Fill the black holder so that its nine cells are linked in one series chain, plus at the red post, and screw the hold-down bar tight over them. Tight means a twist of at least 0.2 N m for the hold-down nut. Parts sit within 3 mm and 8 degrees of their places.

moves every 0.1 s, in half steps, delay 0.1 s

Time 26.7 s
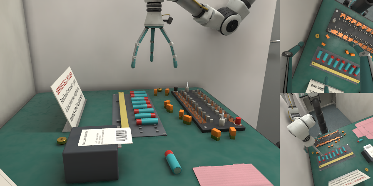C517 R514546495500600500503500400175t500404700i583548700m417548700e595504523

R503498499
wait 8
R500496496500498500500
R485496490500492500500t500506500i495497500m505497500
R463496479500482500500t500512500i490494500m510494500
R433498463500468500500t500512500i490494500m510494500
R409498448500458500500t500511500i491495500m509495500
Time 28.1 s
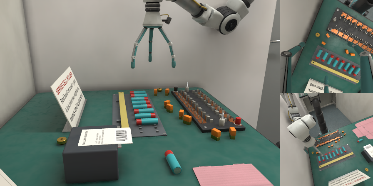C517 R512546493501600500507500400167t500410700i578545700m422545700e593502523

R392498430499450502500t500511500i490495500m510495500
R388498418501446503500t500511500i490495500m510495500
R404498399500444504500t500511500i491495500m509495500
R433500384499446504500t500511500i491494500m509494500
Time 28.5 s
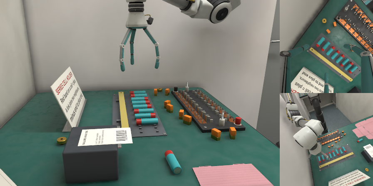C517 R495546483501600500533499406137t500426700i565538700m435538700e579488515

R497502385499446504500t500511500i491494500m509494500
R559506396499446502500t500511500i490494500m509494500
R610510420499444502500t500511500i490495500m510495500
R633510440499446502500t500511500i490494500m510495500
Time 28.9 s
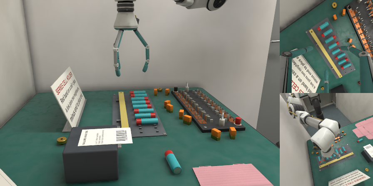C517 R490547465501600500561500421110t500440700i553531700m446531700e574480503

R634512457499450502500t500511500i490494500m510494500
R623512470500456500500t500512500i490494500m510494500
R596514479501464498500t500512500i490494500m510494500
R568514485501474498500t500512500i490494500m510494500
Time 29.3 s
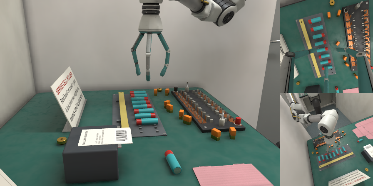C517 R511549457499600500581501442081t500454700i541524700m459524700e585495509

R536510490t500512500i489494500m511494500
R517504494t500513500i489494500m511494500
Rt500506500i489494500m511494500
Rt500506500i495497500m505497500
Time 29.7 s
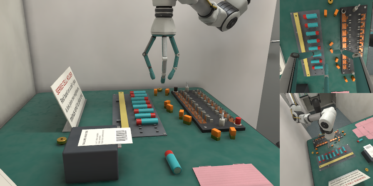C517 R520551455499600500588500452051t500470700i528516700m472517700e589499512

Rt500501500
Rt500509498i492495498m508495498
Rt500501500i498499500m502499500
hold
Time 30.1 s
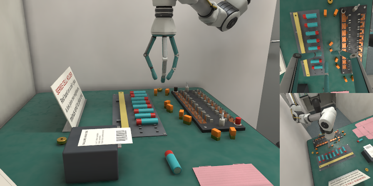C517 R520551455500600500588500452036t500476699i521512700m478513700e589499512

R503496497
Rt500499500
hold
hold
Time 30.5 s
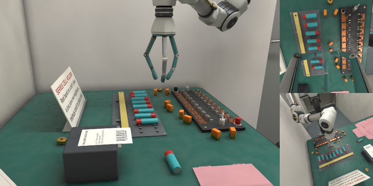C517 R520551455500600500587500452035t500476700i520512700m479512700e589499512

hold
B502504505
B504510514
B507518525
B510526536
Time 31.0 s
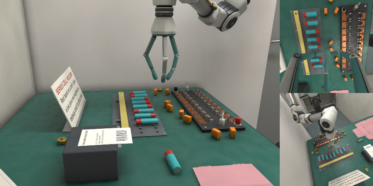C517 R519551452500600499588500453035t500476700i520512700m479512700e587499509

B513534545
B515540553
B516545561
B517549568
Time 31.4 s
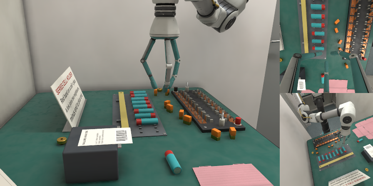C517 R518551413500600500594500467035t500476700i520512700m479512700e575499475

B519553574
B520556578
B520559580
B520560582
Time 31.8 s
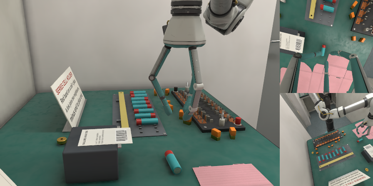C517 R526551360500600500599500488035t500476700i520512700m479512700e568499432

B520560582
B520559580
B520557577
B519554573
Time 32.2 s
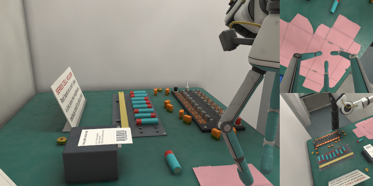C517 R548551304500600500599500512035t500476700i520512700m479512700e571499385

B517549568
B515544561
B514538554
B512532545
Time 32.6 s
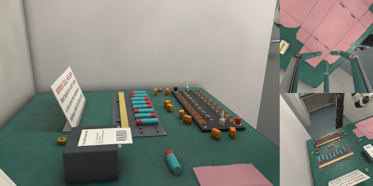C517 R575551264500600500595500531035t500476700i520512700m479512700e581499351

B510525535
B507518525
B504511514
hold
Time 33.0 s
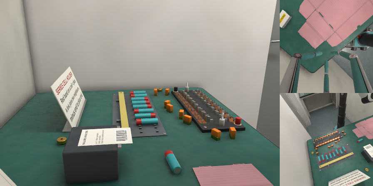C517 R592551247500600500592500540035t500476700i520512700m479512700e588499336

hold
hold
hold
hold
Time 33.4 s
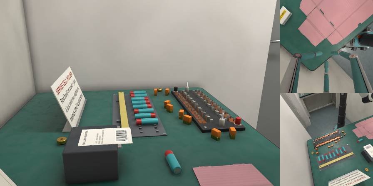C517 R591551247500600500592500540035t500476700i520512700m479512700e588499337

hold
R495498518
R483498538500502500500
R463500569500504500500
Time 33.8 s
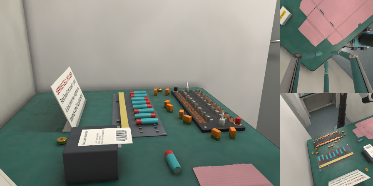C517 R591551248500600500591500540035t500476700i520512700m479512700e587500338

R447502593500506500500e446522584
R435502612500508500500e409504609
R430504625500508500500e375476625
R427504633502508501500e356446635
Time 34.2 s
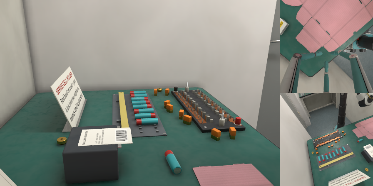C517 R583552260500600499593500538035t500476700i520512700m479512700e579503350

R428506637503508499500e368436638
R429506635503508499500e401446640
R429506633501508498500
R427506633501506498500
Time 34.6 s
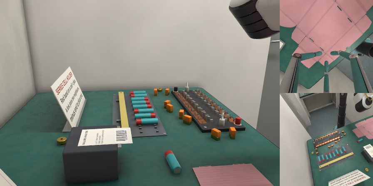C517 R569553286499600499595501533035t500476700i520512700m479512700e555493379

R427506633501506498500
R427508633502506501500
R427510633502508501500
R426510632502508501500
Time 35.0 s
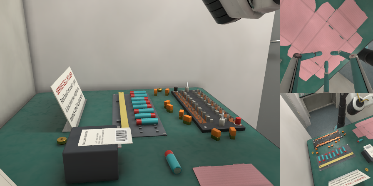C517 R556555308500600499596500529035t500476700i520512700m479512700e549486402

R426512632500508500500e488432632
R426512630500508500500e494424626
R427516633500508500500e495412618
R428516631502506501500
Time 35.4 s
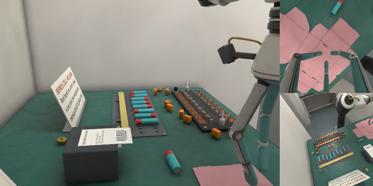C517 R543557330500600499597500524035t500476700i520512700m479512700e548473424

R428520631502506501500
R427524628502508501500
R430530627500508500500
R434536616500508500500
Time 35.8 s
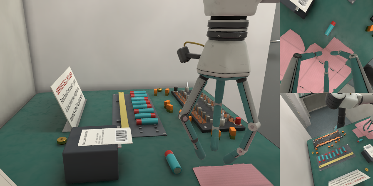C517 R531561352500600500598500520035t500476700i520512700m479512700e546454438

R444540601
R462542571500504500500
R478538545
R492526521
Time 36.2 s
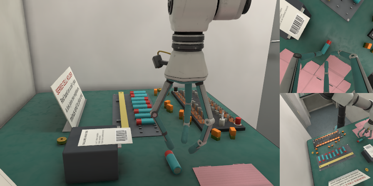C517 R522569368501600500599499517035t500476700i520512700m479512700e546445441

hold
hold
hold
hold
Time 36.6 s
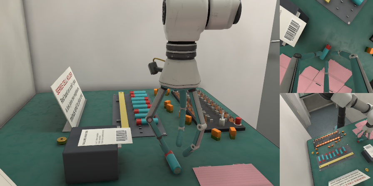C517 R521571369500600500599500517035t500476700i520512700m479512700e546446441

R503518503501502503500
R501536503
R503546503
R501540503500502500500
R502526501
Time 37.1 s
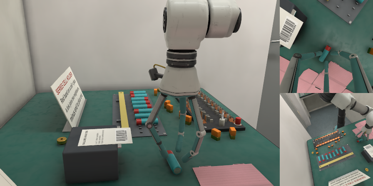C517 R521577370500600500599500516035t500476700i520512700m479512700e548452441

hold
hold
Rt500503500i497498500m503498500
Rt500508500i495497500m505497500
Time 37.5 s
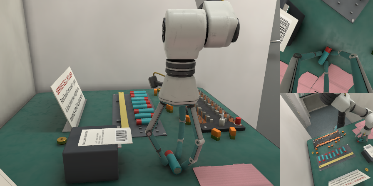C517 R520580370500600500599500515035t500476700i520512700m479512700e548454440

Rt500505500
Rt500500499i499499500m505497500
Rt500499499m505496499
Rt500502499i499498499m501498499
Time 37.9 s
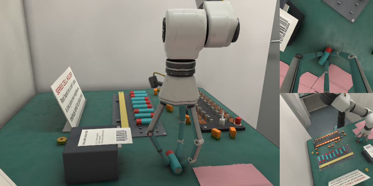C517 R520580370500600500599500515028t500479700i517511700m483511700e548454440

Rt500515496i484491494m513492495
Rt500527491i471483487m525484488
Rt500534486i464477480m536477480
Rt500534486i476477486m526477484
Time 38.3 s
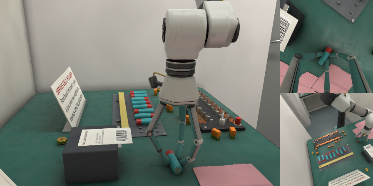C517 R520580370500600500599500515013t500481699i504509696m495509697e548454440

Rt500535486i481476488m523476486
Rt500533487i482475488m522476486
Rm521475486
Ri482474488m520475487
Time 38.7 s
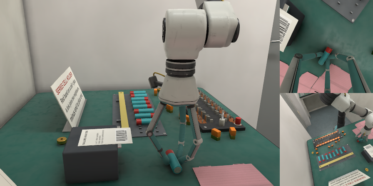C517 R520580370500600500599500515012t500481699i504508696m496508696e548454440

Rt500533487i473479484m527479484
R504486501
R504468501
R512446513500508500500
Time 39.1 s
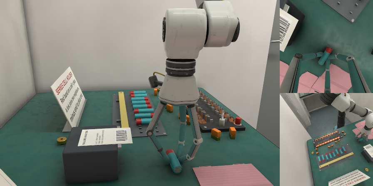C517 R521578370500600500599500515012t500481699i503509696m496508696e548452441

R529428535501524498500
R551424562501546498500
R571434589501570496500
R584450605502586494500
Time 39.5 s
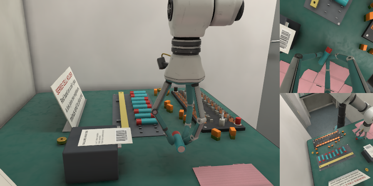C517 R527567378500600500600500494012t500481699i503509696m496508696e545430442

R591464614503596493500
R592476617503600493500
R593486620505602491500
R595494620505604491500
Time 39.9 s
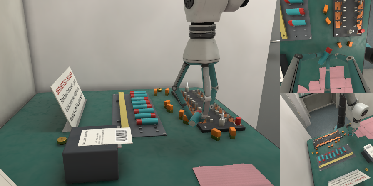C517 R541563397504600501581497442012t500481699i503508696m496508696e547409440

R595502620507604492500i474477484m527477483
R590512616508598495500
R584522605508590495500
R568530584508574495500
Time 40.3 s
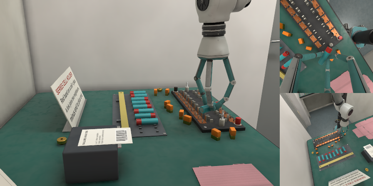C517 R554563414508600501543498410012t500481699i503508696m496508696e551405445

R549534557507556494500
R530528533506536496500
hold
hold
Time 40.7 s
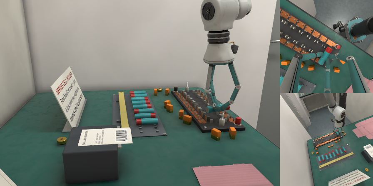C517 R562569424511599501512500401012t500481699i503508696m496508696e554409451

R504500501500502500500
hold
hold
hold
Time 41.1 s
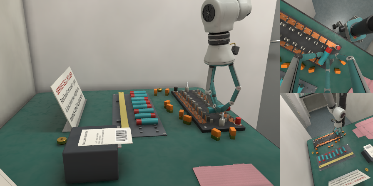C517 R562569424511599501511500401012t500481699i503508696m496508696e554410451

R502504501
R499512502
R499516502
R500516500500498500500
R503512499
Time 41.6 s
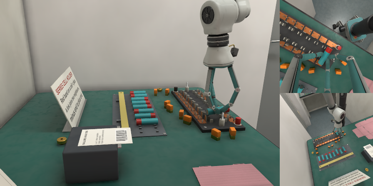C517 R562571425511599501511500401012t500481699i503508696m496508696e554412451

R503508499
R500504500
R498502499
R500506500500500504500
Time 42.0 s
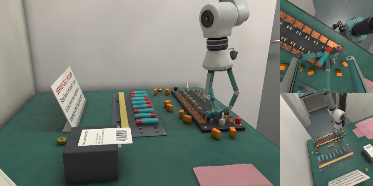C517 R561573425511599501512500401012t500481699i503508696m496508696e553413451

R504512500499500508500i475476484
R508516501499500515500
R511518500497500518500
R509514499499500515500
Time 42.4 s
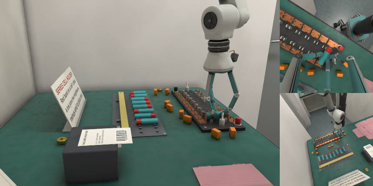C517 R561575425507600501512500401012t500481699i504508696m496508696e554416452

R507506498i474479484m527478483
hold
hold
hold
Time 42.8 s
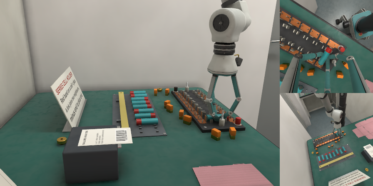C517 R562577425501600501512501401012t500481699i503508696m496508696e555418454

Rt500525491i480483489m521483488
Rt500509498i493494497m507494497
Rt500499500i501500500m499500500
Rt500499500i501501500m499500500
Rt500499500i502500500m499500500
Rt500499500i502500500m499500500
Rm499500500
Ri501500500
Rm499500500
hold
Rm499500499
hold
R503494499t500502500
R503482499t500503499
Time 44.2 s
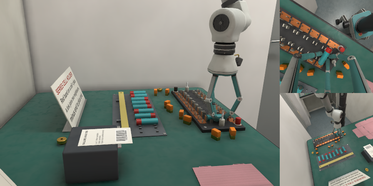C517 R562577425501600501512500401019t500478699i507511696m492511696e555418454

R499468502499504502500t500501500i502500500m499500501
R487456512499520502500
R471452525500540500500t500499500i505502501m495501501
R452456541500566500500t500498500i509502502m492501502
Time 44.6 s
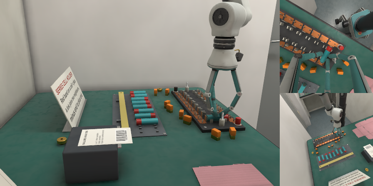C517 R560571426500600500502500400020t500479699i509511696m491511697e558412456

R439464554500588500500i510501502m491501502
R428474560500602500500i508500502m493501502e523468513
R425480566500610500500m496500501e513478505
R423486567500612500500t500499501i502500501m497500501
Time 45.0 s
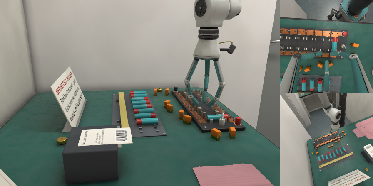C517 R550567435501600500457501410032t500477699i519512699m482512699e561406457

R423490567500614500500
R424492565502614501500i501500500
R426494564502610501500
R439496552502592501500
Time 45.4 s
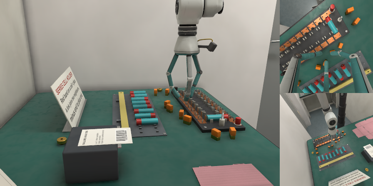C517 R537565446501600499411501455034t500476700i520512699m480512700e561403455

R454496540502570501500e454504448
R467498530502554501500e465512463
R475498525501546503500
R477500526502548501500
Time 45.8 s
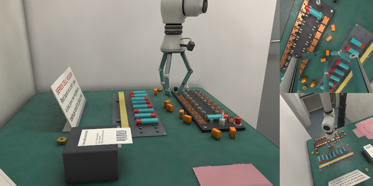C517 R527565454501600499400501498034t500476700i520512699m480512700e553402447

R465500536502566501500
R450502547500588500500
R437502557500604500500
R430504559501610498500
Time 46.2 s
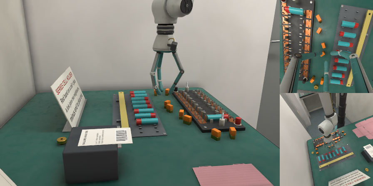C517 R519565462500600499409500542034t500476700i520512699m480512700e555407451

R427506562501614498500
R427508562501614498500
R430510559502606501500
R439512552502594501500
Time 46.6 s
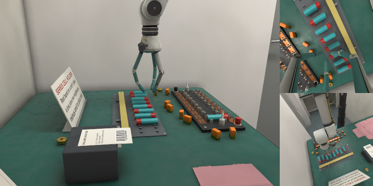C517 R507567473501600499453501588034t500476700i520512699m480512700e553416452

R455514538502574501500
R471514525502554501500
R487510512502532501500
hold
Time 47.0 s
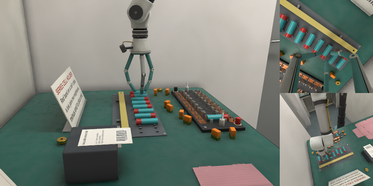C517 R500570479500600499488501599034t500476700i520512699m480512700e551424450

hold
hold
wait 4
R503494497
hold
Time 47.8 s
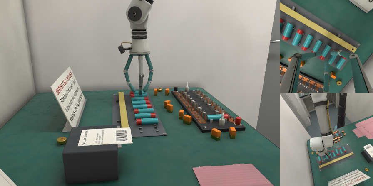C517 R500570479500600500489500599034t500476700i520512699m480512700e551424449

hold
R503496497
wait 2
R503518497
R503536497
R503546497
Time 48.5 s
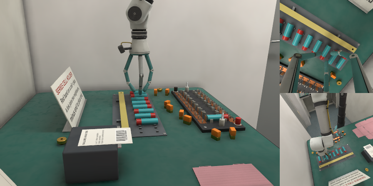C517 R500571479500600500489500599034t500476700i520512699m480512700e551425449

R501542496
R503524497
R503510497
hold
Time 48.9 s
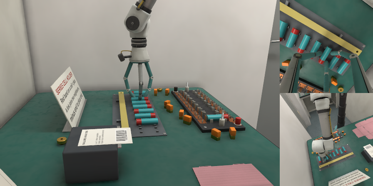C517 R499578479500600500489500599034t500476700i520512699m480511699e549433447

Rt500504499i498499500m502499500
Rt500506499i493496500m507496500
Rt500506500i491495500m508496500
Rt500499500i496497500m504498500
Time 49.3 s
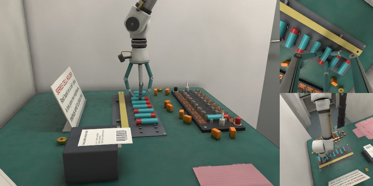C517 R499578479500600500489500599028t500479699i517511700m482510699e549433447

Ri496496500m499500500
Rt500513496i488491495m512491495
Rt500526491i473483487m528483487
Rt500534486i464478479m537478480
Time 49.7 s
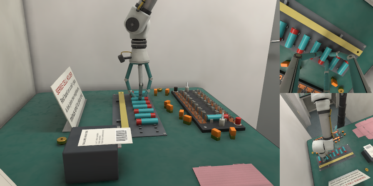C517 R499579479500600500489500599019t500479699i510508699m489508698e548433447

Rt500534486i474478484m526479485
Rt500535486i476476485m523478486
Rt500532487i477475485m522476486
Ri478475485
hold
Rt500533487i479474486m521476487
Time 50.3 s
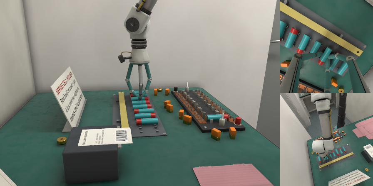C517 R499579479500600500489500599012t500480699i504508696m495508696e548433447

hold
R505486498
R505472498i480474486m520475487
R508456490500490500500
R518448477499472502500t500534486i481473486m519475487
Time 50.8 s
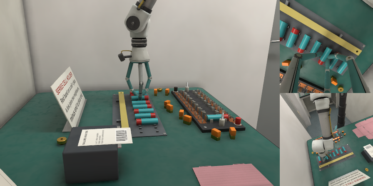C517 R500576479500600500488500599012t500480699i504507696m495507696e549430448

R531446458501448503500
R545452440501422503500i482473487m517475488
R555460429501404503500
R562470423500392504500t500535486i483473487m516475488
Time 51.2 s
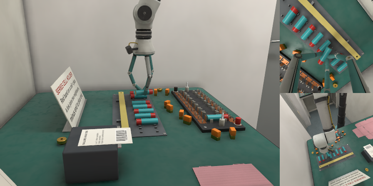C517 R505568471499600500452499588011t500479699i504506696m495506696e553416451

R568476423500388504500
R570480424500388504500i485473488m516475489
R565484433501400503500
R552490447501424503500i486473488m514475489
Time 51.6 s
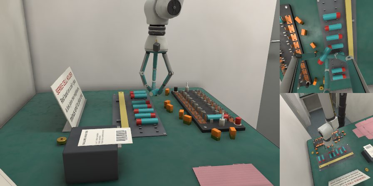C517 R515565460497600500412497548011t500479699i504506696m495506696e554408450

R540494462501446503500
R533496470501460503500e499496497
R532496472501464503500t500537485i487472488m512475490e519502524
R535496471499464502500
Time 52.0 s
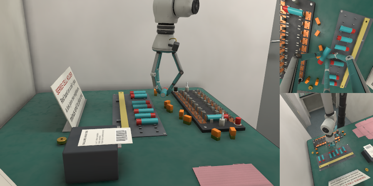C517 R520564455496600500401496514011t500479699i504506696m495506696e554403447

R543498467499456502500
R552498460501438503500
R564498452502420505500i488473489m511474490
R578498448504404506500
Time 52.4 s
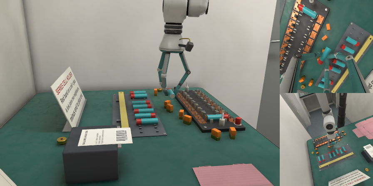C517 R528564449495600500402495482011t500478699i504506696m495505696e562404457

R587498448504394506500
R590500449505390504500
R591502452507388503500
R595506455507386503500m510474490
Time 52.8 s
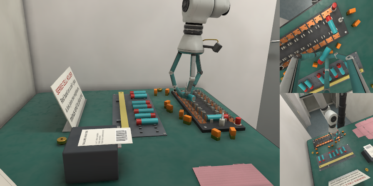C517 R540564442493600499425494434011t500478699i504505696m495505696e568405462

R595510459509388504500
R588512465507394505500
R578516470507406505500
R559516480506426502500
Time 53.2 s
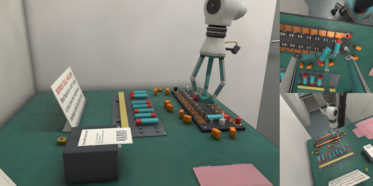C517 R555566435491600499479497402011t500478699i504505696m495505696e569407464

R540518485504446501500
R523512492503468499500
hold
hold
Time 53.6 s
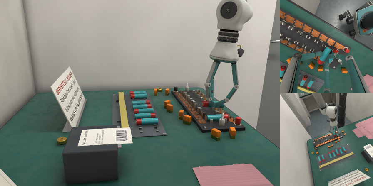C517 R561569433490600498510499401011t500478699i504505696m495505696e567411464

Rt500538484m510474491
hold
hold
R501498498501500503500
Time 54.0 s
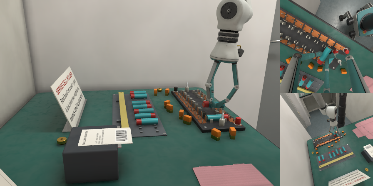C517 R561569433491600498511499401011t500478699i504505696m495505697e567411463

Re493504495
R503504497500498504500
R504512495502496505500
R502516494502496505500e484524492
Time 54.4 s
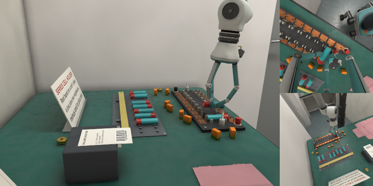C517 R562570433489599499512500401011t500478699i504505696m495505697e566412463

R501516496e481520488
R501512496e482516486
Re485510488
R504504500t500539484i489474490m509474491
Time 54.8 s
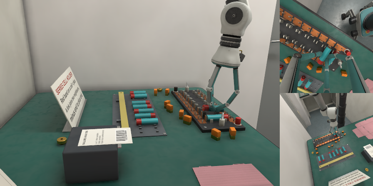C517 R561573433487599499513501401011t500478699i504505696m495505697e563415461

Re490504492
R504506500499500497500
R501510498501500492500e481510482
R496516499501500485500e473508475
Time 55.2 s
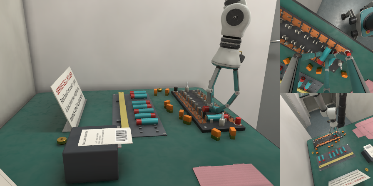C517 R562574433488599499513501401011t500478699i504505696m494505697e561416460

R494518498503500482500
R497514497501500485500
hold
R501500498
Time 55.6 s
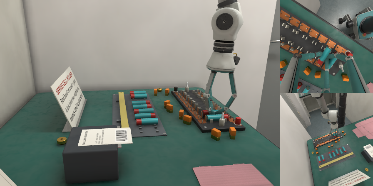C517 R561577433497600500513500401011t500478699i504505697m494505697e557417456

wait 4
R501498498
R498500499
hold
hold
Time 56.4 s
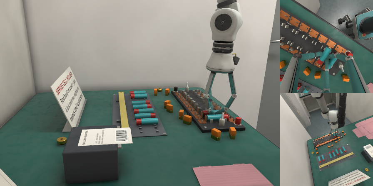C517 R561577433497600500513500401011t500478699i504505697m494505697e557417456

hold
Rt500522492i492488495m508489495
Rt500502500i499499500m501499500
Rt500499500i501500500m499500500
Rt500498500i501500500m498500500
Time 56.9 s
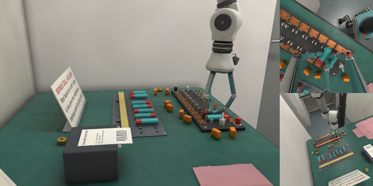C517 R561577433497600500513500401014t500477699i504507697m494507697e557417456

Rt500498500i502500500m498500500
Rm498500500
R503498499m498499500
hold
Rt500501500i501499500
Rt500502500
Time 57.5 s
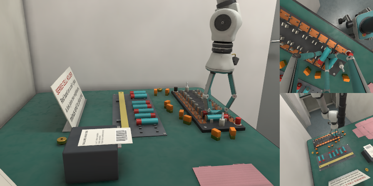C517 R561577433497600500513500401018t500475699i506508697m491508697e557417456

R501490498t500503500i501498499
R501476498i501498499m499498500
R503458493500492500500t500501499i503499499m497499499
R503440480500478500500m497500500
R508432458501456498500i503500500
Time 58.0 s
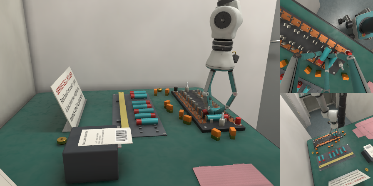C517 R561573432497600500515500401019t500475699i508507696m490507697e558412456

R509436433503434499500m499500500
R513448411503418499500i505503501m496503501
R514462398501408498500t500500501i508504502m493504502
R516472397501406498500i509504503m493504502
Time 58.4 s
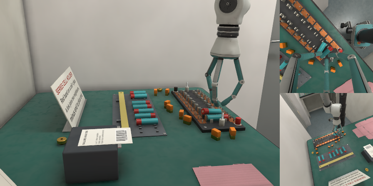C517 R562564424498600500544501410021t500477698i511508696m488508697e555405450

R514482403501412498500m495502501
R513488415501426498500i503501501
R510494435501444498500
R508496456500462500500i501500500m499500500
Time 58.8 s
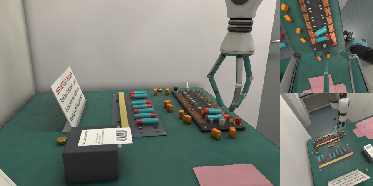C517 R564560406499600500585501447033t500476699i520512699m480511699e547406440

hold
hold
hold
hold
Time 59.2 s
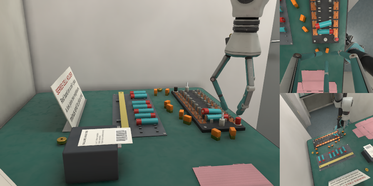C517 R565560402499600500591501458034t500476699i520512699m480511699e546407439

B500499498
B501498492
B503497484
B504496474
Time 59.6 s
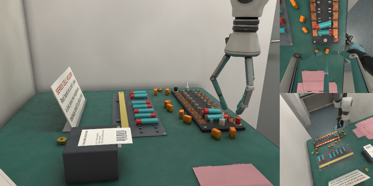C517 R565560404499600500590501456034t500476699i520512699m480511699e547407440

B506495464
B507494455
B508493447
B509492440
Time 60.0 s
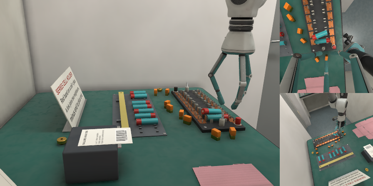C517 R567560415499600500584501446034t500476699i520512699m480511699e552407451

B511490434
B511489429
B512489424
B512489420
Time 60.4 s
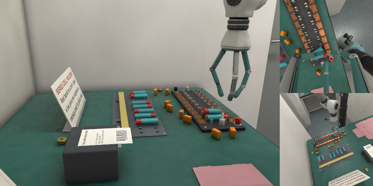C517 R573560436499600500570501428034t500476699i520512699m480511699e569407477

B513488418
B512488417
B512488417
B512488418
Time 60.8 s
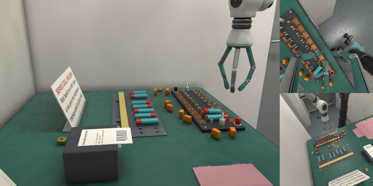C517 R585560454499600500553501415034t500476699i520512699m480511699e586407492

B513488420
B512489423
B511490428
B510491434
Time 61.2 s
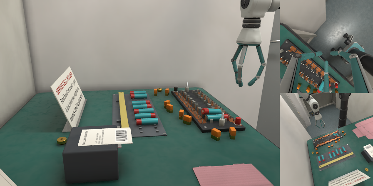C517 R603560472499600500530501404034t500476699i520512699m480511699e617407510

B510491440
B508492447
B507493455
B506495463
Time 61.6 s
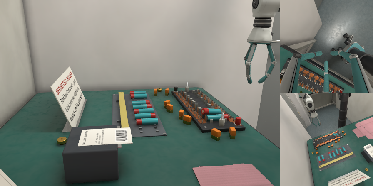C517 R615560480499600500515501401034t500476699i520512699m480511699e632407515

B505496472
B503498482
B501499492
hold
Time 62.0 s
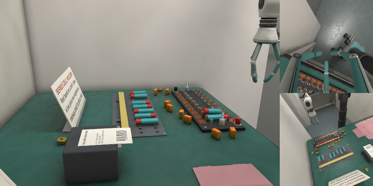C517 R621560484499600501508501400034t500476699i520512699m480511699e643407517

hold
hold
hold
R481498495
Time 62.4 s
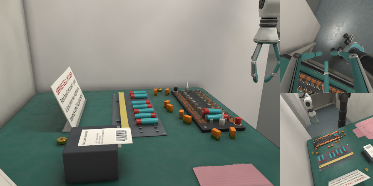C517 R621560483500600501508501400034t500476699i520512699m480511699e643407517

R456498492
R420498486
R391500482
R367500477500498500500
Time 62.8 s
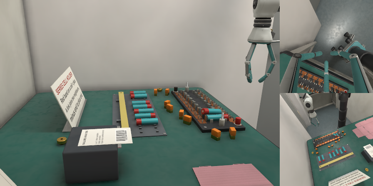C517 R610560482500600501508501400034t500476699i520512699m480511699e641410518

R356500474
R356500474
R364500475
R367498477e560726478
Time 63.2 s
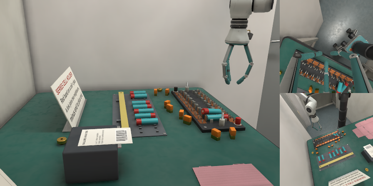C517 R586561478500600500509500400034t500476699i520512699m480511699e645432520

R364498475
R354500474
R347504469500498500500
R344504470
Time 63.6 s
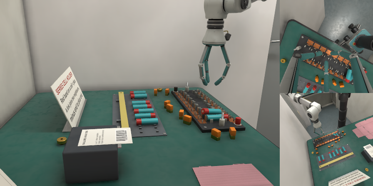C517 R566561476500600500509500400034t500476699i520512699m480511699e648462514

R344504470502498501500
R344504472
R346506473
R346510473501498503500
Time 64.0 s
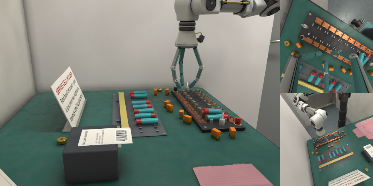C517 R536563471501600500510500400034t500476699i520512699m480511699e623487499

R347512473
R356516474
R367518477
R394522481
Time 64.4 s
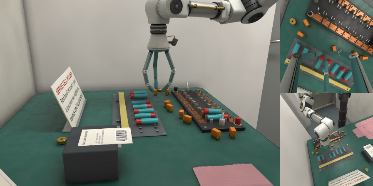C517 R514566467501600500511500401034t500476699i520512699m480511699e606491489

R426524486
R458520492
R482512495
hold
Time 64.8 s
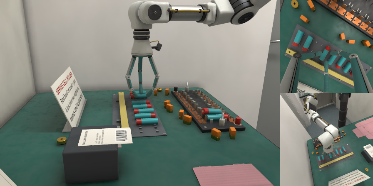C517 R501570465500600500511500401034t500476699i520512699m480511699e593491480

R501498498500500500500
hold
hold
R503518497
R504536495
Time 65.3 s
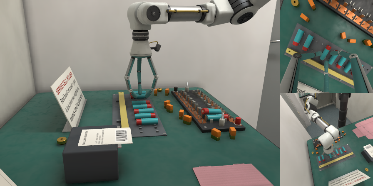C517 R501570465500600500511500401034t500476699i520512699m480511699e592491479

R504546495
R501540496
R501526498
hold
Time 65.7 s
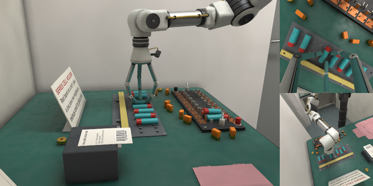C517 R501578465501600500511500401034t500476699i520512699m480511699e592493476

hold
Rt500502500i498499500m501499500
Rt500508500i493496500m506496500
Rt500502499i497498499m503499499
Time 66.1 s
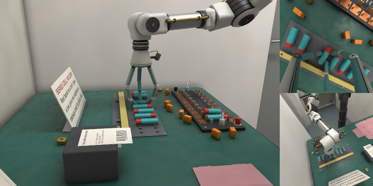C517 R501579465500600500511500401034t500477699i520512699m480512699e592493476

Rt500510497i486491495m514492495
Rt500521491i475484488m525484488
Rt500530488i467479483m532479484
Rt500528489i473481485m526481486
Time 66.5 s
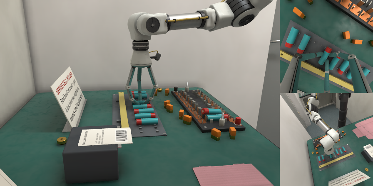C517 R501579465500600500511500401013t500481698i505508695m495509695e592493476

Rt500531488i476479486m524479487
Ri476479486m524480487
Rt500530489
Ri475479485
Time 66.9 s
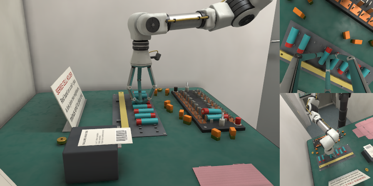C517 R501579465500600500511500401012t500482698i504509696m496509695e592493476

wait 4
R505496498
hold
hold
R503498497
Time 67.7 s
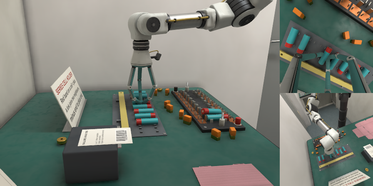C517 R501579465500600500511500401012t500482698i504509696m496509695e592493477

hold
hold
R503476497
R510454495
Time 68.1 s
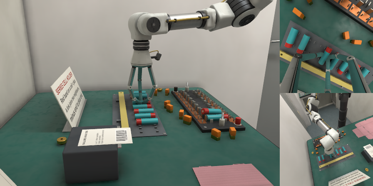C517 R501579465500600500511500401012t500482698i504509696m496509695e592493476

R536434484
R571430472501500498500
R609440456500500496500
R632454448500500494500
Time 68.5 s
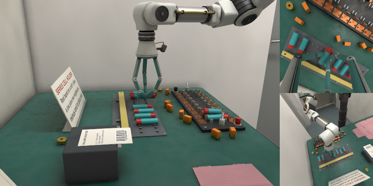C517 R511568461501600500511500401012t500482698i504509696m496509695e600493483

R644470442501500492500
R650482440502500490500
R650492440500500489500e588510527
R649500442500500489500e586510522
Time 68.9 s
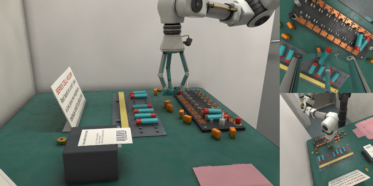C517 R535564452505600501511501401012t500482698i504509696m496509695e615495490

R637508446499500491500
R619514452501500492500
R590522462
R559524474500500494500
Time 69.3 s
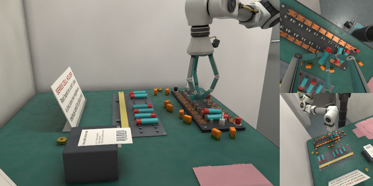C517 R556567444509600501511500401012t500482698i504509696m496509695e626496492

R532518484
hold
hold
hold
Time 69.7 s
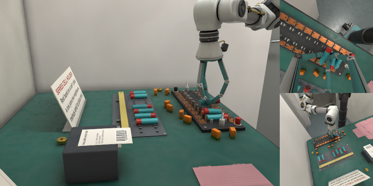C517 R560569442511599501511500401012t500482698i504509696m496509695e628497492

hold
R500504500
R500510500499500502500
R502514501
R503514499
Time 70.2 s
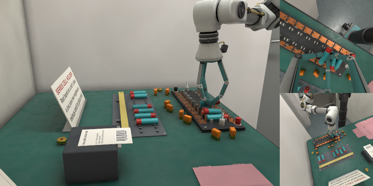C517 R560571442510599501511500401012t500482698i504509696m496509695e629497492

R503510499
R501506498
R499504497
R497502497
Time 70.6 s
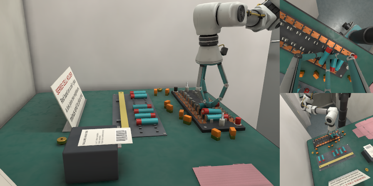C517 R560572442510599501510500401012t500482698i504509696m496509695e629497491

R499506497500500504500
R503510497499500508500
R507516498499500515500
R509518499499500519500
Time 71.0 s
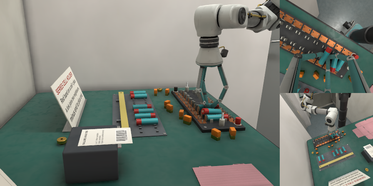C517 R560575442506600500510500401012t500482698i504509696m497509695e631497492

R509514499
R505506498499500508500
hold
R501498498499500502500
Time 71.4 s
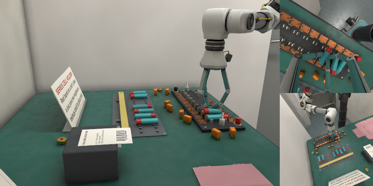C517 R560576442500600500510500401012t500482698i504509696m496509695e635496493

hold
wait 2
Rt500527490i478481487m521482488
Rt500515496i492490496m507490496
Rt500501500i509499502m491499502
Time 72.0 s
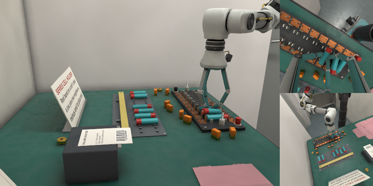C517 R560576442499600500510500401012t500482698i504509696m496509695e636496493

Rt500496502i515503504m485503504
Rt500496502i516503504m485503504
Ri514502503m487502503
Ri512501502m488501503
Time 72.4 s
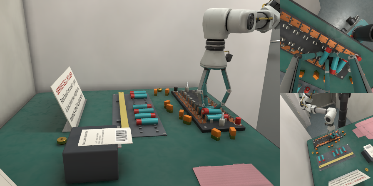C517 R560576442499600500510500401025t500477700i513511698m487511698e636496493

Ri513501502m487501503
Ri514501502m486501503
R503500499t500501500i514501503m485501503
R503490499i515501503m484500503
R503474499i516501503m483500503
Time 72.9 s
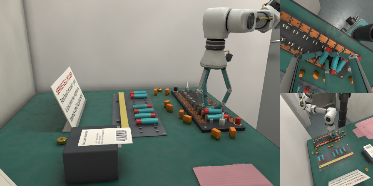C517 R560576442499600499511499401027t500477700i515511698m485511698e636496493

R483458494t500499500i516502503m484502503
R450446481i503501500m499501500
R415448465i493500499m507501499
R387458454i490500498m510500498
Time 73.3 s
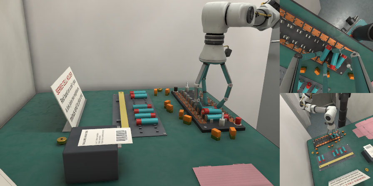C517 R556569441499600500510500401046t500477700i530512701m470512701e629497492

R372472449
R364482446
R365490444e382518418
R364498446
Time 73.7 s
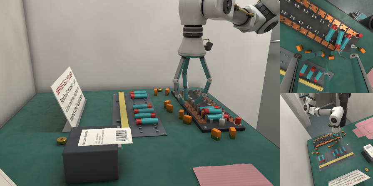C517 R534565433500600500510500401036t500477700i522513699m479512699e609501479

R370506448
R381512452
R406518461
R435522473
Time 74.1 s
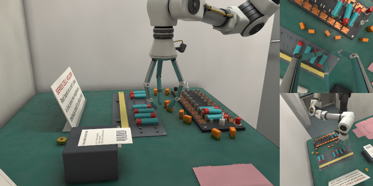C517 R513567424501600500510500401036t500477700i521512699m479512699e592501466

R465520484
R486512492
hold
hold
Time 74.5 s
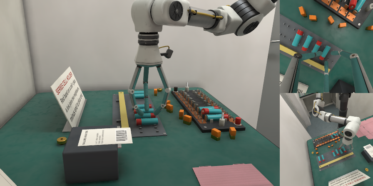C517 R506570422500600500510500401036t500477700i521512699m479512699e588500463

hold
hold
R501518496
R501538496
R501548496501500498500
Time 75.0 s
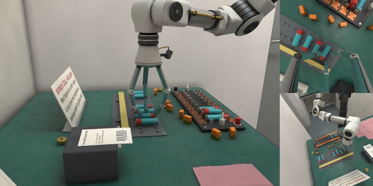C517 R506572422500600500510500401036t500477700i521512699m479512699e589501462

R501542496
R501526496
hold
hold
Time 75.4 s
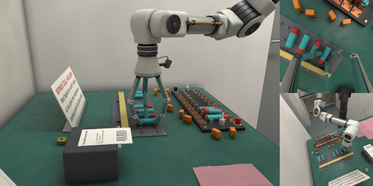C517 R506578422501600500511500401036t500477700i521512699m479512699e589502460

Rt500504499i498499500m502499500
Rt500506499i493496500m507496500
Rt500506500i490494500m509494500
R503498499t500505498i495497498m505497498
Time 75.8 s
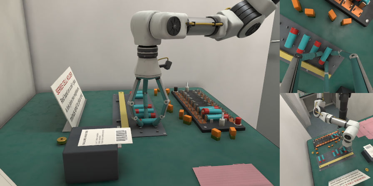C517 R506579422500600500510500401029t500480700i518511700m482511700e589502460

Rt500516494i483489492m517489492
Rt500529488i472482485m529482485
Rt500531487i470479483m531479483
Rt500532487i474479485m526479485
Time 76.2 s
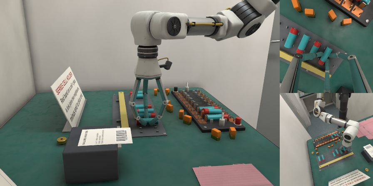C517 R506579422500600500510500401013t500481698i505509695m496509695e589502460

Rm524479486
hold
hold
R503476499
R508456501
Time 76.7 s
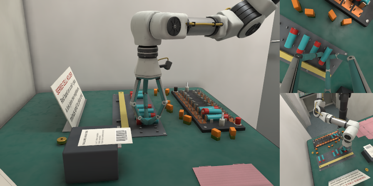C517 R506578422501600500510500401013t500482698i504509695m496509695e589502461

R533436515501500503500
R565432531
R600442551500498504500
R623454565500500506500
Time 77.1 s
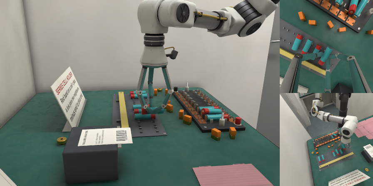C517 R514568426499600500511500401013t500482698i504509695m496509695e596501469

R638470570500500506500
R642480572500500506500
R642490572498500506500
R638498570498500506500e646450595
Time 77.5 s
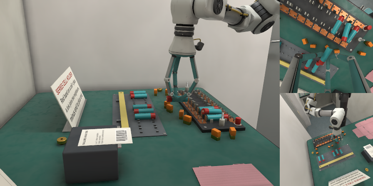C517 R534565437494600500511500401013t500482698i504509695m496509695e612500483

R627508566500500506500
R613514556500500506500
R585520541
R556522526
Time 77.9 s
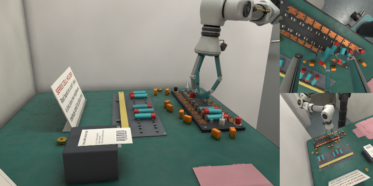C517 R554566448490600499510500401013t500482698i504509695m496509695e635492497

R528518511
hold
R504502500
hold
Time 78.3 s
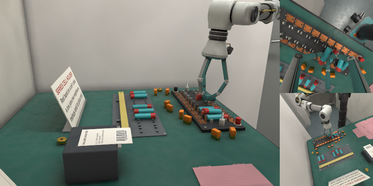C517 R559569451490600499510500401013t500482698i504509695m496509695e642487501

hold
hold
R501506498501500503500
R500514500500500504500
R502518501
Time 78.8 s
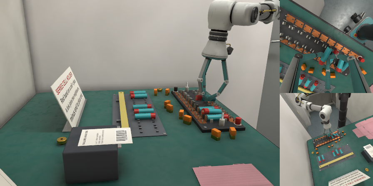C517 R559570451490599499510500401013t500482698i504509695m496509695e642487501

R502516501
R501510498
R501506496
R503502497
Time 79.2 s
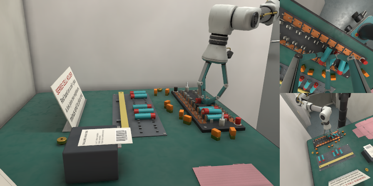C517 R559573451489599499510500401013t500482698i504509695m496509695e644488500

R505502498
R504506500500500496500
R500512500501500492500
R496518499501500485500
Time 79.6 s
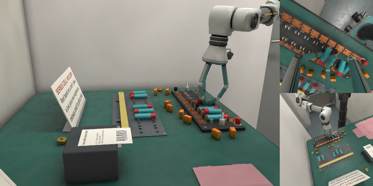C517 R560574452490600499511500401013t500482698i504509695m496509695e643488500

R494520498503500482500
hold
R498504495501500492500
hold
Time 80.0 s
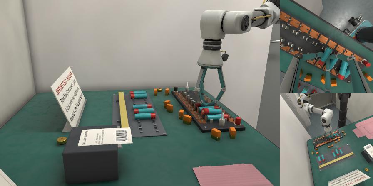C517 R559577452499600500511500401013t500482698i504509695m496509695e638492497

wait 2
R501498498
hold
Rt500516495i488489494m512489494
Rt500499500i499500500m500500501
Ri501500500m499500500
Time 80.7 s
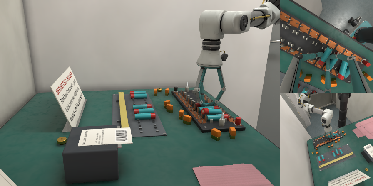C517 R559577451499600500510500401013t500482698i504509695m496509695e638492497

Rt500499500i501500500m499500500
Rt500499500i501500500m499500500
Rm499500500
hold
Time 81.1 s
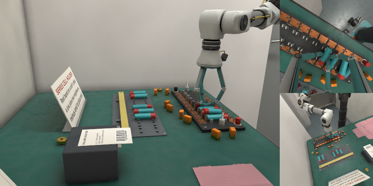C517 R559577451499600500510500401019t500478699i506511695m494511696e638492497

hold
Ri500499499m500499499
hold
R503488499
R503468499i501499500
R503444486497496503500t500499500i502500500m498500500
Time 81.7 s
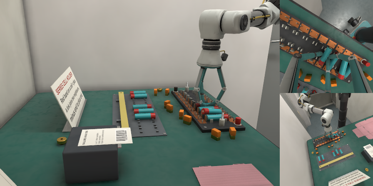C517 R559577451499600500510500401018t500478699i506511695m494511695e638492497

R507422464492488505500i505502501m495501501
R512424436485478511500i509502503m491502503
R516446414476466519500i510501504m490501504
R516476414475464520500t500499501i508500503m492501503e535484514
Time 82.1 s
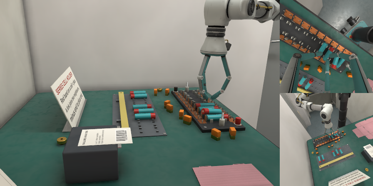C517 R560564443494599492521494402028t500477699i515512698m485512698e639487501

R513502432478470517500i505500502m495500502e536494505
R508512456487482512500m497500501e527498502
R504512478e516496504
R504506491497496503500i501500500e509494504
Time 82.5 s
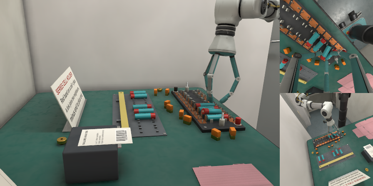C517 R561565433487597481535487407034t500476700i520512699m480512700e643487501

hold
hold
R501498498
R501502498
R498518495
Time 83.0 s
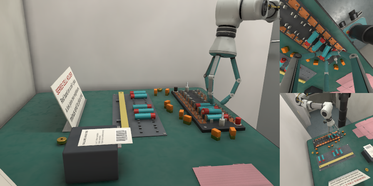C517 R561566433487597480536486408034t500476700i520512699m480512700e644487501

R495536490
R494544487
R495540490
R498524493
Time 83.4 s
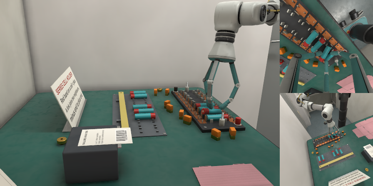C517 R560570432487597480535486408034t500476700i520512699m480512700e643490499

hold
R501502496
Rt500503500i498499500m503498500
Rt500505500i493496500m504497500
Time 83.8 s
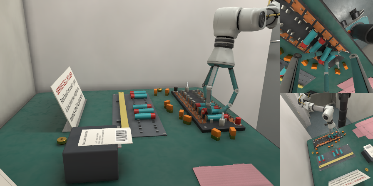C517 R560574432487597480536486408034t500476700i520512699m480512700e643491498

Rt500505500i492495500m504497500
Rt500500499i496498500m505497500
Ri501500500m505497500
Rm505497500
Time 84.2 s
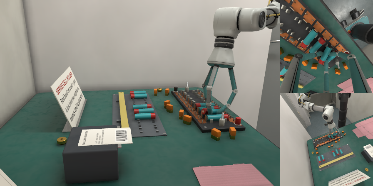C517 R560574432487597480535486408026t500478700i514509700m484510700e643492498

Rt500513497i486491495m513492495
Rt500525492i471483487m527484487
Rt500534487i462477480m536478479
Rt500534486i474478484m525478484
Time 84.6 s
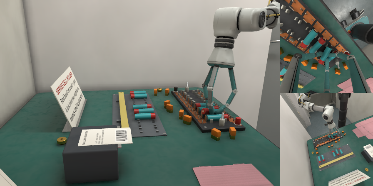C517 R560574432487597480535486408012t500480699i504507697m495508697e643492498

Rt500535486i476477485m523478485
Rt500532487m522477485
Ri477475485m522476485
Rm521475486
hold
R501490498t500533487i478475485m520475486
R501476498i479474486
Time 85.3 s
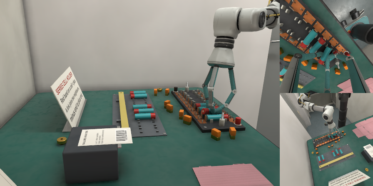C517 R560574432487597480536486408011t500480698i504507696m496507696e643492498

R501466498503506499500t500533488i471479483m527480484
R501466496508514497500
R505474498513526494500
R509484499520538493500
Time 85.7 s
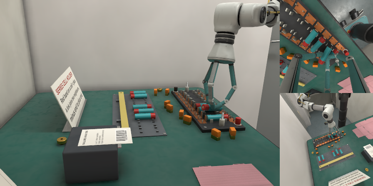C517 R560569432487598483531488406012t500481698i504508696m496508696e642492497

R508492501522540493500
R506500500519532495500
R503504497514520497500
R503504499
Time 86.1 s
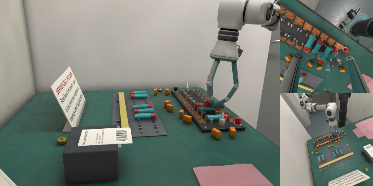C517 R561569433489599496511498401012t500481698i504508697m496508696e640498492

hold
hold
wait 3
R501504496499498502500
R501512498500496504500
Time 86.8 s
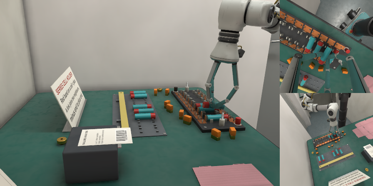C517 R561569433489599499508500400012t500481698i504508697m496508696e640499491

R501516498
R501516498
R501512498
hold
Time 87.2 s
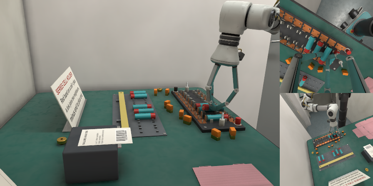C517 R561572433488599499510500401012t500481698i504508697m496508696e641499491

R503502497
R505502498
R505506498500500496500
R501512498501500492500
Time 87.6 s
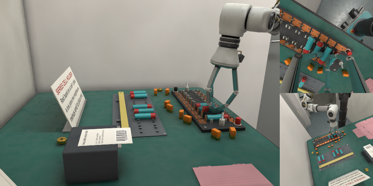C517 R561573433487599499510500401012t500481698i504508697m496508696e641499490

R496516499501500485500
R493518497503500482500
R495512496501500485500
hold
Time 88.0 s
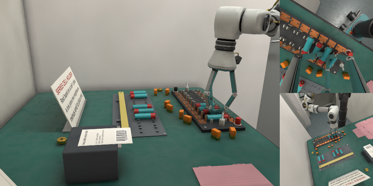C517 R561576433494600499510500401012t500481698i503508696m496508696e638501489

hold
hold
Rt500531488i472478483
Rt500524492i482484490m518484490
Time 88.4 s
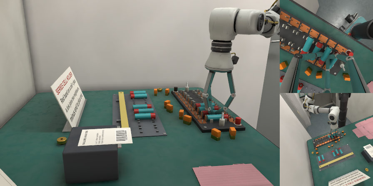C517 R561576433498600500510500401012t500481698i504508697m496508696e635501488

Rt500509498i500494499m500495499
Rt500499501i514502503m487502503
Rt500498501i516503503m484503503
Rt500498501i517503503m483503503
Ri513503502m487502502
Ri514503503m486502503
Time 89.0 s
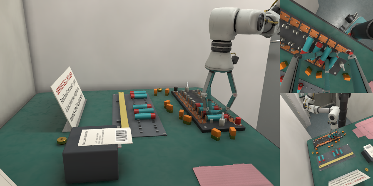C517 R561576433498600499510500401024t500477700i513509698m487510698e635501488

Ri514503503m485502503
Ri515503503m484502503
Rt500501499i516504503m483502503
Ri517504503m482502503
R503500499m482502504
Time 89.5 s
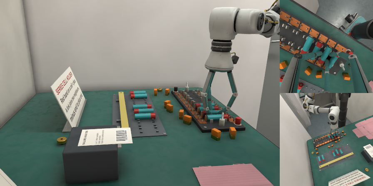C517 R561576433498600499510500401026t500477700i515510698m486511698e635501488

R503486499t500501500i517504504m481502504
R496470499t500499500i518504503m481503503
R468454499i515505503m488503502
R432444498m507500499e444506485
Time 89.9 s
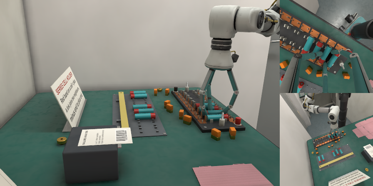C517 R560573433498600499510499401049t500477699i532513701m466513701e634501488

R396450496501500498500i492499499m513499498
R375464497i487497498m513498498
R362476496i488497498
R358486495i494498499
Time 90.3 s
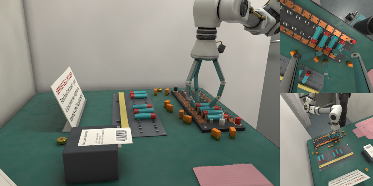C517 R543566433499600499510500401039t500476699i525513700m478512700e618503482

R358494495
R360502495
R370508497500500500500i499500500
R386514497
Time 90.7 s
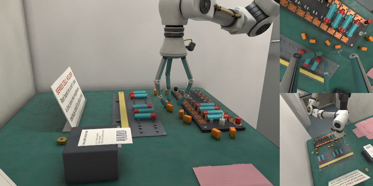C517 R519566433500600499510499401035t500476699i521512700m479512700e599501473

R417520498502498501500
R447522499
R475516499
hold
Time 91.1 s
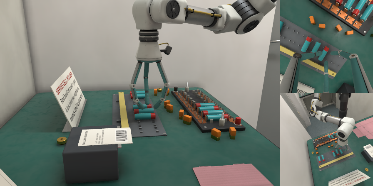C517 R505570433500600500511500401035t500476699i521512700m479512700e590499467

hold
hold
hold
R501518498500502500500
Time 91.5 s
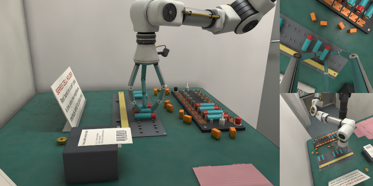C517 R505570433500600500511500401035t500476699i521512700m479512700e590499467

R501538498
R501548496
R501540498
R503524499
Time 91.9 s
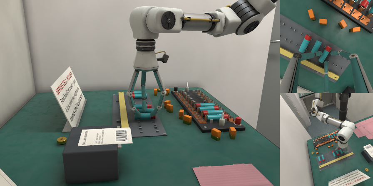C517 R504577433500600500510500401035t500476699i521512700m479512700e590500465

R503512499
hold
Rt500502500i497498500m503499500
Rt500508500i492495500m507496500
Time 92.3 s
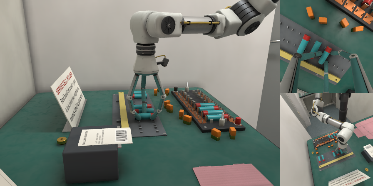C517 R504578433500600500510500401035t500476699i521512700m479511699e591501465

Rt500503499i496497498m504498499
Rt500511496i485491494m516491495
Rt500522491i473483487m528484487
Rt500530488i466479483m534479483
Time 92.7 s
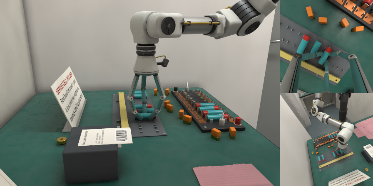C517 R505579433500600500510500401021t500480698i512509697m488509698e591501465

Rt500530488i477480487m523480487
Rt500531488i475479485m525480485
hold
Rm525479486
hold
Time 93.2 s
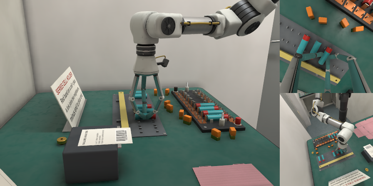C517 R505579433500600500510500401013t500482698i503509695m496509695e591501465

hold
R503478497
R508458501
R533438515501500498500m525479485
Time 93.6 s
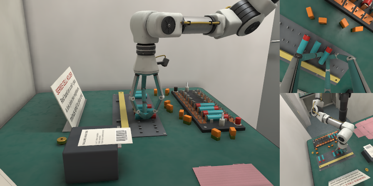C517 R505576433500600500510500401012t500482698i504509695m496509696e591500466

R565432531
R599440549500500494500
R621452559500500494500
R631468566501500492500e601492582
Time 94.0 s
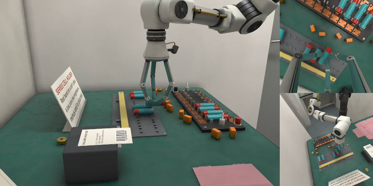C517 R518567440502600500510500401012t500482698i504509695m496509696e601499477

R637480568501500492500
R637490568502500490500
R635498567502500490500
R626508562502500490500
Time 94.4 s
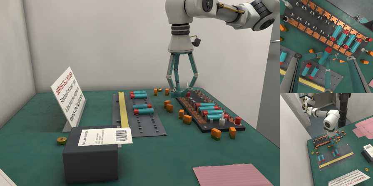C517 R541565451506600501510500401012t500482698i504509695m496509696e619496490

R610516553501500492500
R582522538500500494500
R555522523
R528516511
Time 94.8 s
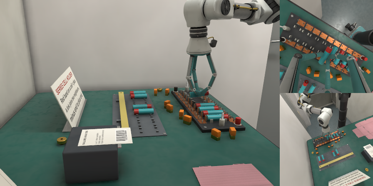C517 R557568459510600501510500401012t500482698i504509695m496509696e632490498

R512506502501500498500
hold
R503498499
hold
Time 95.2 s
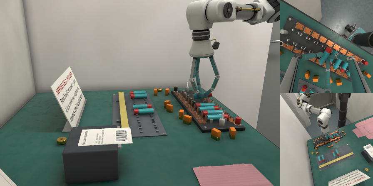C517 R558569460510599501510500401012t500482698i504509695m496509696e633490498

hold
R501504498500498500500
R500508500499498502500
R500514500
R500514500
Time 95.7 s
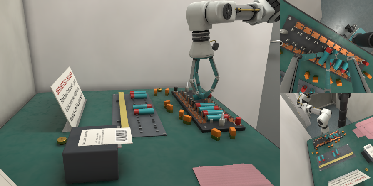C517 R558570460510599501511500401012t500482698i504509695m496509696e633490498

R501512498
hold
R499502497
R497502497
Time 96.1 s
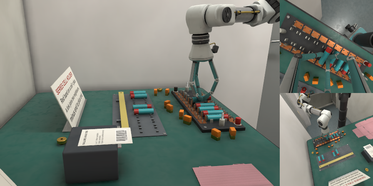C517 R558573460510600501511500401012t500482698i504509695m496509696e633491498

R499506497500498504500
R503512497501498509500
R507516498499500515500i475479485
R509518499497500518500
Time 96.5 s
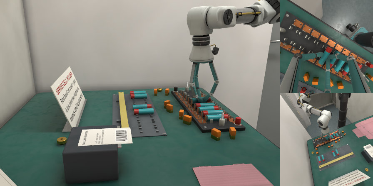C517 R558575460506600501512500401012t500482698i504509695m496509695e636491498

R507512498498500516500
hold
hold
hold
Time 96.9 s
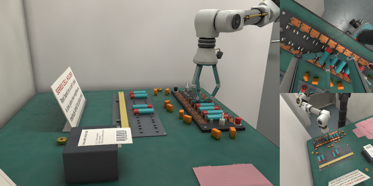C517 R558577460499600500512500401012t500482698i504509695m496509696e640489499

hold
Rt500527490i478481487m522482487
Rt500515496i492490496m508490496
Rt500501500i509499502m491499502
Rt500496502i515503504m485503504
Rt500496502i517503504m484503504
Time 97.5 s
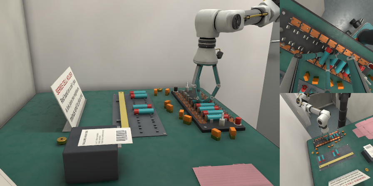C517 R558576460499600500512500401016t500480698i506510696m494510696e640489499

Ri515502503m486502503
Ri513502503m486501503
Ri514502503m485501503
Rt500501499i515502503m484502503
Ri516502503m483502503
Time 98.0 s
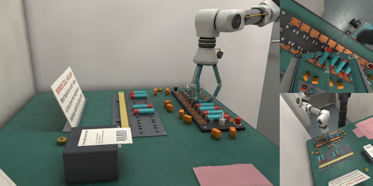C517 R558576460499600500512500401025t500477700i514510698m487511698e640489500

R502490501i517502504m481502504
R500474500i518502503m481502503
R482458495t500499500i518503503m480503503
R451448483i508502500m497502500e458512486
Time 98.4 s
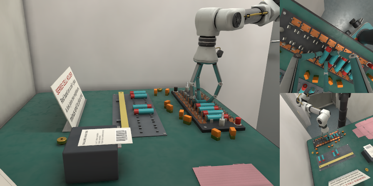C517 R558574460499600500512500401045t500478699i529512701m470512701e639488500

R415446471i493500499m508500499e427530468
R388458461501500498500i489499498m512499498
R371470457501502498500i489498499
R365482455i495499499
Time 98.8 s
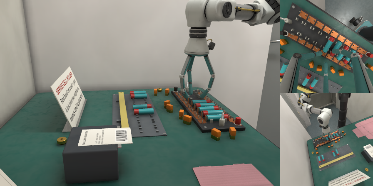C517 R544567456499600500511500401039t500477699i524513700m477513700e624494493

R363490454
R363498454
R369504456
R380512460
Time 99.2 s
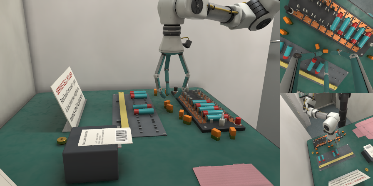C517 R523565450500600500511500401035t500477699i521512699m478512699e608497484

R405518468
R436522477
R465520486
R483512494
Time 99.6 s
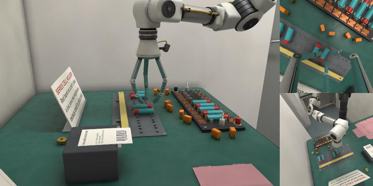C517 R505569444500600500511500401035t500477699i521512699m478512699e592497472

hold
hold
hold
hold
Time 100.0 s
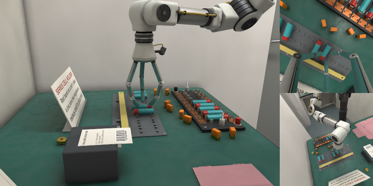C517 R503570443500600500511500401035t500477699i521512699m478512699e591497471

R503516497
R503536497501500498500
R503546497
R501542496
R501526496
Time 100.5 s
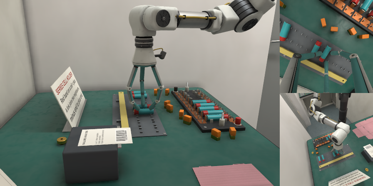C517 R503576443501600500511500401035t500477699i521512699m478512699e591498469

hold
hold
Rt500502500i498499500m502499500
Rt500507500i493496500m507496500
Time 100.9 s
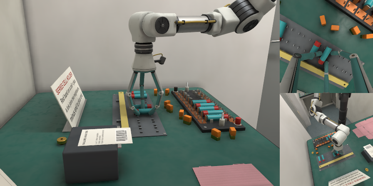C517 R503579443501600500511500401035t500477699i521512699m478512699e591499469

Rt500506500i495497500m505497500
Rt500508498i490494497m510494497
Rt500519492i477486489m522486490
Rt500530487i465478481m534479482
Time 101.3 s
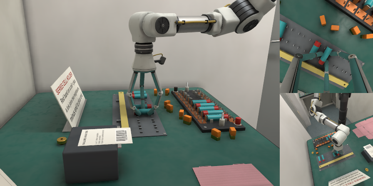C517 R503579443500600500511500401026t500480700i516510699m484511699e591499469

Ri471479484
Rt500533487i480478489m521479488
Rt500532487i481478489
Rt500531488i482477489m520478489
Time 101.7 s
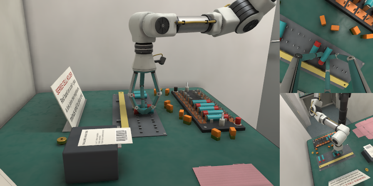C517 R504579443501600500511500401013t500481698i504509695m495509695e591499469

hold
Ri482476488m519477488
hold
R503486499i483475488m518476487
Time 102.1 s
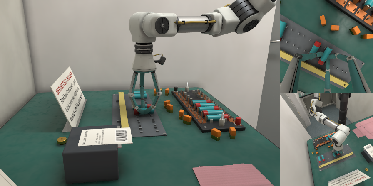C517 R504579443501600500511500401012t500481698i504508695m495508695e591499469

R503468499
R521446508t500532487i484475489m517476488
R549434519499500502500
R586434538500500504500
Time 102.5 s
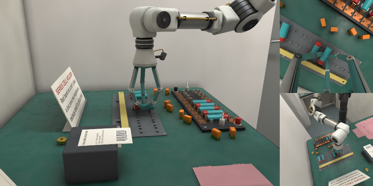C517 R506572444500600500511500401012t500480698i504507695m495507695e594498472

R615446551500500506500t500533487i486475490m516476489
R631460559500500506500e630488595
R641476563500500506500
R643486564500500506500t500534486i487475489m514476489
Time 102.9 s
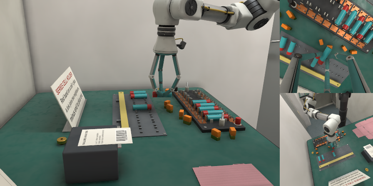C517 R523565453496600500511500401012t500479699i504507696m495507696e608497484

R643494564500500506500
R635502561498500506500i488475490m513476490
R623510554498500506500
R599518543t500535486i490475490m512476490
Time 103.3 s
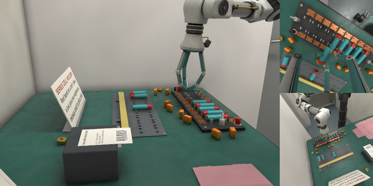C517 R548566465491600499510500401011t500479698i504506696m495506696e638485502

R570522529499500502500e569452531
R541520516
R519512505i491474491m511476491
hold
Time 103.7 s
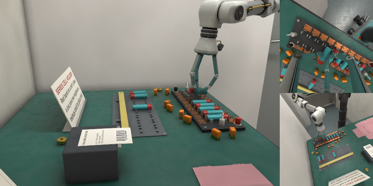C517 R558569469490600499510500401011t500479699i504506696m495506696e647480506

Ri492474491m510475491
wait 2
R501504496501500503500
R500512494500498504500
R500518494i492475492m509475491
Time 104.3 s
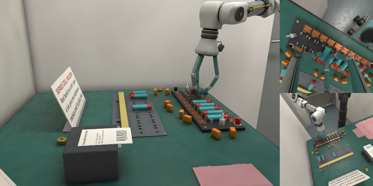C517 R558570469490599499510500401011t500478699i505505696m495505696e647480506

R501516496
R501512496
R503506499
R505504498
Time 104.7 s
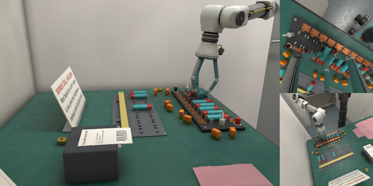C517 R557573468489599499511500401011t500478699i504505696m495505696e647481505

R507502498
R504506500501500496500
R501512498503500493500
R496518499503500486500
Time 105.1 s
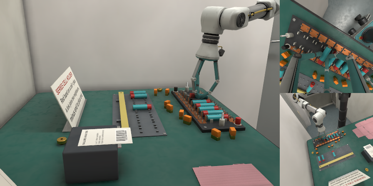C517 R558574469490599499511500401011t500478699i504505696m494505696e647482504

R495518496503500482500t500537485i493475492
R495512496501500485500
hold
hold
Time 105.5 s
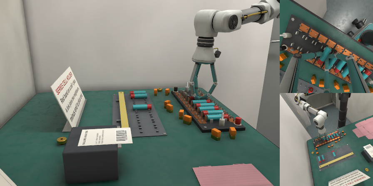C517 R557577469498600500511500401011t500478699i504505696m495505696e642486502

hold
Rt500528490i491487495m511488494
Rt500510497i498494498m502494498
Rt500499500i501500500m499500500
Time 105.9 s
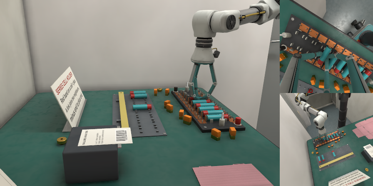C517 R557577469499600500511500401012t500478698i504506696m495506696e641486502

Rt500498500
Rt500498500i502500500m498500500
hold
hold
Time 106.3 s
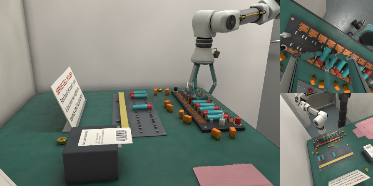C517 R557577468499600500511500401017t500475699i506507696m493507696e642486502

Rm499499500
Ri501499500m499499500
Rt500501500
R503494499m499499500
R501478498
R494460498t500499500i502500500m498500500
R468446490m498500500
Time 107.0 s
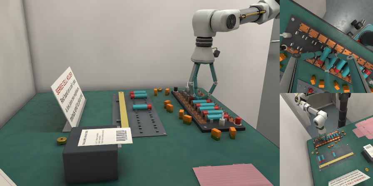C517 R557575469499600500511500401018t500475699i507507696m491506696e641485502

R434442481i506503501m494503501
R400452470i510504502m491504502
R376464465501500498500t500501501i510504503m491504503
R365476461t500502500i507503502
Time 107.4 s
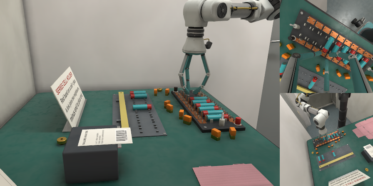C517 R543567465499600500511500401031t500474699i517510698m483510698e629490498

R361484459t500502500m497501501
R361492459i502501500
R363500460m499501500
R373508464
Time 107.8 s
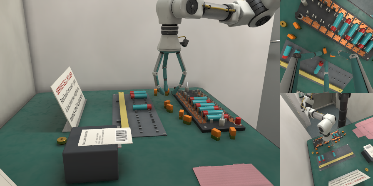C517 R523565460500600500511500401034t500476699i520512699m480511699e613494489

R390516468502502501500
R419522475
R448522484
R475516493
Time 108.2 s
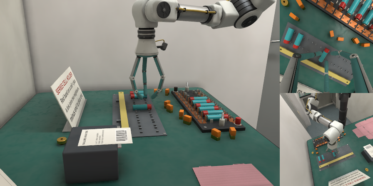C517 R504569454501600500510500401035t500476699i520512699m480512699e593495476

hold
R499500497499500502500
hold
hold
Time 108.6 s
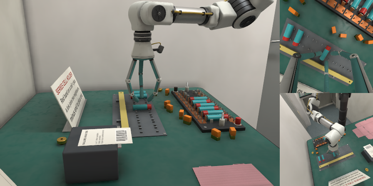C517 R502570454500600500510500401035t500476699i520512699m480512699e592495475

hold
R503518497
R501536496
R501548496
R501540498
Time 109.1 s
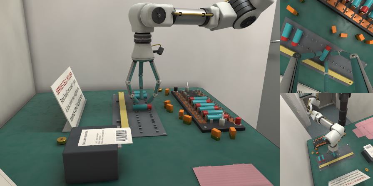C517 R502574454500600500510500401035t500476699i520512699m480512699e592496474

R503526497
hold
hold
R501498498t500502500i499499500m502499500
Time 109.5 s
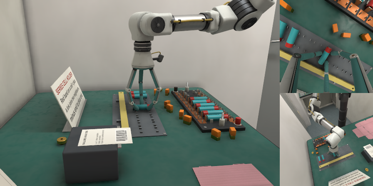C517 R502579454500600500510500401035t500476699i520512699m480512699e592497473

Rt500507500i494496500m506496500
Rt500500501i500499500m501499500
Rt500507498i490494497m510494497
Rt500519493i478486491m522486490
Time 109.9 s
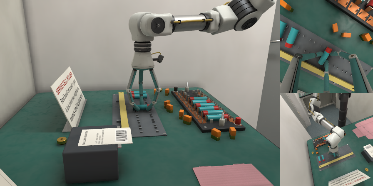C517 R502579454500600500510500401029t500478700i518511699m483511699e592497473

Rt500530488i465479483m535479482
Rt500530487i472480485m528479484
Rt500534486i479479488m520478488
Rt500533487i481478489m519477489
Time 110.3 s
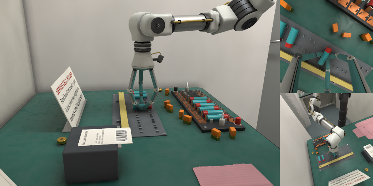C517 R502579454500600500510500401012t500481698i504508695m496508695e592497473

Rt500531488i481477488m518476489
Ri482476488
Rm517475488
hold
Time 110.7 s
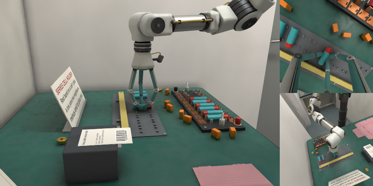C517 R502579454500600500510500401012t500481698i505508695m496508695e592497473

R503486499i483476489m516475489
R503468499
R519448505t500533487i485476489m515475489
R547434518501500498500
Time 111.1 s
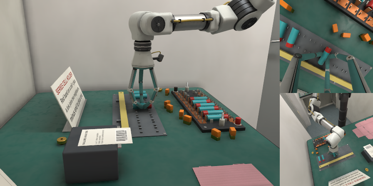C517 R502577454500600500510500401012t500480698i505507696m496507695e592496473

R583434534500500496500i486476489m513474489
R612444548500500494500e587490574
R628460556501500492500i487476490m512474490
R637476557501500492500
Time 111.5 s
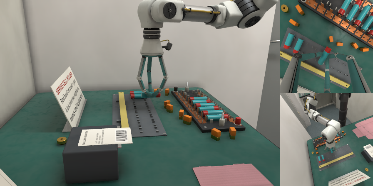C517 R516567460501600500510500401011t500479698i505506696m496506695e606494486

R638486560501500492500i488475490m511474490
R640494558499500491500
R633502556501500492500t500535486i490475491m509474491
R622510551501500492500
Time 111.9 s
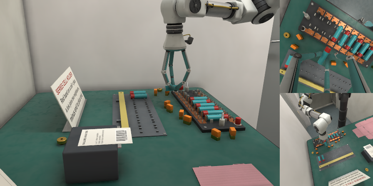C517 R536565469505600501510500401011t500478699i505505696m495505696e620490496

R598518540501500492500
R568522528i492475491m508475491
R539520515500500496500
R519512505
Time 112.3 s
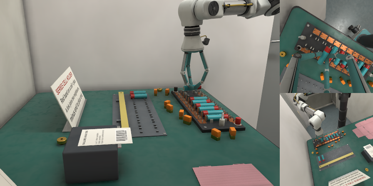C517 R555568478509600501510500401011t500478699i505505696m495505696e635483504

hold
hold
hold
R502504494501500498500
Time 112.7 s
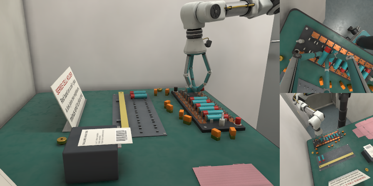C517 R556569478510599501510500401011t500478699i505505696m495505696e636482504

R501512492501500496500
R501516492
R500514496
R501510498
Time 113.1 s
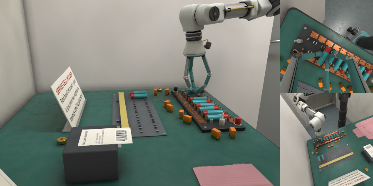C517 R556572477512599501510500401011t500478699i505505696m495505696e634484503

R501506498
R499504497
R497502497
R499506497500500504500t500537485m508475492
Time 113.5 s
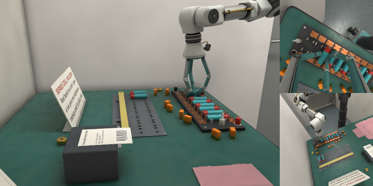C517 R556573477512599501510500401011t500478699i505505696m495505696e634485502

R503510499499500508500
R507516498499500515500
R509516499499500519500
R507512498
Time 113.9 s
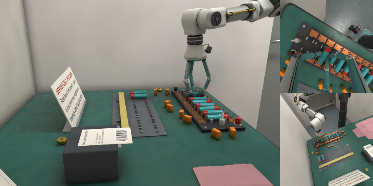C517 R556576477505600501510500401011t500478699i505505696m496505696e638484503

R505506498499500508500
hold
hold
hold
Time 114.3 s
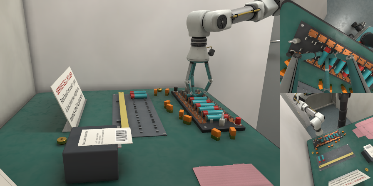C517 R556577477502600500510500401011t500478699i505505696m496505696e640483504

Rt500529489i490487494m510487494
Rt500510497i498494498m502494498
Rt500499500i501500500m499500500
Rt500498500
Rt500498500i502500500m498500500
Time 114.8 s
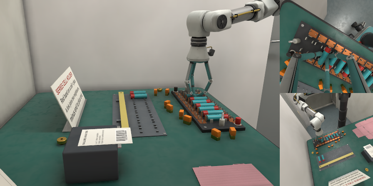C517 R556577477502600500510500401015t500475699i506507696m495507696e640483504

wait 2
Ri501499500m499499500
Ri501499500m499499500
R503496499
R501492498m499499500
R501478498
R494460500t500499500i502499500m498499500
R466446504e480496503
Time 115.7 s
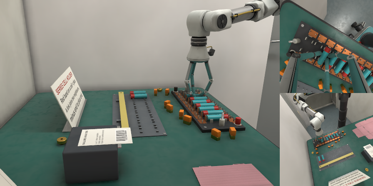C517 R556576477502600500510500401018t500474699i508507696m493507696e640483504

R431442508i507503501m493503501
R394452513t500501500i509505502m490505502
R371464517499500502500t500502501i509505503m490505503
R360476519t500503501i506503502
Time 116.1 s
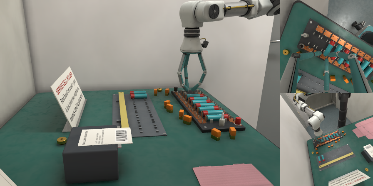C517 R544567479502600500510500401029t500474699i516510698m485510697e629485501

R358486518m497501501
R355492519t500501500
R358500518501498503500m499501500
R369508518
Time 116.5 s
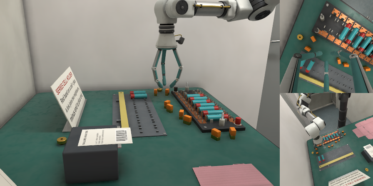C517 R520565483502600499510499401033t500477700i520511699m480511699e608489492

R387514516
R417520511503500503500
R446522507
R473516503
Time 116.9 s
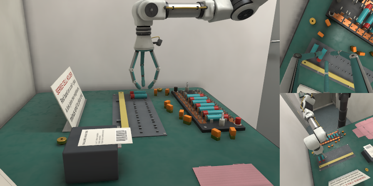C517 R501568486501600499511499401034t500477699i520511699m480512699e592487483

hold
hold
hold
hold
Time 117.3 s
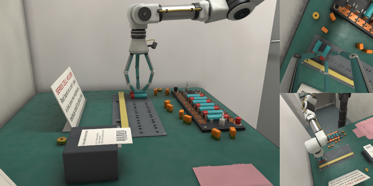C517 R499570486500600500511500401034t500477699i520511699m480512699e591488482

R503518499
R503536497
R503548497
R501540496
R501524496
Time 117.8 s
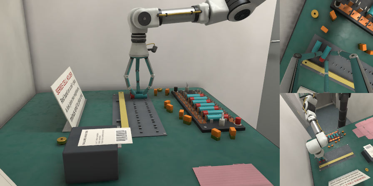C517 R499576486500600500511500401034t500477699i520511699m480512699e590489480

R503510499
hold
Rt500503500i499499500m501499500
Rt500508500i494496501m506496500
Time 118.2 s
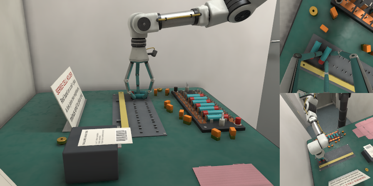C517 R499579486500600500511500401034t500477699i519512699m480512699e590489479

Rt500502500i498498500m503498500
Rt500511496i485491495m515491495
Rt500522490i472483487m527483487
R501500496t500530487i465479482m534479482
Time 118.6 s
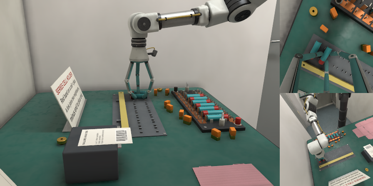C517 R499579486500600500511500401021t500481699i512510697m488510698e590489479

Ri474480485m526480485
Rt500531488i478479487m523479487
Rt500530489i476479486m524479486
hold
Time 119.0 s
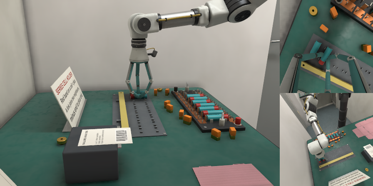C517 R499579486500600500511500401013t500483697i504510695m496510695e590490479

hold
R503478499
R509458499
R535438498499500502500
R569430499
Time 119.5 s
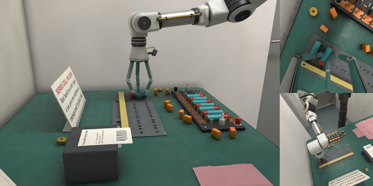C517 R499575486500600500511500401013t500483697i504510695m496510695e592489482

R605438500499500504500
R630450501500500506500
R645468502499500508500
R650478500499500508500
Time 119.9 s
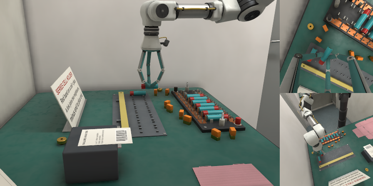C517 R513567487498600500511501401013t500483697i504510695m496510695e607489492

R650490500498500506500
R647498497498500506500e642440561
R636506497498500506500
R621514497498500506500
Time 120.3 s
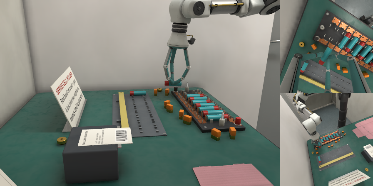C517 R538565487493600500510501401013t500483697i504510695m496510695e633481505

R589520496
R559522497499498502500
R529516496
hold
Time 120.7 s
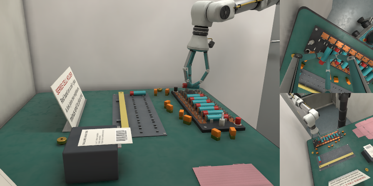C517 R555569487490599499511500401013t500483697i504510695m496510695e648471510

hold
hold
R500504500499500502500
R500510500
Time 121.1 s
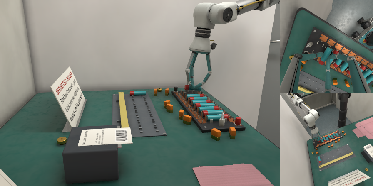C517 R556569487490599499511500401013t500483697i504510695m496510695e648471510

R502516501499502502500
R502514501
R503510499
R501506498
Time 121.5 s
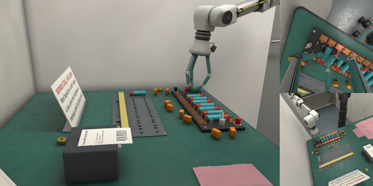C517 R556572487489599499510500401013t500483697i504510695m496510695e649472510

R503502497
R505502498
R505506498501500498500
R501512498500500494500
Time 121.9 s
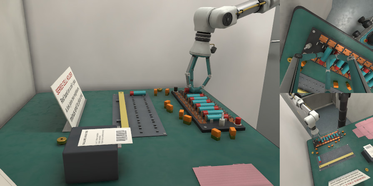C517 R556573487489599499510500401013t500483697i504510695m496510695e649473510

R496518499501500485500
R494520498503500482500
R495512496502500484500
hold
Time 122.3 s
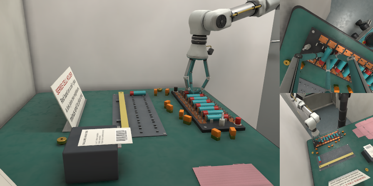C517 R555576488497600500510500401013t500483697i504510695m496510695e644478507

hold
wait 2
Rt500526491i479482488m522482488
Rt500514496i492490496m508490496
Rt500500501i509499503m491499503
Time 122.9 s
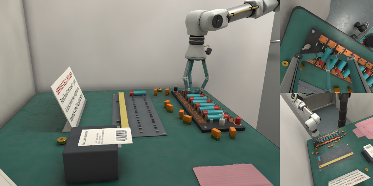C517 R555576488499600500510500401013t500483697i504510695m496510695e642479506

Rt500495502i515503504m485503504
Rt500495502i516503504m484503504
Rt500496502i514501503m486501503
Rt500498501i514500503m487500503
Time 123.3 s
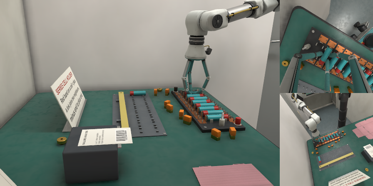C517 R555576487499600500510500401025t500476700i512511698m487511698e642479506

Rt500500499i515500503m486500503
Rt500501499i516501503m485500503
Ri518501503m484501503
Ri519501503m482501503
Ri520501503m481501503
R503490499i522501504m480501503
R502474501i523501504m478501504
R483456504t500499500i524502504m477501503
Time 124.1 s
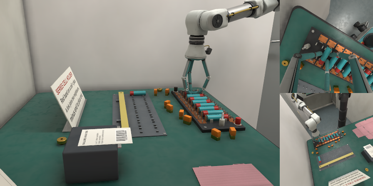C517 R555576487499600499510499401027t500477699i514511698m486512698e642479507

R450448508m496501500
R410446512i491500499m510500499
R380456516i485499498m514500498
R364470518i485499498
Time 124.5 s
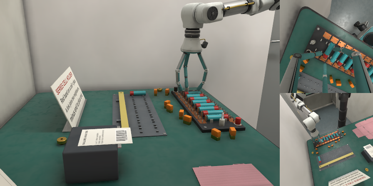C517 R546568489499600500510500401047t500476699i532513701m471513701e633481505

R357480520m505499499
R355490521
R355496521502500501500
R362504520
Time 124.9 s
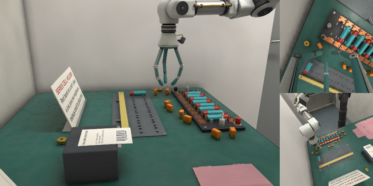C517 R525566493500600499510499401036t500476699i521512700m479512699e617485499

R375510518
R401518513502500501500
R432522510
R462520505
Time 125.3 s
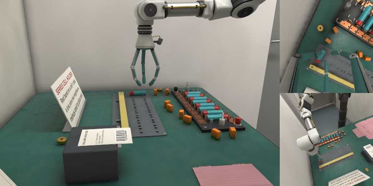C517 R503567496500600499510499401035t500476699i521512700m479512699e595485487

hold
hold
hold
hold
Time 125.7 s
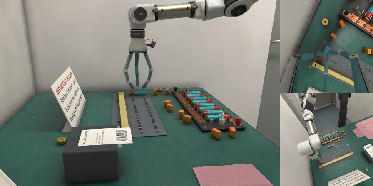C517 R498570497500600499510499401035t500476699i521512700m479512699e589485483

R501516498
R501536498502498501500
R501546496
R501540496
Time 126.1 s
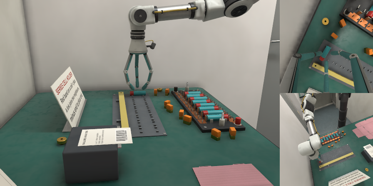C517 R498573497500600500510500401035t500476699i521512700m479512699e588485482

R501524496
hold
hold
Rt500503500i497498500
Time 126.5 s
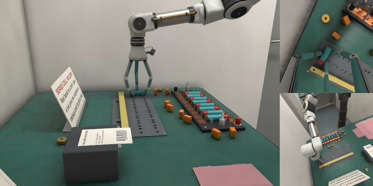C517 R498579497500600500511500401035t500476699i521512700m479512699e587486480

Rt500508500i492495500
R503498497t500503499i495497498m504498499
Rt500512496i483490494m518490495
R503498499t500522491i473483487m531482487
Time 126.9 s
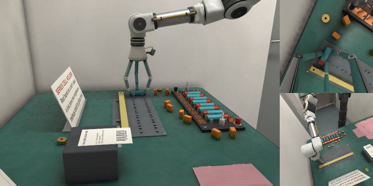C517 R498579497500600500511500401025t500480699i514510698m484511699e587487480

Rt500531487i467479483m535478483
Rt500532487i478479487m521479488
Rt500535486i481477489m517478490
Rt500531488i482476489m516476490
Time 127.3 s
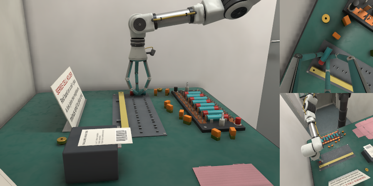C517 R498579497500600500511500401013t500481698i504509695m496509695e587487480

Ri483475489m516475489
hold
Rt500532487i485474489m516475489
Rt500533487i486474489m515475489
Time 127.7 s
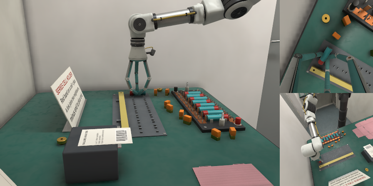C517 R498579497500600500511500401012t500480698i504508696m495507696e587487480

hold
Ri487475490m512475490
R503494497t500534486i488474490
Ri489474490m511474490
hold
R503496497i491474491m509475491
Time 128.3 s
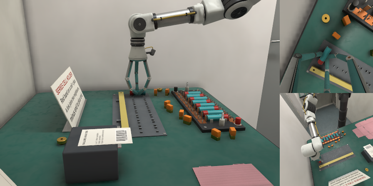C517 R498579497500600500511500401011t500478699i504505696m495505696e587487480

hold
Rt500536486i492474492m507475492
hold
R503488497
R503472497
R504458500500510500500
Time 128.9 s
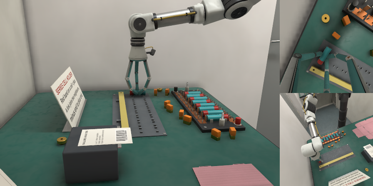C517 R498578497500600500511500401011t500478699i504505696m494505696e588486480

R508448501501528498500
R519444507501554498500
R534442513501578498500
R550448521501596496500
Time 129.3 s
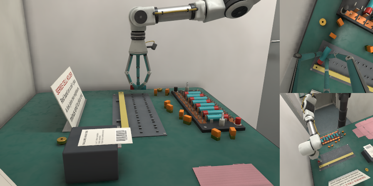C517 R499571497500600501498501400011t500478699i504505696m494505696e589486482

R561454526501608496500
R570464525501612496500t500537485i493474491m507475492
R575472522503614497500
R578480519504614495500
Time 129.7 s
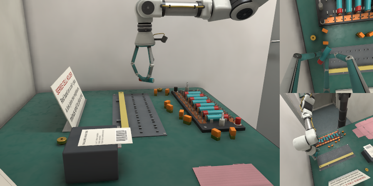C517 R508564501502600501443502418011t500478699i504505696m494505696e598488487

R580484516504614495500
R579490511506614496500
R581494506506614496500e557544486
R584498500508614497500e557548475
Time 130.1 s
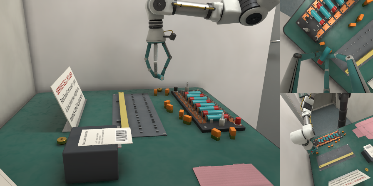C517 R522562505505600501403505478011t500478699i504505696m494505696e611495488

R583500496508616497500
R581504490508614497500
R580508486508614497500
R580512482508614497500
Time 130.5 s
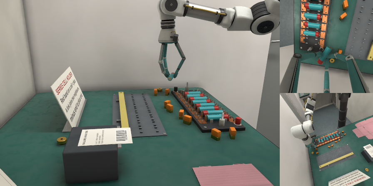C517 R534562505507600501407506535011t500478699i504505696m494505696e618502483

R578516476510614495500
R572518474510610495500t500538484m506475492
R564522473510600495500
R552522477510584497500
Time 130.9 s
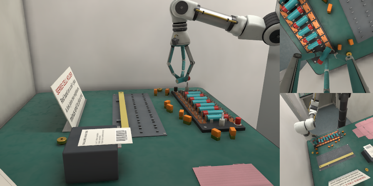C517 R548565501509600500454504589012t500478699i504505696m494505696e627513469

R536522484507562498500
R519516490505540498500
R508508495
hold
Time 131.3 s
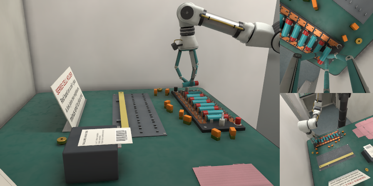C517 R554569499510599500488501599012t500478699i504505696m494505696e629517462

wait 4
R501498498
hold
hold
hold
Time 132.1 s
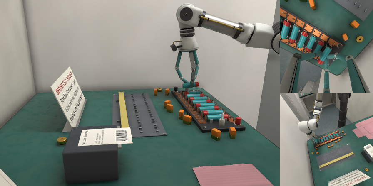C517 R554569499511599501489501599012t500478699i504505696m494505696e628517462

R499504502500498500500
R498512506500494500500
R499516504
R499514502
R501510498
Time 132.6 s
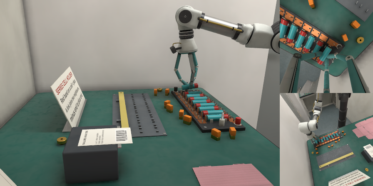C517 R554572499511599501486501599012t500478699i504505696m494505696e628517463

R501506498
R499502497
R499502497
R499504497499500504500
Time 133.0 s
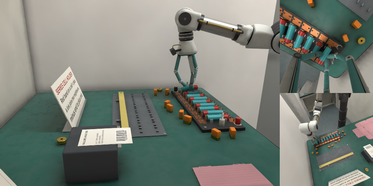C517 R553573500511599501486501599012t500478699i504505696m494505696e628517463

R503510497499500508500
R505516498499500515500t500539483i494475492m506476493
R508518497499500519500
R507512498
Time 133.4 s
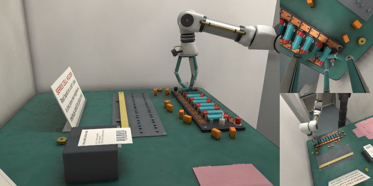C517 R553576500505600500486501599012t500478698i504505696m493505696e632518462

hold
hold
hold
Rt500530489i491487495m509487495
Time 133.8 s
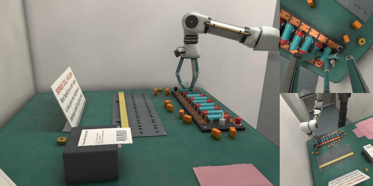C517 R554577499501600500486500599012t500478698i504505696m494505696e635518461

Rt500510497i498493498m502494498
Rt500499500i501500500m499500500
Rt500498500
Rt500498500i502500500m498500500
Rm498500500
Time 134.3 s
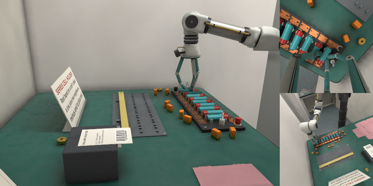C517 R554577500502600500486500599016t500475699i505507697m493507697e635518461

hold
hold
Ri501499500
hold
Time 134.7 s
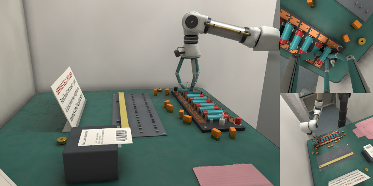C517 R554577500502600500486500599018t500475699i506507697m491507697e635518461

R501494496t500501500i501499500
R501476496
R494454498e492494514
R463434501499504502500
R426428504499508502500i506502501m494502501
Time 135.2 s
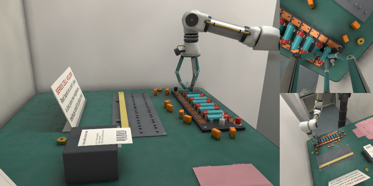C517 R553574499501600500486500599017t500476699i507507697m491507697e634518461

R385440505499514502500i510504502m492504502
R360458506500518500500t500501500i510504502m492504502
R359482506502518501500t500502501i507503502m495502502
R371500506501518503500t500502501m497501501
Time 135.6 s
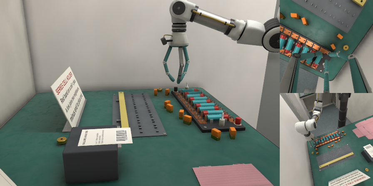C517 R534564501501600499494501600029t500476699i516510699m483510699e612512464

R404514504501514503500
R437520502501510503500i501500500
R470518499501506503500
hold
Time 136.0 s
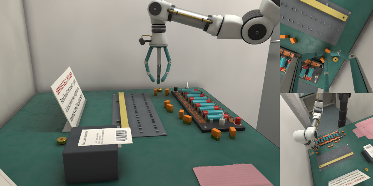C517 R518567502501600499502501600031t500478700i519511699m481511699e600507463

hold
hold
hold
R501520496t500503500i498499500m502499500
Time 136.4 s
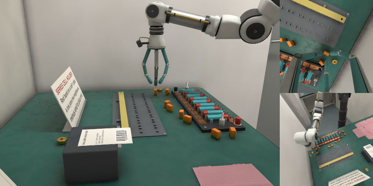C517 R517568502500600500503500600031t500478700i519511699m481511699e600507463

R501540496502498501500t500504499i496498499m504498499
R503552497t500507498i491495498m509495498
R503544497t500501500i499499500m501499500
R503528497t500504499i496497499m504497499
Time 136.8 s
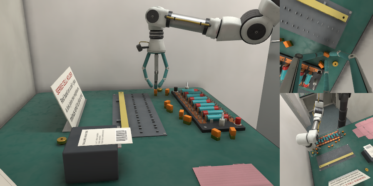C517 R517573502500600500502500600022t500482699i515509698m485509698e600508462

Rt500497501i504502501m496502501
Rt500498501m497502501
R501498498t500500501i500500501m500500501
Rt500504501i497499501m503499501
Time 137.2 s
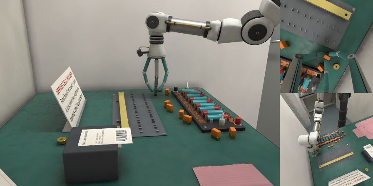C517 R517577501500600500502500600023t500482699i515508699m485508699e601508461

Rt500505500m504498500
Rt500505500i496498500m504498500
Rt500506500i495497500m505497500
Rt500501500i499499500m501499500
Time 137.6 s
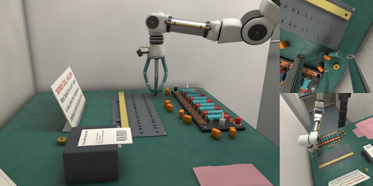C517 R517577501500600500502500600016t500486700i513508700m487507700e600508461

Rt500504498i494497497m506497497
Rt500506497i490495496m510495496
hold
hold
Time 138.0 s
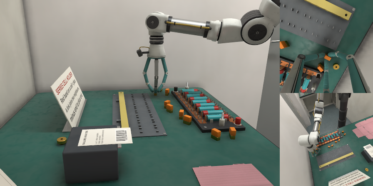C517 R517577502500600500502500600012t500489699i512506699m489506699e600508461

R503478497i491496497e498494512
R504456500
R518428514500498500500
R537414527
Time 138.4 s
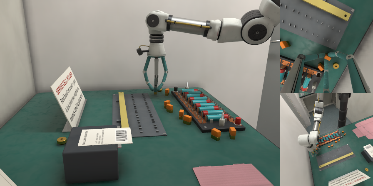C517 R517575501500600500502500600012t500489699i511506699m489506699e601508462

R567416547500496500500
R593432559500494500500
R616454560500492500500
R629474543499492497500
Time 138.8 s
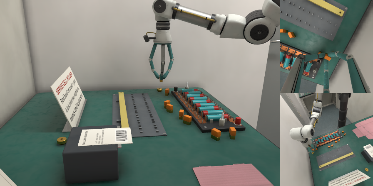C517 R528561510499600500500500600012t500489699i511506699m489506699e611509469

R635492511501494498500t500504499i490497497m510497497e612526511
R635508479501494498500
R627520444501492498500
R611528418
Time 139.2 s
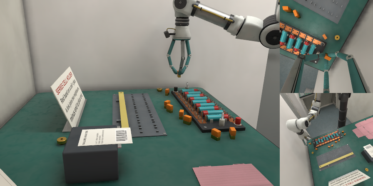C517 R548560513499600501496499600012t500489699i511507699m489507699e625513469

R590534406501494498500
R569536409501494498500
R547534428
R529530451498496499500
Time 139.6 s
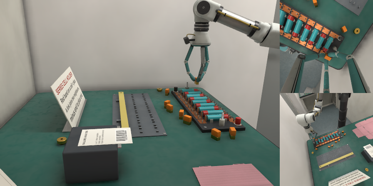C517 R565566497500600501492499600012t500489699i511507699m489507699e645520457

R515520473
hold
hold
hold
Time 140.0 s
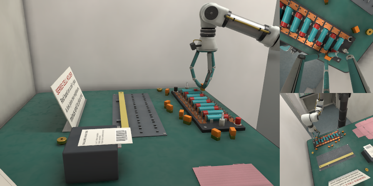C517 R568570493500600500491500600012t500489699i511507699m489507699e648521454

hold
R503502499502500501500
R503508497
R503512497
R501512496
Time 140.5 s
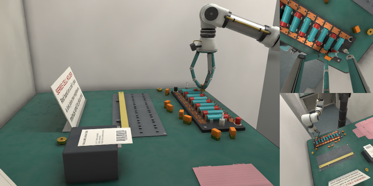C517 R568571493500600501491499600012t500489699i511507699m489507699e648521454

R501512498
R501512498
R503510499t500503499i489497496m511497496
R503508497
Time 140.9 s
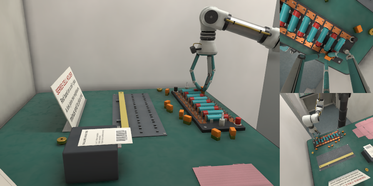C517 R568573493500600501490499600012t500489699i511507699m489507699e649521454

hold
hold
R501498498
Rt500502499m510497496
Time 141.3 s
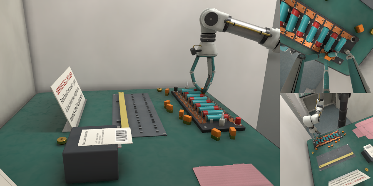C517 R568574493500600501491499600012t500489699i511507699m489507699e649521453

Ri490498497
hold
Rt500501500i495499499m505499499
Rt500501500i500499500m500500501
Rt500499500i501500500m499501500
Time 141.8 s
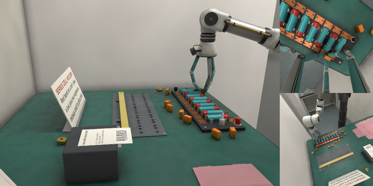C517 R568574493500600501490499600013t500488699i512507700m488507699e649521453

Rt500498500i501501500m499501500
Rt500497500i502502500m498501500
Rt500497500i502502500m498501500
Rt500495500i504503500m496502500
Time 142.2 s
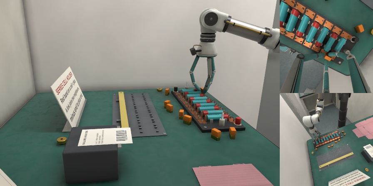C517 R568574493500600501490499600017t500486699i513508700m486508700e649521453

Rt500495500i503502500m497502500
hold
Ri502501500
hold
R501496498
R501486498
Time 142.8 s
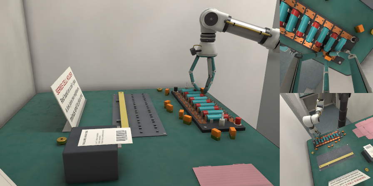C517 R568574493500600501490499600026t500481699i517510699m483510700e649521453

R500468500
R480456512502504501500t500497500i502501500m497501500
R448452529502510501500
R413458548500520500500m498501500e398484542
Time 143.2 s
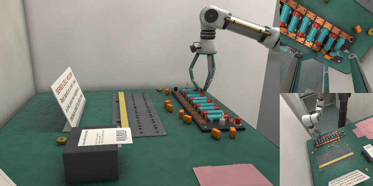C517 R566570494499600501491499600029t500479699i518510699m482510700e645521455

R385464559500530500500e371476547
R371472557500536500500
R362476546500540500500
R362480518500542500500
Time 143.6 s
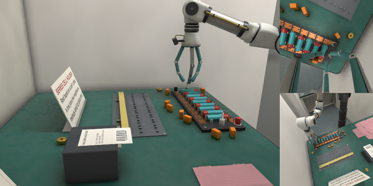C517 R547565503500600501508499600032t500478699i519511699m481511700e622516461

R367484479499542502500
R391490432501542503500
R424496391501542503500
R460502365502542501500e474520411
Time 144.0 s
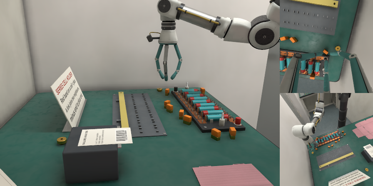C517 R528563502501600500529500596032t500478699i519511699m481511700e605512458

R489506350502542501500
R509510354500540500500
R519514366499536502500
R522516393499530502500
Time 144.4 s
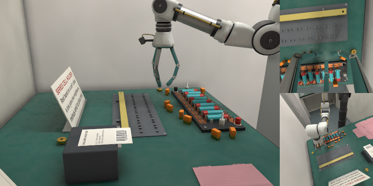C517 R523564479500600501552499586032t500478699i519511699m481511700e603516441

R519518424500522500500
R512516453500514500500
hold
hold
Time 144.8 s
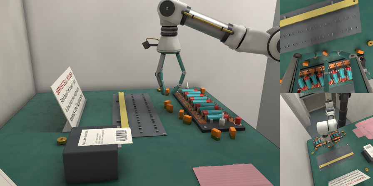C517 R526567463500600501564500577032t500478699i519511699m481511700e607520428

hold
R503498497
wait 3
R503520499m501500500
R503542497498502499500t500504499i494497498m506497498e510502508
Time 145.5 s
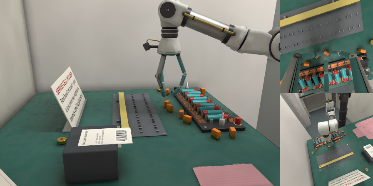C517 R526568463500600500564500577032t500478699i519511699m481511700e607520428

R503552497t500501500i498499500m502499500
R501546498i498499500m502499500
R501528498t500504500i495497499m506496499
Rt500499500i500500501m501500500
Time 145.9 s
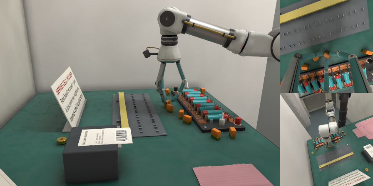C517 R526576463501600499565500576027t500479699i517510699m484510699e609520429

Rt500504499i495497498m505497498
Rt500500501i501500501m500500501
Rt500503501i497498501m502499501
R501498498t500502501m502499501
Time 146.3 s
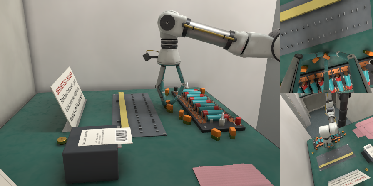C517 R526577463500600499565500576019t500482699i513507698m488507698e609520429

Rt500505500i496498500m504498500
Rt500505500i499500500m501500500
Rt500503499i494497498m504498498
Rt500505498i489494496m510494496
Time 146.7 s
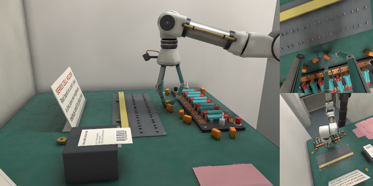C517 R526577462500600499565500576016t500486700i513507700m488507700e609520429

hold
Rm510496497
Ri490496496
Rm509497497
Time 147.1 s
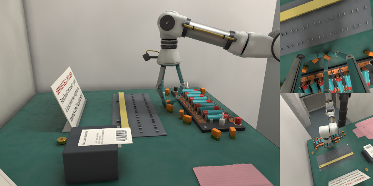C517 R526577463500600499565500576013t500486699i512505700m489506699e609520429

Ri490497496
hold
hold
R503480499
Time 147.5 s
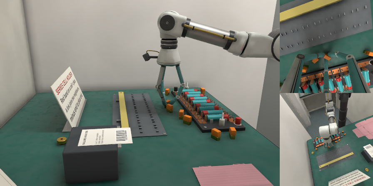C517 R526577463500600500565500576013t500486699i511506699m489506699e609520429

R503460503502496501500i490497497m510498497
R502444529502482501500
R505440560500462500500
R525450587500434500500
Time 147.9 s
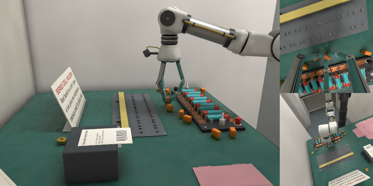C517 R526572465500600500561500579013t500487699i511506699m489506699e608520432

R549466596498414499500e543494615
R575486578500406500500e579502607
R588500551500412500500e595504588
R575514522500430500500e587504559
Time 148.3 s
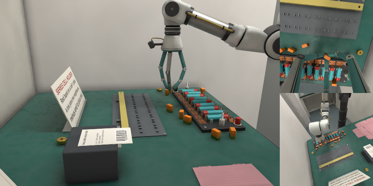C517 R532567479500600500525500597013t500487699i512506699m489506699e614519446

R554518506500448500500
R529514498
R512506496498486499500
hold
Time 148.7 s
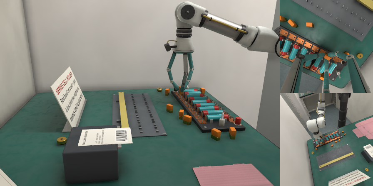C517 R542569482500600500491500600013t500487699i512506699m489506699e626520453

R503498499
Rt500503499i490498497m510498497
hold
hold
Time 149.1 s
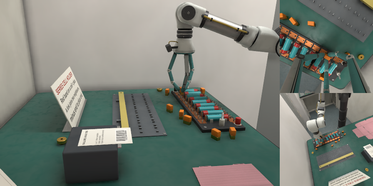C517 R543570482500600499489501599013t500487699i512506699m489506699e627520454

R501498498502500501500t500502499i489498497
R503498499
hold
hold
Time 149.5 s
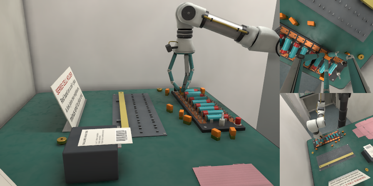C517 R543570482500600500489500599013t500487698i511507700m489507699e627520454

hold
R501502498502502501500
R501506496
R502510494502502501500
R501510496
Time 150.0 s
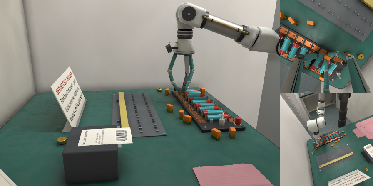C517 R543571482500600501489499599013t500487698i511507700m489507699e628520453

R501510496t500501500
R501512498
R501510496
R503508499
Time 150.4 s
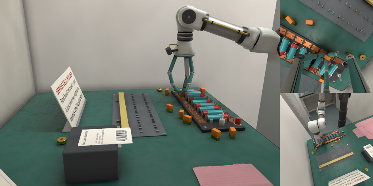C517 R543573482500600501490499599014t500486699i511507700m489507699e628520453

R503504497
hold
Ri489498496
R501498498
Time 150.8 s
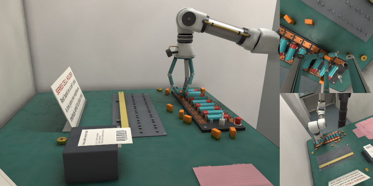C517 R543574482500600501490499599014t500486699i511507700m489507699e628521453

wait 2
Rt500501500i495499499m505499499
Rt500501500i500500501m501500500
Rt500499500i501501500m499501500
Rt500498500i501501500m499501500
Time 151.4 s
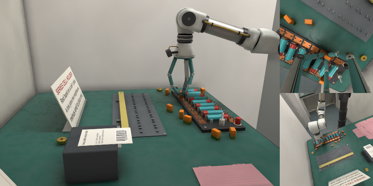C517 R543574482500600501490499599015t500486699i512507700m489507700e628521453

Rt500497500i501501499m498501500
Rt500496500i502502500m498501500
Ri503502500m496502500
Rt500499500
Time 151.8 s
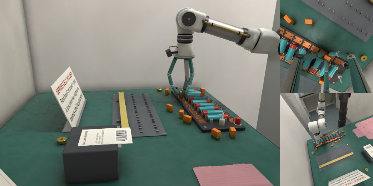C517 R543574482500600501490499599020t500482699i514509700m487508699e628521453

Rm497503500
Rm497503500
hold
R503496499
R501486498
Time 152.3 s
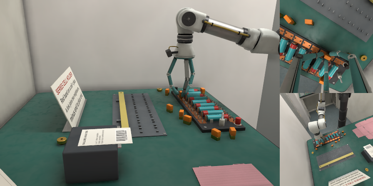C517 R543574482500600501490499599024t500482699i516510700m484509699e628521453

R501470498m499503501
R479456494502502501500t500497500i503502500m496504501
R445452487500504500500t500496500m498501500
R408456477500510500500
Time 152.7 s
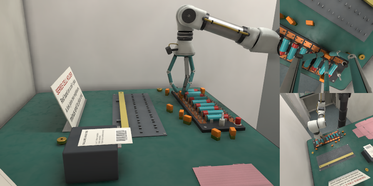C517 R542571482499600501490499599027t500482699i517510700m482512699e627520453

R381464469500514500500m500499500
R370472459500520500500
R371476446500520500500
R389480425500522500500e399466461
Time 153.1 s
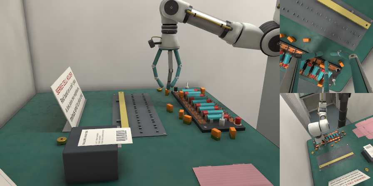C517 R525565478500600501497499600032t500478699i519512700m480512699e609516451

R420486403501522503500
R468492387501522503500
R523498380499522502500
R569502387500522500500
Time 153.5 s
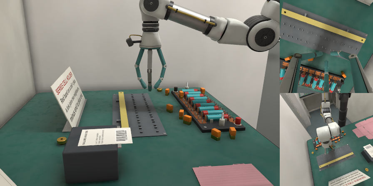C517 R509563463500600501510499599032t500478699i519512700m481512699e596513442

R599508399500522500500
R608510413500520500500e595542438
R605514427498518499500
R588516444498516499500
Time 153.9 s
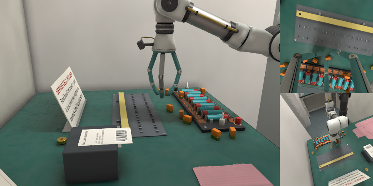C517 R522564446500600501522499597032t500478699i519512700m481512699e608520429

R566518461498512499500
R541516477501508498500
hold
hold
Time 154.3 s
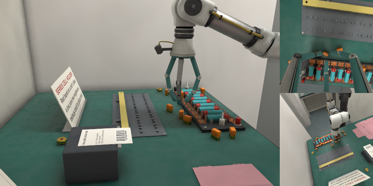C517 R535567438500600500530500595032t500478699i519512700m481512699e620523422

R503500497
hold
hold
hold
R501520498t500501501i497498500m502498500
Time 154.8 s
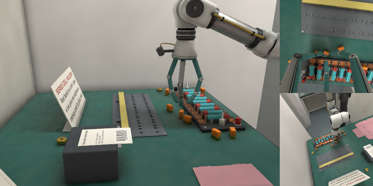C517 R536568438500600500531499595032t500478699i519512700m481512699e620524422

R501542498499498502500t500501500i496497499m503498499
R501552498t500506498i491494497m509495497
R503546499t500501500i499499500m501500500
R501528498t500504499i496498499m504498499
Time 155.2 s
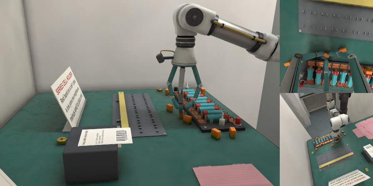C517 R535575438500600500530500595019t500482698i513507698m487508698e622524422

R501514496500500500500t500498502i504502502m497502502
Rt500500501m498501501
Rt500500501i499500501m500500501
R503498499t500505500i495498500m503498500
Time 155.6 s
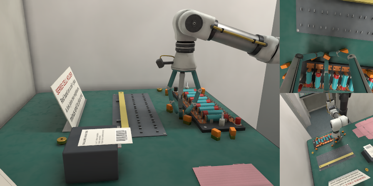C517 R535577438500600500530500595024t500481700i516509700m484509699e623524422

Rt500506500
Rt500505500i495497500m504498500
Rt500501500i499499500m501500500
R501498498t500504498i494496497m506497498
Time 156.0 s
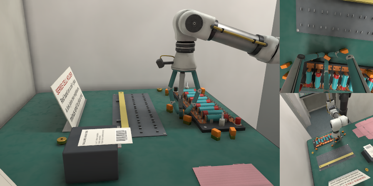C517 R535577438500600500530500595016t500486700i511507700m487508700e623524422

Rt500507497i490495495m509495496
Ri490495496
Rm509495497
hold
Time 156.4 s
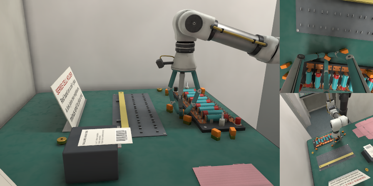C517 R535577438500600500530500595012t500488699i510506699m488506699e623524422

Ri490496497m509496497
hold
hold
R501478496e495500509
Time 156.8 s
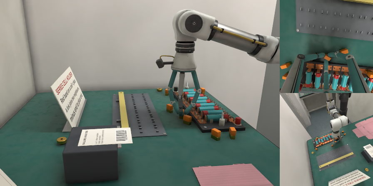C517 R535577438500600500530500595012t500488699i510506699m488506699e623524422

R497460490500498500500t500505499m510497497
R485450462500492500500
R470452428500486500500
R462460393500476500500
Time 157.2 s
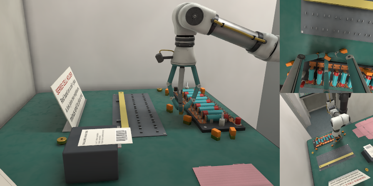C517 R533571433500600500526500596012t500488699i511506699m488507699e620524420

R471468382500468500500
R516480418500462500500e510502491
R568490473500460500500e558514522
R598500525500462500500e588520549
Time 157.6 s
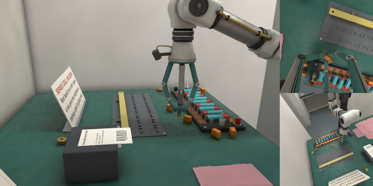C517 R533567419500600500507500600012t500488699i511506699m488507699e620523417

R599506549498466499500t500504499i489497497m510497497
R575512550498474499500
R550514537498482499500
R527510519500490500500
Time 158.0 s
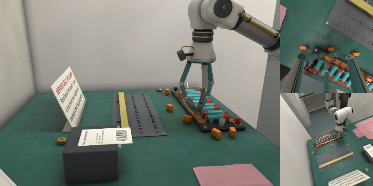C517 R547569427500600499490501599012t500489699i510507700m488507699e633526425

hold
hold
hold
R501502498503500499500
R501506498504498500500
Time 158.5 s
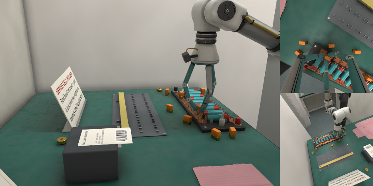C517 R548570428500600499488501599012t500489699i510507700m488507699e635526426

R501510496
R501512496t500503499i489496496m511498497
R503512497
R503512499
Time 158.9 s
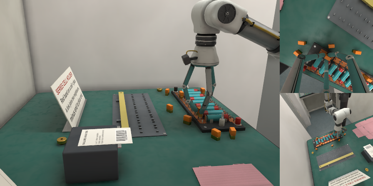C517 R548572427500600501487499599012t500489699i510507700m488507699e635526426

R503512499m510498497
R501510498
hold
Ri489497496
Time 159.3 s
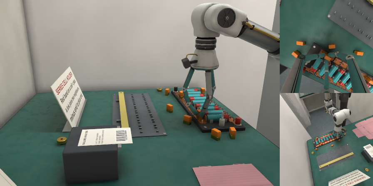C517 R548574428500600501487499599013t500489699i510507700m488508699e636526426

Rt500502500
hold
Rt500502499
hold
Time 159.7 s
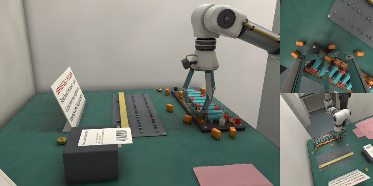C517 R548574428500600501487499599013t500488699i510507700m488508699e636526426

Rt500501499i494498498m505499498
Rt500500501i500500501m500500501
Rt500499501i501501500m499501500
Rt500498500i501501500m499501500
Rt500497499i502501499m498501499
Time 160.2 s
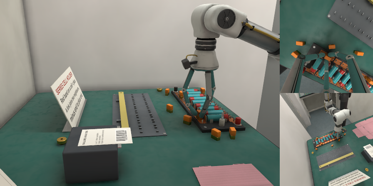C517 R548574428500600501487499599016t500487700i512507700m486508699e636526426

Rt500497500i502502500m498502500
Rt500494500i505503500m495503500
Ri504502500m497502500
Rm497502500
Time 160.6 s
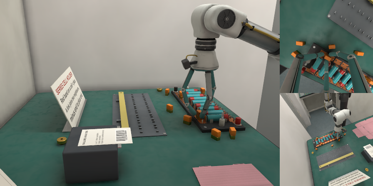C517 R548574428500600501487499599024t500482699i515510700m484509699e636526426

Rm498501501
Rm497502501
hold
R503492499t500498500i502501500m496503501
R503484499
R503476499m496503501
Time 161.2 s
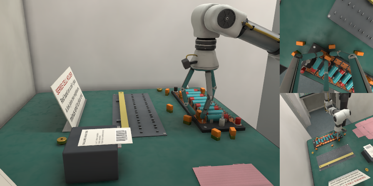C517 R548573428500600501487499599031t500479699i518511700m480511700e636526426

R501472498
R501476498m502499500
R501484498
hold
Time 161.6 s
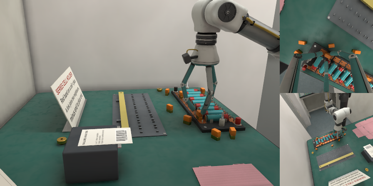C517 R548570428500600501487499599032t500478699i519511700m479512700e635526426

hold
Rm501500500
hold
Re501500513
Re502498544
R501496498499500502500e500494579
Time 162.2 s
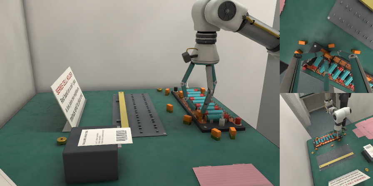C517 R548570428500600501487499599031t500478699i519511700m481511700e634526426

Re496488604
Re492482615
Re487474617
Re483468616
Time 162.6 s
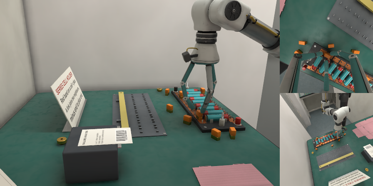C517 R548569428499600501487499599031t500478699i519511700m481511700e633523446

Re478460614
R503500497e474454612
Re469448608
Re467444601
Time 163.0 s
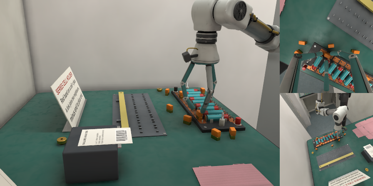C517 R548569428499600502487498599031t500478699i519511700m481511700e630518460

Re476456574
hold
hold
hold
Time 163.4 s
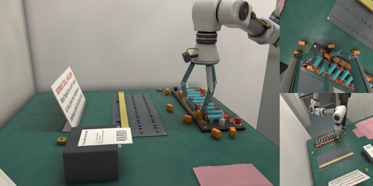C517 R548570428499600501487499599031t500478699i519511700m481511700e626511473

hold
hold
R503482499
R503468493m499500500
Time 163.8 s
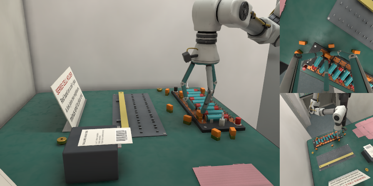C517 R548569427500600501487499599031t500478699i519511700m481511700e626511473

R508460469500492500500e480494503
R513466439500482500500e464490505
R520478409501470498500e457494494
R524492393501462498500e457502477
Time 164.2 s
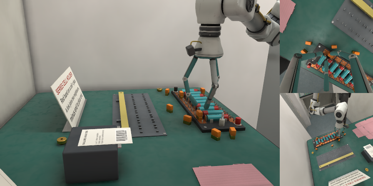C517 R550564420499600501479499598031t500478699i519511700m481511700e621510473

R524504393499458497500
R521514405498460499500
R516520431498468499500
R511522455498478499500
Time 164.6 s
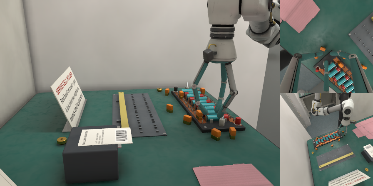C517 R553566404500600501457500590031t500478699i519511700m481511700e616512467

R507516477500486500500
hold
hold
hold
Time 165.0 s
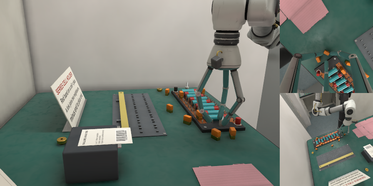C517 R554568401500600501452500588031t500478699i519511700m481511700e615512465

hold
R501520498i499499499m502499499
R501542498t500504499i493496498m507496498
R501554498t500501500i498499500m502499500
R501548498t500501500i498499500m502499500
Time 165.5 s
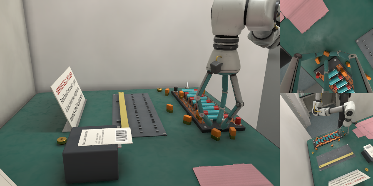C517 R554572401500600501452500588024t500480699i515509698m484509699e616513465

R501530498t500505499i495497498m506497498
Rt500500501i500499500m501500500
R501504498499502502500t500503499i495497499m505497499
Rt500499500i501501501m499501501
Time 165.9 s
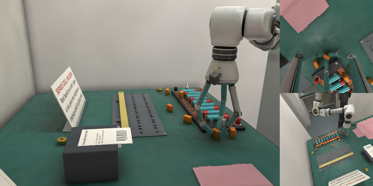C517 R554577401500600501452500588020t500482699i513507698m487508698e617513465

Rt500505499i495498499m505497499
R503498499500500500500t500505499i494497498m507496498
Rt500505499
Rt500505499i493496498
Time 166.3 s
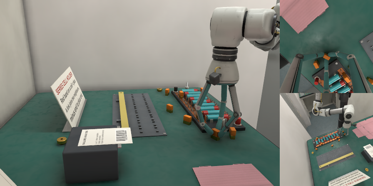C517 R554577401500600500453500588016t500485698i512507698m488506698e618513465

hold
R501498498
Rm507497498
Ri493497498
Rt500503499
hold
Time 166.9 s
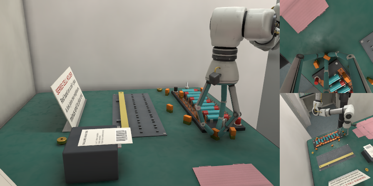C517 R554577401500600500453500588014t500486698i512506698m489506699e618513465

R501486498
R503466499e492492510
R508442512500504500500e496488522
R521420536500510500500e507480543
R538418568500518500500e520460581
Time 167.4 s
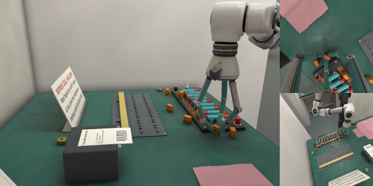C517 R554572402500600500454500589014t500486698i512506698m489506699e617512468

R556430601500526500500i493498498m507498498e549446607
R566456624500534500500e579436616
R572480635500538500500e606428614
R571506628500538500500
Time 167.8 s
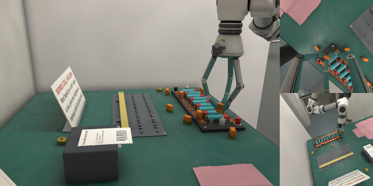C517 R563561419499600500468500595014t500486698i512506698m489507699e629503486

R561526614503534499500m508497497
R546540586503528499500
R529544554503522499500e562476522
R515538527i492499498e541494505
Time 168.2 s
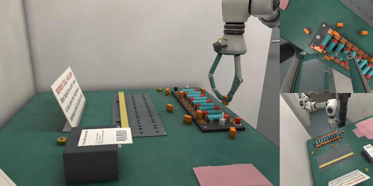C517 R572566438500600500486500599014t500486698i512506699m489507698e643494496

Rm507498498
R504508500502502501500
R501500498i492498497
Rm508498497
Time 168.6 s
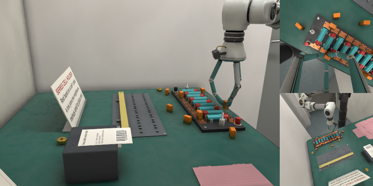C517 R573570440500600500491500600014t500486698i511507699m488507699e646494495

hold
hold
hold
R501498496
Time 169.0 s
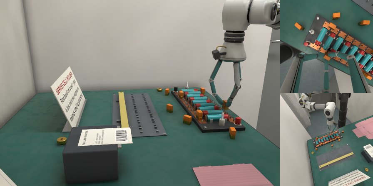C517 R573570440500600501491499600014t500486698i511507698m488507698e646495495

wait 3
R501502496
R500508496
R501510496500498500500
R501512496
R501512496
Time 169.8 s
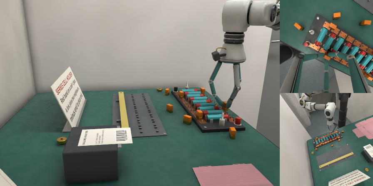C517 R573571440500600501491499600014t500486698i511507698m488507698e645495494

R501512496m509498498
R501512498499500502500
R501508498
hold
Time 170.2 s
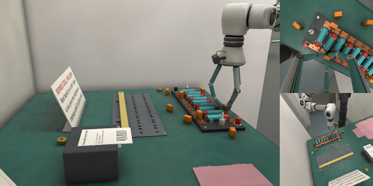C517 R573573440500600501490499599014t500486698i511507698m489507699e646496494

R501500498t500502500m509497497
hold
Rm509498497
Rm508498497
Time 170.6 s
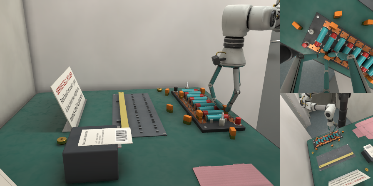C517 R573574440499600500490500599015t500485699i511507698m488507699e646496494

Rt500499500i495499499m505499499
Ri497500499m503500499
Rt500501500i499500500m501500500
Rt500499500i501500500m499500500
Ri501501500m499501500
Rt500497500i502501500m498501500
Ri502502500m498502500
Rm499501500
Rt500499500m499501500
Ri502501500
hold
R501486498
R501466498
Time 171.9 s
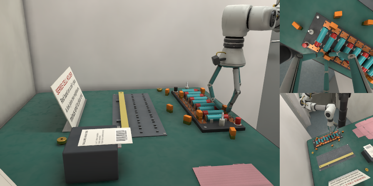C517 R573574440499600500490500599023t500482699i515509698m485509699e646496494

R480448490500492500500t500497500i503502501m497502500
R445442477500478500500t500496500i503502501
R404448459501458498500i503502501
R373464447501438498500m498501500
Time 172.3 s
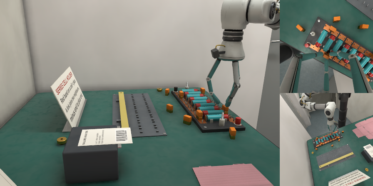C517 R568567438499600500483500599029t500479699i518510699m482511699e638497492

R363482443501428498500
R368500447500426500500i501500500
R394514457500436500500
R426522469500450500500
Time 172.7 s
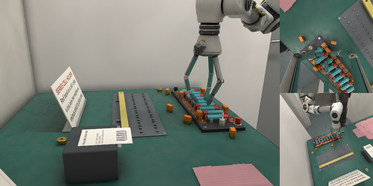C517 R546564429500600500446500584032t500478699i519511699m481512699e616500484

R460522482497468501500
R482514491497484501500e485492501
R497506497499494502500
R501500498
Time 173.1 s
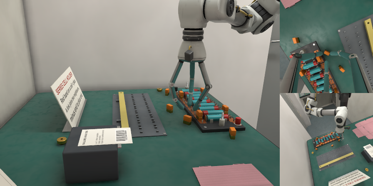C517 R538568426501600500432501573032t500478699i519511699m481512699e610500482

hold
hold
R501520498t500503500i497498500m503498500
R501542498i495497499m505497499
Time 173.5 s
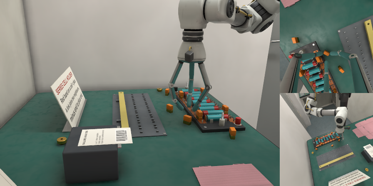C517 R538569426500600500431500573031t500478699i519511699m481511699e611500482

R503552497t500500501i499499500m501499500
R503546497t500500501i498499500m501499500
R501528496t500505499i494497499m506496499
R501514498t500502499i498499500m501499500
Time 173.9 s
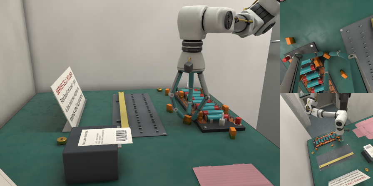C517 R538576426500600500431500573026t500480700i516509699m483510699e612501481

Rt500501500i502501501m499501501
Rt500501501i500500501m500500501
Rt500503501i497498501m503498501
Rt500505500i495497500
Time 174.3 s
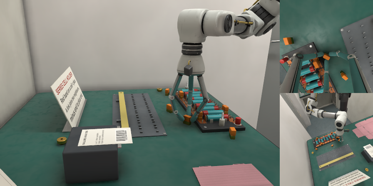C517 R538577426500600500431500573019t500484700i513508700m486508700e612502480

Rt500505500i495497500m505497500
Rt500501499i498499499m502499499
Rt500504498i492496497m508496497
Rt500506497i489495495m510495495
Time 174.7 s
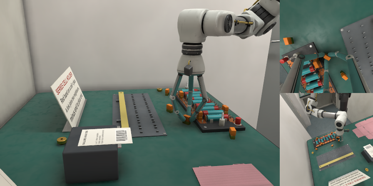C517 R538577426500600500431500573015t500486699i512506700m488507700e612502480

Ri490495496m510495496
hold
Rt500505499
hold
hold
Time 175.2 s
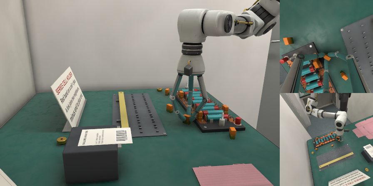C517 R538577426500600500431500573013t500487699i511506699m488506699e612502480

R501482496
R501468496500498500500
R501468498500484500500
R503478499500466500500
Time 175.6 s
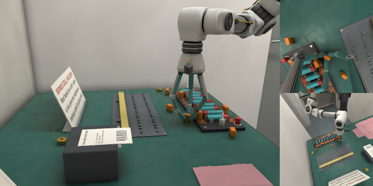C517 R538575426500600500431500573013t500487699i511506699m488506699e612502481

R503478503500442500500
R505472508500422500500i490496497m510497497
R508470518500408500500
R512472524500402500500e491446552
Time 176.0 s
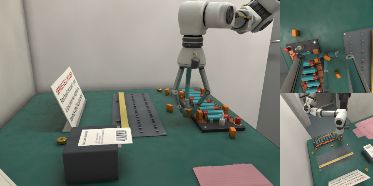C517 R539571427500600500411500545013t500487699i511506699m488506699e609496486

R514476529500400500500e494444554
R516480532500400500500e500444551
R515484534500400500500
R515488534500398500500
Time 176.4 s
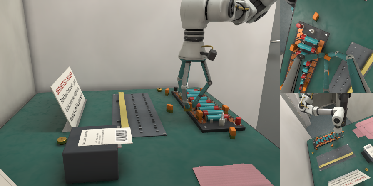C517 R541567432500600500401500489013t500487699i511506700m489507699e609487494

R516492536500398500500
R516494536500398500500
R516498536500400500500i489496496
R516500536500400500500
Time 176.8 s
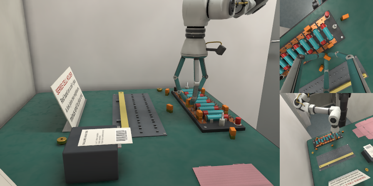C517 R543566438500600499419499442013t500487699i511506700m489507699e610482499

R517502534500398500500
R515504534500400500500
R514510529502406501500
R512512524502418501500
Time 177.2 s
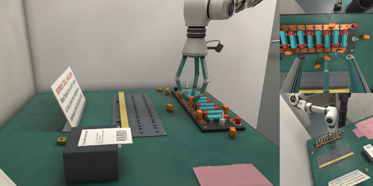C517 R545567445500600499471499404013t500487699i511506700m488507699e613474504

R509512516500436500500
R503510508500454500500
R503506503500472500500
hold
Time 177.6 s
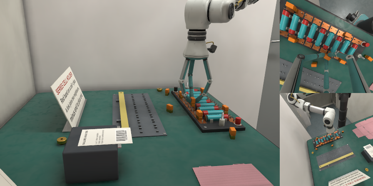C517 R546570448500600499507499400013t500487699i511506700m488507699e613472505

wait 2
R501498496
hold
R501500496
R503504499498500499500
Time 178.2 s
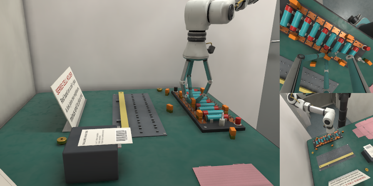C517 R546570448500600500511499401013t500487699i511506700m488507699e613472505

R503508499
R503510499t500503499i489497496
R501512498
R501512496
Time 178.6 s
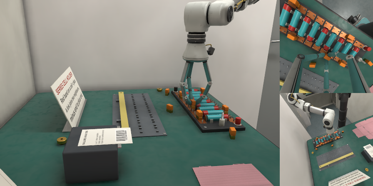C517 R546572448500600499511499401013t500487699i511506699m488507699e613473505

R501512496
R501510496
R503506499
hold
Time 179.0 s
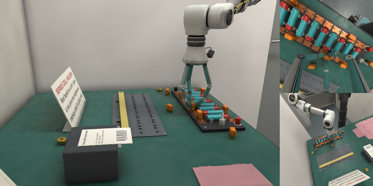C517 R546574448501600498511498401013t500487699i511506699m488506699e613474505

R501500498
hold
R501498498
hold
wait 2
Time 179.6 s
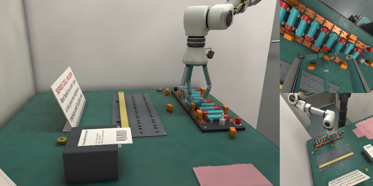C517 R546574448500600499511498401013t500487699i511506699m488506699e613474505

Rt500502499i495498498m505499498
Rt500499500i500500501m500500501
Ri501500500m499500500
Rt500498500i501501500m499501500
Rt500498500i502501499m498501499
Rt500497500i502502500m498502500
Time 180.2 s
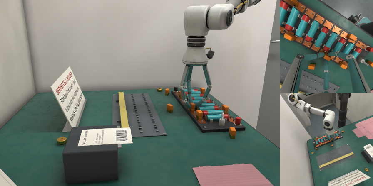C517 R546574448500600499511498401017t500485699i512507700m486507700e613474505

Rt500497500i503502500m497502500
hold
Ri503502500
hold
Ri503502500
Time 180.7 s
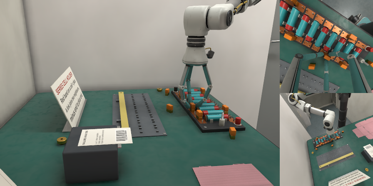C517 R546574448500600499511499401023t500482699i515508699m483509700e613474505

hold
R503486497i503502501
R504468495
R511450476500502500500t500497500i506504501m497502500e498480510
R523440445500506500500t500496501i503502500
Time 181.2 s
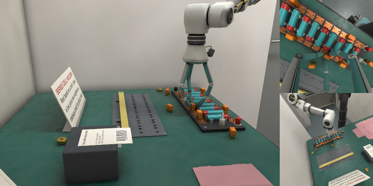C517 R547570447500600499510498401027t500481699i518511700m483510700e613473505

R542446409500512500500i501501500
R553458379502518501500
R561474363502522501500t500499500
R565488354503524499500
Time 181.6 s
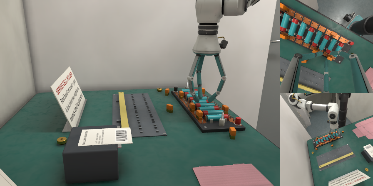C517 R554563430500600499502499400032t500478700i519512700m480511700e610477501

R563500359503522499500
R558512372500522500500
R546520398500518500500
R534526428500514500500
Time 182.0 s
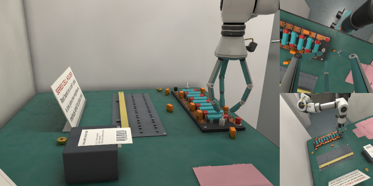C517 R564564408500600500489500401032t500477700i519512700m480511700e605490489

R521524457
R510514478500504500500
hold
hold
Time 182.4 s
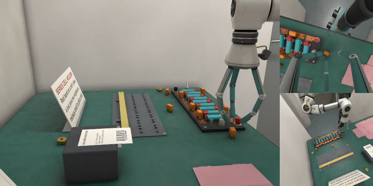C517 R566568403500600500485500401032t500477700i519512700m480511700e604494485

hold
R501522498t500502499i498499499m502499499
R501544498t500506499i493495498m507496498
R503554499t500502500i498498500m502499500
R501548498t500501500i498499500m502499500
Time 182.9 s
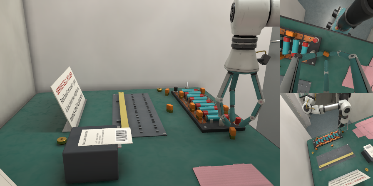C517 R566572403500600500485500401024t500481699i515509698m484509698e605495485

R501530498t500505499i494497499m506497499
Rt500501500i498499500m501499500
Rt500505499i494496498m506497498
Rt500499501i500500501m499500501
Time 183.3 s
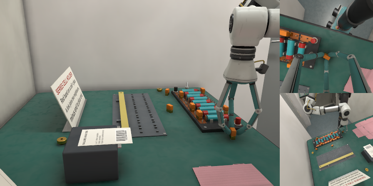C517 R566577403500600500485500401018t500484699i513507699m487507698e606496484

Rt500503499i495497499m505497499
Rt500504499i494497498m507497498
Ri494497498m506497498
Rt500504499m506497498
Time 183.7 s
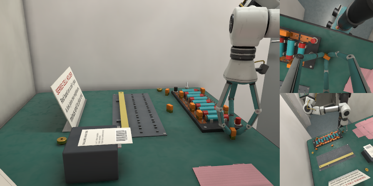C517 R566577403500600500485500401015t500485698i511506698m488506698e606496484

Ri494497498
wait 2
R503480499t500504499m507497498
R502458505i493497498
R504436529500496500500
R507428560500494500500e515440566
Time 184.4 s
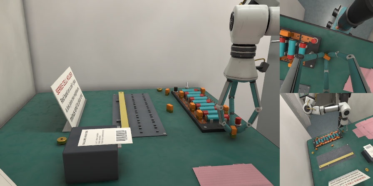C517 R566574404500600500486500401014t500486698i511506698m488506698e606495486

R511436599500490500500e536416591
R515450623500486500500
R517468639501484498500
R516480643501482498500
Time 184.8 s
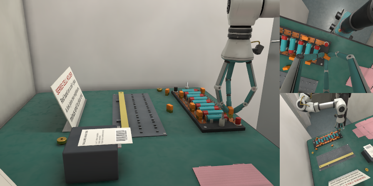C517 R568564420500600500492500400014t500486698i511506699m488506698e614480501

R515494645501482498500
R516504643500482500500
R514516632500484500500
R514526615500486500500
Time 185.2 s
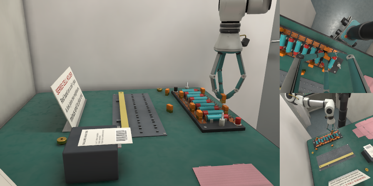C517 R570563445501600500502500400014t500486698i511506699m488506698e627463513

R510532581500488500500
R507532550
R504522523
R503512508502498501500
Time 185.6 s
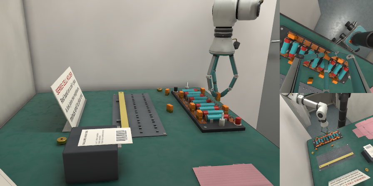C517 R571568458501600499508499400014t500486698i511506699m488506698e631458515

hold
R501498496
hold
Ri492498498m508497498
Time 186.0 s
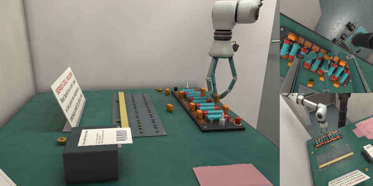C517 R572570459501600500509500400014t500486698i511506699m488506698e632459515

hold
R501498498
R501502498498500499500
R500506500496500499500m508497497
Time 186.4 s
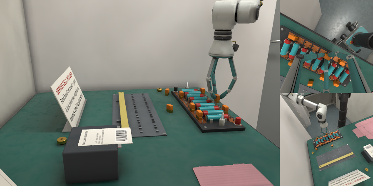C517 R571570459501600500509500400014t500486698i511507699m488507699e632459515

R501510498
R501510498
R503512499i492497497
R503512499
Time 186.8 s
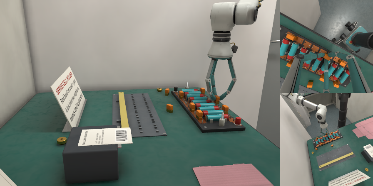C517 R571572459501600498509498400014t500486698i511507699m488507699e631459515

R503512499
R501508496
R501504498
hold
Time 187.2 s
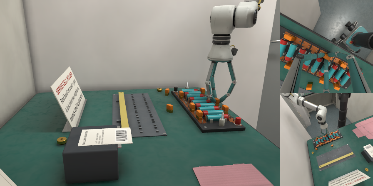C517 R571574459501600498509498400014t500486698i511506699m488507699e631460515

hold
hold
Rt500501500i496499499m504499499
Rt500501500i500500501m500500501
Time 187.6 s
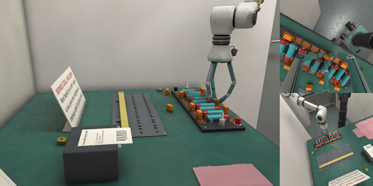C517 R571574459501600498509498400014t500486698i511506699m488507699e631460515

Rt500499500i501500500m499500500
Rt500498500i501501500m499501500
Rt500497500i502501499m498501499
hold
Ri502501500m498501500
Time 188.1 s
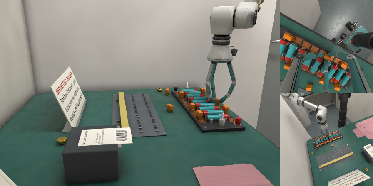C517 R571574459501600498509498400020t500483699i513508699m485508699e631460515

Rt500499500i503502500m498502500
Rt500498501i503502501m498502501
hold
R501486496
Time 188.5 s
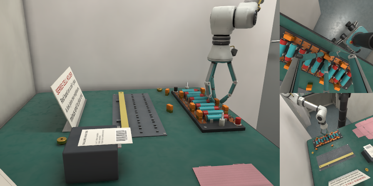C517 R571574459501600498509498400025t500481699i517510699m484509699e631460515

R501470496m498502501
R482452495500496500500t500497500i502501500m496503501
R450442489500490500500m497502500
R414446484500480500500i502501500m498501500
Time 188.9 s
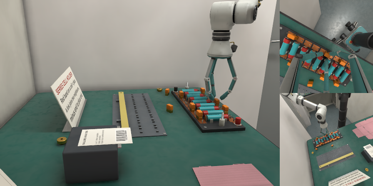C517 R570569459501600498510498401029t500479700i518510700m481511700e631459515

R384458479502470501500
R366474476501462503500e410536467
R358488473501456503500e400538459
R364500475501458503500
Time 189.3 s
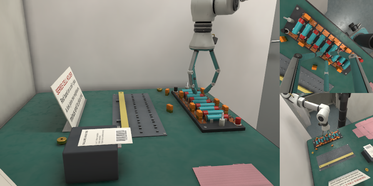C517 R548563456501600498530498405032t500478700i519511700m480511700e616464510

R376510478502460501500
R402518482504468501500
R432524487501476503500
R462522492501484503500
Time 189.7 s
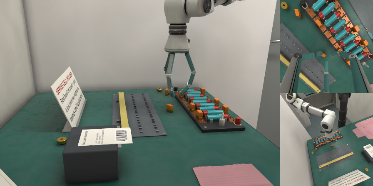C517 R529566453501600499549499413032t500478700i519511700m480511700e602470502

hold
hold
hold
hold
R503520497t500503500i497499500m503498500
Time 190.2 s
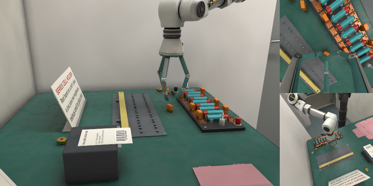C517 R527568452500600500552499415032t500478700i519511700m480511700e601471501

R503542497502500501500t500503499i495497499m505497499
R503554497t500507498i491495497m509495497
R501548498t500501500i499499500m502499500
R501530498i502501501m498501501
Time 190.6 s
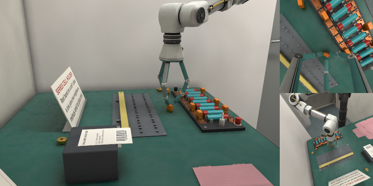C517 R527574452500600500552500415018t500483698i512507698m487508698e601474499

Ri504502502
hold
Rt500502500i498499500m502499500
Rt500504500i495497500m504497500
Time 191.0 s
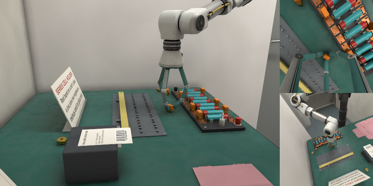C517 R527577452500600500552500415024t500481699i516509700m484509700e601475498

Rt500504500
Rt500504500i496497500m504498500
Rt500501500i499500500m505498500
Rt500502499i495498498m504498498
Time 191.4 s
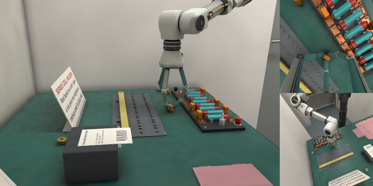C517 R527577452500600500552500415016t500485699i512506700m487507700e601475498

Rt500506498i490495496m509495496
Ri489495496
Ri491495497
hold
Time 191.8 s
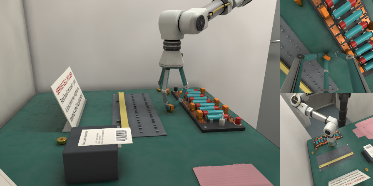C517 R527577452500600500552500415014t500486699i511506699m488506699e601475498

Ri491496497
hold
hold
R503476497
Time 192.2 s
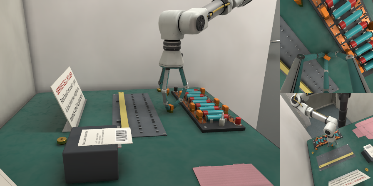C517 R527577452500600500552500415013t500487699i511506699m488506699e601475498

R508456501500502500500
R531438520500514500500
R560438540500528500500
R582456559500550500500
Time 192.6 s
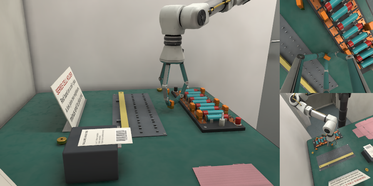C517 R529571454500600500549500413013t500487699i511506699m488506699e605471503

R590480562500566500500
R572504551501562498500
R549516534501546498500
R526516516
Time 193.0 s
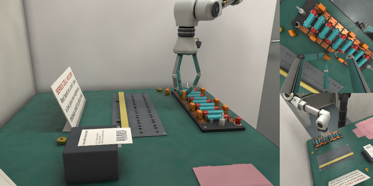C517 R543568464500600500517500401013t500487699i511506699m488506699e617466510

R511508504500510500500
hold
hold
hold
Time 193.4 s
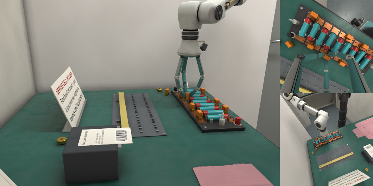C517 R545570466500600500510500401013t500487699i511506699m488506699e618466510

R501502498i490497497m509497497
R503506499501498498500
R503510499
R503510497
R501512496
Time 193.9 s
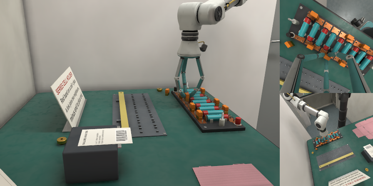C517 R545571466501600500511500401013t500487699i511506699m488506699e617467510

R501512498
R503512499
R503508499
R503504497
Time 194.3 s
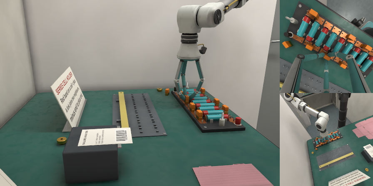C517 R545574466501600500511500401013t500487699i511506699m488506699e617468509

hold
hold
hold
Rt500502499i495498498m505498498
Rt500501500i500500501m500500501
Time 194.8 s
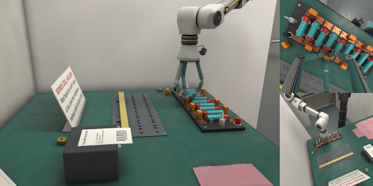C517 R545574466501600500511500401013t500487699i511506699m488506699e617468509

Rt500499500i501501500m499500500
Rt500498500i501501500m499501500
Rt500497500i502501499m499501499
Rt500497500i502501500m498502500
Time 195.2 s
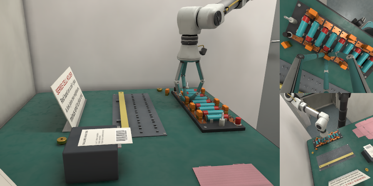C517 R545574466501600500511500401017t500485699i512507700m486507700e617468509

Rt500497500i503502500m497502500
Ri503502500
Ri503502500
Rt500499500i503502500
Ri503502500
hold
R501488498i503502501
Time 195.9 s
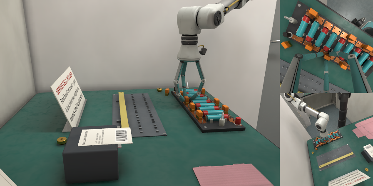C517 R545574466501600500511500401025t500481699i516509699m483509699e617468509

R501472498
R496456511499506502500t500497500i505504501m497502500
R487444538499514502500i502501500
R475446570500524500500
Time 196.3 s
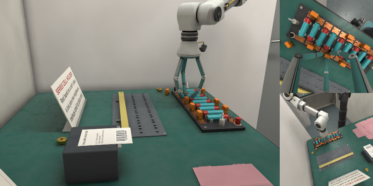C517 R544569468501600500508500400032t500479699i521512700m481511700e618465511

R463456595500534500500i499499500e509462516
R459472611500544500500t500499501e502468511
R456486620502550501500
R459498617502550501500
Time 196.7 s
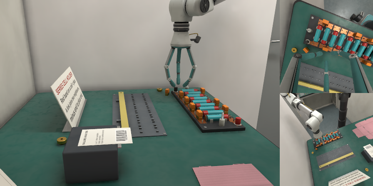C517 R538563482501600500489500401032t500478699i520511700m480511700e619460512

R462510605501546503500
R468518582499538502500
R480522557501528503500
R490520531502518501500
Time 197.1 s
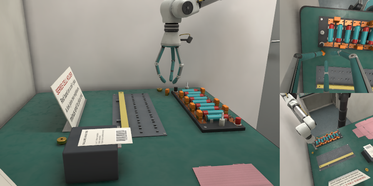C517 R531566501500600499463500407033t500477700i520511700m480511700e617460512

hold
hold
hold
hold
R501520498t500504500i497498500m503499500
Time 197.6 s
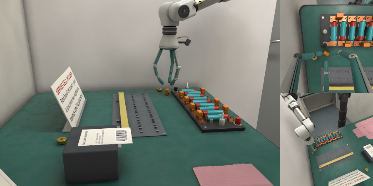C517 R531568503500600500459500409033t500477700i520511700m480511700e616461511

R501542498500502500500t500504499i495498499m504498499
R501552498t500508498i490495497m509495497
R501546496t500501500i498499500m501499500
R503528497i502501501
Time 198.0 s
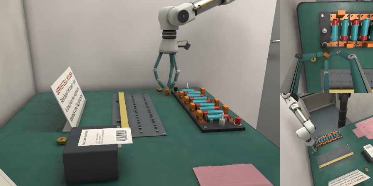C517 R530574503500600500458500409019t500484699i513508698m486508698e615465509

Rt500497501
hold
R501498498t500503500i497498500m502499500
Rt500505500i495497500m504498500
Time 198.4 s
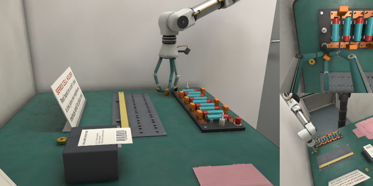C517 R531577503500600500458500409025t500481700i516509700m484509699e615466509

Rt500505500
Rt500505500i495497500m504498500
Rt500501500i495497500m504498500
Rt500502499i496498499m503498499
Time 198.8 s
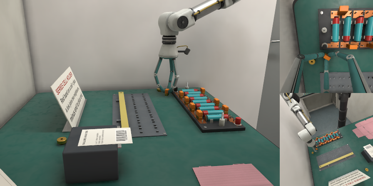C517 R531577503500600500458500409015t500487700i511506700m487507700e615466509

Rt500506497i491496496m508495496
Rt500508497m509495496
Rt500506498m509496497
Ri492496497
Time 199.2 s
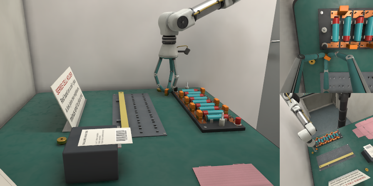C517 R531577503500600500458500409012t500488698i510506699m488506699e615466509

hold
Rm509497497
Ri491496497
hold
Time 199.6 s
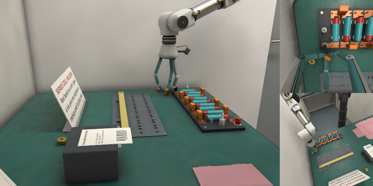C517 R531577503500600500458500409012t500489698i511506699m488506699e615466509

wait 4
R503496497
hold
hold
hold
R503478497t500504499i490497496m510498497
R507456494500498500500
R531438480500492500500
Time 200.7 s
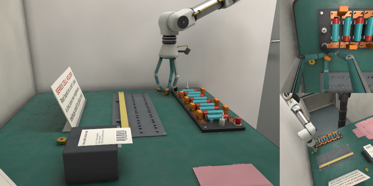C517 R531576502500600500458500409012t500489698i511506699m488507699e615465510

R562434462500482500500
R594444440500470500500
R614460426498462499500
R626478418498456499500
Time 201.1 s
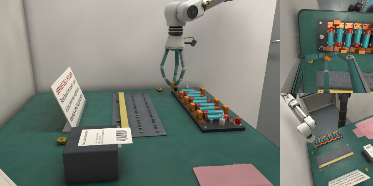C517 R541566496500600501469500405012t500489698i511506699m488507699e626456515

R628492419498452499500
R620504422498454499500
R606514431498460499500
R578522448498468499500t500502500
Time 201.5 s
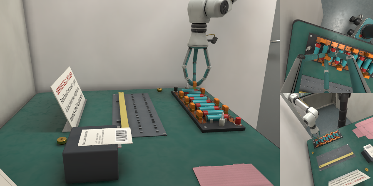C517 R559565485500600500492500400012t500489698i511506699m488507699e634450518

R550526466498478499500
R526520482
R512510492498494499500t500503499
hold
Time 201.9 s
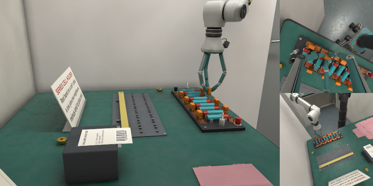C517 R570569478500600499507499400012t500488699i511506699m488507699e637450518

hold
hold
hold
Rt500502499
Ri490497496
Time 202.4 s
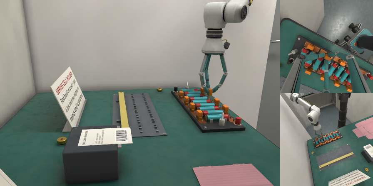C517 R570570478500600499508499400012t500489699i511506699m488507699e638449518

R501502498
R500506500
R501510498
R501512498
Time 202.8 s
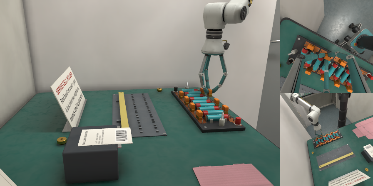C517 R570571478500600499508499400012t500489699i511506699m488507699e637450518

R501512498i490498497
R503512497
R503510497
R503510497
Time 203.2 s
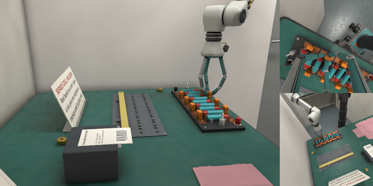C517 R570573478500600499508499400012t500489699i511507699m488507699e637452518

Ri489497497
Rt500502500
hold
hold
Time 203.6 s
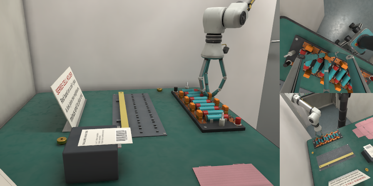C517 R570574478500600499508499400012t500488699i510507699m488507699e637452517

hold
Rt500501499i492498497m508498497
Rt500501500i497499499m503499499
Rt500499500i501500500m499500500
Rt500499500i501501500m499501500
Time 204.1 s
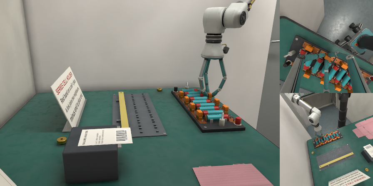C517 R570574478500600499508499400013t500488699i511507699m488507699e637452517

Rt500498500i502501500m499501500
Rt500497500i502502500m498502500
Rt500494500i505503500m496503500
hold
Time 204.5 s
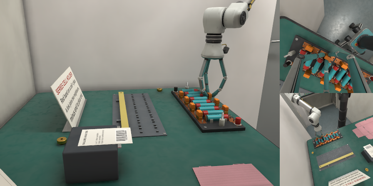C517 R570574478500600499508499400018t500486699i513508700m486508699e637452517

Rt500496500m498501500
hold
hold
R501496498
R501494498
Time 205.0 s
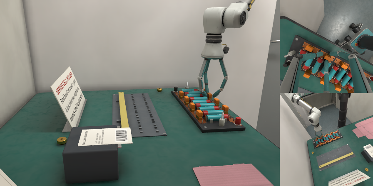C517 R570574478500600499508499400027t500480699i517510700m482511699e637452517

R499478497
R490462494500502500500t500496500i503501500m497501500
R456454485500514500500t500495500i504502500m496502500
R418458473500528500500i504502500e452524490
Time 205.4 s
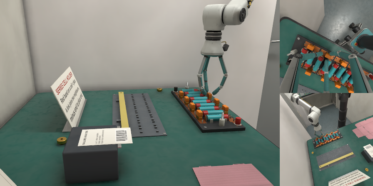C517 R569571478500600499507499400031t500478699i518511700m481511699e637451518

R381468463501548498500
R362476458501562498500
R352484456501574498500
R353488454500578500500
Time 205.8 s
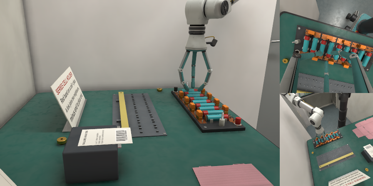C517 R549566472500600499480499402037t500475699i521512700m479512699e626458515

R351492453502580501500
R351494453502582501500
R351496453502582501500
R352500456502582501500
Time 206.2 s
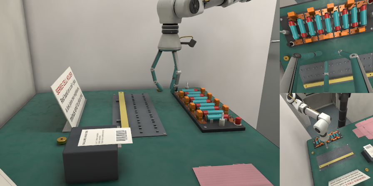C517 R521565464501600499433499426037t500475699i522512700m479512699e603473501

R352504456502582501500e382536401
R355508455502580501500e382526390
R364510458502574501500e387516386
R381514463504566501500e402510387
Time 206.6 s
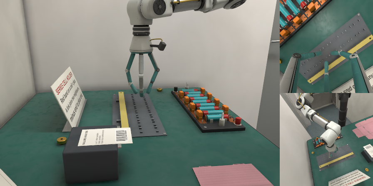C517 R496567457501600499407501463037t500475699i522512700m479512699e583478483

R412518473504552501500e425506405
R443520480504536501500e450504429
R471514491501520503500
R489506496501510503500
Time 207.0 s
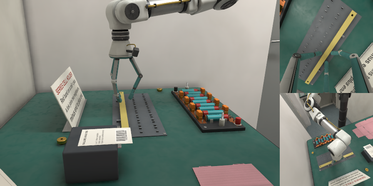C517 R484570454501600500401501487037t500475699i522512700m479512699e573479471

hold
hold
hold
hold
R503518499
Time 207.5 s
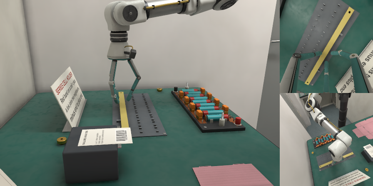C517 R483571453500600500401500489037t500475699i522512700m479512699e572479469

R503536499
R503546497
R501540496
R501524498
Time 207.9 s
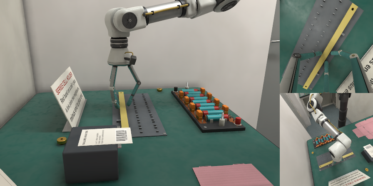C517 R483577453501600500401501489037t500475699i522512700m479512699e571481466

hold
hold
R503498497t500502500i497498500m502499500
Rt500504500i495497500m504498500
Rt500504500
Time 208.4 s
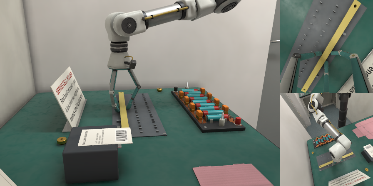C517 R483579454500600500401500489036t500476699i521512700m479512699e571482465

Rt500504500i496498500m504498500
Rt500501500i498498499m501499500
Rt500505498i493495497m506496498
Rt500508497i490493496m509494496
hold
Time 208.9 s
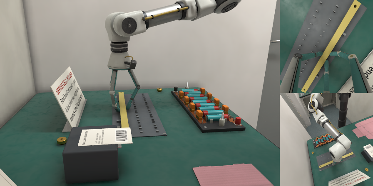C517 R483579454500600500401500489026t500478699i515510699m484510699e571482465

Rt500509498i494493498m505494498
Ri496493498m503494499
Rm502494499
Ri497493498
hold
R503486499i498492499m502494499
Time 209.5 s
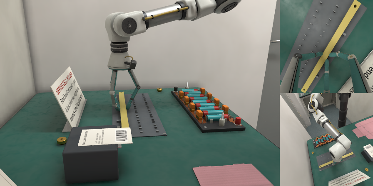C517 R483579453500600500401500489023t500479699i513509698m487509698e571482465

R503466499
R520442499
R551424502m501493499
R591422509e574490603
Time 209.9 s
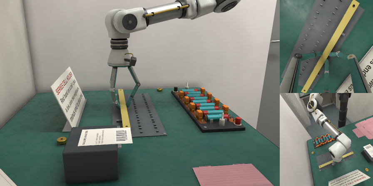C517 R483575453500600500401500489023t500478699i514508699m487509698e572481467

R623430513e597490617
R644444515e610488615
R656462513e618486605
R660474512i493495497m506496498e620480595
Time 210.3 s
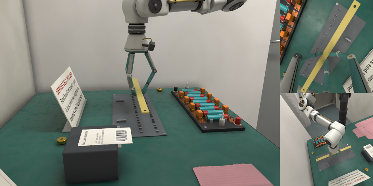C517 R503563456499600500401499489023t500478699i513508699m486508698e592479490

R662482513e621472587
R661488515e619464580
R661496515e618454573
R654504512
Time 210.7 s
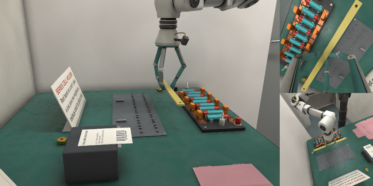C517 R530560459499600501401499489022t500479699i511509698m488509698e612474504

R641510512i496493498m504494498
R615516508
R581520506
R549520502
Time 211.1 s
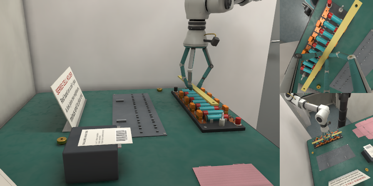C517 R553562461500600500401500489021t500479699i512509698m488509698e627467511

hold
hold
hold
R503498497i497492498m503493498
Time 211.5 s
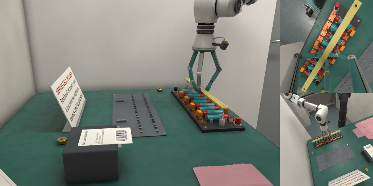C517 R557565461500600500401500489021t500479699i512509698m488509698e628467512

hold
hold
Ri494495498m505496498
R501500498
R501504498502500501500
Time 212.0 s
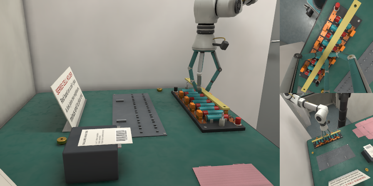C517 R557565461500600500401500489021t500479699i511509698m488509698e628467512

R499508497
R500510496
R500512496502500501500
R501512498
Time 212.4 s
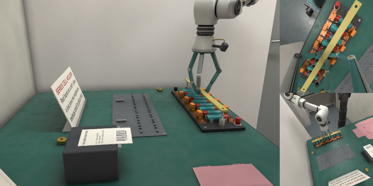C517 R556567461500600501401500489021t500479699i511510698m489509698e628468511

R501512498
R503512499
R503512497
R503512497i496493498m503494499
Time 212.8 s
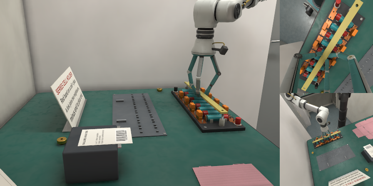C517 R556569461500600501401500489021t500479699i511510698m489510698e628469511

R501512496
R501512498
R501512498
R501508498
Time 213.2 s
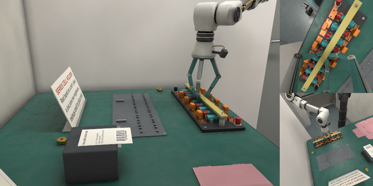C517 R556571461500600501401500489021t500479699i511509698m489509698e628470510

hold
R501496498
hold
hold
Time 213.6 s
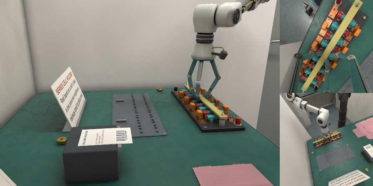C517 R556572461500600501401500489021t500479699i511509698m489509698e627471510

R503498497
hold
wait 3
Rt500506498i498495498m502496498
Rt500502500i499498500m501499500
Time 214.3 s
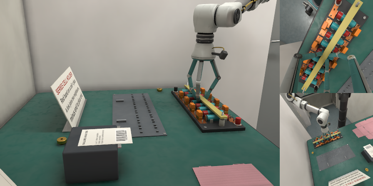C517 R556572461500600501401500489021t500479699i511509698m489509698e628471510

Rt500499500i501500500m499500500
Rt500499500i501501500m499501500
Rt500498500i502501500m498501500
Rt500498500i502501500m497501500
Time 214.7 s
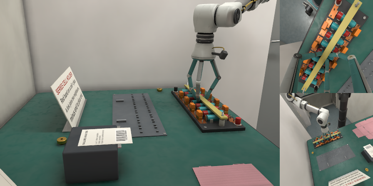C517 R556572461500600501401500489024t500477699i512511698m488511698e628471510

Rt500497500
hold
hold
R501496498
R501492498
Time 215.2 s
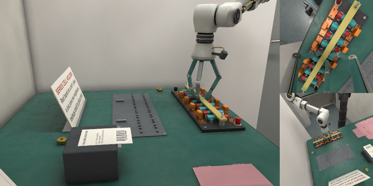C517 R556572461500600501401500489028t500475699i514511698m485511698e628471510

R499476502
R494462510500498500500t500499500i506502500m495502500
R475460544500490500500t500501500i507502501m494502501
R453466578503478499500t500501500i507501501m494501501
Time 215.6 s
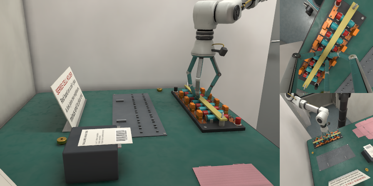C517 R555568463500600501401500488034t500474699i518513699m482513699e628468511

R432478609503464499500t500501500
R425486623503452499500
R422494631503444499500
R421498632502440501500
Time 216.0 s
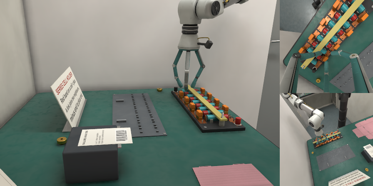C517 R543566483501600502407501464037t500475699i521513699m479513699e625464512

R419502632503440499500
R421506628503440499500
R427512618503444499500
R439518603502450501500
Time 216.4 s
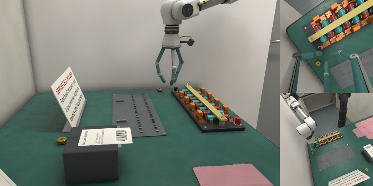C517 R531567503501600503421502438037t500475699i521513699m479513699e619465511

R456522575502462501500
R473522548502474501500
R487516523504484501500
hold
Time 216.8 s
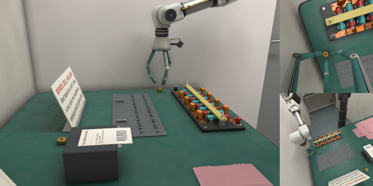C517 R524571515500600503436502423037t500475699i521513699m479513699e611467507

hold
hold
R503500497
R504516495t500501500i498499500m502499500
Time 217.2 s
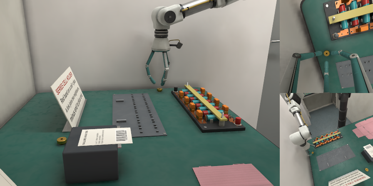C517 R523572516500600504438503421037t500475699i521513699m479513699e611468507

R504534495t500505499i493496498m507496498
R504544495499500497500t500500501i499499500m500499500
R503540497t500504499i495497499m505497499
R501524496t500500501i502501501m498501501
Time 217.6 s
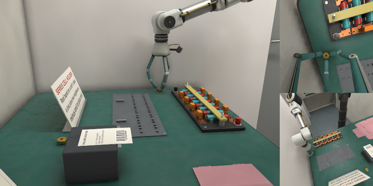C517 R523578516501600503438503422030t500477699i518510699m482510699e609471504

R501510496m499501501
hold
Rt500502500i498499500m502499500
Rt500506500i496498500m504498500
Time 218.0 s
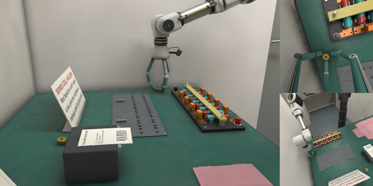C517 R523580516501600503438503422030t500478700i518511699m481511699e608472504

hold
Rt500505500i497498500m504498500
Rt500500499i496497500m500499500
Rt500505498i496497498m505497498
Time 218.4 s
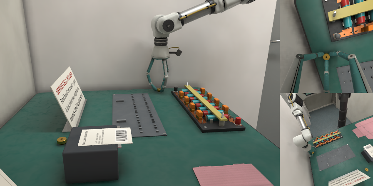C517 R523580516501600503438503422023t500483700i515509700m484510700e608472504

Rt500509497i491494496m510494496
Rt500513496i487493495m515492494
Rm514491495
hold
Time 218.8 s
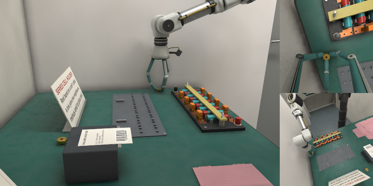C517 R523580516501600503438503422020t500484699i514509699m485509699e608472504

Rt500510497i487492495
hold
hold
R503482497
R503466497502498501500
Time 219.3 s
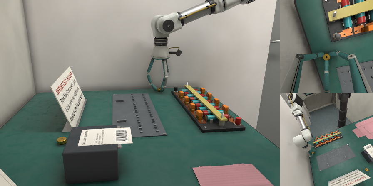C517 R523580516501600503438503422020t500484699i514509699m485509699e609472504

R504454495502482501500
R506450490500462500500
R514448475500436500500e519464524
R523448464500414500500
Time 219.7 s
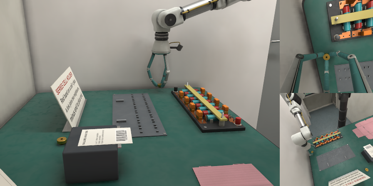C517 R524573515500600504449503414020t500484699i514509699m485509699e610469506

R531450452500398500500
R538456446498392499500
R543462444498388499500
R548468443498388499500
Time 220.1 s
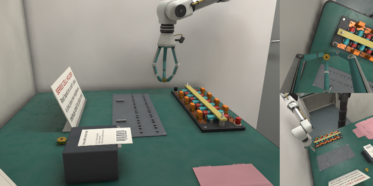C517 R529565507498600503511503401020t500484699i514509699m485509699e618461512

R554472450500388500500
R560476457500388500500
R567482470500388500500
R570486484498388499500i486493495
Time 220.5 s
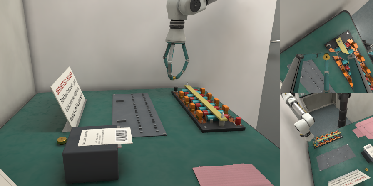C517 R538561499496600501569503428020t500484699i514509699m485509699e625455516

R571494506498388499500
R566500523500388500500
R557508535500396500500
R546510537500406500500
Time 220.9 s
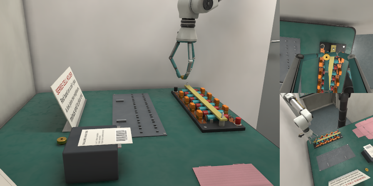C517 R549561502496600498599503484020t500485699i514509699m485509699e633448518

R532514529500428500500
R518514520500448500500
R510510508500470500500
hold
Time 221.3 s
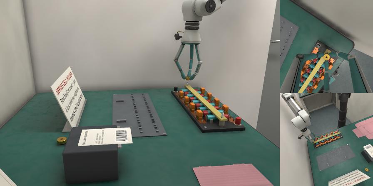C517 R553564506497600497599503517020t500485699i514509699m485509699e635446519

hold
R501496496
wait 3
R501498498
R501502498503500497500
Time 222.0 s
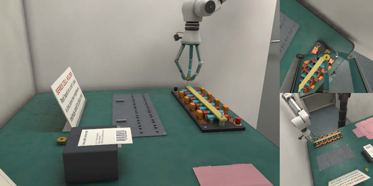C517 R553564506497600497598503520020t500485699i514509699m485509699e635446519

R498506499504500495500
R498510499
R498510499
R501510496
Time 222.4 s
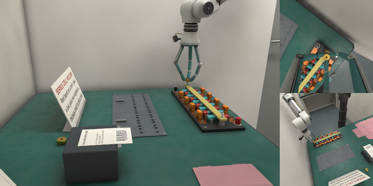C517 R553566507500600499598501520020t500485699i514509699m485509699e633448518

R501512496
R503512497
R501512498
R503508499
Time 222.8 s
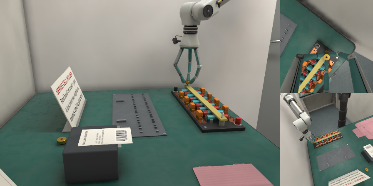C517 R553568506500600499598501520020t500485699i514509699m485509699e633450518

Rt500509498i486491495
R503500497
hold
hold
hold
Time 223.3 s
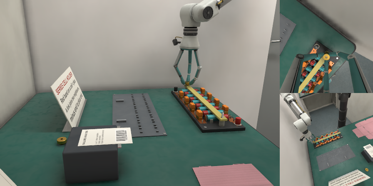C517 R553569506500600499598501520020t500484699i514509699m485509699e633450518

hold
R501498496
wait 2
R501500496500528500500
R501500496500562500500
R501498496500600500500e500498500
R503498497500628500500
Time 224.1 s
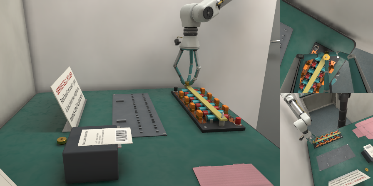C517 R553569506499600499600501501020t500484699i515508699m486509699e633450518

R503498499500644500500
R503500497500650500500i485494495
R503500497500652500500
R503500497500652500500
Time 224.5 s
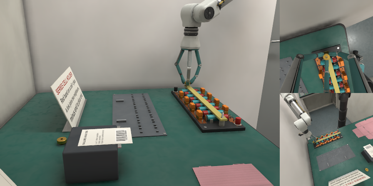C517 R553569506499600500569501428020t500484699i515508699m486509699e633450518

R503498497500654500500
R503498497500654500500
R504500495500654500500
R504500495500652500500
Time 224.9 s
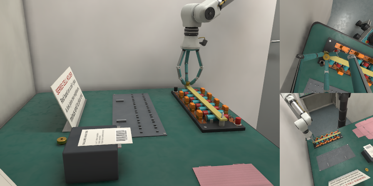C517 R553569506499600501489501401020t500484699i514508699m486509699e634451517

R504500495500652500500e496504499
R504500495500652500500
R502500494500652500500
R502500494500652500500
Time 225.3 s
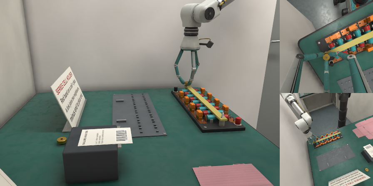C517 R553569506500600502411501454020t500484699i514508699m485509699e633452517

R501500496500652500500
R501498496500654500500m513490495
R501500496500654500500
R501500496500654500500
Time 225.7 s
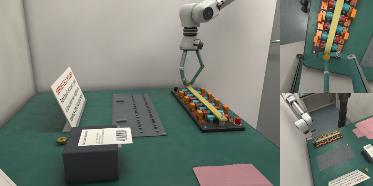C517 R553569506501600501408501540020t500484699i514509699m485509699e633454517

R501500496500652500500
R501500496500652500500e500502500
R501500496500652500500
R501498498500652500500
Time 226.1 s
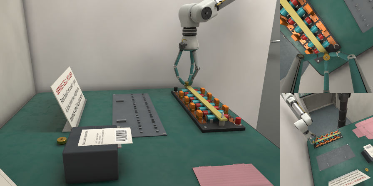C517 R553569506502600500472501596020t500485699i514509699m485509699e633455517

R501500498500652500500
R501500498500650500500t500507498i489494496m510493496
R501500496500634500500t500502499i496498499m503498499
R503500497500610500500t500499500i500501500m499500500
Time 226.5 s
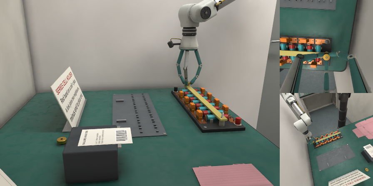C517 R553570506501600498553501585021t500484699i514509699m485510699e634455516

R501500496502572501500t500499500i501501500m498500500
Rt500498500i501501500m498500500
Rt500498500i501501500m498501500
Rt500498500m498501500
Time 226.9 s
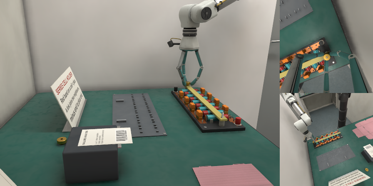C517 R553570506501600499577500564025t500482699i517510699m483510699e635456516

Rm499500500
hold
R503496499m501500500
R503496499500494500500
R503496499500470500500t500499500
R501496498500440500500
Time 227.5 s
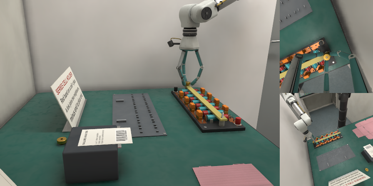C517 R553570506501600499574500567027t500481699i517511699m483511699e635456516

R501496498499402502500t500499500m499500500
R501496496499374502500t500499500i501500500
R503498497499356502500
R503498497502348501500
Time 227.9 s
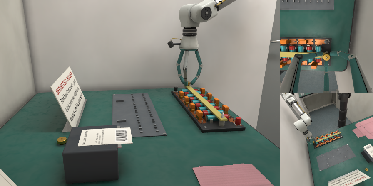C517 R553570506501600499519501598029t500479700i518511700m482511699e634455516

R503498499502346501500e495490502
R503496499501346503500
R503496499499346502500
R505496498500346500500
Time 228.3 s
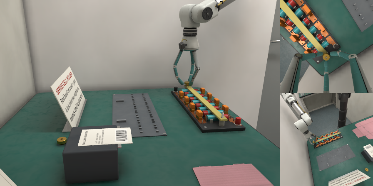C517 R553570506500600500436500577029t500479700i518511700m482511699e634453517

R503496497500346500500
R503496497500346500500
R501496498500346500500
R503498499500346500500
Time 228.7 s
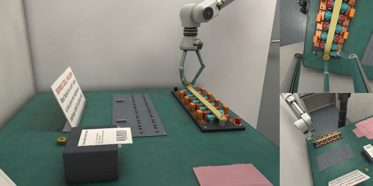C517 R553570506500600500400500510029t500479700i518511700m482511699e634453517

R503498499500346500500
R503498499500346500500
R501496496500346500500
R501496496500346500500
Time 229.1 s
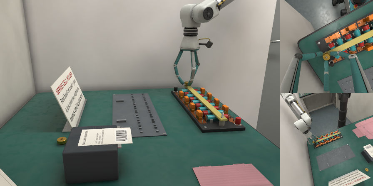C517 R553570506500600500438500422029t500479700i518511700m482511699e633452517

R501496496502346501500e491492501
R503498497502346501500
R501496498502346501500
R501496498500346500500
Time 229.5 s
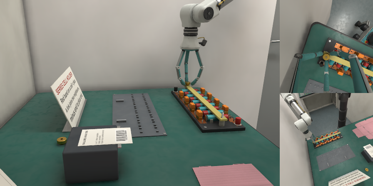C517 R553570506500600500510500401029t500479700i518511700m482511699e633451517

R501496498500346500500
R503496499500348500500
R503498497500348500500
R503496497500350500500t500503500i498498500m502499500
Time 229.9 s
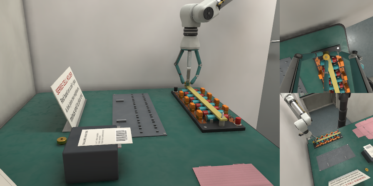C517 R553569506500600500589500454029t500479700i518511700m482511699e633450518

R501496496500366500500t500505500i496497500m504497500
R501496498500390500500t500505500
R503498497500428500500t500501500i495498500m504498500
R503498497t500503499i497498499m504499499
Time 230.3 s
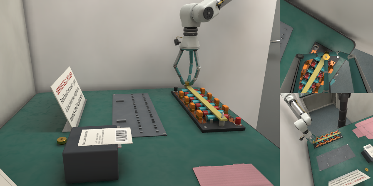C517 R553569506500600500598500520023t500482700i516509700m484508700e632450518

Rt500508497i491494496m510496496
Rt500513496i486491495m513493495
Rt500510497i489493496m510495496
Rm510494497
Ri489493496m510494496
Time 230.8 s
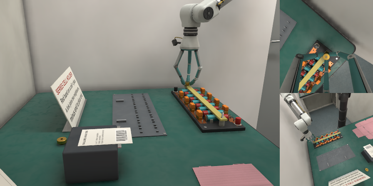C517 R553569506500600500597500525021t500483699i515508699m486508699e632450518

Rt500510497
R503496499i488492495m511494496
Rm511493496
hold
Rt500511497
Ri488492495m512493495
Ri488491495
Rt500512496i487491495
R503496499502516501500m513492495
R503496499502544501500
R503496499500580500500i486491494
R503496499500614500500t500513496m514491495
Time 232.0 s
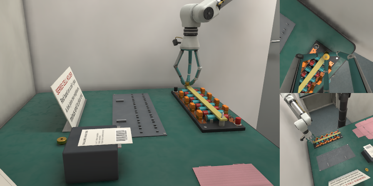C517 R553569506500600500599500517020t500483699i514508699m486508699e632450518

R503496499500636500500
R503496499500648500500
R503496499500652500500e500500500
R503496499500654500500
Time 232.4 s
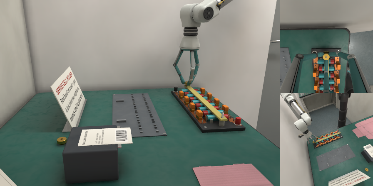C517 R553569506500600500586500449020t500483699i514508699m485508699e633451517

R503494499500654500500
R503496499500654500500
R503496499500654500500
R503496499501654498500
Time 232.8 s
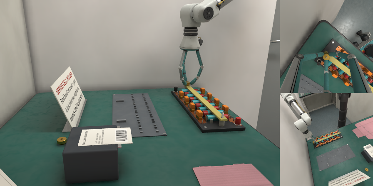C517 R553570506500600500504500400020t500484699i514508699m485509699e633451517

R503494497501654498500i486489494
R503494497501654498500t500511496m515489493
R503494497500654500500
R503496499500654500500e500500500
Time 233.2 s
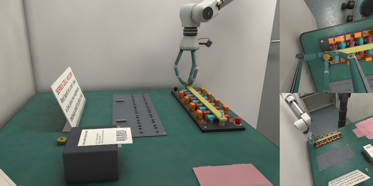C517 R553569506500600500433500426020t500484699i514508699m486509699e633452517

R503494499500654500500
R503494497500654500500
R503494497500654500500i485490494m513489494
R503494497500654500500
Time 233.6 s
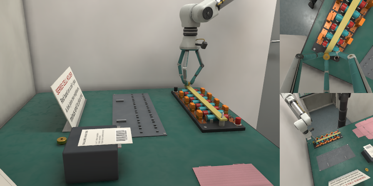C517 R553570506500600499401500516020t500484699i515508699m486509699e634452517

R503494497500654500500
R503494497500654500500
R503494497500654500500
R501494496500654500500i483492494m512489495
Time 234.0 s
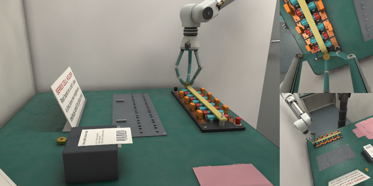C517 R553570507500600499450501587020t500483699i516507699m487508699e635453517

R501494496500654500500
R501494496500654500500e498502499
R503494497500644500500t500506498i492495497m506495497
R503494497500626500500t500499500i501499500m501500500
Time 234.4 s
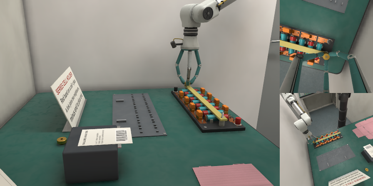C517 R553570506500600499525501597020t500483699i515508699m486508699e635454517

R503494497500592500500i502500500m500501500
R501494498500554500500t500499500i502501500m499501500
R501496498
hold
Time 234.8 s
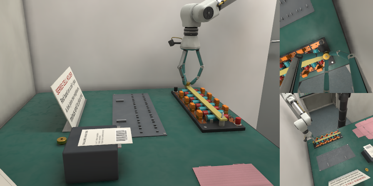C517 R553569506500600500576501565025t500481699i517508699m485510699e635454517

hold
hold
R503498497502470501500
R503498497502436501500m500500499
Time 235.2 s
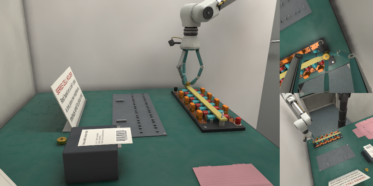C517 R553569507500600500577501564026t500480699i517508699m484510699e635454517

R503498497500398500500
R501496498500372500500
R501496498500356500500
R501496498500348500500
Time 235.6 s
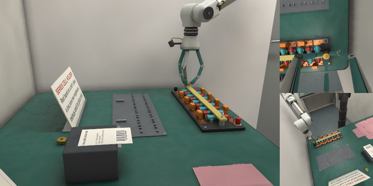C517 R553569506500600500529500596026t500480699i518509699m484510698e635454517

R501498498500346500500
R503498497500346500500i501501500m499500501
R503498497502346501500
R501498496502346501500t500499500
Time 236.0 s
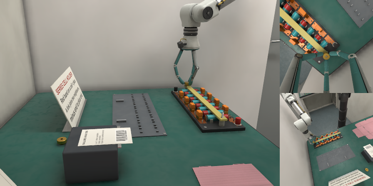C517 R553569506500600499454501589026t500481699i518509699m484510698e635454517

R501496498500346500500e493492502
R501498498500346500500m499500500
R501496498500346500500i500501500
R501498496500346500500m499501500
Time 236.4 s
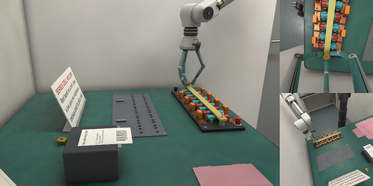C517 R553569507500600500402500521028t500480699i518509699m483510699e634452517

R503498497500346500500
R501498498500346500500
R503498499500346500500
R501498496500346500500
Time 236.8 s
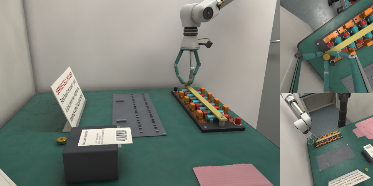C517 R553569506500600500422500437029t500480699i518510699m482511699e633452517

R501496496500346500500
R501496496502346501500
R501496496502346501500
R503498497500346500500
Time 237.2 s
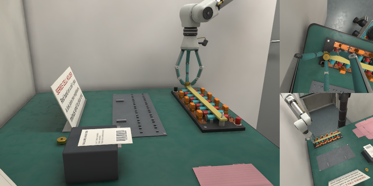C517 R553569506500600500510500401029t500480699i518510699m482511699e633451517

R503498499500346500500e493492502
R503498499500346500500
R501496498500346500500
R501496496500350500500t500502500i498499500m501499500
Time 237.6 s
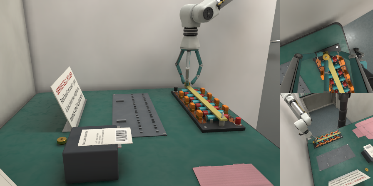C517 R553570507500600500577500436029t500480699i518510699m482511699e632450517

R501496496500366500500t500504500i496498500m503498500
R503498497500390500500
R503498499500430500500t500499500i496498500m503498500
R503498499500464500500i499500500m499500500
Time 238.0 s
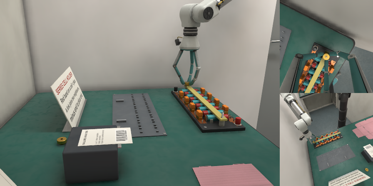C517 R553570506500600500599500516024t500482700i515509699m484509699e632450518

Rt500505498i495496498m505497498
Rt500512497i490493496m511494496
Rt500514496i485491494m516491494
hold
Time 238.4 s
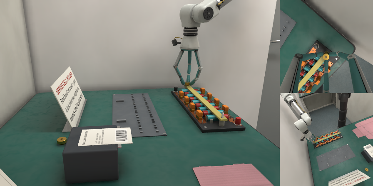C517 R553570507500600500597500526021t500482699i513509699m485509699e632450518

R503496497500516500500i486490494
R503496497500544500500
R501496496500580500500
R501496496502614501500
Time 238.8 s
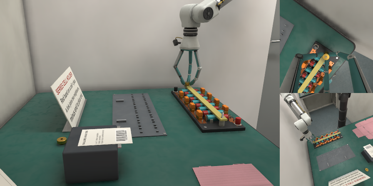C517 R553570507501600500599499512020t500482699i513508699m486509699e632450518

R501496496502638501500i485493495m512489495
R501496498502648501500
R501496498500652500500
R501496498500654500500
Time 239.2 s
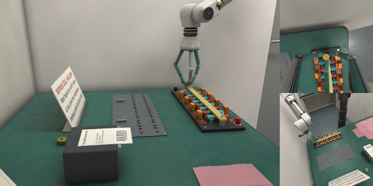C517 R553570506501600500573500431020t500483699i513509699m486509699e633451517

R501496498500654500500
R503496499500654500500e500498500
R503496499502654501500
R503496499502654501500
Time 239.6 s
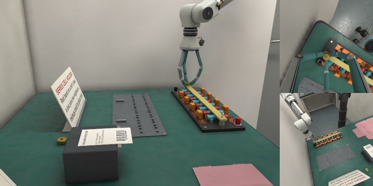C517 R553570506500600499504499400021t500483699i513509699m486509699e633452517

R503496499500654500500
R503496499500654500500m514488494
R503496499500654500500
R503496499500654500500
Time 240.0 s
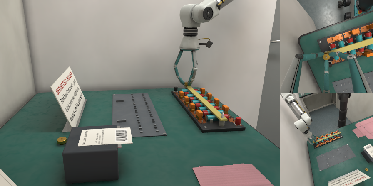C517 R553570506500600499425500434021t500483699i513509699m485509699e633452517

R503496499500654500500
R503496499500654500500
R503496499500654500500
R503496499500654500500e500500500
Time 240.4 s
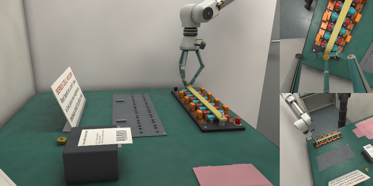C517 R553570506500600499404500527020t500483699i514509699m486508699e634453517

R503496497500654500500
R503496497500654500500
R503496497500654500500i483493494
R503496497500654500500
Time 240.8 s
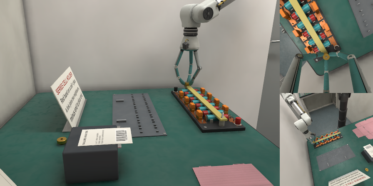C517 R553570506500600500460500592020t500483699i514509699m486508699e634453517

R503496497500656500500
R503496497500656500500
R503496497500644500500t500506498i492496497m507495497
R503496497500624500500t500501500i500500501m500501500
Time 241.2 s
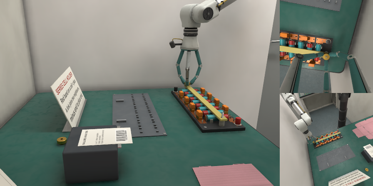C517 R553570506500600500545500589021t500483699i514509699m485508699e635455517

R503496497500590500500t500499500i501501500m499500500
R503496499500552500500t500499500i501501500m498500500
Rt500498500i501501499m498501500
hold
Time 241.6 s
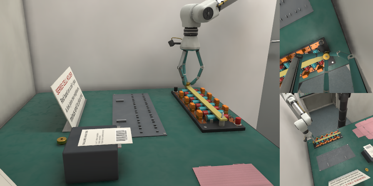C517 R553570507500600500576500565025t500480699i516510700m484509699e635455516

Rm499501500
R501496496
R501496496500496500500
R501496496502472501500
R501498496502440501500i502501500e495492502
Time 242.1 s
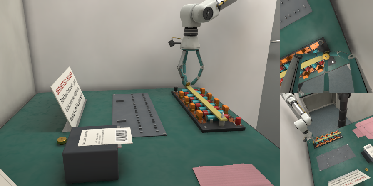C517 R553570506500600500576500565027t500480699i516510699m483510699e635455516

R501498496500400500500m499500500
R501496498500372500500t500499500
R501496498500356500500
R503496499500350500500
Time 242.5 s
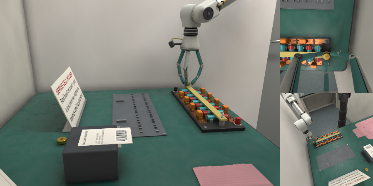C517 R553570506500600500518500598029t500479699i518511699m482510699e635454517

R503498497500348500500
R501498498500346500500
R501498498500346500500
R501496498500346500500
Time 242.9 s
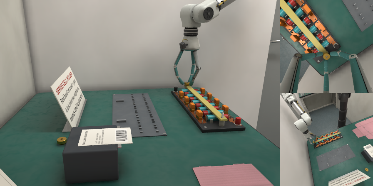C517 R553570506500600500436500577029t500479699i518511699m482510699e634453517

R501496496500346500500
R501496496500346500500
R501498496500346500500
R501498498500346500500
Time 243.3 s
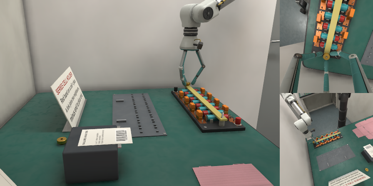C517 R553570506500600499400500499029t500479699i518511699m482510699e634453517

R501498498500346500500e493490502
R503496497500346500500
R503496499500346500500
R501496496500346500500
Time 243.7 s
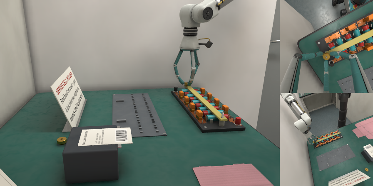C517 R553570506500600499429500429029t500479699i518511699m482510699e633452517

R501498496500346500500
R501498496500346500500
R503498497500346500500
R503498497500346500500
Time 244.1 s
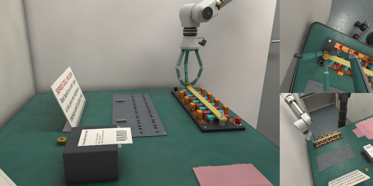C517 R553570506501600500521499402029t500479699i518511699m482510699e632451517

R503496499500346500500
R501496498499346502500
R501496498499346502500
R501496496499350502500t500502500i498498500m502499500
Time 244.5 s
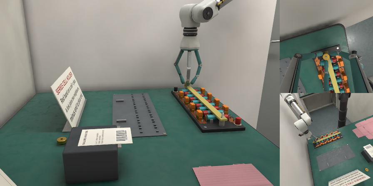C517 R553570506501600500589499455029t500479699i518511699m482510699e632451517

R501498496502366501500t500504500i496497500m504498500
R501498496502390501500
R503498499500430500500t500504500i496498500m504498500
R503496499500464500500t500502499i497498499m503499499
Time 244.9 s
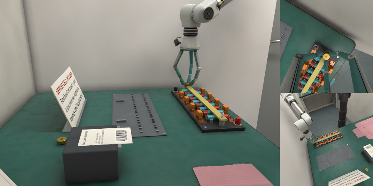C517 R553570506500600500598500520023t500482699i516510700m485509699e632450517

Rt500506498i491494496m508496497
Rt500510497i487491495m513493495
Rt500508497i491493496m510495496
hold
R501496496500516500500t500507498
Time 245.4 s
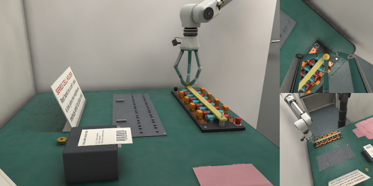C517 R553570506500600500597500525021t500483699i514509699m485508699e632450517

R501496496500544500500
R501496498500580500500i491494497
R501496498500614500500e500498500
R501496498500638500500
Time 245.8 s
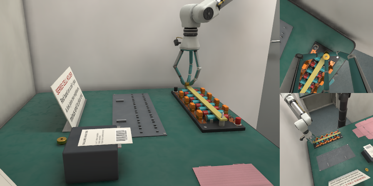C517 R553570506500600500600500497021t500483699i515508699m486509699e632451517

R501496498502650501500
R503496499502654501500i489495496m508493497
R503496499500654500500
R503496499500654500500
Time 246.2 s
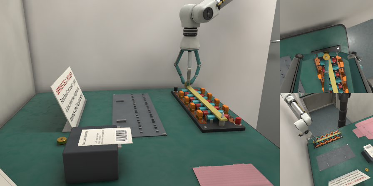C517 R553570506500600500564500423021t500483699i515508699m486509699e633451517

R503496499500654500500
R503496499500654500500
R503496499500654500500
R503496497500654500500
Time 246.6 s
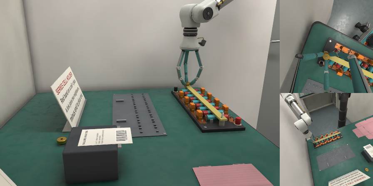C517 R553570506500600500481500402021t500483699i514509699m485508699e633452517

R503496497500654500500t500507498m510493496e500500500
R503496497500654500500
R503496499500654500500
R503496497500654500500i491494497m509493497
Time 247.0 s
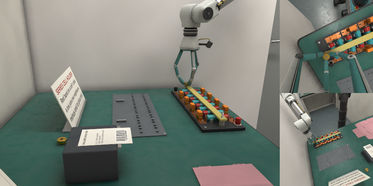C517 R553570506500600500412500453021t500483699i514509699m486508699e633452517

R503496497500654500500
R503496497500654500500i489493496m510493496
R503496497500654500500t500508498i488493496m511492496
R503496497500654500500i487493495
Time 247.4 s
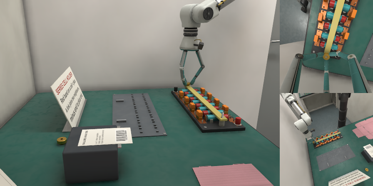C517 R553570506500600500408500538021t500483699i515509699m486509699e634453517

R503496497500654500500t500509497m512491495e500500500
R501496496500654500500i485492495
R501494496500654500500t500510496i485491494m513490494
R501494496500654500500t500510497
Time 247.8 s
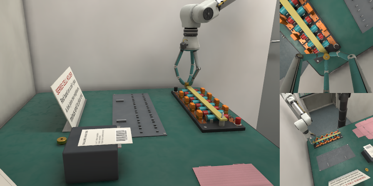C517 R553570506500600500471500596020t500483699i515509699m486508699e634454517

R501494496500654500500i485492494
R501494496502644501500t500505499i492496498m506495498
R501496496502624501500t500501500i500501500m500500501
R501494496502590501500t500499500i501501500m499501500
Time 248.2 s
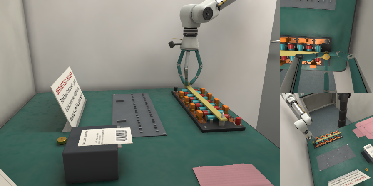C517 R553570506500600500553500585021t500483699i515508699m486508699e635455517

R503496499500552500500t500499500i501501500m499501500
R503496499m499500499
hold
hold
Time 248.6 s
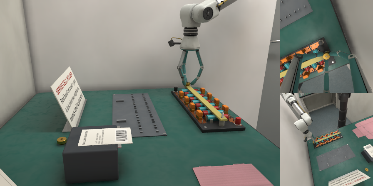C517 R553570506500600500577500564025t500481699i517510700m484510699e635455516

Rt500500499
R501498498500496500500
R501498498500472500500
R501498496500440500500
R501496496499400502500
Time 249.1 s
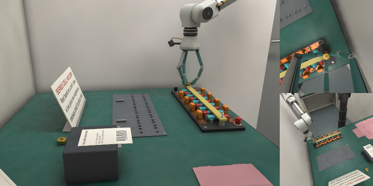C517 R553570506500600500574500567025t500481698i517510700m484510699e635455516

R503496497499372502500
R503496499500356500500i501500499m499500500
R503498499502350501500
R501498498500346500500i501500500e493492502
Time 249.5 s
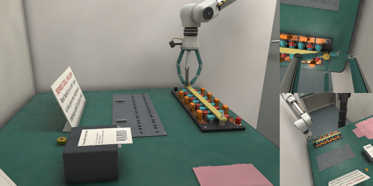C517 R553570506500600500508500600026t500481698i517510699m484510699e635454517

R501498498500346500500t500500501
R503496499500346500500t500499501m499501501
R503498497500346500500
R503498497500346500500
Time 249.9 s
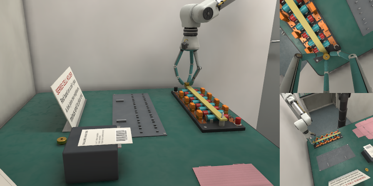C517 R553570506500600500428500569027t500480699i518510699m483510699e634453517

R501498496500346500500
R501496498500346500500
R501496498500346500500
R503498499500346500500t500499500
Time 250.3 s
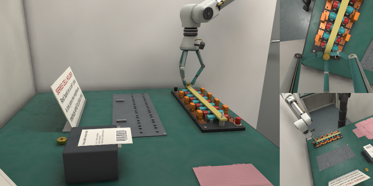C517 R553570506500600499400500499028t500480699i518510699m482511700e634453517

R503498497500346500500
R501498496500346500500
R501496498502346501500
R501498498502346501500e493492502
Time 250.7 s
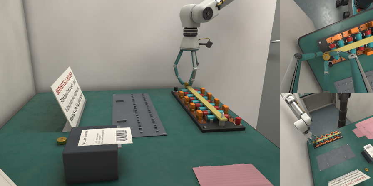C517 R553570506500600499447500415029t500479699i518510699m482511700e633452517

R503498497500346500500
R501496496500346500500
R501496496500346500500
R501498496500346500500
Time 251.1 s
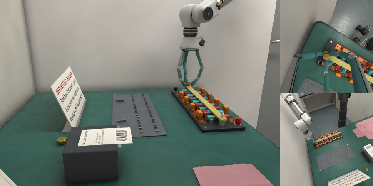C517 R553570506501600500532500405029t500479699i518510699m482511700e632451517

R501498498500346500500
R501498498500346500500
R501498498500350500500t500502500i498499500m503498500
R503498497500366500500t500504500i496498500m505497500
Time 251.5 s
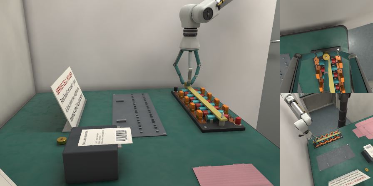C517 R553570506501600500589500455029t500479699i518510699m482511700e632451517

R503496497500390500500
R503496497499430502500t500504500i496498500m501499499
R503496499499464502500t500502499i497497499m505498498
R503498499t500507498i491493496m511495496
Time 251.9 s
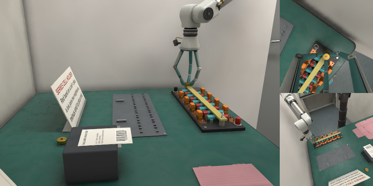C517 R553570506500600500597500522023t500482700i515510700m484508700e632450518

Rt500510496i487490494m516493494
Ri488491495m515493495
Rt500510497
R501496496502514501500
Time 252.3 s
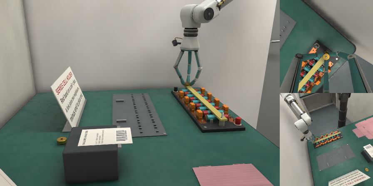C517 R553570506500600500597500525021t500483699i514508699m486508699e632450518

R501496496502538501500
R501496498500570500500
R501496498500598500500
R501496498500618500500t500507498i489495496m509493497
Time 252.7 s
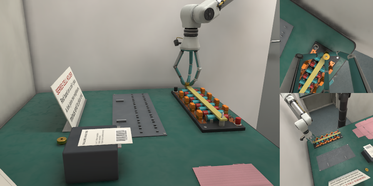C517 R553570506500600500600500501020t500483699i515507699m487509699e632451517

R501496498500628500500i489496496m509492496
R503496499500632500500e498502499
R503496499500634500500m509491496
R503496499500634500500
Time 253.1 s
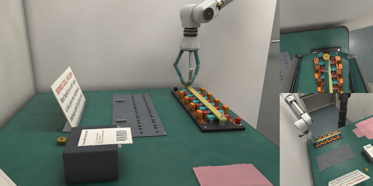C517 R553570506500600500581500442021t500483699i515507699m486509699e633451517

R503496499500634500500
R503496499500632500500
R503496499500632500500t500508498i488495496m512491496
R503496499500632500500t500509497i486494495m514490495
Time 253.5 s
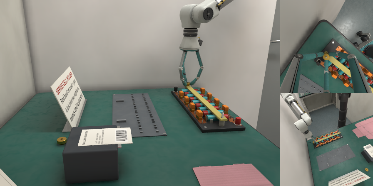C517 R553570506500600500518500402021t500483699i514508699m486508699e633451517

R503496499500634500500t500510497i485493495m515489494
R503496499500634500500t500510497e500500500
R503496497500634500500i485492494
R503496497500624500500
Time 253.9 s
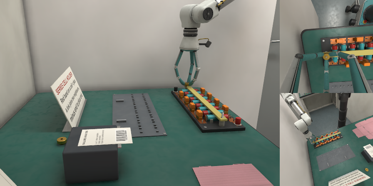C517 R553570506500600500445500417020t500483698i514509699m486508699e633452517

R503496497500606500500
R503496497500588500500
R503496497500570500500
R503496497500560500500
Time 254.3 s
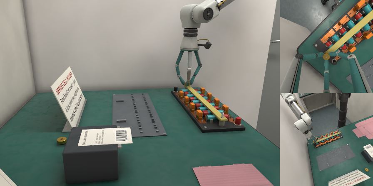C517 R553570506500600500406500467020t500484698i514508699m486509699e634452517

R503496497500556500500
R503496497500554500500
R503496497500554500500
R503496497500552500500
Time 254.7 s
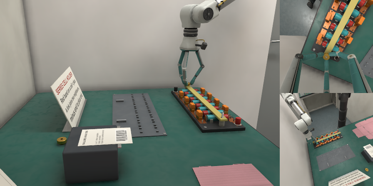C517 R553570506500600500400500505020t500484698i515508699m486509699e634453517

R503496497500552500500
R503496497500552500500i483493494m514487494
R503496497500554500500
R503496497500548500500
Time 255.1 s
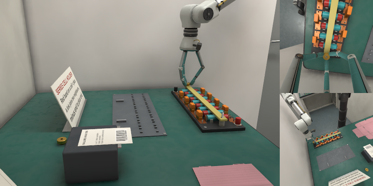C517 R553570506500600500406500534020t500483698i515508699m487509699e634453517

R503496497500536500500
R503496497500526500500
R503496497500496500500i482495494m513486494
hold
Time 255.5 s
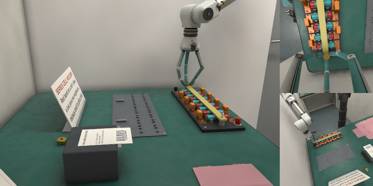C517 R553570506500600500415500553020t500484698i515507699m487509699e634453517

hold
hold
hold
R503496499500500500500t500513496i478493492m517484492
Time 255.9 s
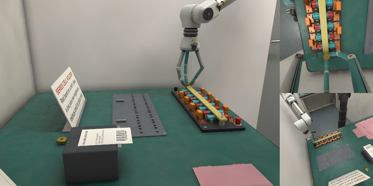C517 R553570506500600500412500548020t500484698i514508699m486508699e634453517

Rt500522492i467486485m529477485
R503496497500504500500t500528489i460482480m535474480
Ri460482479m536474479
R501496498500508500500
R501496498500510500500t500527489
R501496498500514500500
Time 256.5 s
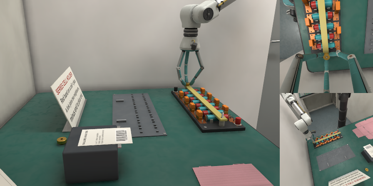C517 R553570506500600500414500550019t500485698i514508699m487508699e634454517

R503496499502516501500
R503496499502518501500
R503496499500518500500
R501496498500518500500
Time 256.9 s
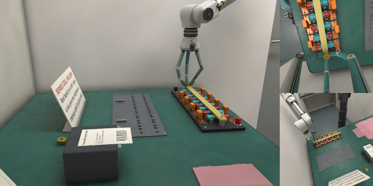C517 R553570506500600500418500558019t500485698i514508699m487509699e634454517

R501496498500518500500
R501496498500518500500i459484480m534473480
R501496498500518500500
R501496498500516500500
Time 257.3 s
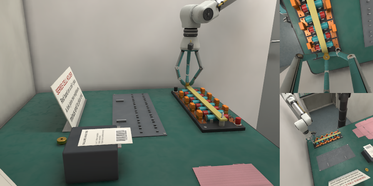C517 R553570506500600500424500565019t500484698i514507699m487509699e634454517

R503496499500516500500
R503496499500516500500
R503496499500516500500
R501496498500514500500
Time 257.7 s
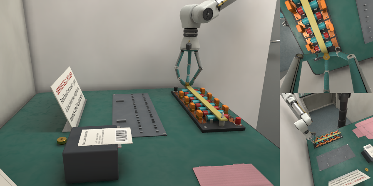C517 R553570506500600500431500572019t500484698i514507699m487509699e634454517

Ri458485479m534472479
R501496498500508500500
hold
R503496499502506501500
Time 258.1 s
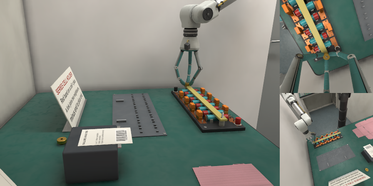C517 R553570506500600500434500575019t500484698i514507699m487509699e634454517

R503496497502506501500
R503496499500506500500
R501496498500506500500
R501496498500506500500i457486479m533471479
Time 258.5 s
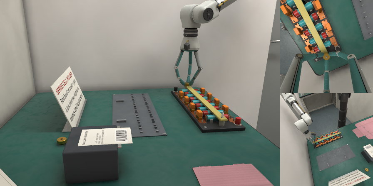C517 R553570506500600500436500577019t500484698i514507699m487509699e634454517

R501496498500508500500
hold
R503496499500506500500
R503496499500506500500
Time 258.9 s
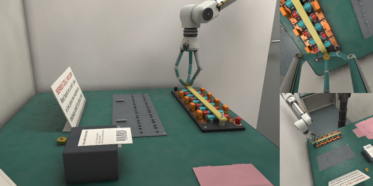C517 R553570506500600500439500579019t500484698i514507699m487508699e634454517

R503496499500506500500
R503496499500508500500
hold
R501496498500506500500t501527489i457487479
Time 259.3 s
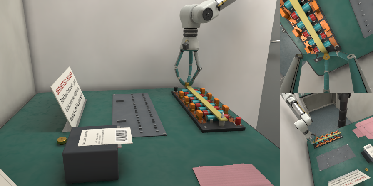C517 R553570506500600500441500581019t500484698i514507699m487508699e634454517

R501496498502506501500
R501496498502508501500
hold
R503496499500506500500
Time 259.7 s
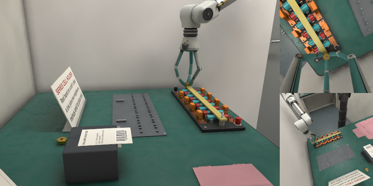C517 R553570506500600500443500582019t500484698i514507699m487508699e634454517

R503496499500506500500
R503496499500508500500t501527489i456488479m533470480
hold
R501496498500506500500
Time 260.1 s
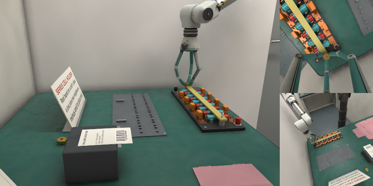C517 R553570506500600500446500584019t500484698i514508699m487508699e634454517

R501496498500506500500
R501496498500508500500
R503496499500498500500
hold
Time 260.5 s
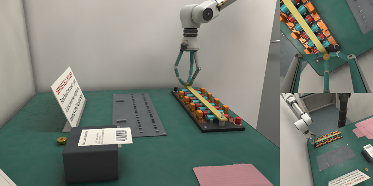C517 R553570506500600500448500585019t500484698i514508699m487508699e634455517

hold
hold
hold
Rt500515495i476491491m519483491
Rt500501500i498499500m502498500
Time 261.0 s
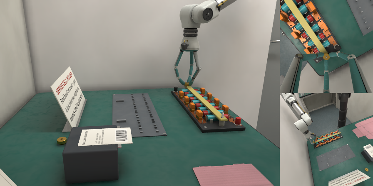C517 R553570506500600500446500584019t500484698i513509699m487508699e634454517

Rt500499500i501500500m499500500
R501498496t500499500i501501500m498501500
R501498496t500499499i500502499
Rt500498500i501502500m498501500
Rt500497500i502502500m498501500
Rt500498500m498501500
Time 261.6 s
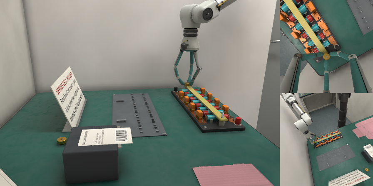C517 R553570507500600500446500584029t500479698i518512699m483510699e634454517

Rt500499500i502501500m496502500
Rt500499501i502500500
Rt500498501
hold
Ri501500500
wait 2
R503482497
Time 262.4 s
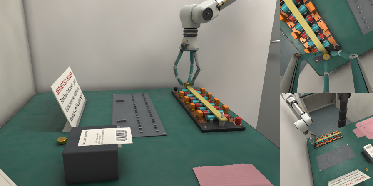C517 R553570506500600500446500584034t500477699i520512699m480512700e634455517

R498466495t500498500i502501500m498501500
R478454485500488500500
R452452473500472500500
R426462459500452500500
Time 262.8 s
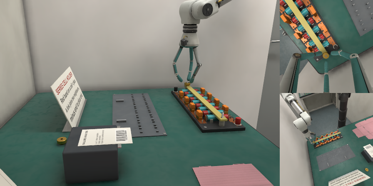C517 R550565505500600500442500581038t500475699i522513699m478513700e633454517

R407470451500436500500
R399480446500426500500
R397484445502422501500
R404488448502426501500
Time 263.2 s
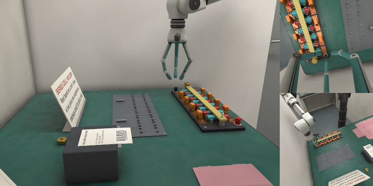C517 R536561498500600500418500557038t500475699i522513699m478513700e625460514

R415492452502434501500
R435494462499448502500
R455496472499462502500
R476496484
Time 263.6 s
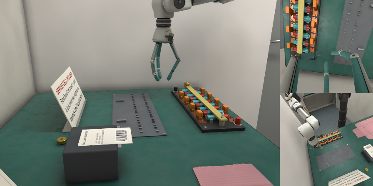C517 R522560490500600500402500522038t500475699i522513699m478513700e611468507

R490496492502490501500
hold
hold
hold
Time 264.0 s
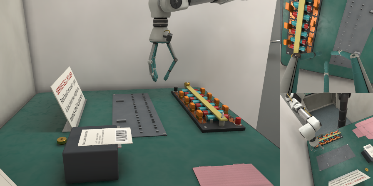C517 R520560490500600500402500517038t500475699i522513699m478513700e609469506

B501503505
B503510518
B505521536
B507530551
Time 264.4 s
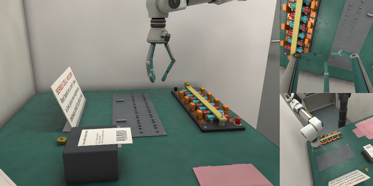C517 R515560484499600500401500514038t500475699i522513699m478513700e606469504

B509536560
B509536561
R504496495500500500500 B508532555
B506523541
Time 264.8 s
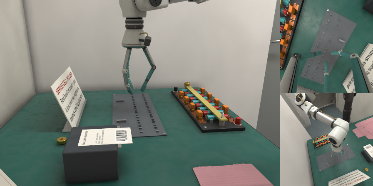C517 R492560439500600501400500495038t500475699i522513699m478513700e575469476

B503511523
hold
R502502516
hold
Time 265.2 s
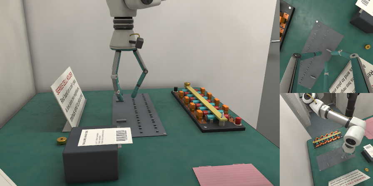C517 R488560432500600500400500491038t500475699i522513699m478513700e570468472

hold
hold
hold
hold
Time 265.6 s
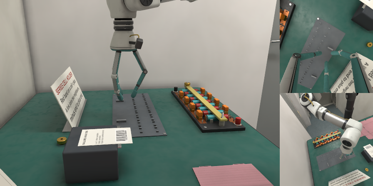C517 R488560433500600499400500491038t500475699i522513699m478513700e570468472

hold
hold
hold
R501494498
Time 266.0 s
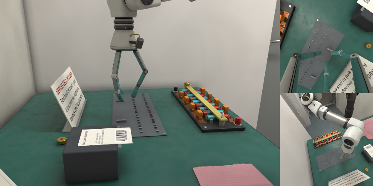C517 R488560432500600500400500491038t500475699i522513699m478513700e570469471

R498482489499496502500
R493466474500492504500
R482448448500486504500
R467438423502480507500
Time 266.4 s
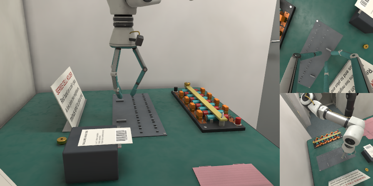C517 R487556429498600500401498488038t500475699i522513699m478513700e569468471

R448434401501478509500
R433440391501476509500
R415452392501476509500
R400468397501476509500
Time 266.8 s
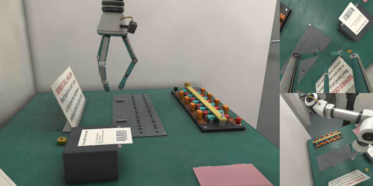C517 R476546412494600499404494474038t500475699i522513699m478513700e559470461

R389496410503476510500
R386522424503476510500
R396560443503476510500e440510389
R410588461505476510500e455516395
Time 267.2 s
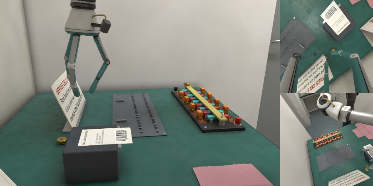C517 R459548400490600499408491463038t500475699i522513699m478513700e549471447

R436606477505478510500e474522413
R461608489503480510500
R482588495503484510500
R496566500502488507500
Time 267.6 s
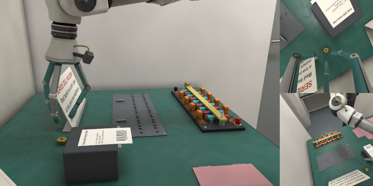C517 R447566396486599499414487450038t500475699i522513699m478513700e542475429

R500536500
hold
hold
hold
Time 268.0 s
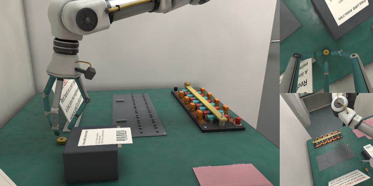C517 R447571396484599499416486448038t500475699i522513699m478513700e543477427

hold
R506516496t500502500i498499500m502498500
R507536494t500503500i496498499m504497499
R507546494t500507498i491495497m510494497
R503540497t500500501i499500500m501500500
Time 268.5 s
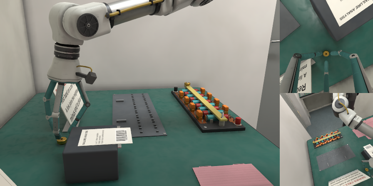C517 R447575396484599499416486448032t500477699i520511699m481511699e543478426

R503526497t500499501i501501501
hold
hold
Rt500503500i499499500m502499500
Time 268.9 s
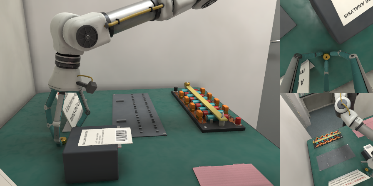C517 R447580395484599499416486448031t500478700i519511699m481511699e543480422

Rt500506500i497498500m504497500
hold
Rt500505500i497498500m504498500
Rt500501500i497498500m500499500
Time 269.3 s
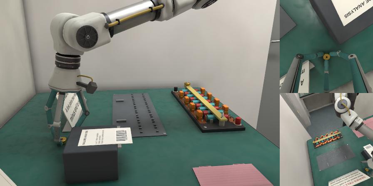C517 R447580395484599499416486448024t500483700i516510699m484509700e543480422

Rt500501500i500499500m501499500
Rt500505498i495497498m506496498
Rt500510497i490494497m512493496
Rt500512496i486492495m515491494
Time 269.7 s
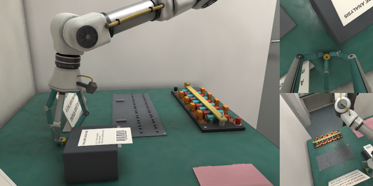C517 R447580395484599499416486448022t500484699i516509699m485509700e543480422

hold
hold
R504478500
R506458500500498500500
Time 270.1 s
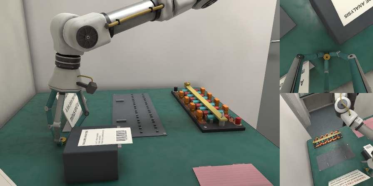C517 R447580395484599499416486448020t500485699i515509699m485509699e543480423

R515426501500484500500
R526404506500464500500
R550394509500438500500e522458609
R573394515500418500500
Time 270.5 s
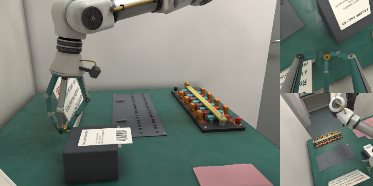C517 R450566396484599497426485434020t500485699i515509699m485509699e545476435

R597406520500406500500
R611418523500398500500
R624434524501396498500
R628446524501394498500
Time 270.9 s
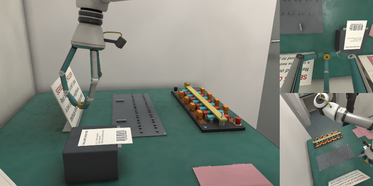C517 R464553399486598490465485407020t500485699i515509699m485509699e551470452

R631456522499394497500
R633464523499394497500
R634472524499394497500
R634478524501394498500
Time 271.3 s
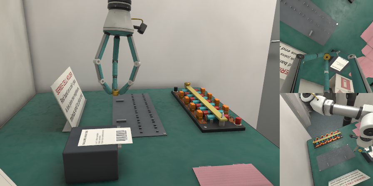C517 R489546403496599484532486406020t500485699i515509699m485509699e564461471

R634484524501396498500e553454557
R635488522501396498500
R635494522501396498500
R638500521501394498500
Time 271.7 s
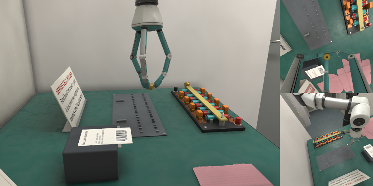C517 R512544407506599485579486441020t500485699i515509699m485509699e574454480

R635506522501394498500
R635512522501394498500
R633520521501396498500
R632528519499396497500
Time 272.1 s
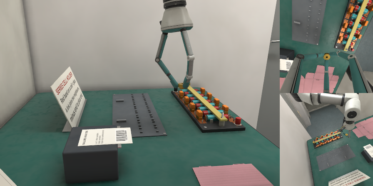C517 R535546412514599491599486497020t500485699i515509699m485509699e582450486

R630538518499396497500
R625550516501396498500
R606560513500404500500
R584568509500414500500
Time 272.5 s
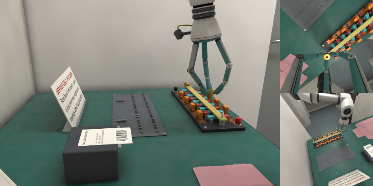C517 R554553415517599500587485547020t500485699i515509699m485509699e587449488

R554562506500434500500
R530550501500452500500
R513530501500472500500
hold
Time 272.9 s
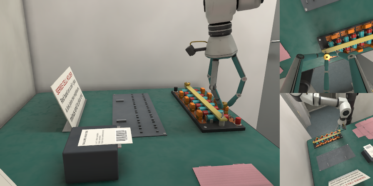C517 R562563417516599506564485576020t500485699i515509699m485509699e588454487

hold
Rt500510497i486492495m514493495
hold
hold
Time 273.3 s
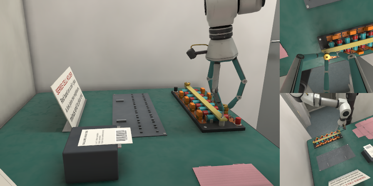C517 R563564417516599506561485578020t500485699i515509699m486509699e588455487

Rt500508498i488494496m511493496
Rt500506498i490495496m509494497
R501498496
hold
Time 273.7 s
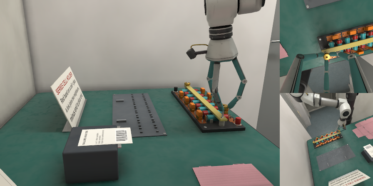C517 R563564417516599506561485578021t500485699i515509699m485509699e588455487

hold
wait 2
R501502496499500504500
R502506494498500506500
R503510497498500506500
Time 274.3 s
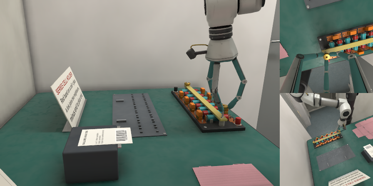C517 R562564417515599506561486578021t500484699i515509699m485509699e588455487

R503512497
R503512499
R503514497
R503512499
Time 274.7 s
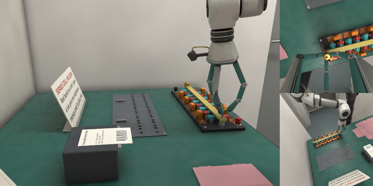C517 R562567417513599505561488578021t500484699i515509699m485509699e588456487

R503512499
R503510499
hold
hold
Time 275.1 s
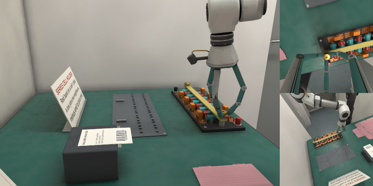C517 R562569417513599505561488578021t500484699i515509699m485509699e588457487

hold
R501500498500518500500
R500500500500536500500
R502500501500558500500t500507498i490494497m511494496
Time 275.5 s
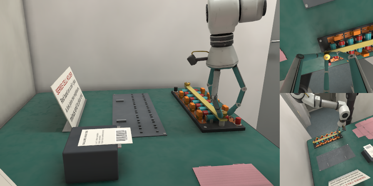C517 R562569416514599504567488573021t500485699i515509699m485509699e588456487

R501500503499574502500t500508498i488493496m512493496
R501500503499584502500t500509497i487493495m513491495
R501500503500588500500i486493495m514491495
R503500503500588500500
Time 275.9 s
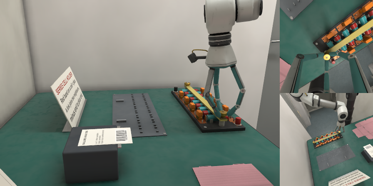C517 R562569417513599498590489543020t500485699i515509699m486510699e591455488

R503498503500588500500
R503498503500588500500
R503498503500588500500
R504500501500588500500
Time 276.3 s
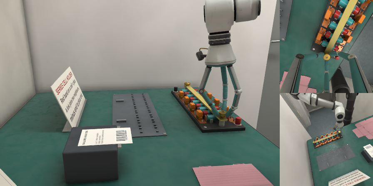C517 R562569417511599492599488494020t500485699i515509699m486510699e594451490

R506500502500586500500t500507498i489495496m510493496
R506500502500576500500t500502499i496498499m503497499
R504498501500562500500t500499500i501500500m499500500
R504498500500540500500t500499500i501501500m499501500
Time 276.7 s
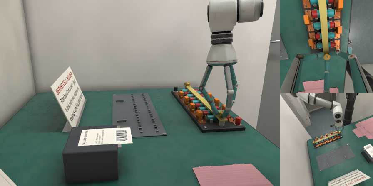C517 R562569417506599488585488449022t500484699i515509699m485510699e597448492

Rt500498500i502501500m499501500
R503498499500508500500t500498500i502502500m498501500
Rt500494500i504503500m496502500
Rm496501500
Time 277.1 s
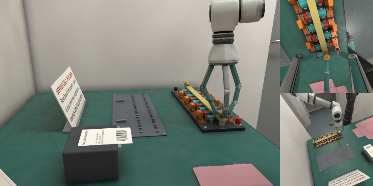C517 R562569417505599487578488438029t500481699i519511699m482512700e598447492

Rt500495501i502501501
R501498496502488501500
R502498494505468504500
R503498493509444505500e485510494
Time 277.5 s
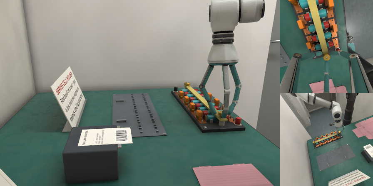C517 R562569417505599488582489443036t500476700i521512700m479512700e598448492

R505498491512420509500
R505498491513404511500
R507498492512396513500i501500500
R507498494510396512500
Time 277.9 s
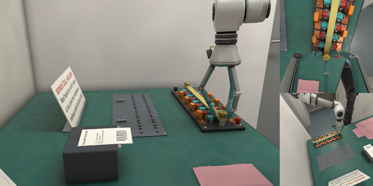C517 R563569417503600497599497489036t500476700i521512700m479512700e595451490

R506498496505394508500
R503496497502394505500
R501496498501394503500
R501496498500394500500
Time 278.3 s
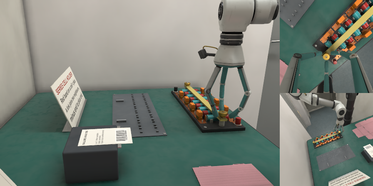C517 R563569417500600500591500541036t500476700i521512700m479512700e594453490

R501498496500394500500
R503498497500400500500t500506500i495497500m504497500
R503498497500414500500
R503498499500438500500t500506500m504497500
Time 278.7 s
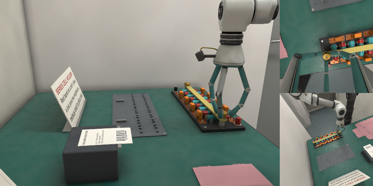C517 R563569417500600500552500585031t500479700i519511700m481511700e594452490

R503498499500464500500t500506500i495497500m505497500
Rt500506500i495497500
Rt500501500i499500500m501500500
Rt500506497i494496497m506497497
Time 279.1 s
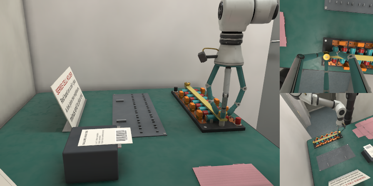C517 R563569417500600500532500595023t500483700i516510700m484509700e593452490

Rt500510496i488492495m513493495
Rt500514494i484489493m517491493
Rt500514495
Rt500513496
R504498500
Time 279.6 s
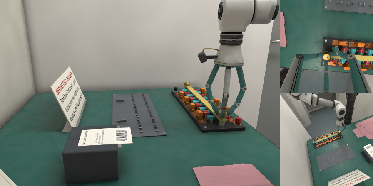C517 R563569417500600500533500595020t500484699i515509699m486508699e593452490

hold
hold
R504496500500528500500
R503496499500558500500i484491494m514492495
R503496499500596500500
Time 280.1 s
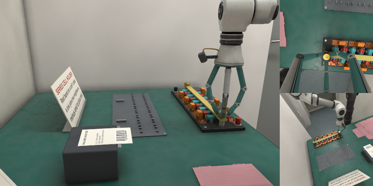C517 R563569417500600500535500594020t500484699i515508699m486508699e594452490

R503498499500620500500
R503498499500636500500i483494494m512490495
R503498499500642500500
R503496499500644500500
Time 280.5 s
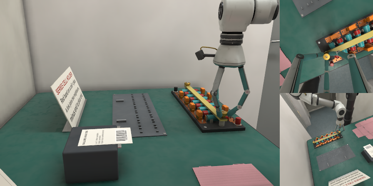C517 R563569417500600499588500547020t500484699i515507699m486508699e595453490

R503496499501646498500
R505496498501646498500e500496500
R505498498500646500500
R505496498500646500500
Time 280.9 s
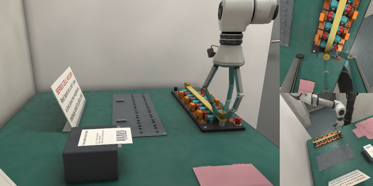C517 R563569417500600500597500476020t500484699i515508699m486508699e595453490

R505496498500644500500
R505496498500644500500
R503498497500644500500
R503496497500646500500i486492495m515491494
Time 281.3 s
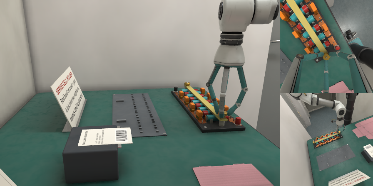C517 R563569417500600500538500408020t500484699i514509699m485508699e596454490

R503496497500646500500
R503496497500646500500t500511496i488493495m513492495
R503496497500644500500t500512496i486492494m515490494
R503496497500644500500t500511496i487493495m513491495
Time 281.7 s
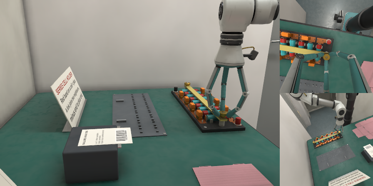C517 R563569417500600500457500410020t500485699i515509699m485509699e597455490

R503496497500644500500t500508497i489494496m510492496
R501496496500646500500t500509498i488493496m511492496
R501496496500646500500t500508498i489494496
R503496497500646500500e506496502
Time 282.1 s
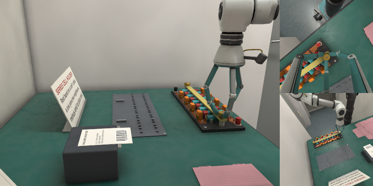C517 R563569417500600500404501472021t500484699i515509699m485509699e598457490

R503496497499644502500
R503496499499644502500
R503496499500644500500
R503496499500646500500
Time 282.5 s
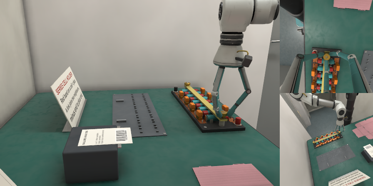C517 R563569417500600500410500543021t500484699i515509699m485509699e599457490

R501496498500642500500t500507498i491495497m507494497
R503496499502626501500t500502499i497499499m502498499
R503496499502604501500t500499500i500501500m499500500e503494503
R503496499500568500500t500499500i501501500m498501500
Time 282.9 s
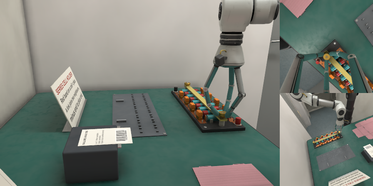C517 R563569417500600500476500597022t500483699i517508699m486509699e601459490

Rt500498500i501501500m498501500
R501498498500512500500t500498500i501502500m498501500
hold
Ri500501500
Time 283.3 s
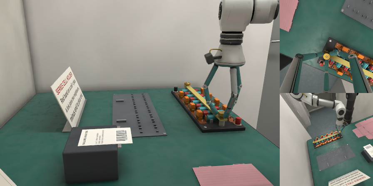C517 R563569417500600500498500600027t500481700i518510700m483510699e601458490

Rt500499500
Rm499500500
R503498499500496500500t500499500
R503498499500472500500
R503498499500442500500
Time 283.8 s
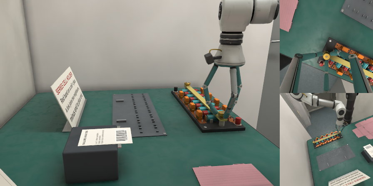C517 R563569417500600500494500600029t500479700i518511700m482510699e601458490

R503498499500406500500
R503498499500380500500
R501498496499364502500
R501498496499358502500
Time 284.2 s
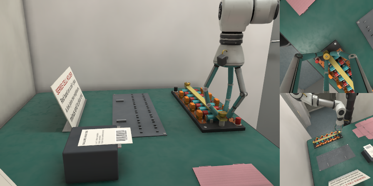C517 R563569417500600500437500578029t500479700i518511700m482510699e600457490

R501498496500356500500
R503498499500356500500
R503498499500356500500
R503498499500356500500
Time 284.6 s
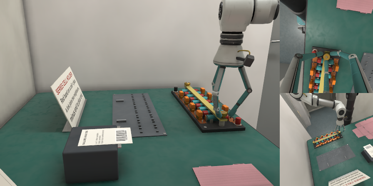C517 R563569417500600500401500517029t500479700i518511700m482510699e599457490

R503498499500354500500
R501498498500354500500
R501498498500354500500
R501498498500356500500
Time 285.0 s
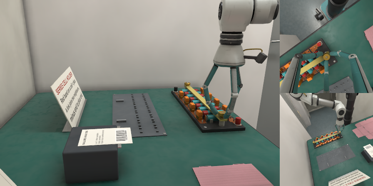C517 R563569417500600500428500430029t500479700i518511700m482510699e598456490

R503498499500356500500
R503498499500356500500e490482503
R503498499499354502500
R501498498499354502500
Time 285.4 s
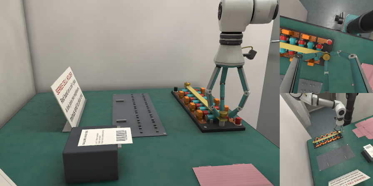C517 R563569417500600500503500400029t500479700i518511700m482510699e596454490

R503500499502356501500
R503498497502356501500
R503498497500356500500
R501498498500354500500
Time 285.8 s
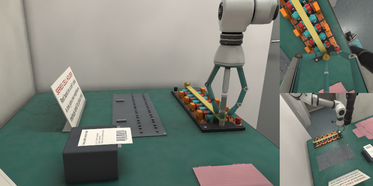C517 R563570417500600500569500428029t500479700i518511700m482510699e595454490

R503498499500354500500
R503498499500356500500
R503498499500356500500
R503498497500356500500
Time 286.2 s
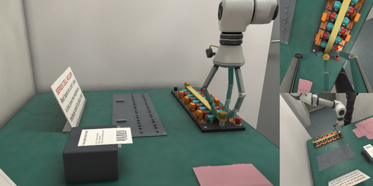C517 R563570417500600500600500503029t500479700i518511700m482510699e595453490

R501498498499354502500
R501498496499358502500t500503500i497498500m502499500
R503498499500374500500t500505500i496497500m504498500
R503498499500396500500t500505500i496497500
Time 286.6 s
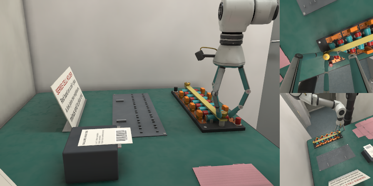C517 R563570417500600500559500581025t500482700i516509700m484510699e594452490

R503498499500432500500t500501500i495497500m504498500
Rt500505498i494496498m504497498
Rt500510496i489493495m510494496
R503498497t500514495i485490493m515492494
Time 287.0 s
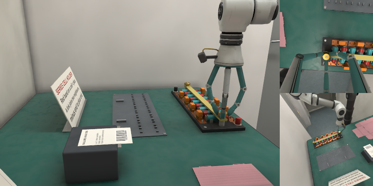C517 R563570417500600500533500594022t500482700i514509700m485508699e594452490

hold
hold
R503498499500528500500
R503498499500558500500
R503496499500596500500
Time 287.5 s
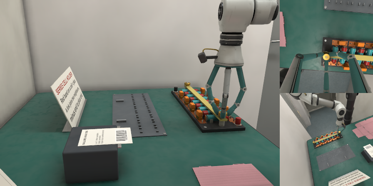C517 R563570417500600500535500594020t500483699i514508699m486508699e594452490

R503496499500622500500
R503498499500636500500e502496501
R503498499500642500500
R503496499500644500500
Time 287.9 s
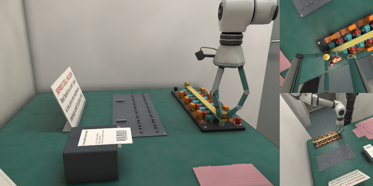C517 R563570417500600500583500555020t500483699i514508699m486509699e594453490

R503496499500646500500
R503496499501646498500m513491495
R503498499501646498500
R503498499500644500500
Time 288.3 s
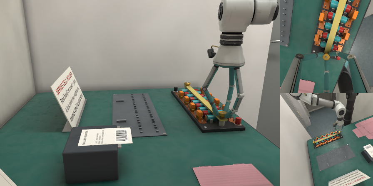C517 R563570417500600500597500476020t500483699i514508699m486509699e595453490

R503496499502644501500
R503496499502644501500
R503496499500646500500
R503496499500646500500
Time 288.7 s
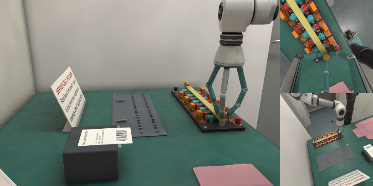C517 R563570417500600500548500412020t500484699i514508699m486509699e596454490

R503496499500646500500
R503496499500644500500m513490495
R503496499500644500500
R503496499500644500500e506494502
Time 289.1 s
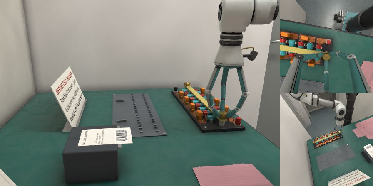C517 R563570417500600500466500406020t500484699i514508699m486509699e597455490

R503496499500646500500
R503496499500646500500
R503496497500646500500
R503496499500644500500
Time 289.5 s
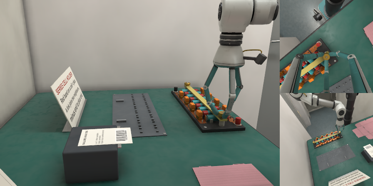C517 R563570417500600500404500472020t500484699i515508699m486509699e598456490

R503496499500644500500
R503496499500644500500
R503496499500646500500
R503496499500646500500e506496502
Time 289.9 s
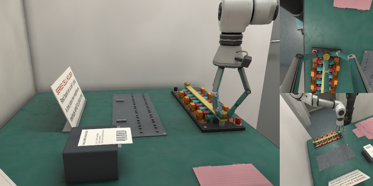C517 R563570417500600500414500552020t500484699i515508699m486509699e600458490

R503496497502642501500t500508498i488493496m509492496
R503496497502626501500t500503499i496498499m503497499
R503496497500604500500t500499500i500501500m499500500
R503496499500568500500i501501500m499501500
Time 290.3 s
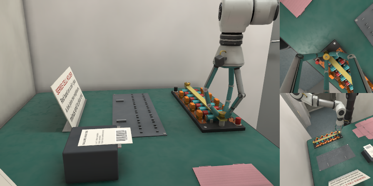C517 R563570417500600500476500597022t500483699i515508700m486509699e601459490

Rt500499500i501501500m498501500
Rt500499500i501501500
hold
hold
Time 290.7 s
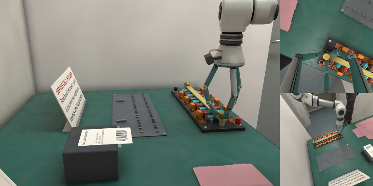C517 R563570417500600500498500600026t500480699i518510700m484510699e601459490

hold
R501498496500472500500
R501498496500442500500
R501498498499404502500
R503498499499380502500m499500500
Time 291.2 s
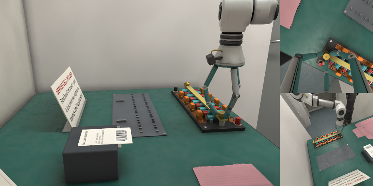C517 R563570417500600500479500598026t500480699i518510700m484510699e601459490

R503498499500364500500t500499500
R503498499500358500500m498500500
R501498498500356500500
R501498498500356500500
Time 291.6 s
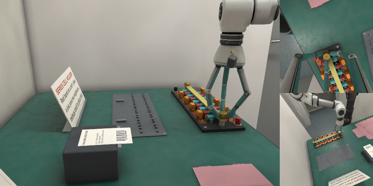C517 R563570417500600500417500555028t500480699i518510700m482510699e600457490

R501498496500354500500
R503498497500354500500e489482502
R503498499500354500500
R503498499500356500500
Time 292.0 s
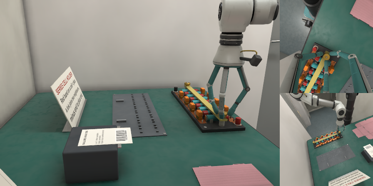C517 R563570417500600500403500475028t500480699i518510700m482510699e598456490

R501498498500356500500
R501498498500356500500
R503498499500356500500
R501498498500354500500
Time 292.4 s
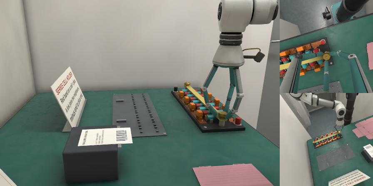C517 R563570417501600500444500417028t500480699i518510700m482510699e597455490

R503498499500354500500
R501498498500354500500
R503498497500356500500
R503498497499356502500
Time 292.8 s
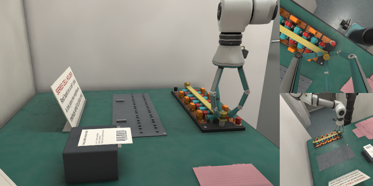C517 R563570417501600500534500406028t500480699i518510700m482510699e596454490

R503496497499356502500
R503496499499356502500
R503498499502354501500
R501498498502354501500
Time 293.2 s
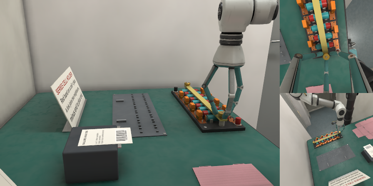C517 R563570417500600500592500462028t500480699i518510700m482510699e595454490

R501498498502354501500
R503498499500356500500
R503498499500356500500
R503498499500358500500t500502500i497498499m502499500e495484502
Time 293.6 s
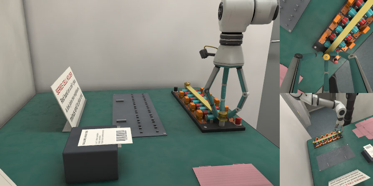C517 R563570417500600501594500534028t500480699i518510700m482510699e594453490

R501498498500374500500t500505500i495497499m504498500
R503498497500396500500m504498500
R503498497500434500500t500501500i500501500m504498500
R505498498500466500500t500503499i495497499m507498498
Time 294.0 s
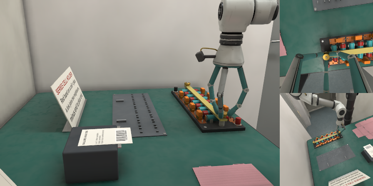C517 R563570417500600500541500591023t500482700i515509700m483509700e593452490

Rt500509497i489493496m511495496
Rt500513495i483489493m515493494
hold
hold
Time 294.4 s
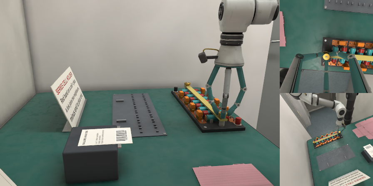C517 R563570417500600500533500595020t500484699i514509699m486508699e593452490

R503496499500528500500t500511497
R503496499500558500500
R503496499500596500500
R501498498500620500500
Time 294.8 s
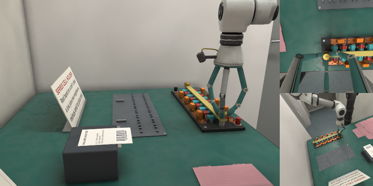C517 R563570417500600500550500587020t500483699i515508699m486509699e593452490

R501498498500636500500
R501496498500642500500
R503496499500646500500
R503496499500646500500m513491495
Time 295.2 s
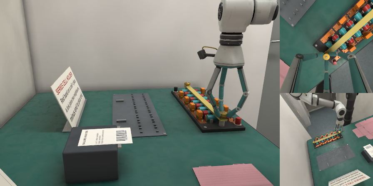C517 R563570417500600500598500517020t500483699i515508699m486509699e594453490

R503496499502646501500
R503496499502644501500
R503496499500644500500e506496502
R503496499500644500500
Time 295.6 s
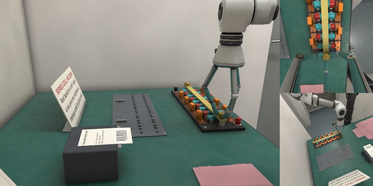C517 R563570417500600500579500439020t500483699i514508699m486508699e595454490

R503496499500646500500
R503496499500646500500
R503496499500646500500
R503496499500644500500
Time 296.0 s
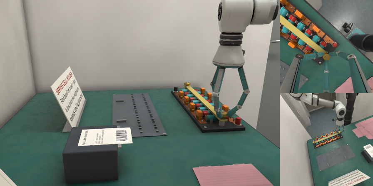C517 R563570417500600500507500400020t500483699i514508699m486508699e596455490

R503496499500644500500
R503496499500644500500
R503496499500646500500e505492504
R503496499500646500500
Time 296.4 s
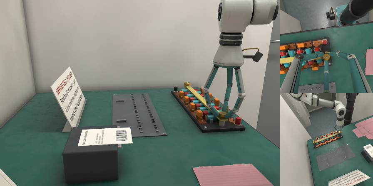C517 R563570417500600500431500427020t500484699i515508699m486508699e598456490

R503496499500646500500
R503496499500644500500
R503496499500644500500
R503496499500644500500
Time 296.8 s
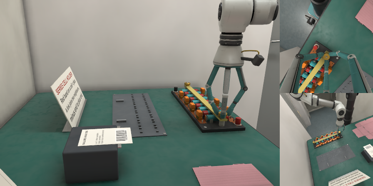C517 R563570417500600500400500492020t500483699i515508699m486508699e598456490

R503496497500646500500
R503496497500646500500
R503496497500646500500
R501496498500642500500t500508497i488493495m510494496
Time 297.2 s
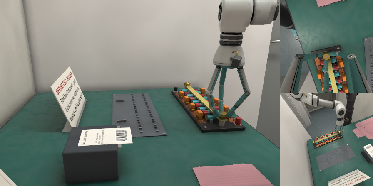C517 R563570417500600500427500569020t500483699i515508699m486508699e600457490

R501496498500626500500t500503499i496497499m503498499e506496502
R501496498502604501500t500499500i501500500m499500500
R501496498502568501500t500499500i501501500m499501500
Rt500499500i501501500m498501500
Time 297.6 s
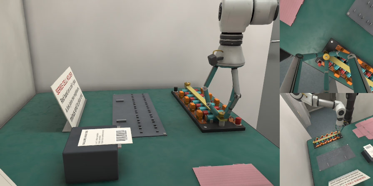C517 R563570417500600500492500600024t500481699i516508699m484510699e601459490

Rt500499500i501501500
R503498497i501501500
hold
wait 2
R503498499500472500500m499500500
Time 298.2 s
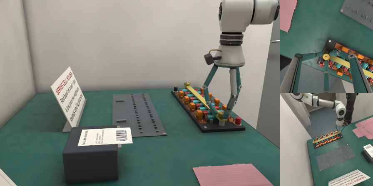C517 R563570417500600500498500600026t500480699i517509699m483510699e601459490

R503498499500442500500t500499500i501501500
R503498499500404500500
R503498499500380500500
R501498498500364500500
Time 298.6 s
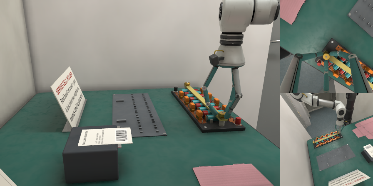C517 R563570417500600500463500593028t500479699i518510699m482510699e600458490

R503498499500358500500
R501498498500356500500m500501500
R503498499500354500500
R501498498500354500500
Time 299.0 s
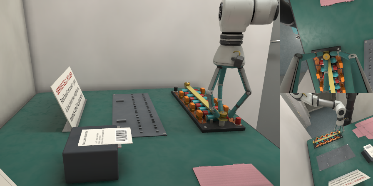C517 R563570417500600500407500537029t500479699i518510699m482510699e599457490

R503498499500354500500
R501498496500356500500
R503498497500356500500
R501498496500356500500e489484502
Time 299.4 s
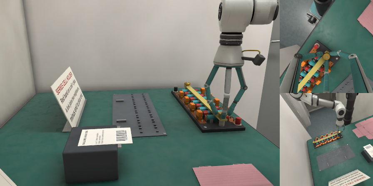C517 R563570417500600500410500456029t500479699i518510699m482511700e598456490

R503498499500354500500
R501498498502354501500
R503498499502356501500
R503498499502356501500
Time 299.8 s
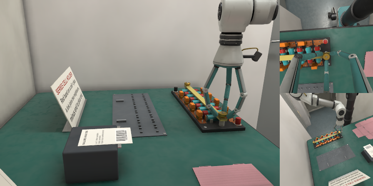C517 R563570417500600500463500407029t500479699i518510699m482511700e596455490

R503498499500356500500
R501498498500354500500
R503498499500354500500
R503498499500356500500
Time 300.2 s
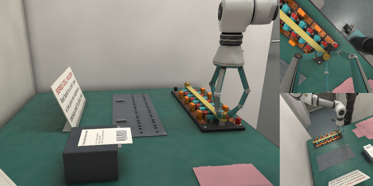C517 R563570417500600500553500415029t500479699i518510699m482511700e595454490

R503498499502356501500
R501498496502356501500
R503498497500354500500
R503498497500354500500
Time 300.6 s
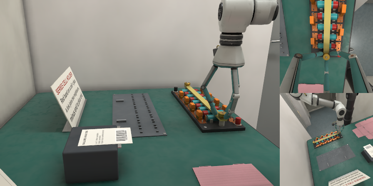C517 R563570417500600500598500482029t500479699i518510699m482511700e594454490

R503498499500356500500
R503498499500356500500
R501498498500358500500t500502500i498499500m502498500
R503498499500374500500t500504500i496498500m504497500
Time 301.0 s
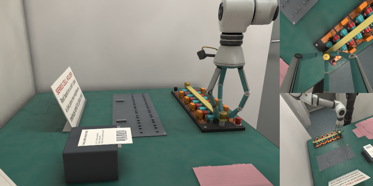C517 R563570417500600500585500552029t500479699i518510699m482511700e594453490

R501498498500396500500t500504500i496498500m504497500
R503498499500432500500t500504500i496498500m501500500
Rt500502499i498498499m504499499
Rt500507498i492495497m510496497
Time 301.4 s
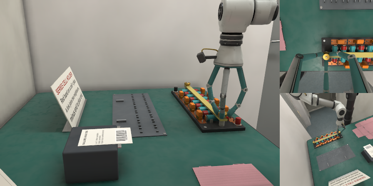C517 R563570417500600500537500593024t500482700i515509700m484509700e593453490

Rt500509497i489493496m512493496
hold
hold
R503498499500528500500e499490502
R503498499500560500500
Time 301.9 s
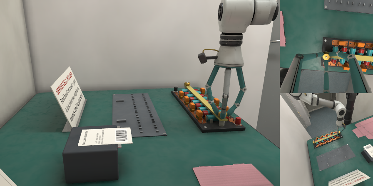C517 R563570417500600500532500595021t500483699i514508699m486508700e594453490

R501498498500596500500
R501498498500620500500
R503498499500636500500
R503498499502642501500m510492496
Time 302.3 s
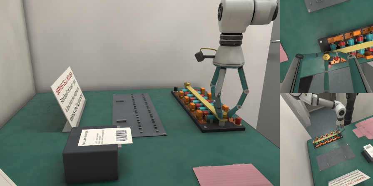C517 R563570417500600500577500564021t500483699i515508699m486509700e594453490

R503498499502644501500
R501498498502646501500
R501498498500646500500
R503498499500646500500
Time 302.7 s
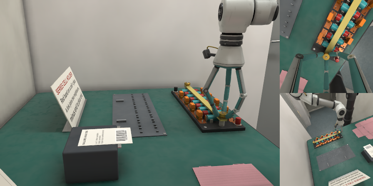C517 R563570417500600500599500486021t500483699i514508699m485508700e595454490

R503496499500644500500
R503496499500644500500
R503498499500644500500
R503498499500646500500e504496501
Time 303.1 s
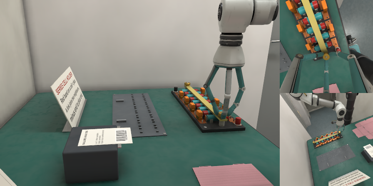C517 R563570417500600500556500417021t500483699i514508699m485508700e596455490

R503498499502646501500
R503496499502646501500
R503496499500644500500
R503498499500644500500i489493495m510491495
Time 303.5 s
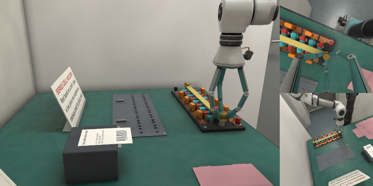C517 R563570417500600500476500403021t500483699i515509699m485509700e597455490

R503498499500644500500t500510497i487492495m512490495
R503498499500646500500t500508497i489493495m510491495
R503496499500646500500t500509497i487492495m512490495
R503496499500646500500t500508498i489493496m510491496
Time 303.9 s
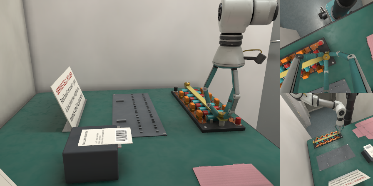C517 R563570417500600500412500452021t500483699i515508699m485508699e598457490

R503496499500646500500t500509497i487492495m512490495
R503496499500644500500t500508498i488493496m510491496e505492504
R503496499500644500500i489494496m509492496
R503496499500644500500t500509497i488493495m511491495
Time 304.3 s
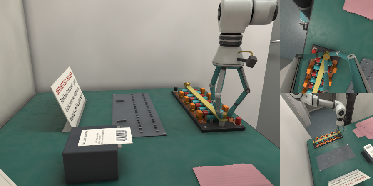C517 R563570417500600500406501533021t500483699i515508699m486508699e599457490

R503496497500646500500t500511497i486492495m512490495
R503496497502642501500t500507498i491495497m507494497
R503496497502626501500t500502499i497499499m502498499
R503496497500604500500t500499500i501500500m499500500
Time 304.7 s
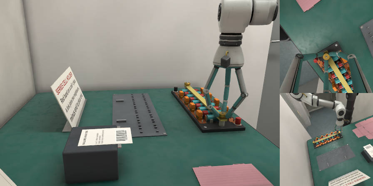C517 R563570417500600500460500592021t500483699i515508699m485508699e600459490

R503496499499568502500t500499500i501501500m499501500
Rt500498500i501501500m498501500
Ri501501500
hold
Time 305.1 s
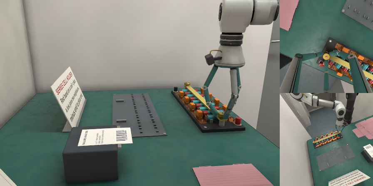C517 R563570417500600500496500600025t500481699i517509699m484509699e601459490

Rm499500500
Rm499501500
R501498496500484500500i500501500
R501498496500458500500
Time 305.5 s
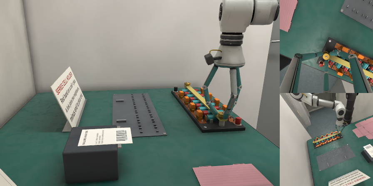C517 R563570417499600500496500600028t500480699i518510699m482510699e601459490

R501498496500422500500t500499500
R503498499502390501500
R503498499502368501500
R503498499502356501500i501500500
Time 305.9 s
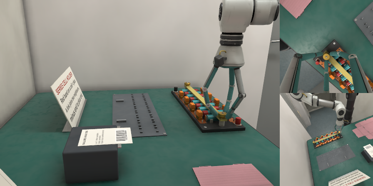C517 R563570417499600500445500583029t500479699i517511699m482510699e600458490

R503498497501352498500
R501498498501352498500
R503500499500352500500e489484500
R501498498500350500500
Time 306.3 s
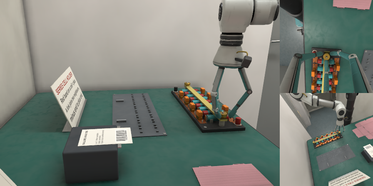C517 R563570417500600500403500524029t500479699i518511700m482510699e599458490

R501498498500350500500
R501498496500350500500
R503498497500352500500
R503498497500352500500
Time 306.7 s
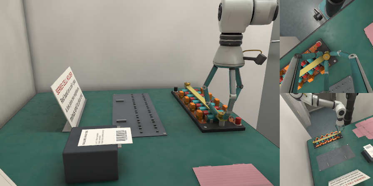C517 R563570417500600500425500433029t500479699i518511700m482510699e597456490

R503498499500352500500
R503498499500352500500
R501498498500350500500
R501498498500350500500
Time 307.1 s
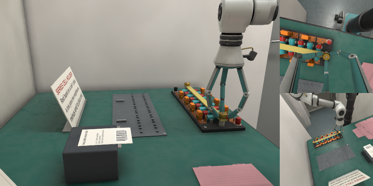C517 R563570417500600500501500400029t500479699i518511700m482510699e596455490

R501498498499350502500
R503498499499352502500e493484502
R503498499499352502500
R503498499502352501500
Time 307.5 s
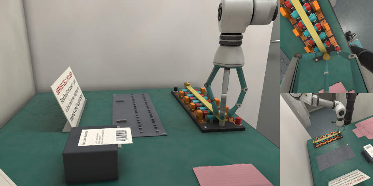C517 R563570417500600499576500436029t500479699i518511700m482510699e595454490

R503498497502362501500t500504500i496498500m504498500
R503498497500380500500
R503498497500412500500t500504500i496498500m504498500
R501498498500448500500t500499500i499500500m504497500
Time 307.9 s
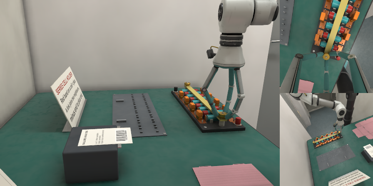C517 R563570417500600500600500502024t500482699i515510700m484509700e594453490

Rt500503499i496496498m505498498
Rt500508497i490492496m511495496
Rt500509497i488492495m512494495
Ri489492496
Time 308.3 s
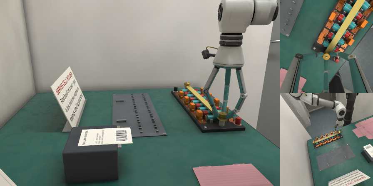C517 R563570417500600500599500512021t500483698i514510699m485507699e594453490

R503498499500504500500t500507498m511495496
R503498499500526500500
R503498499500552500500
R503498499500584500500
R503496499500608500500
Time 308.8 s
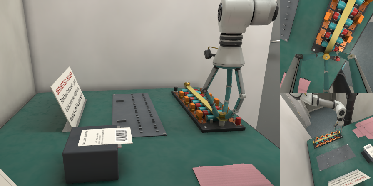C517 R563570417500600500599500487021t500483699i515508699m486509699e594454490

R503498499500622500500i487495496m510493496
R503498499502628501500
R503498499502630501500t500508498i486496496m510491496
R503496499500628500500
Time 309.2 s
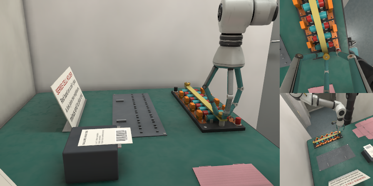C517 R563570417500600500567500425021t500483699i515508699m486508699e595455490

R503498499500614500500
R503498499500596500500t500509497m512492495
R503498499500578500500i486495495m512491495e501492503
R503496499500564500500m513491495
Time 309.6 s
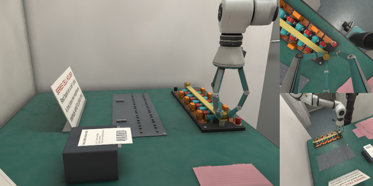C517 R563570417500600500513500401021t500483698i514509699m486508699e596455490

R503496499500558500500i485495495m513490495
R503496499500554500500t500509498
R503498497500554500500
R503498497500552500500t500510497i483494494m514489494
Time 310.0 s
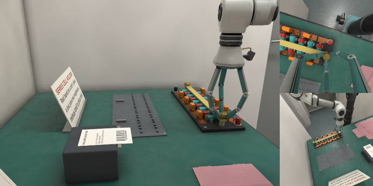C517 R563570417500600500481500402020t500483699i514509699m486508699e596455490

R503498499500542500500m514488494
R503498499500486500500
Ri483495494
hold
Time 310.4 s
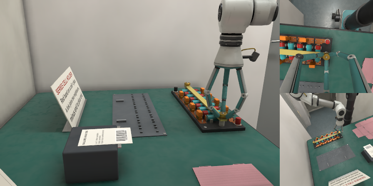C517 R563570417500600500476500403020t500484699i513510699m485508699e596455490

hold
hold
Rt500514496i481490493m520488492
R501496498500502500500t500523491i470483485m532481484
R501498498500504500500t500529488i464479481m538477479
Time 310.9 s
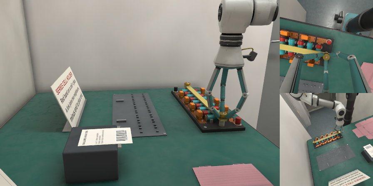C517 R563570417500600500479500402020t500484698i512510699m485507699e596455490

R501498498500506500500i464479481m539477479
R501496498502508501500
R501496498502510501500
R501496498502514501500i463479480
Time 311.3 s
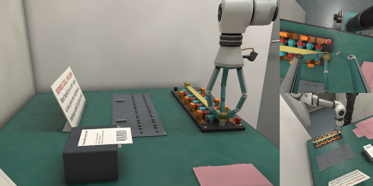C517 R563570417500600500475500403019t500485698i512510699m486507699e596455490

R501496498499516502500
R501496498499518502500
R501496498500518500500
R501496498502518501500
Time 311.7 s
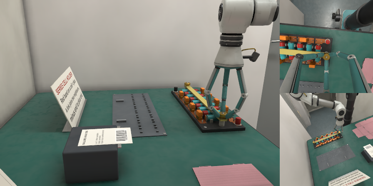C517 R563570417500600500466500406019t500485698i513509699m487508699e597455490

R501498498502518501500
R503496499500518500500i461482480m536475480
R503496499500516500500
R503496499500516500500
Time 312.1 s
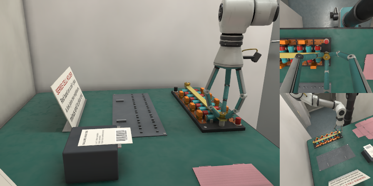C517 R563570417500600500458500409019t500485698i514508699m487509699e597456490

R503498497500516500500i460483480m535474480
R503496497500516500500
R503496499500516500500
R501496498500516500500
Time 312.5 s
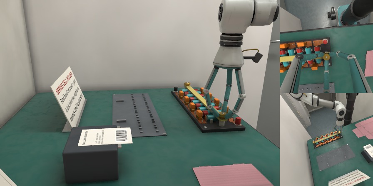C517 R563570417500600500450500413019t500485698i513509699m487508699e597456490

R501496498500516500500
R501496498500512500500
R503496499502510501500i460483480m535473480
hold
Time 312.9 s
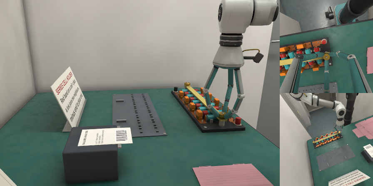C517 R563570417500600500443500418019t500485698i514509699m487508699e597456490

R501496498502506501500
R501498498500506500500
R501498498500506500500i459484480m535473479
R503496499500506500500
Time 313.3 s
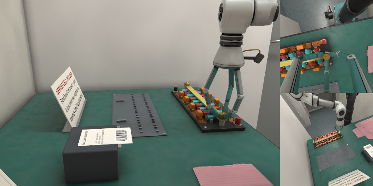C517 R563570417500600500441500419019t500484698i513509699m487508699e597456490

R503496499500506500500
R501496498500506500500
R501496498500506500500
R501496498500506500500
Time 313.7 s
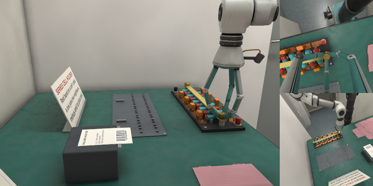C517 R563570417500600500439500421019t500485698i513509699m487508699e597456490

R503496499500506500500i459485480m535472479
R503496499500506500500
R503496499502506501500
R501496498502506501500
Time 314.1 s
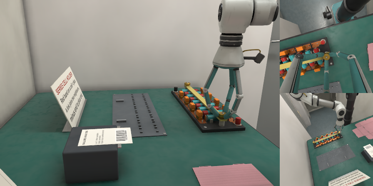C517 R563570417500600500436500423019t500485698i513509699m487508699e597456490

R501498498500506500500
R501496498500506500500
R503496499500508500500
R503496499500510500500
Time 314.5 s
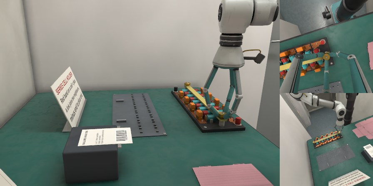C517 R563570417500600500434500425019t500485698i513509699m487508699e597456490

R501496498500514500500i459486480m535471478
R501496498500516500500
R501496498502516501500
R501496498502516501500
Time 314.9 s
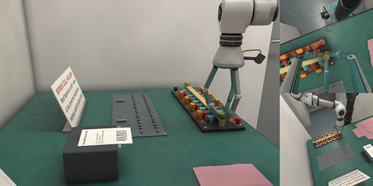C517 R563570417500600500429500430019t500485698i513510699m487508699e597456490

R503496499500516500500
R503496499500514500500
R503496499500510500500
R501498498500508500500
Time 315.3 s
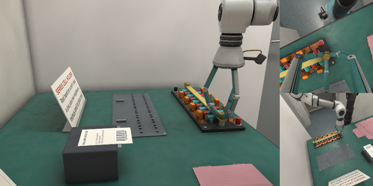C517 R563570417500600500424500435019t500485698i513510699m487508699e597456490

R501496498500506500500
R503498499500500500500
hold
hold
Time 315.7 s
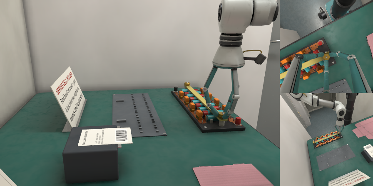C517 R563570417500600500423500436019t500484698i513510699m487508699e597456490

hold
Rt500527489m534470479
hold
R503498499500504500500
R503498499500506500500
R503498499500508500500
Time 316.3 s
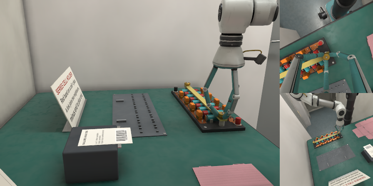C517 R563570417500600500423500436019t500484698i513510699m486507699e597456490

R503496499502508501500
hold
hold
hold
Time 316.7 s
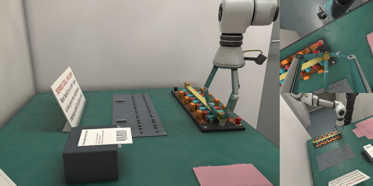C517 R563570417500600500422500438019t500485698i513510699m486508699e598457490

Rt500525490i465485483m533476481
Rt500511496i483494494m515487493
Rt500499500i500500501m500500501
Ri500501500m499500500
R503498497500502500500t500498500i500501500m498500500
Rt500498500i500501499m498500499
Rt500497500i502502499m497501499
R501498498
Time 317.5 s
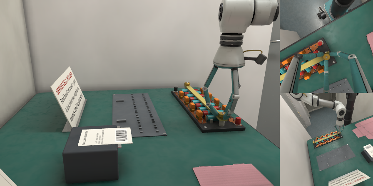C517 R563570417500600500421500439024t500482698i516511699m484509699e598456490

Rt500499500i503502500m497501500
Rt500499501i502500501m498501501
Rt500498501i502500501m498501501
Rt500498501
Ri501499500m500501500
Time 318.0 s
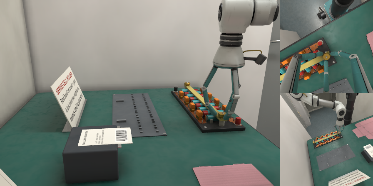C517 R563570417500600500421500439033t500478699i520512700m480511700e597457490

Rt500499500m500501500
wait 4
Re516504504
Re525512503
Re532520501
Re532518501
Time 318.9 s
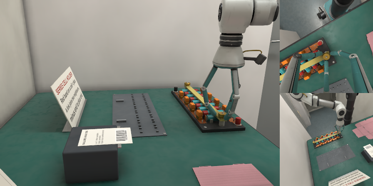C517 R563570417500600500421500439033t500477699i520511700m480512700e600459490

Re532520500
Re535524498
Re539528498
Re543532495
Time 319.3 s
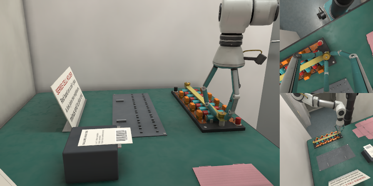C517 R563570417500600500421500439033t500477699i520511700m480512700e606464489

Re546534492
Re551540490
Re555546485
Re562552479
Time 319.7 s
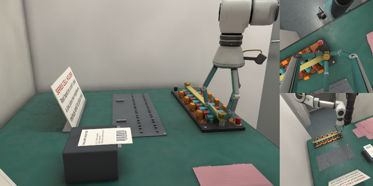C517 R563570417500600500421500439033t500477699i520511700m480512700e614472487

Re566558472
Re569562465
Re570566456
Re571568448
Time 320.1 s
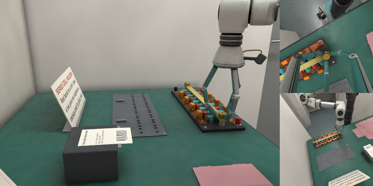C517 R563570417500600500421500439033t500477699i520511700m480512700e625483481

Re571572439
Re569572432
Re566572425
Re561568419
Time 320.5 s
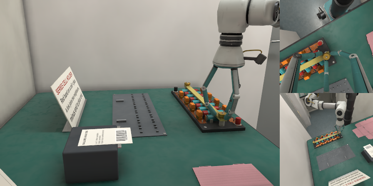C517 R563570417500600500421500439033t500477699i520511700m480512700e637495470

Re555566412
Re549564405
R501494498e542556409
R501480498e524536437
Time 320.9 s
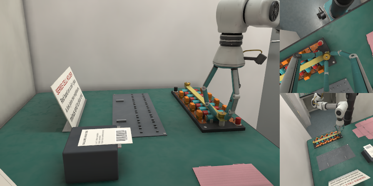C517 R563570417500600500421500439033t500477699i520511700m480512700e645506455

R501460498
R500432506
R497410514e481500510
R496414522e487522472
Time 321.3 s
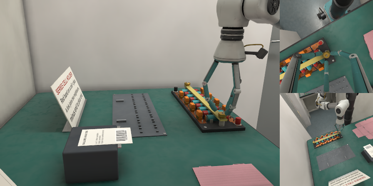C517 R563563418500600500421500439033t500477699i520511700m480512700e645508451

R498440516e493528457
Re500524461
hold
hold
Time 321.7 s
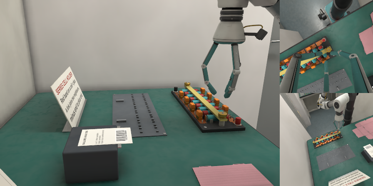C517 R562554420500600500421500439033t500477699i520511700m480512700e644512446

hold
R501498498
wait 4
R499498497
hold
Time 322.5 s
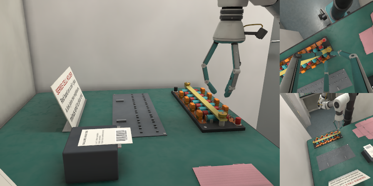C517 R562554420500600500421500439033t500477699i520511700m480512700e644512445

hold
hold
R477496508500500504500e487484534
R450492517500500511500e470466568
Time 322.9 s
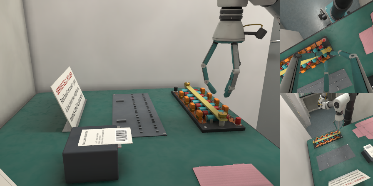C517 R561554421499600500421500439033t500477699i520511700m480512700e643512446

R413484531500500517500e446442606
R386476540498500523500e435444597
R364466546497500529500
R355460549499500532500
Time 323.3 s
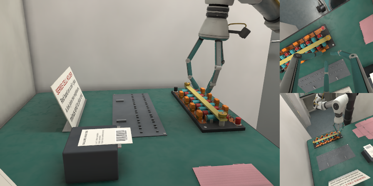C517 R547551426490600500421492439033t500477699i520511700m480512700e636505459

R367458545499500530500
R389460537499500525500
R431470523500500517500
R468484511
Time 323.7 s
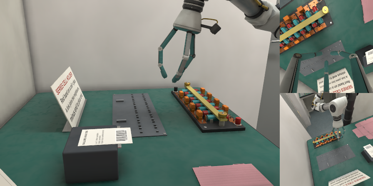C517 R523544434474597499424479439033t500477699i520511700m480512700e623503464

hold
R501496498
hold
hold
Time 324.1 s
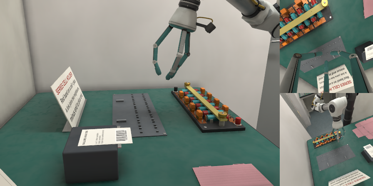C517 R521544434472596499424478439033t500477699i520511700m480512700e623502464

hold
hold
hold
R503498497
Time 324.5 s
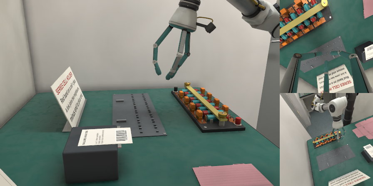C517 R521544434472596499424478439033t500477699i520511700m480512700e623502464

hold
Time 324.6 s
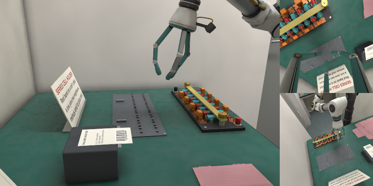C517 R521544434472596499424478439033t500477699i520511700m480512700e623502464

hold
hold
R503498499
done
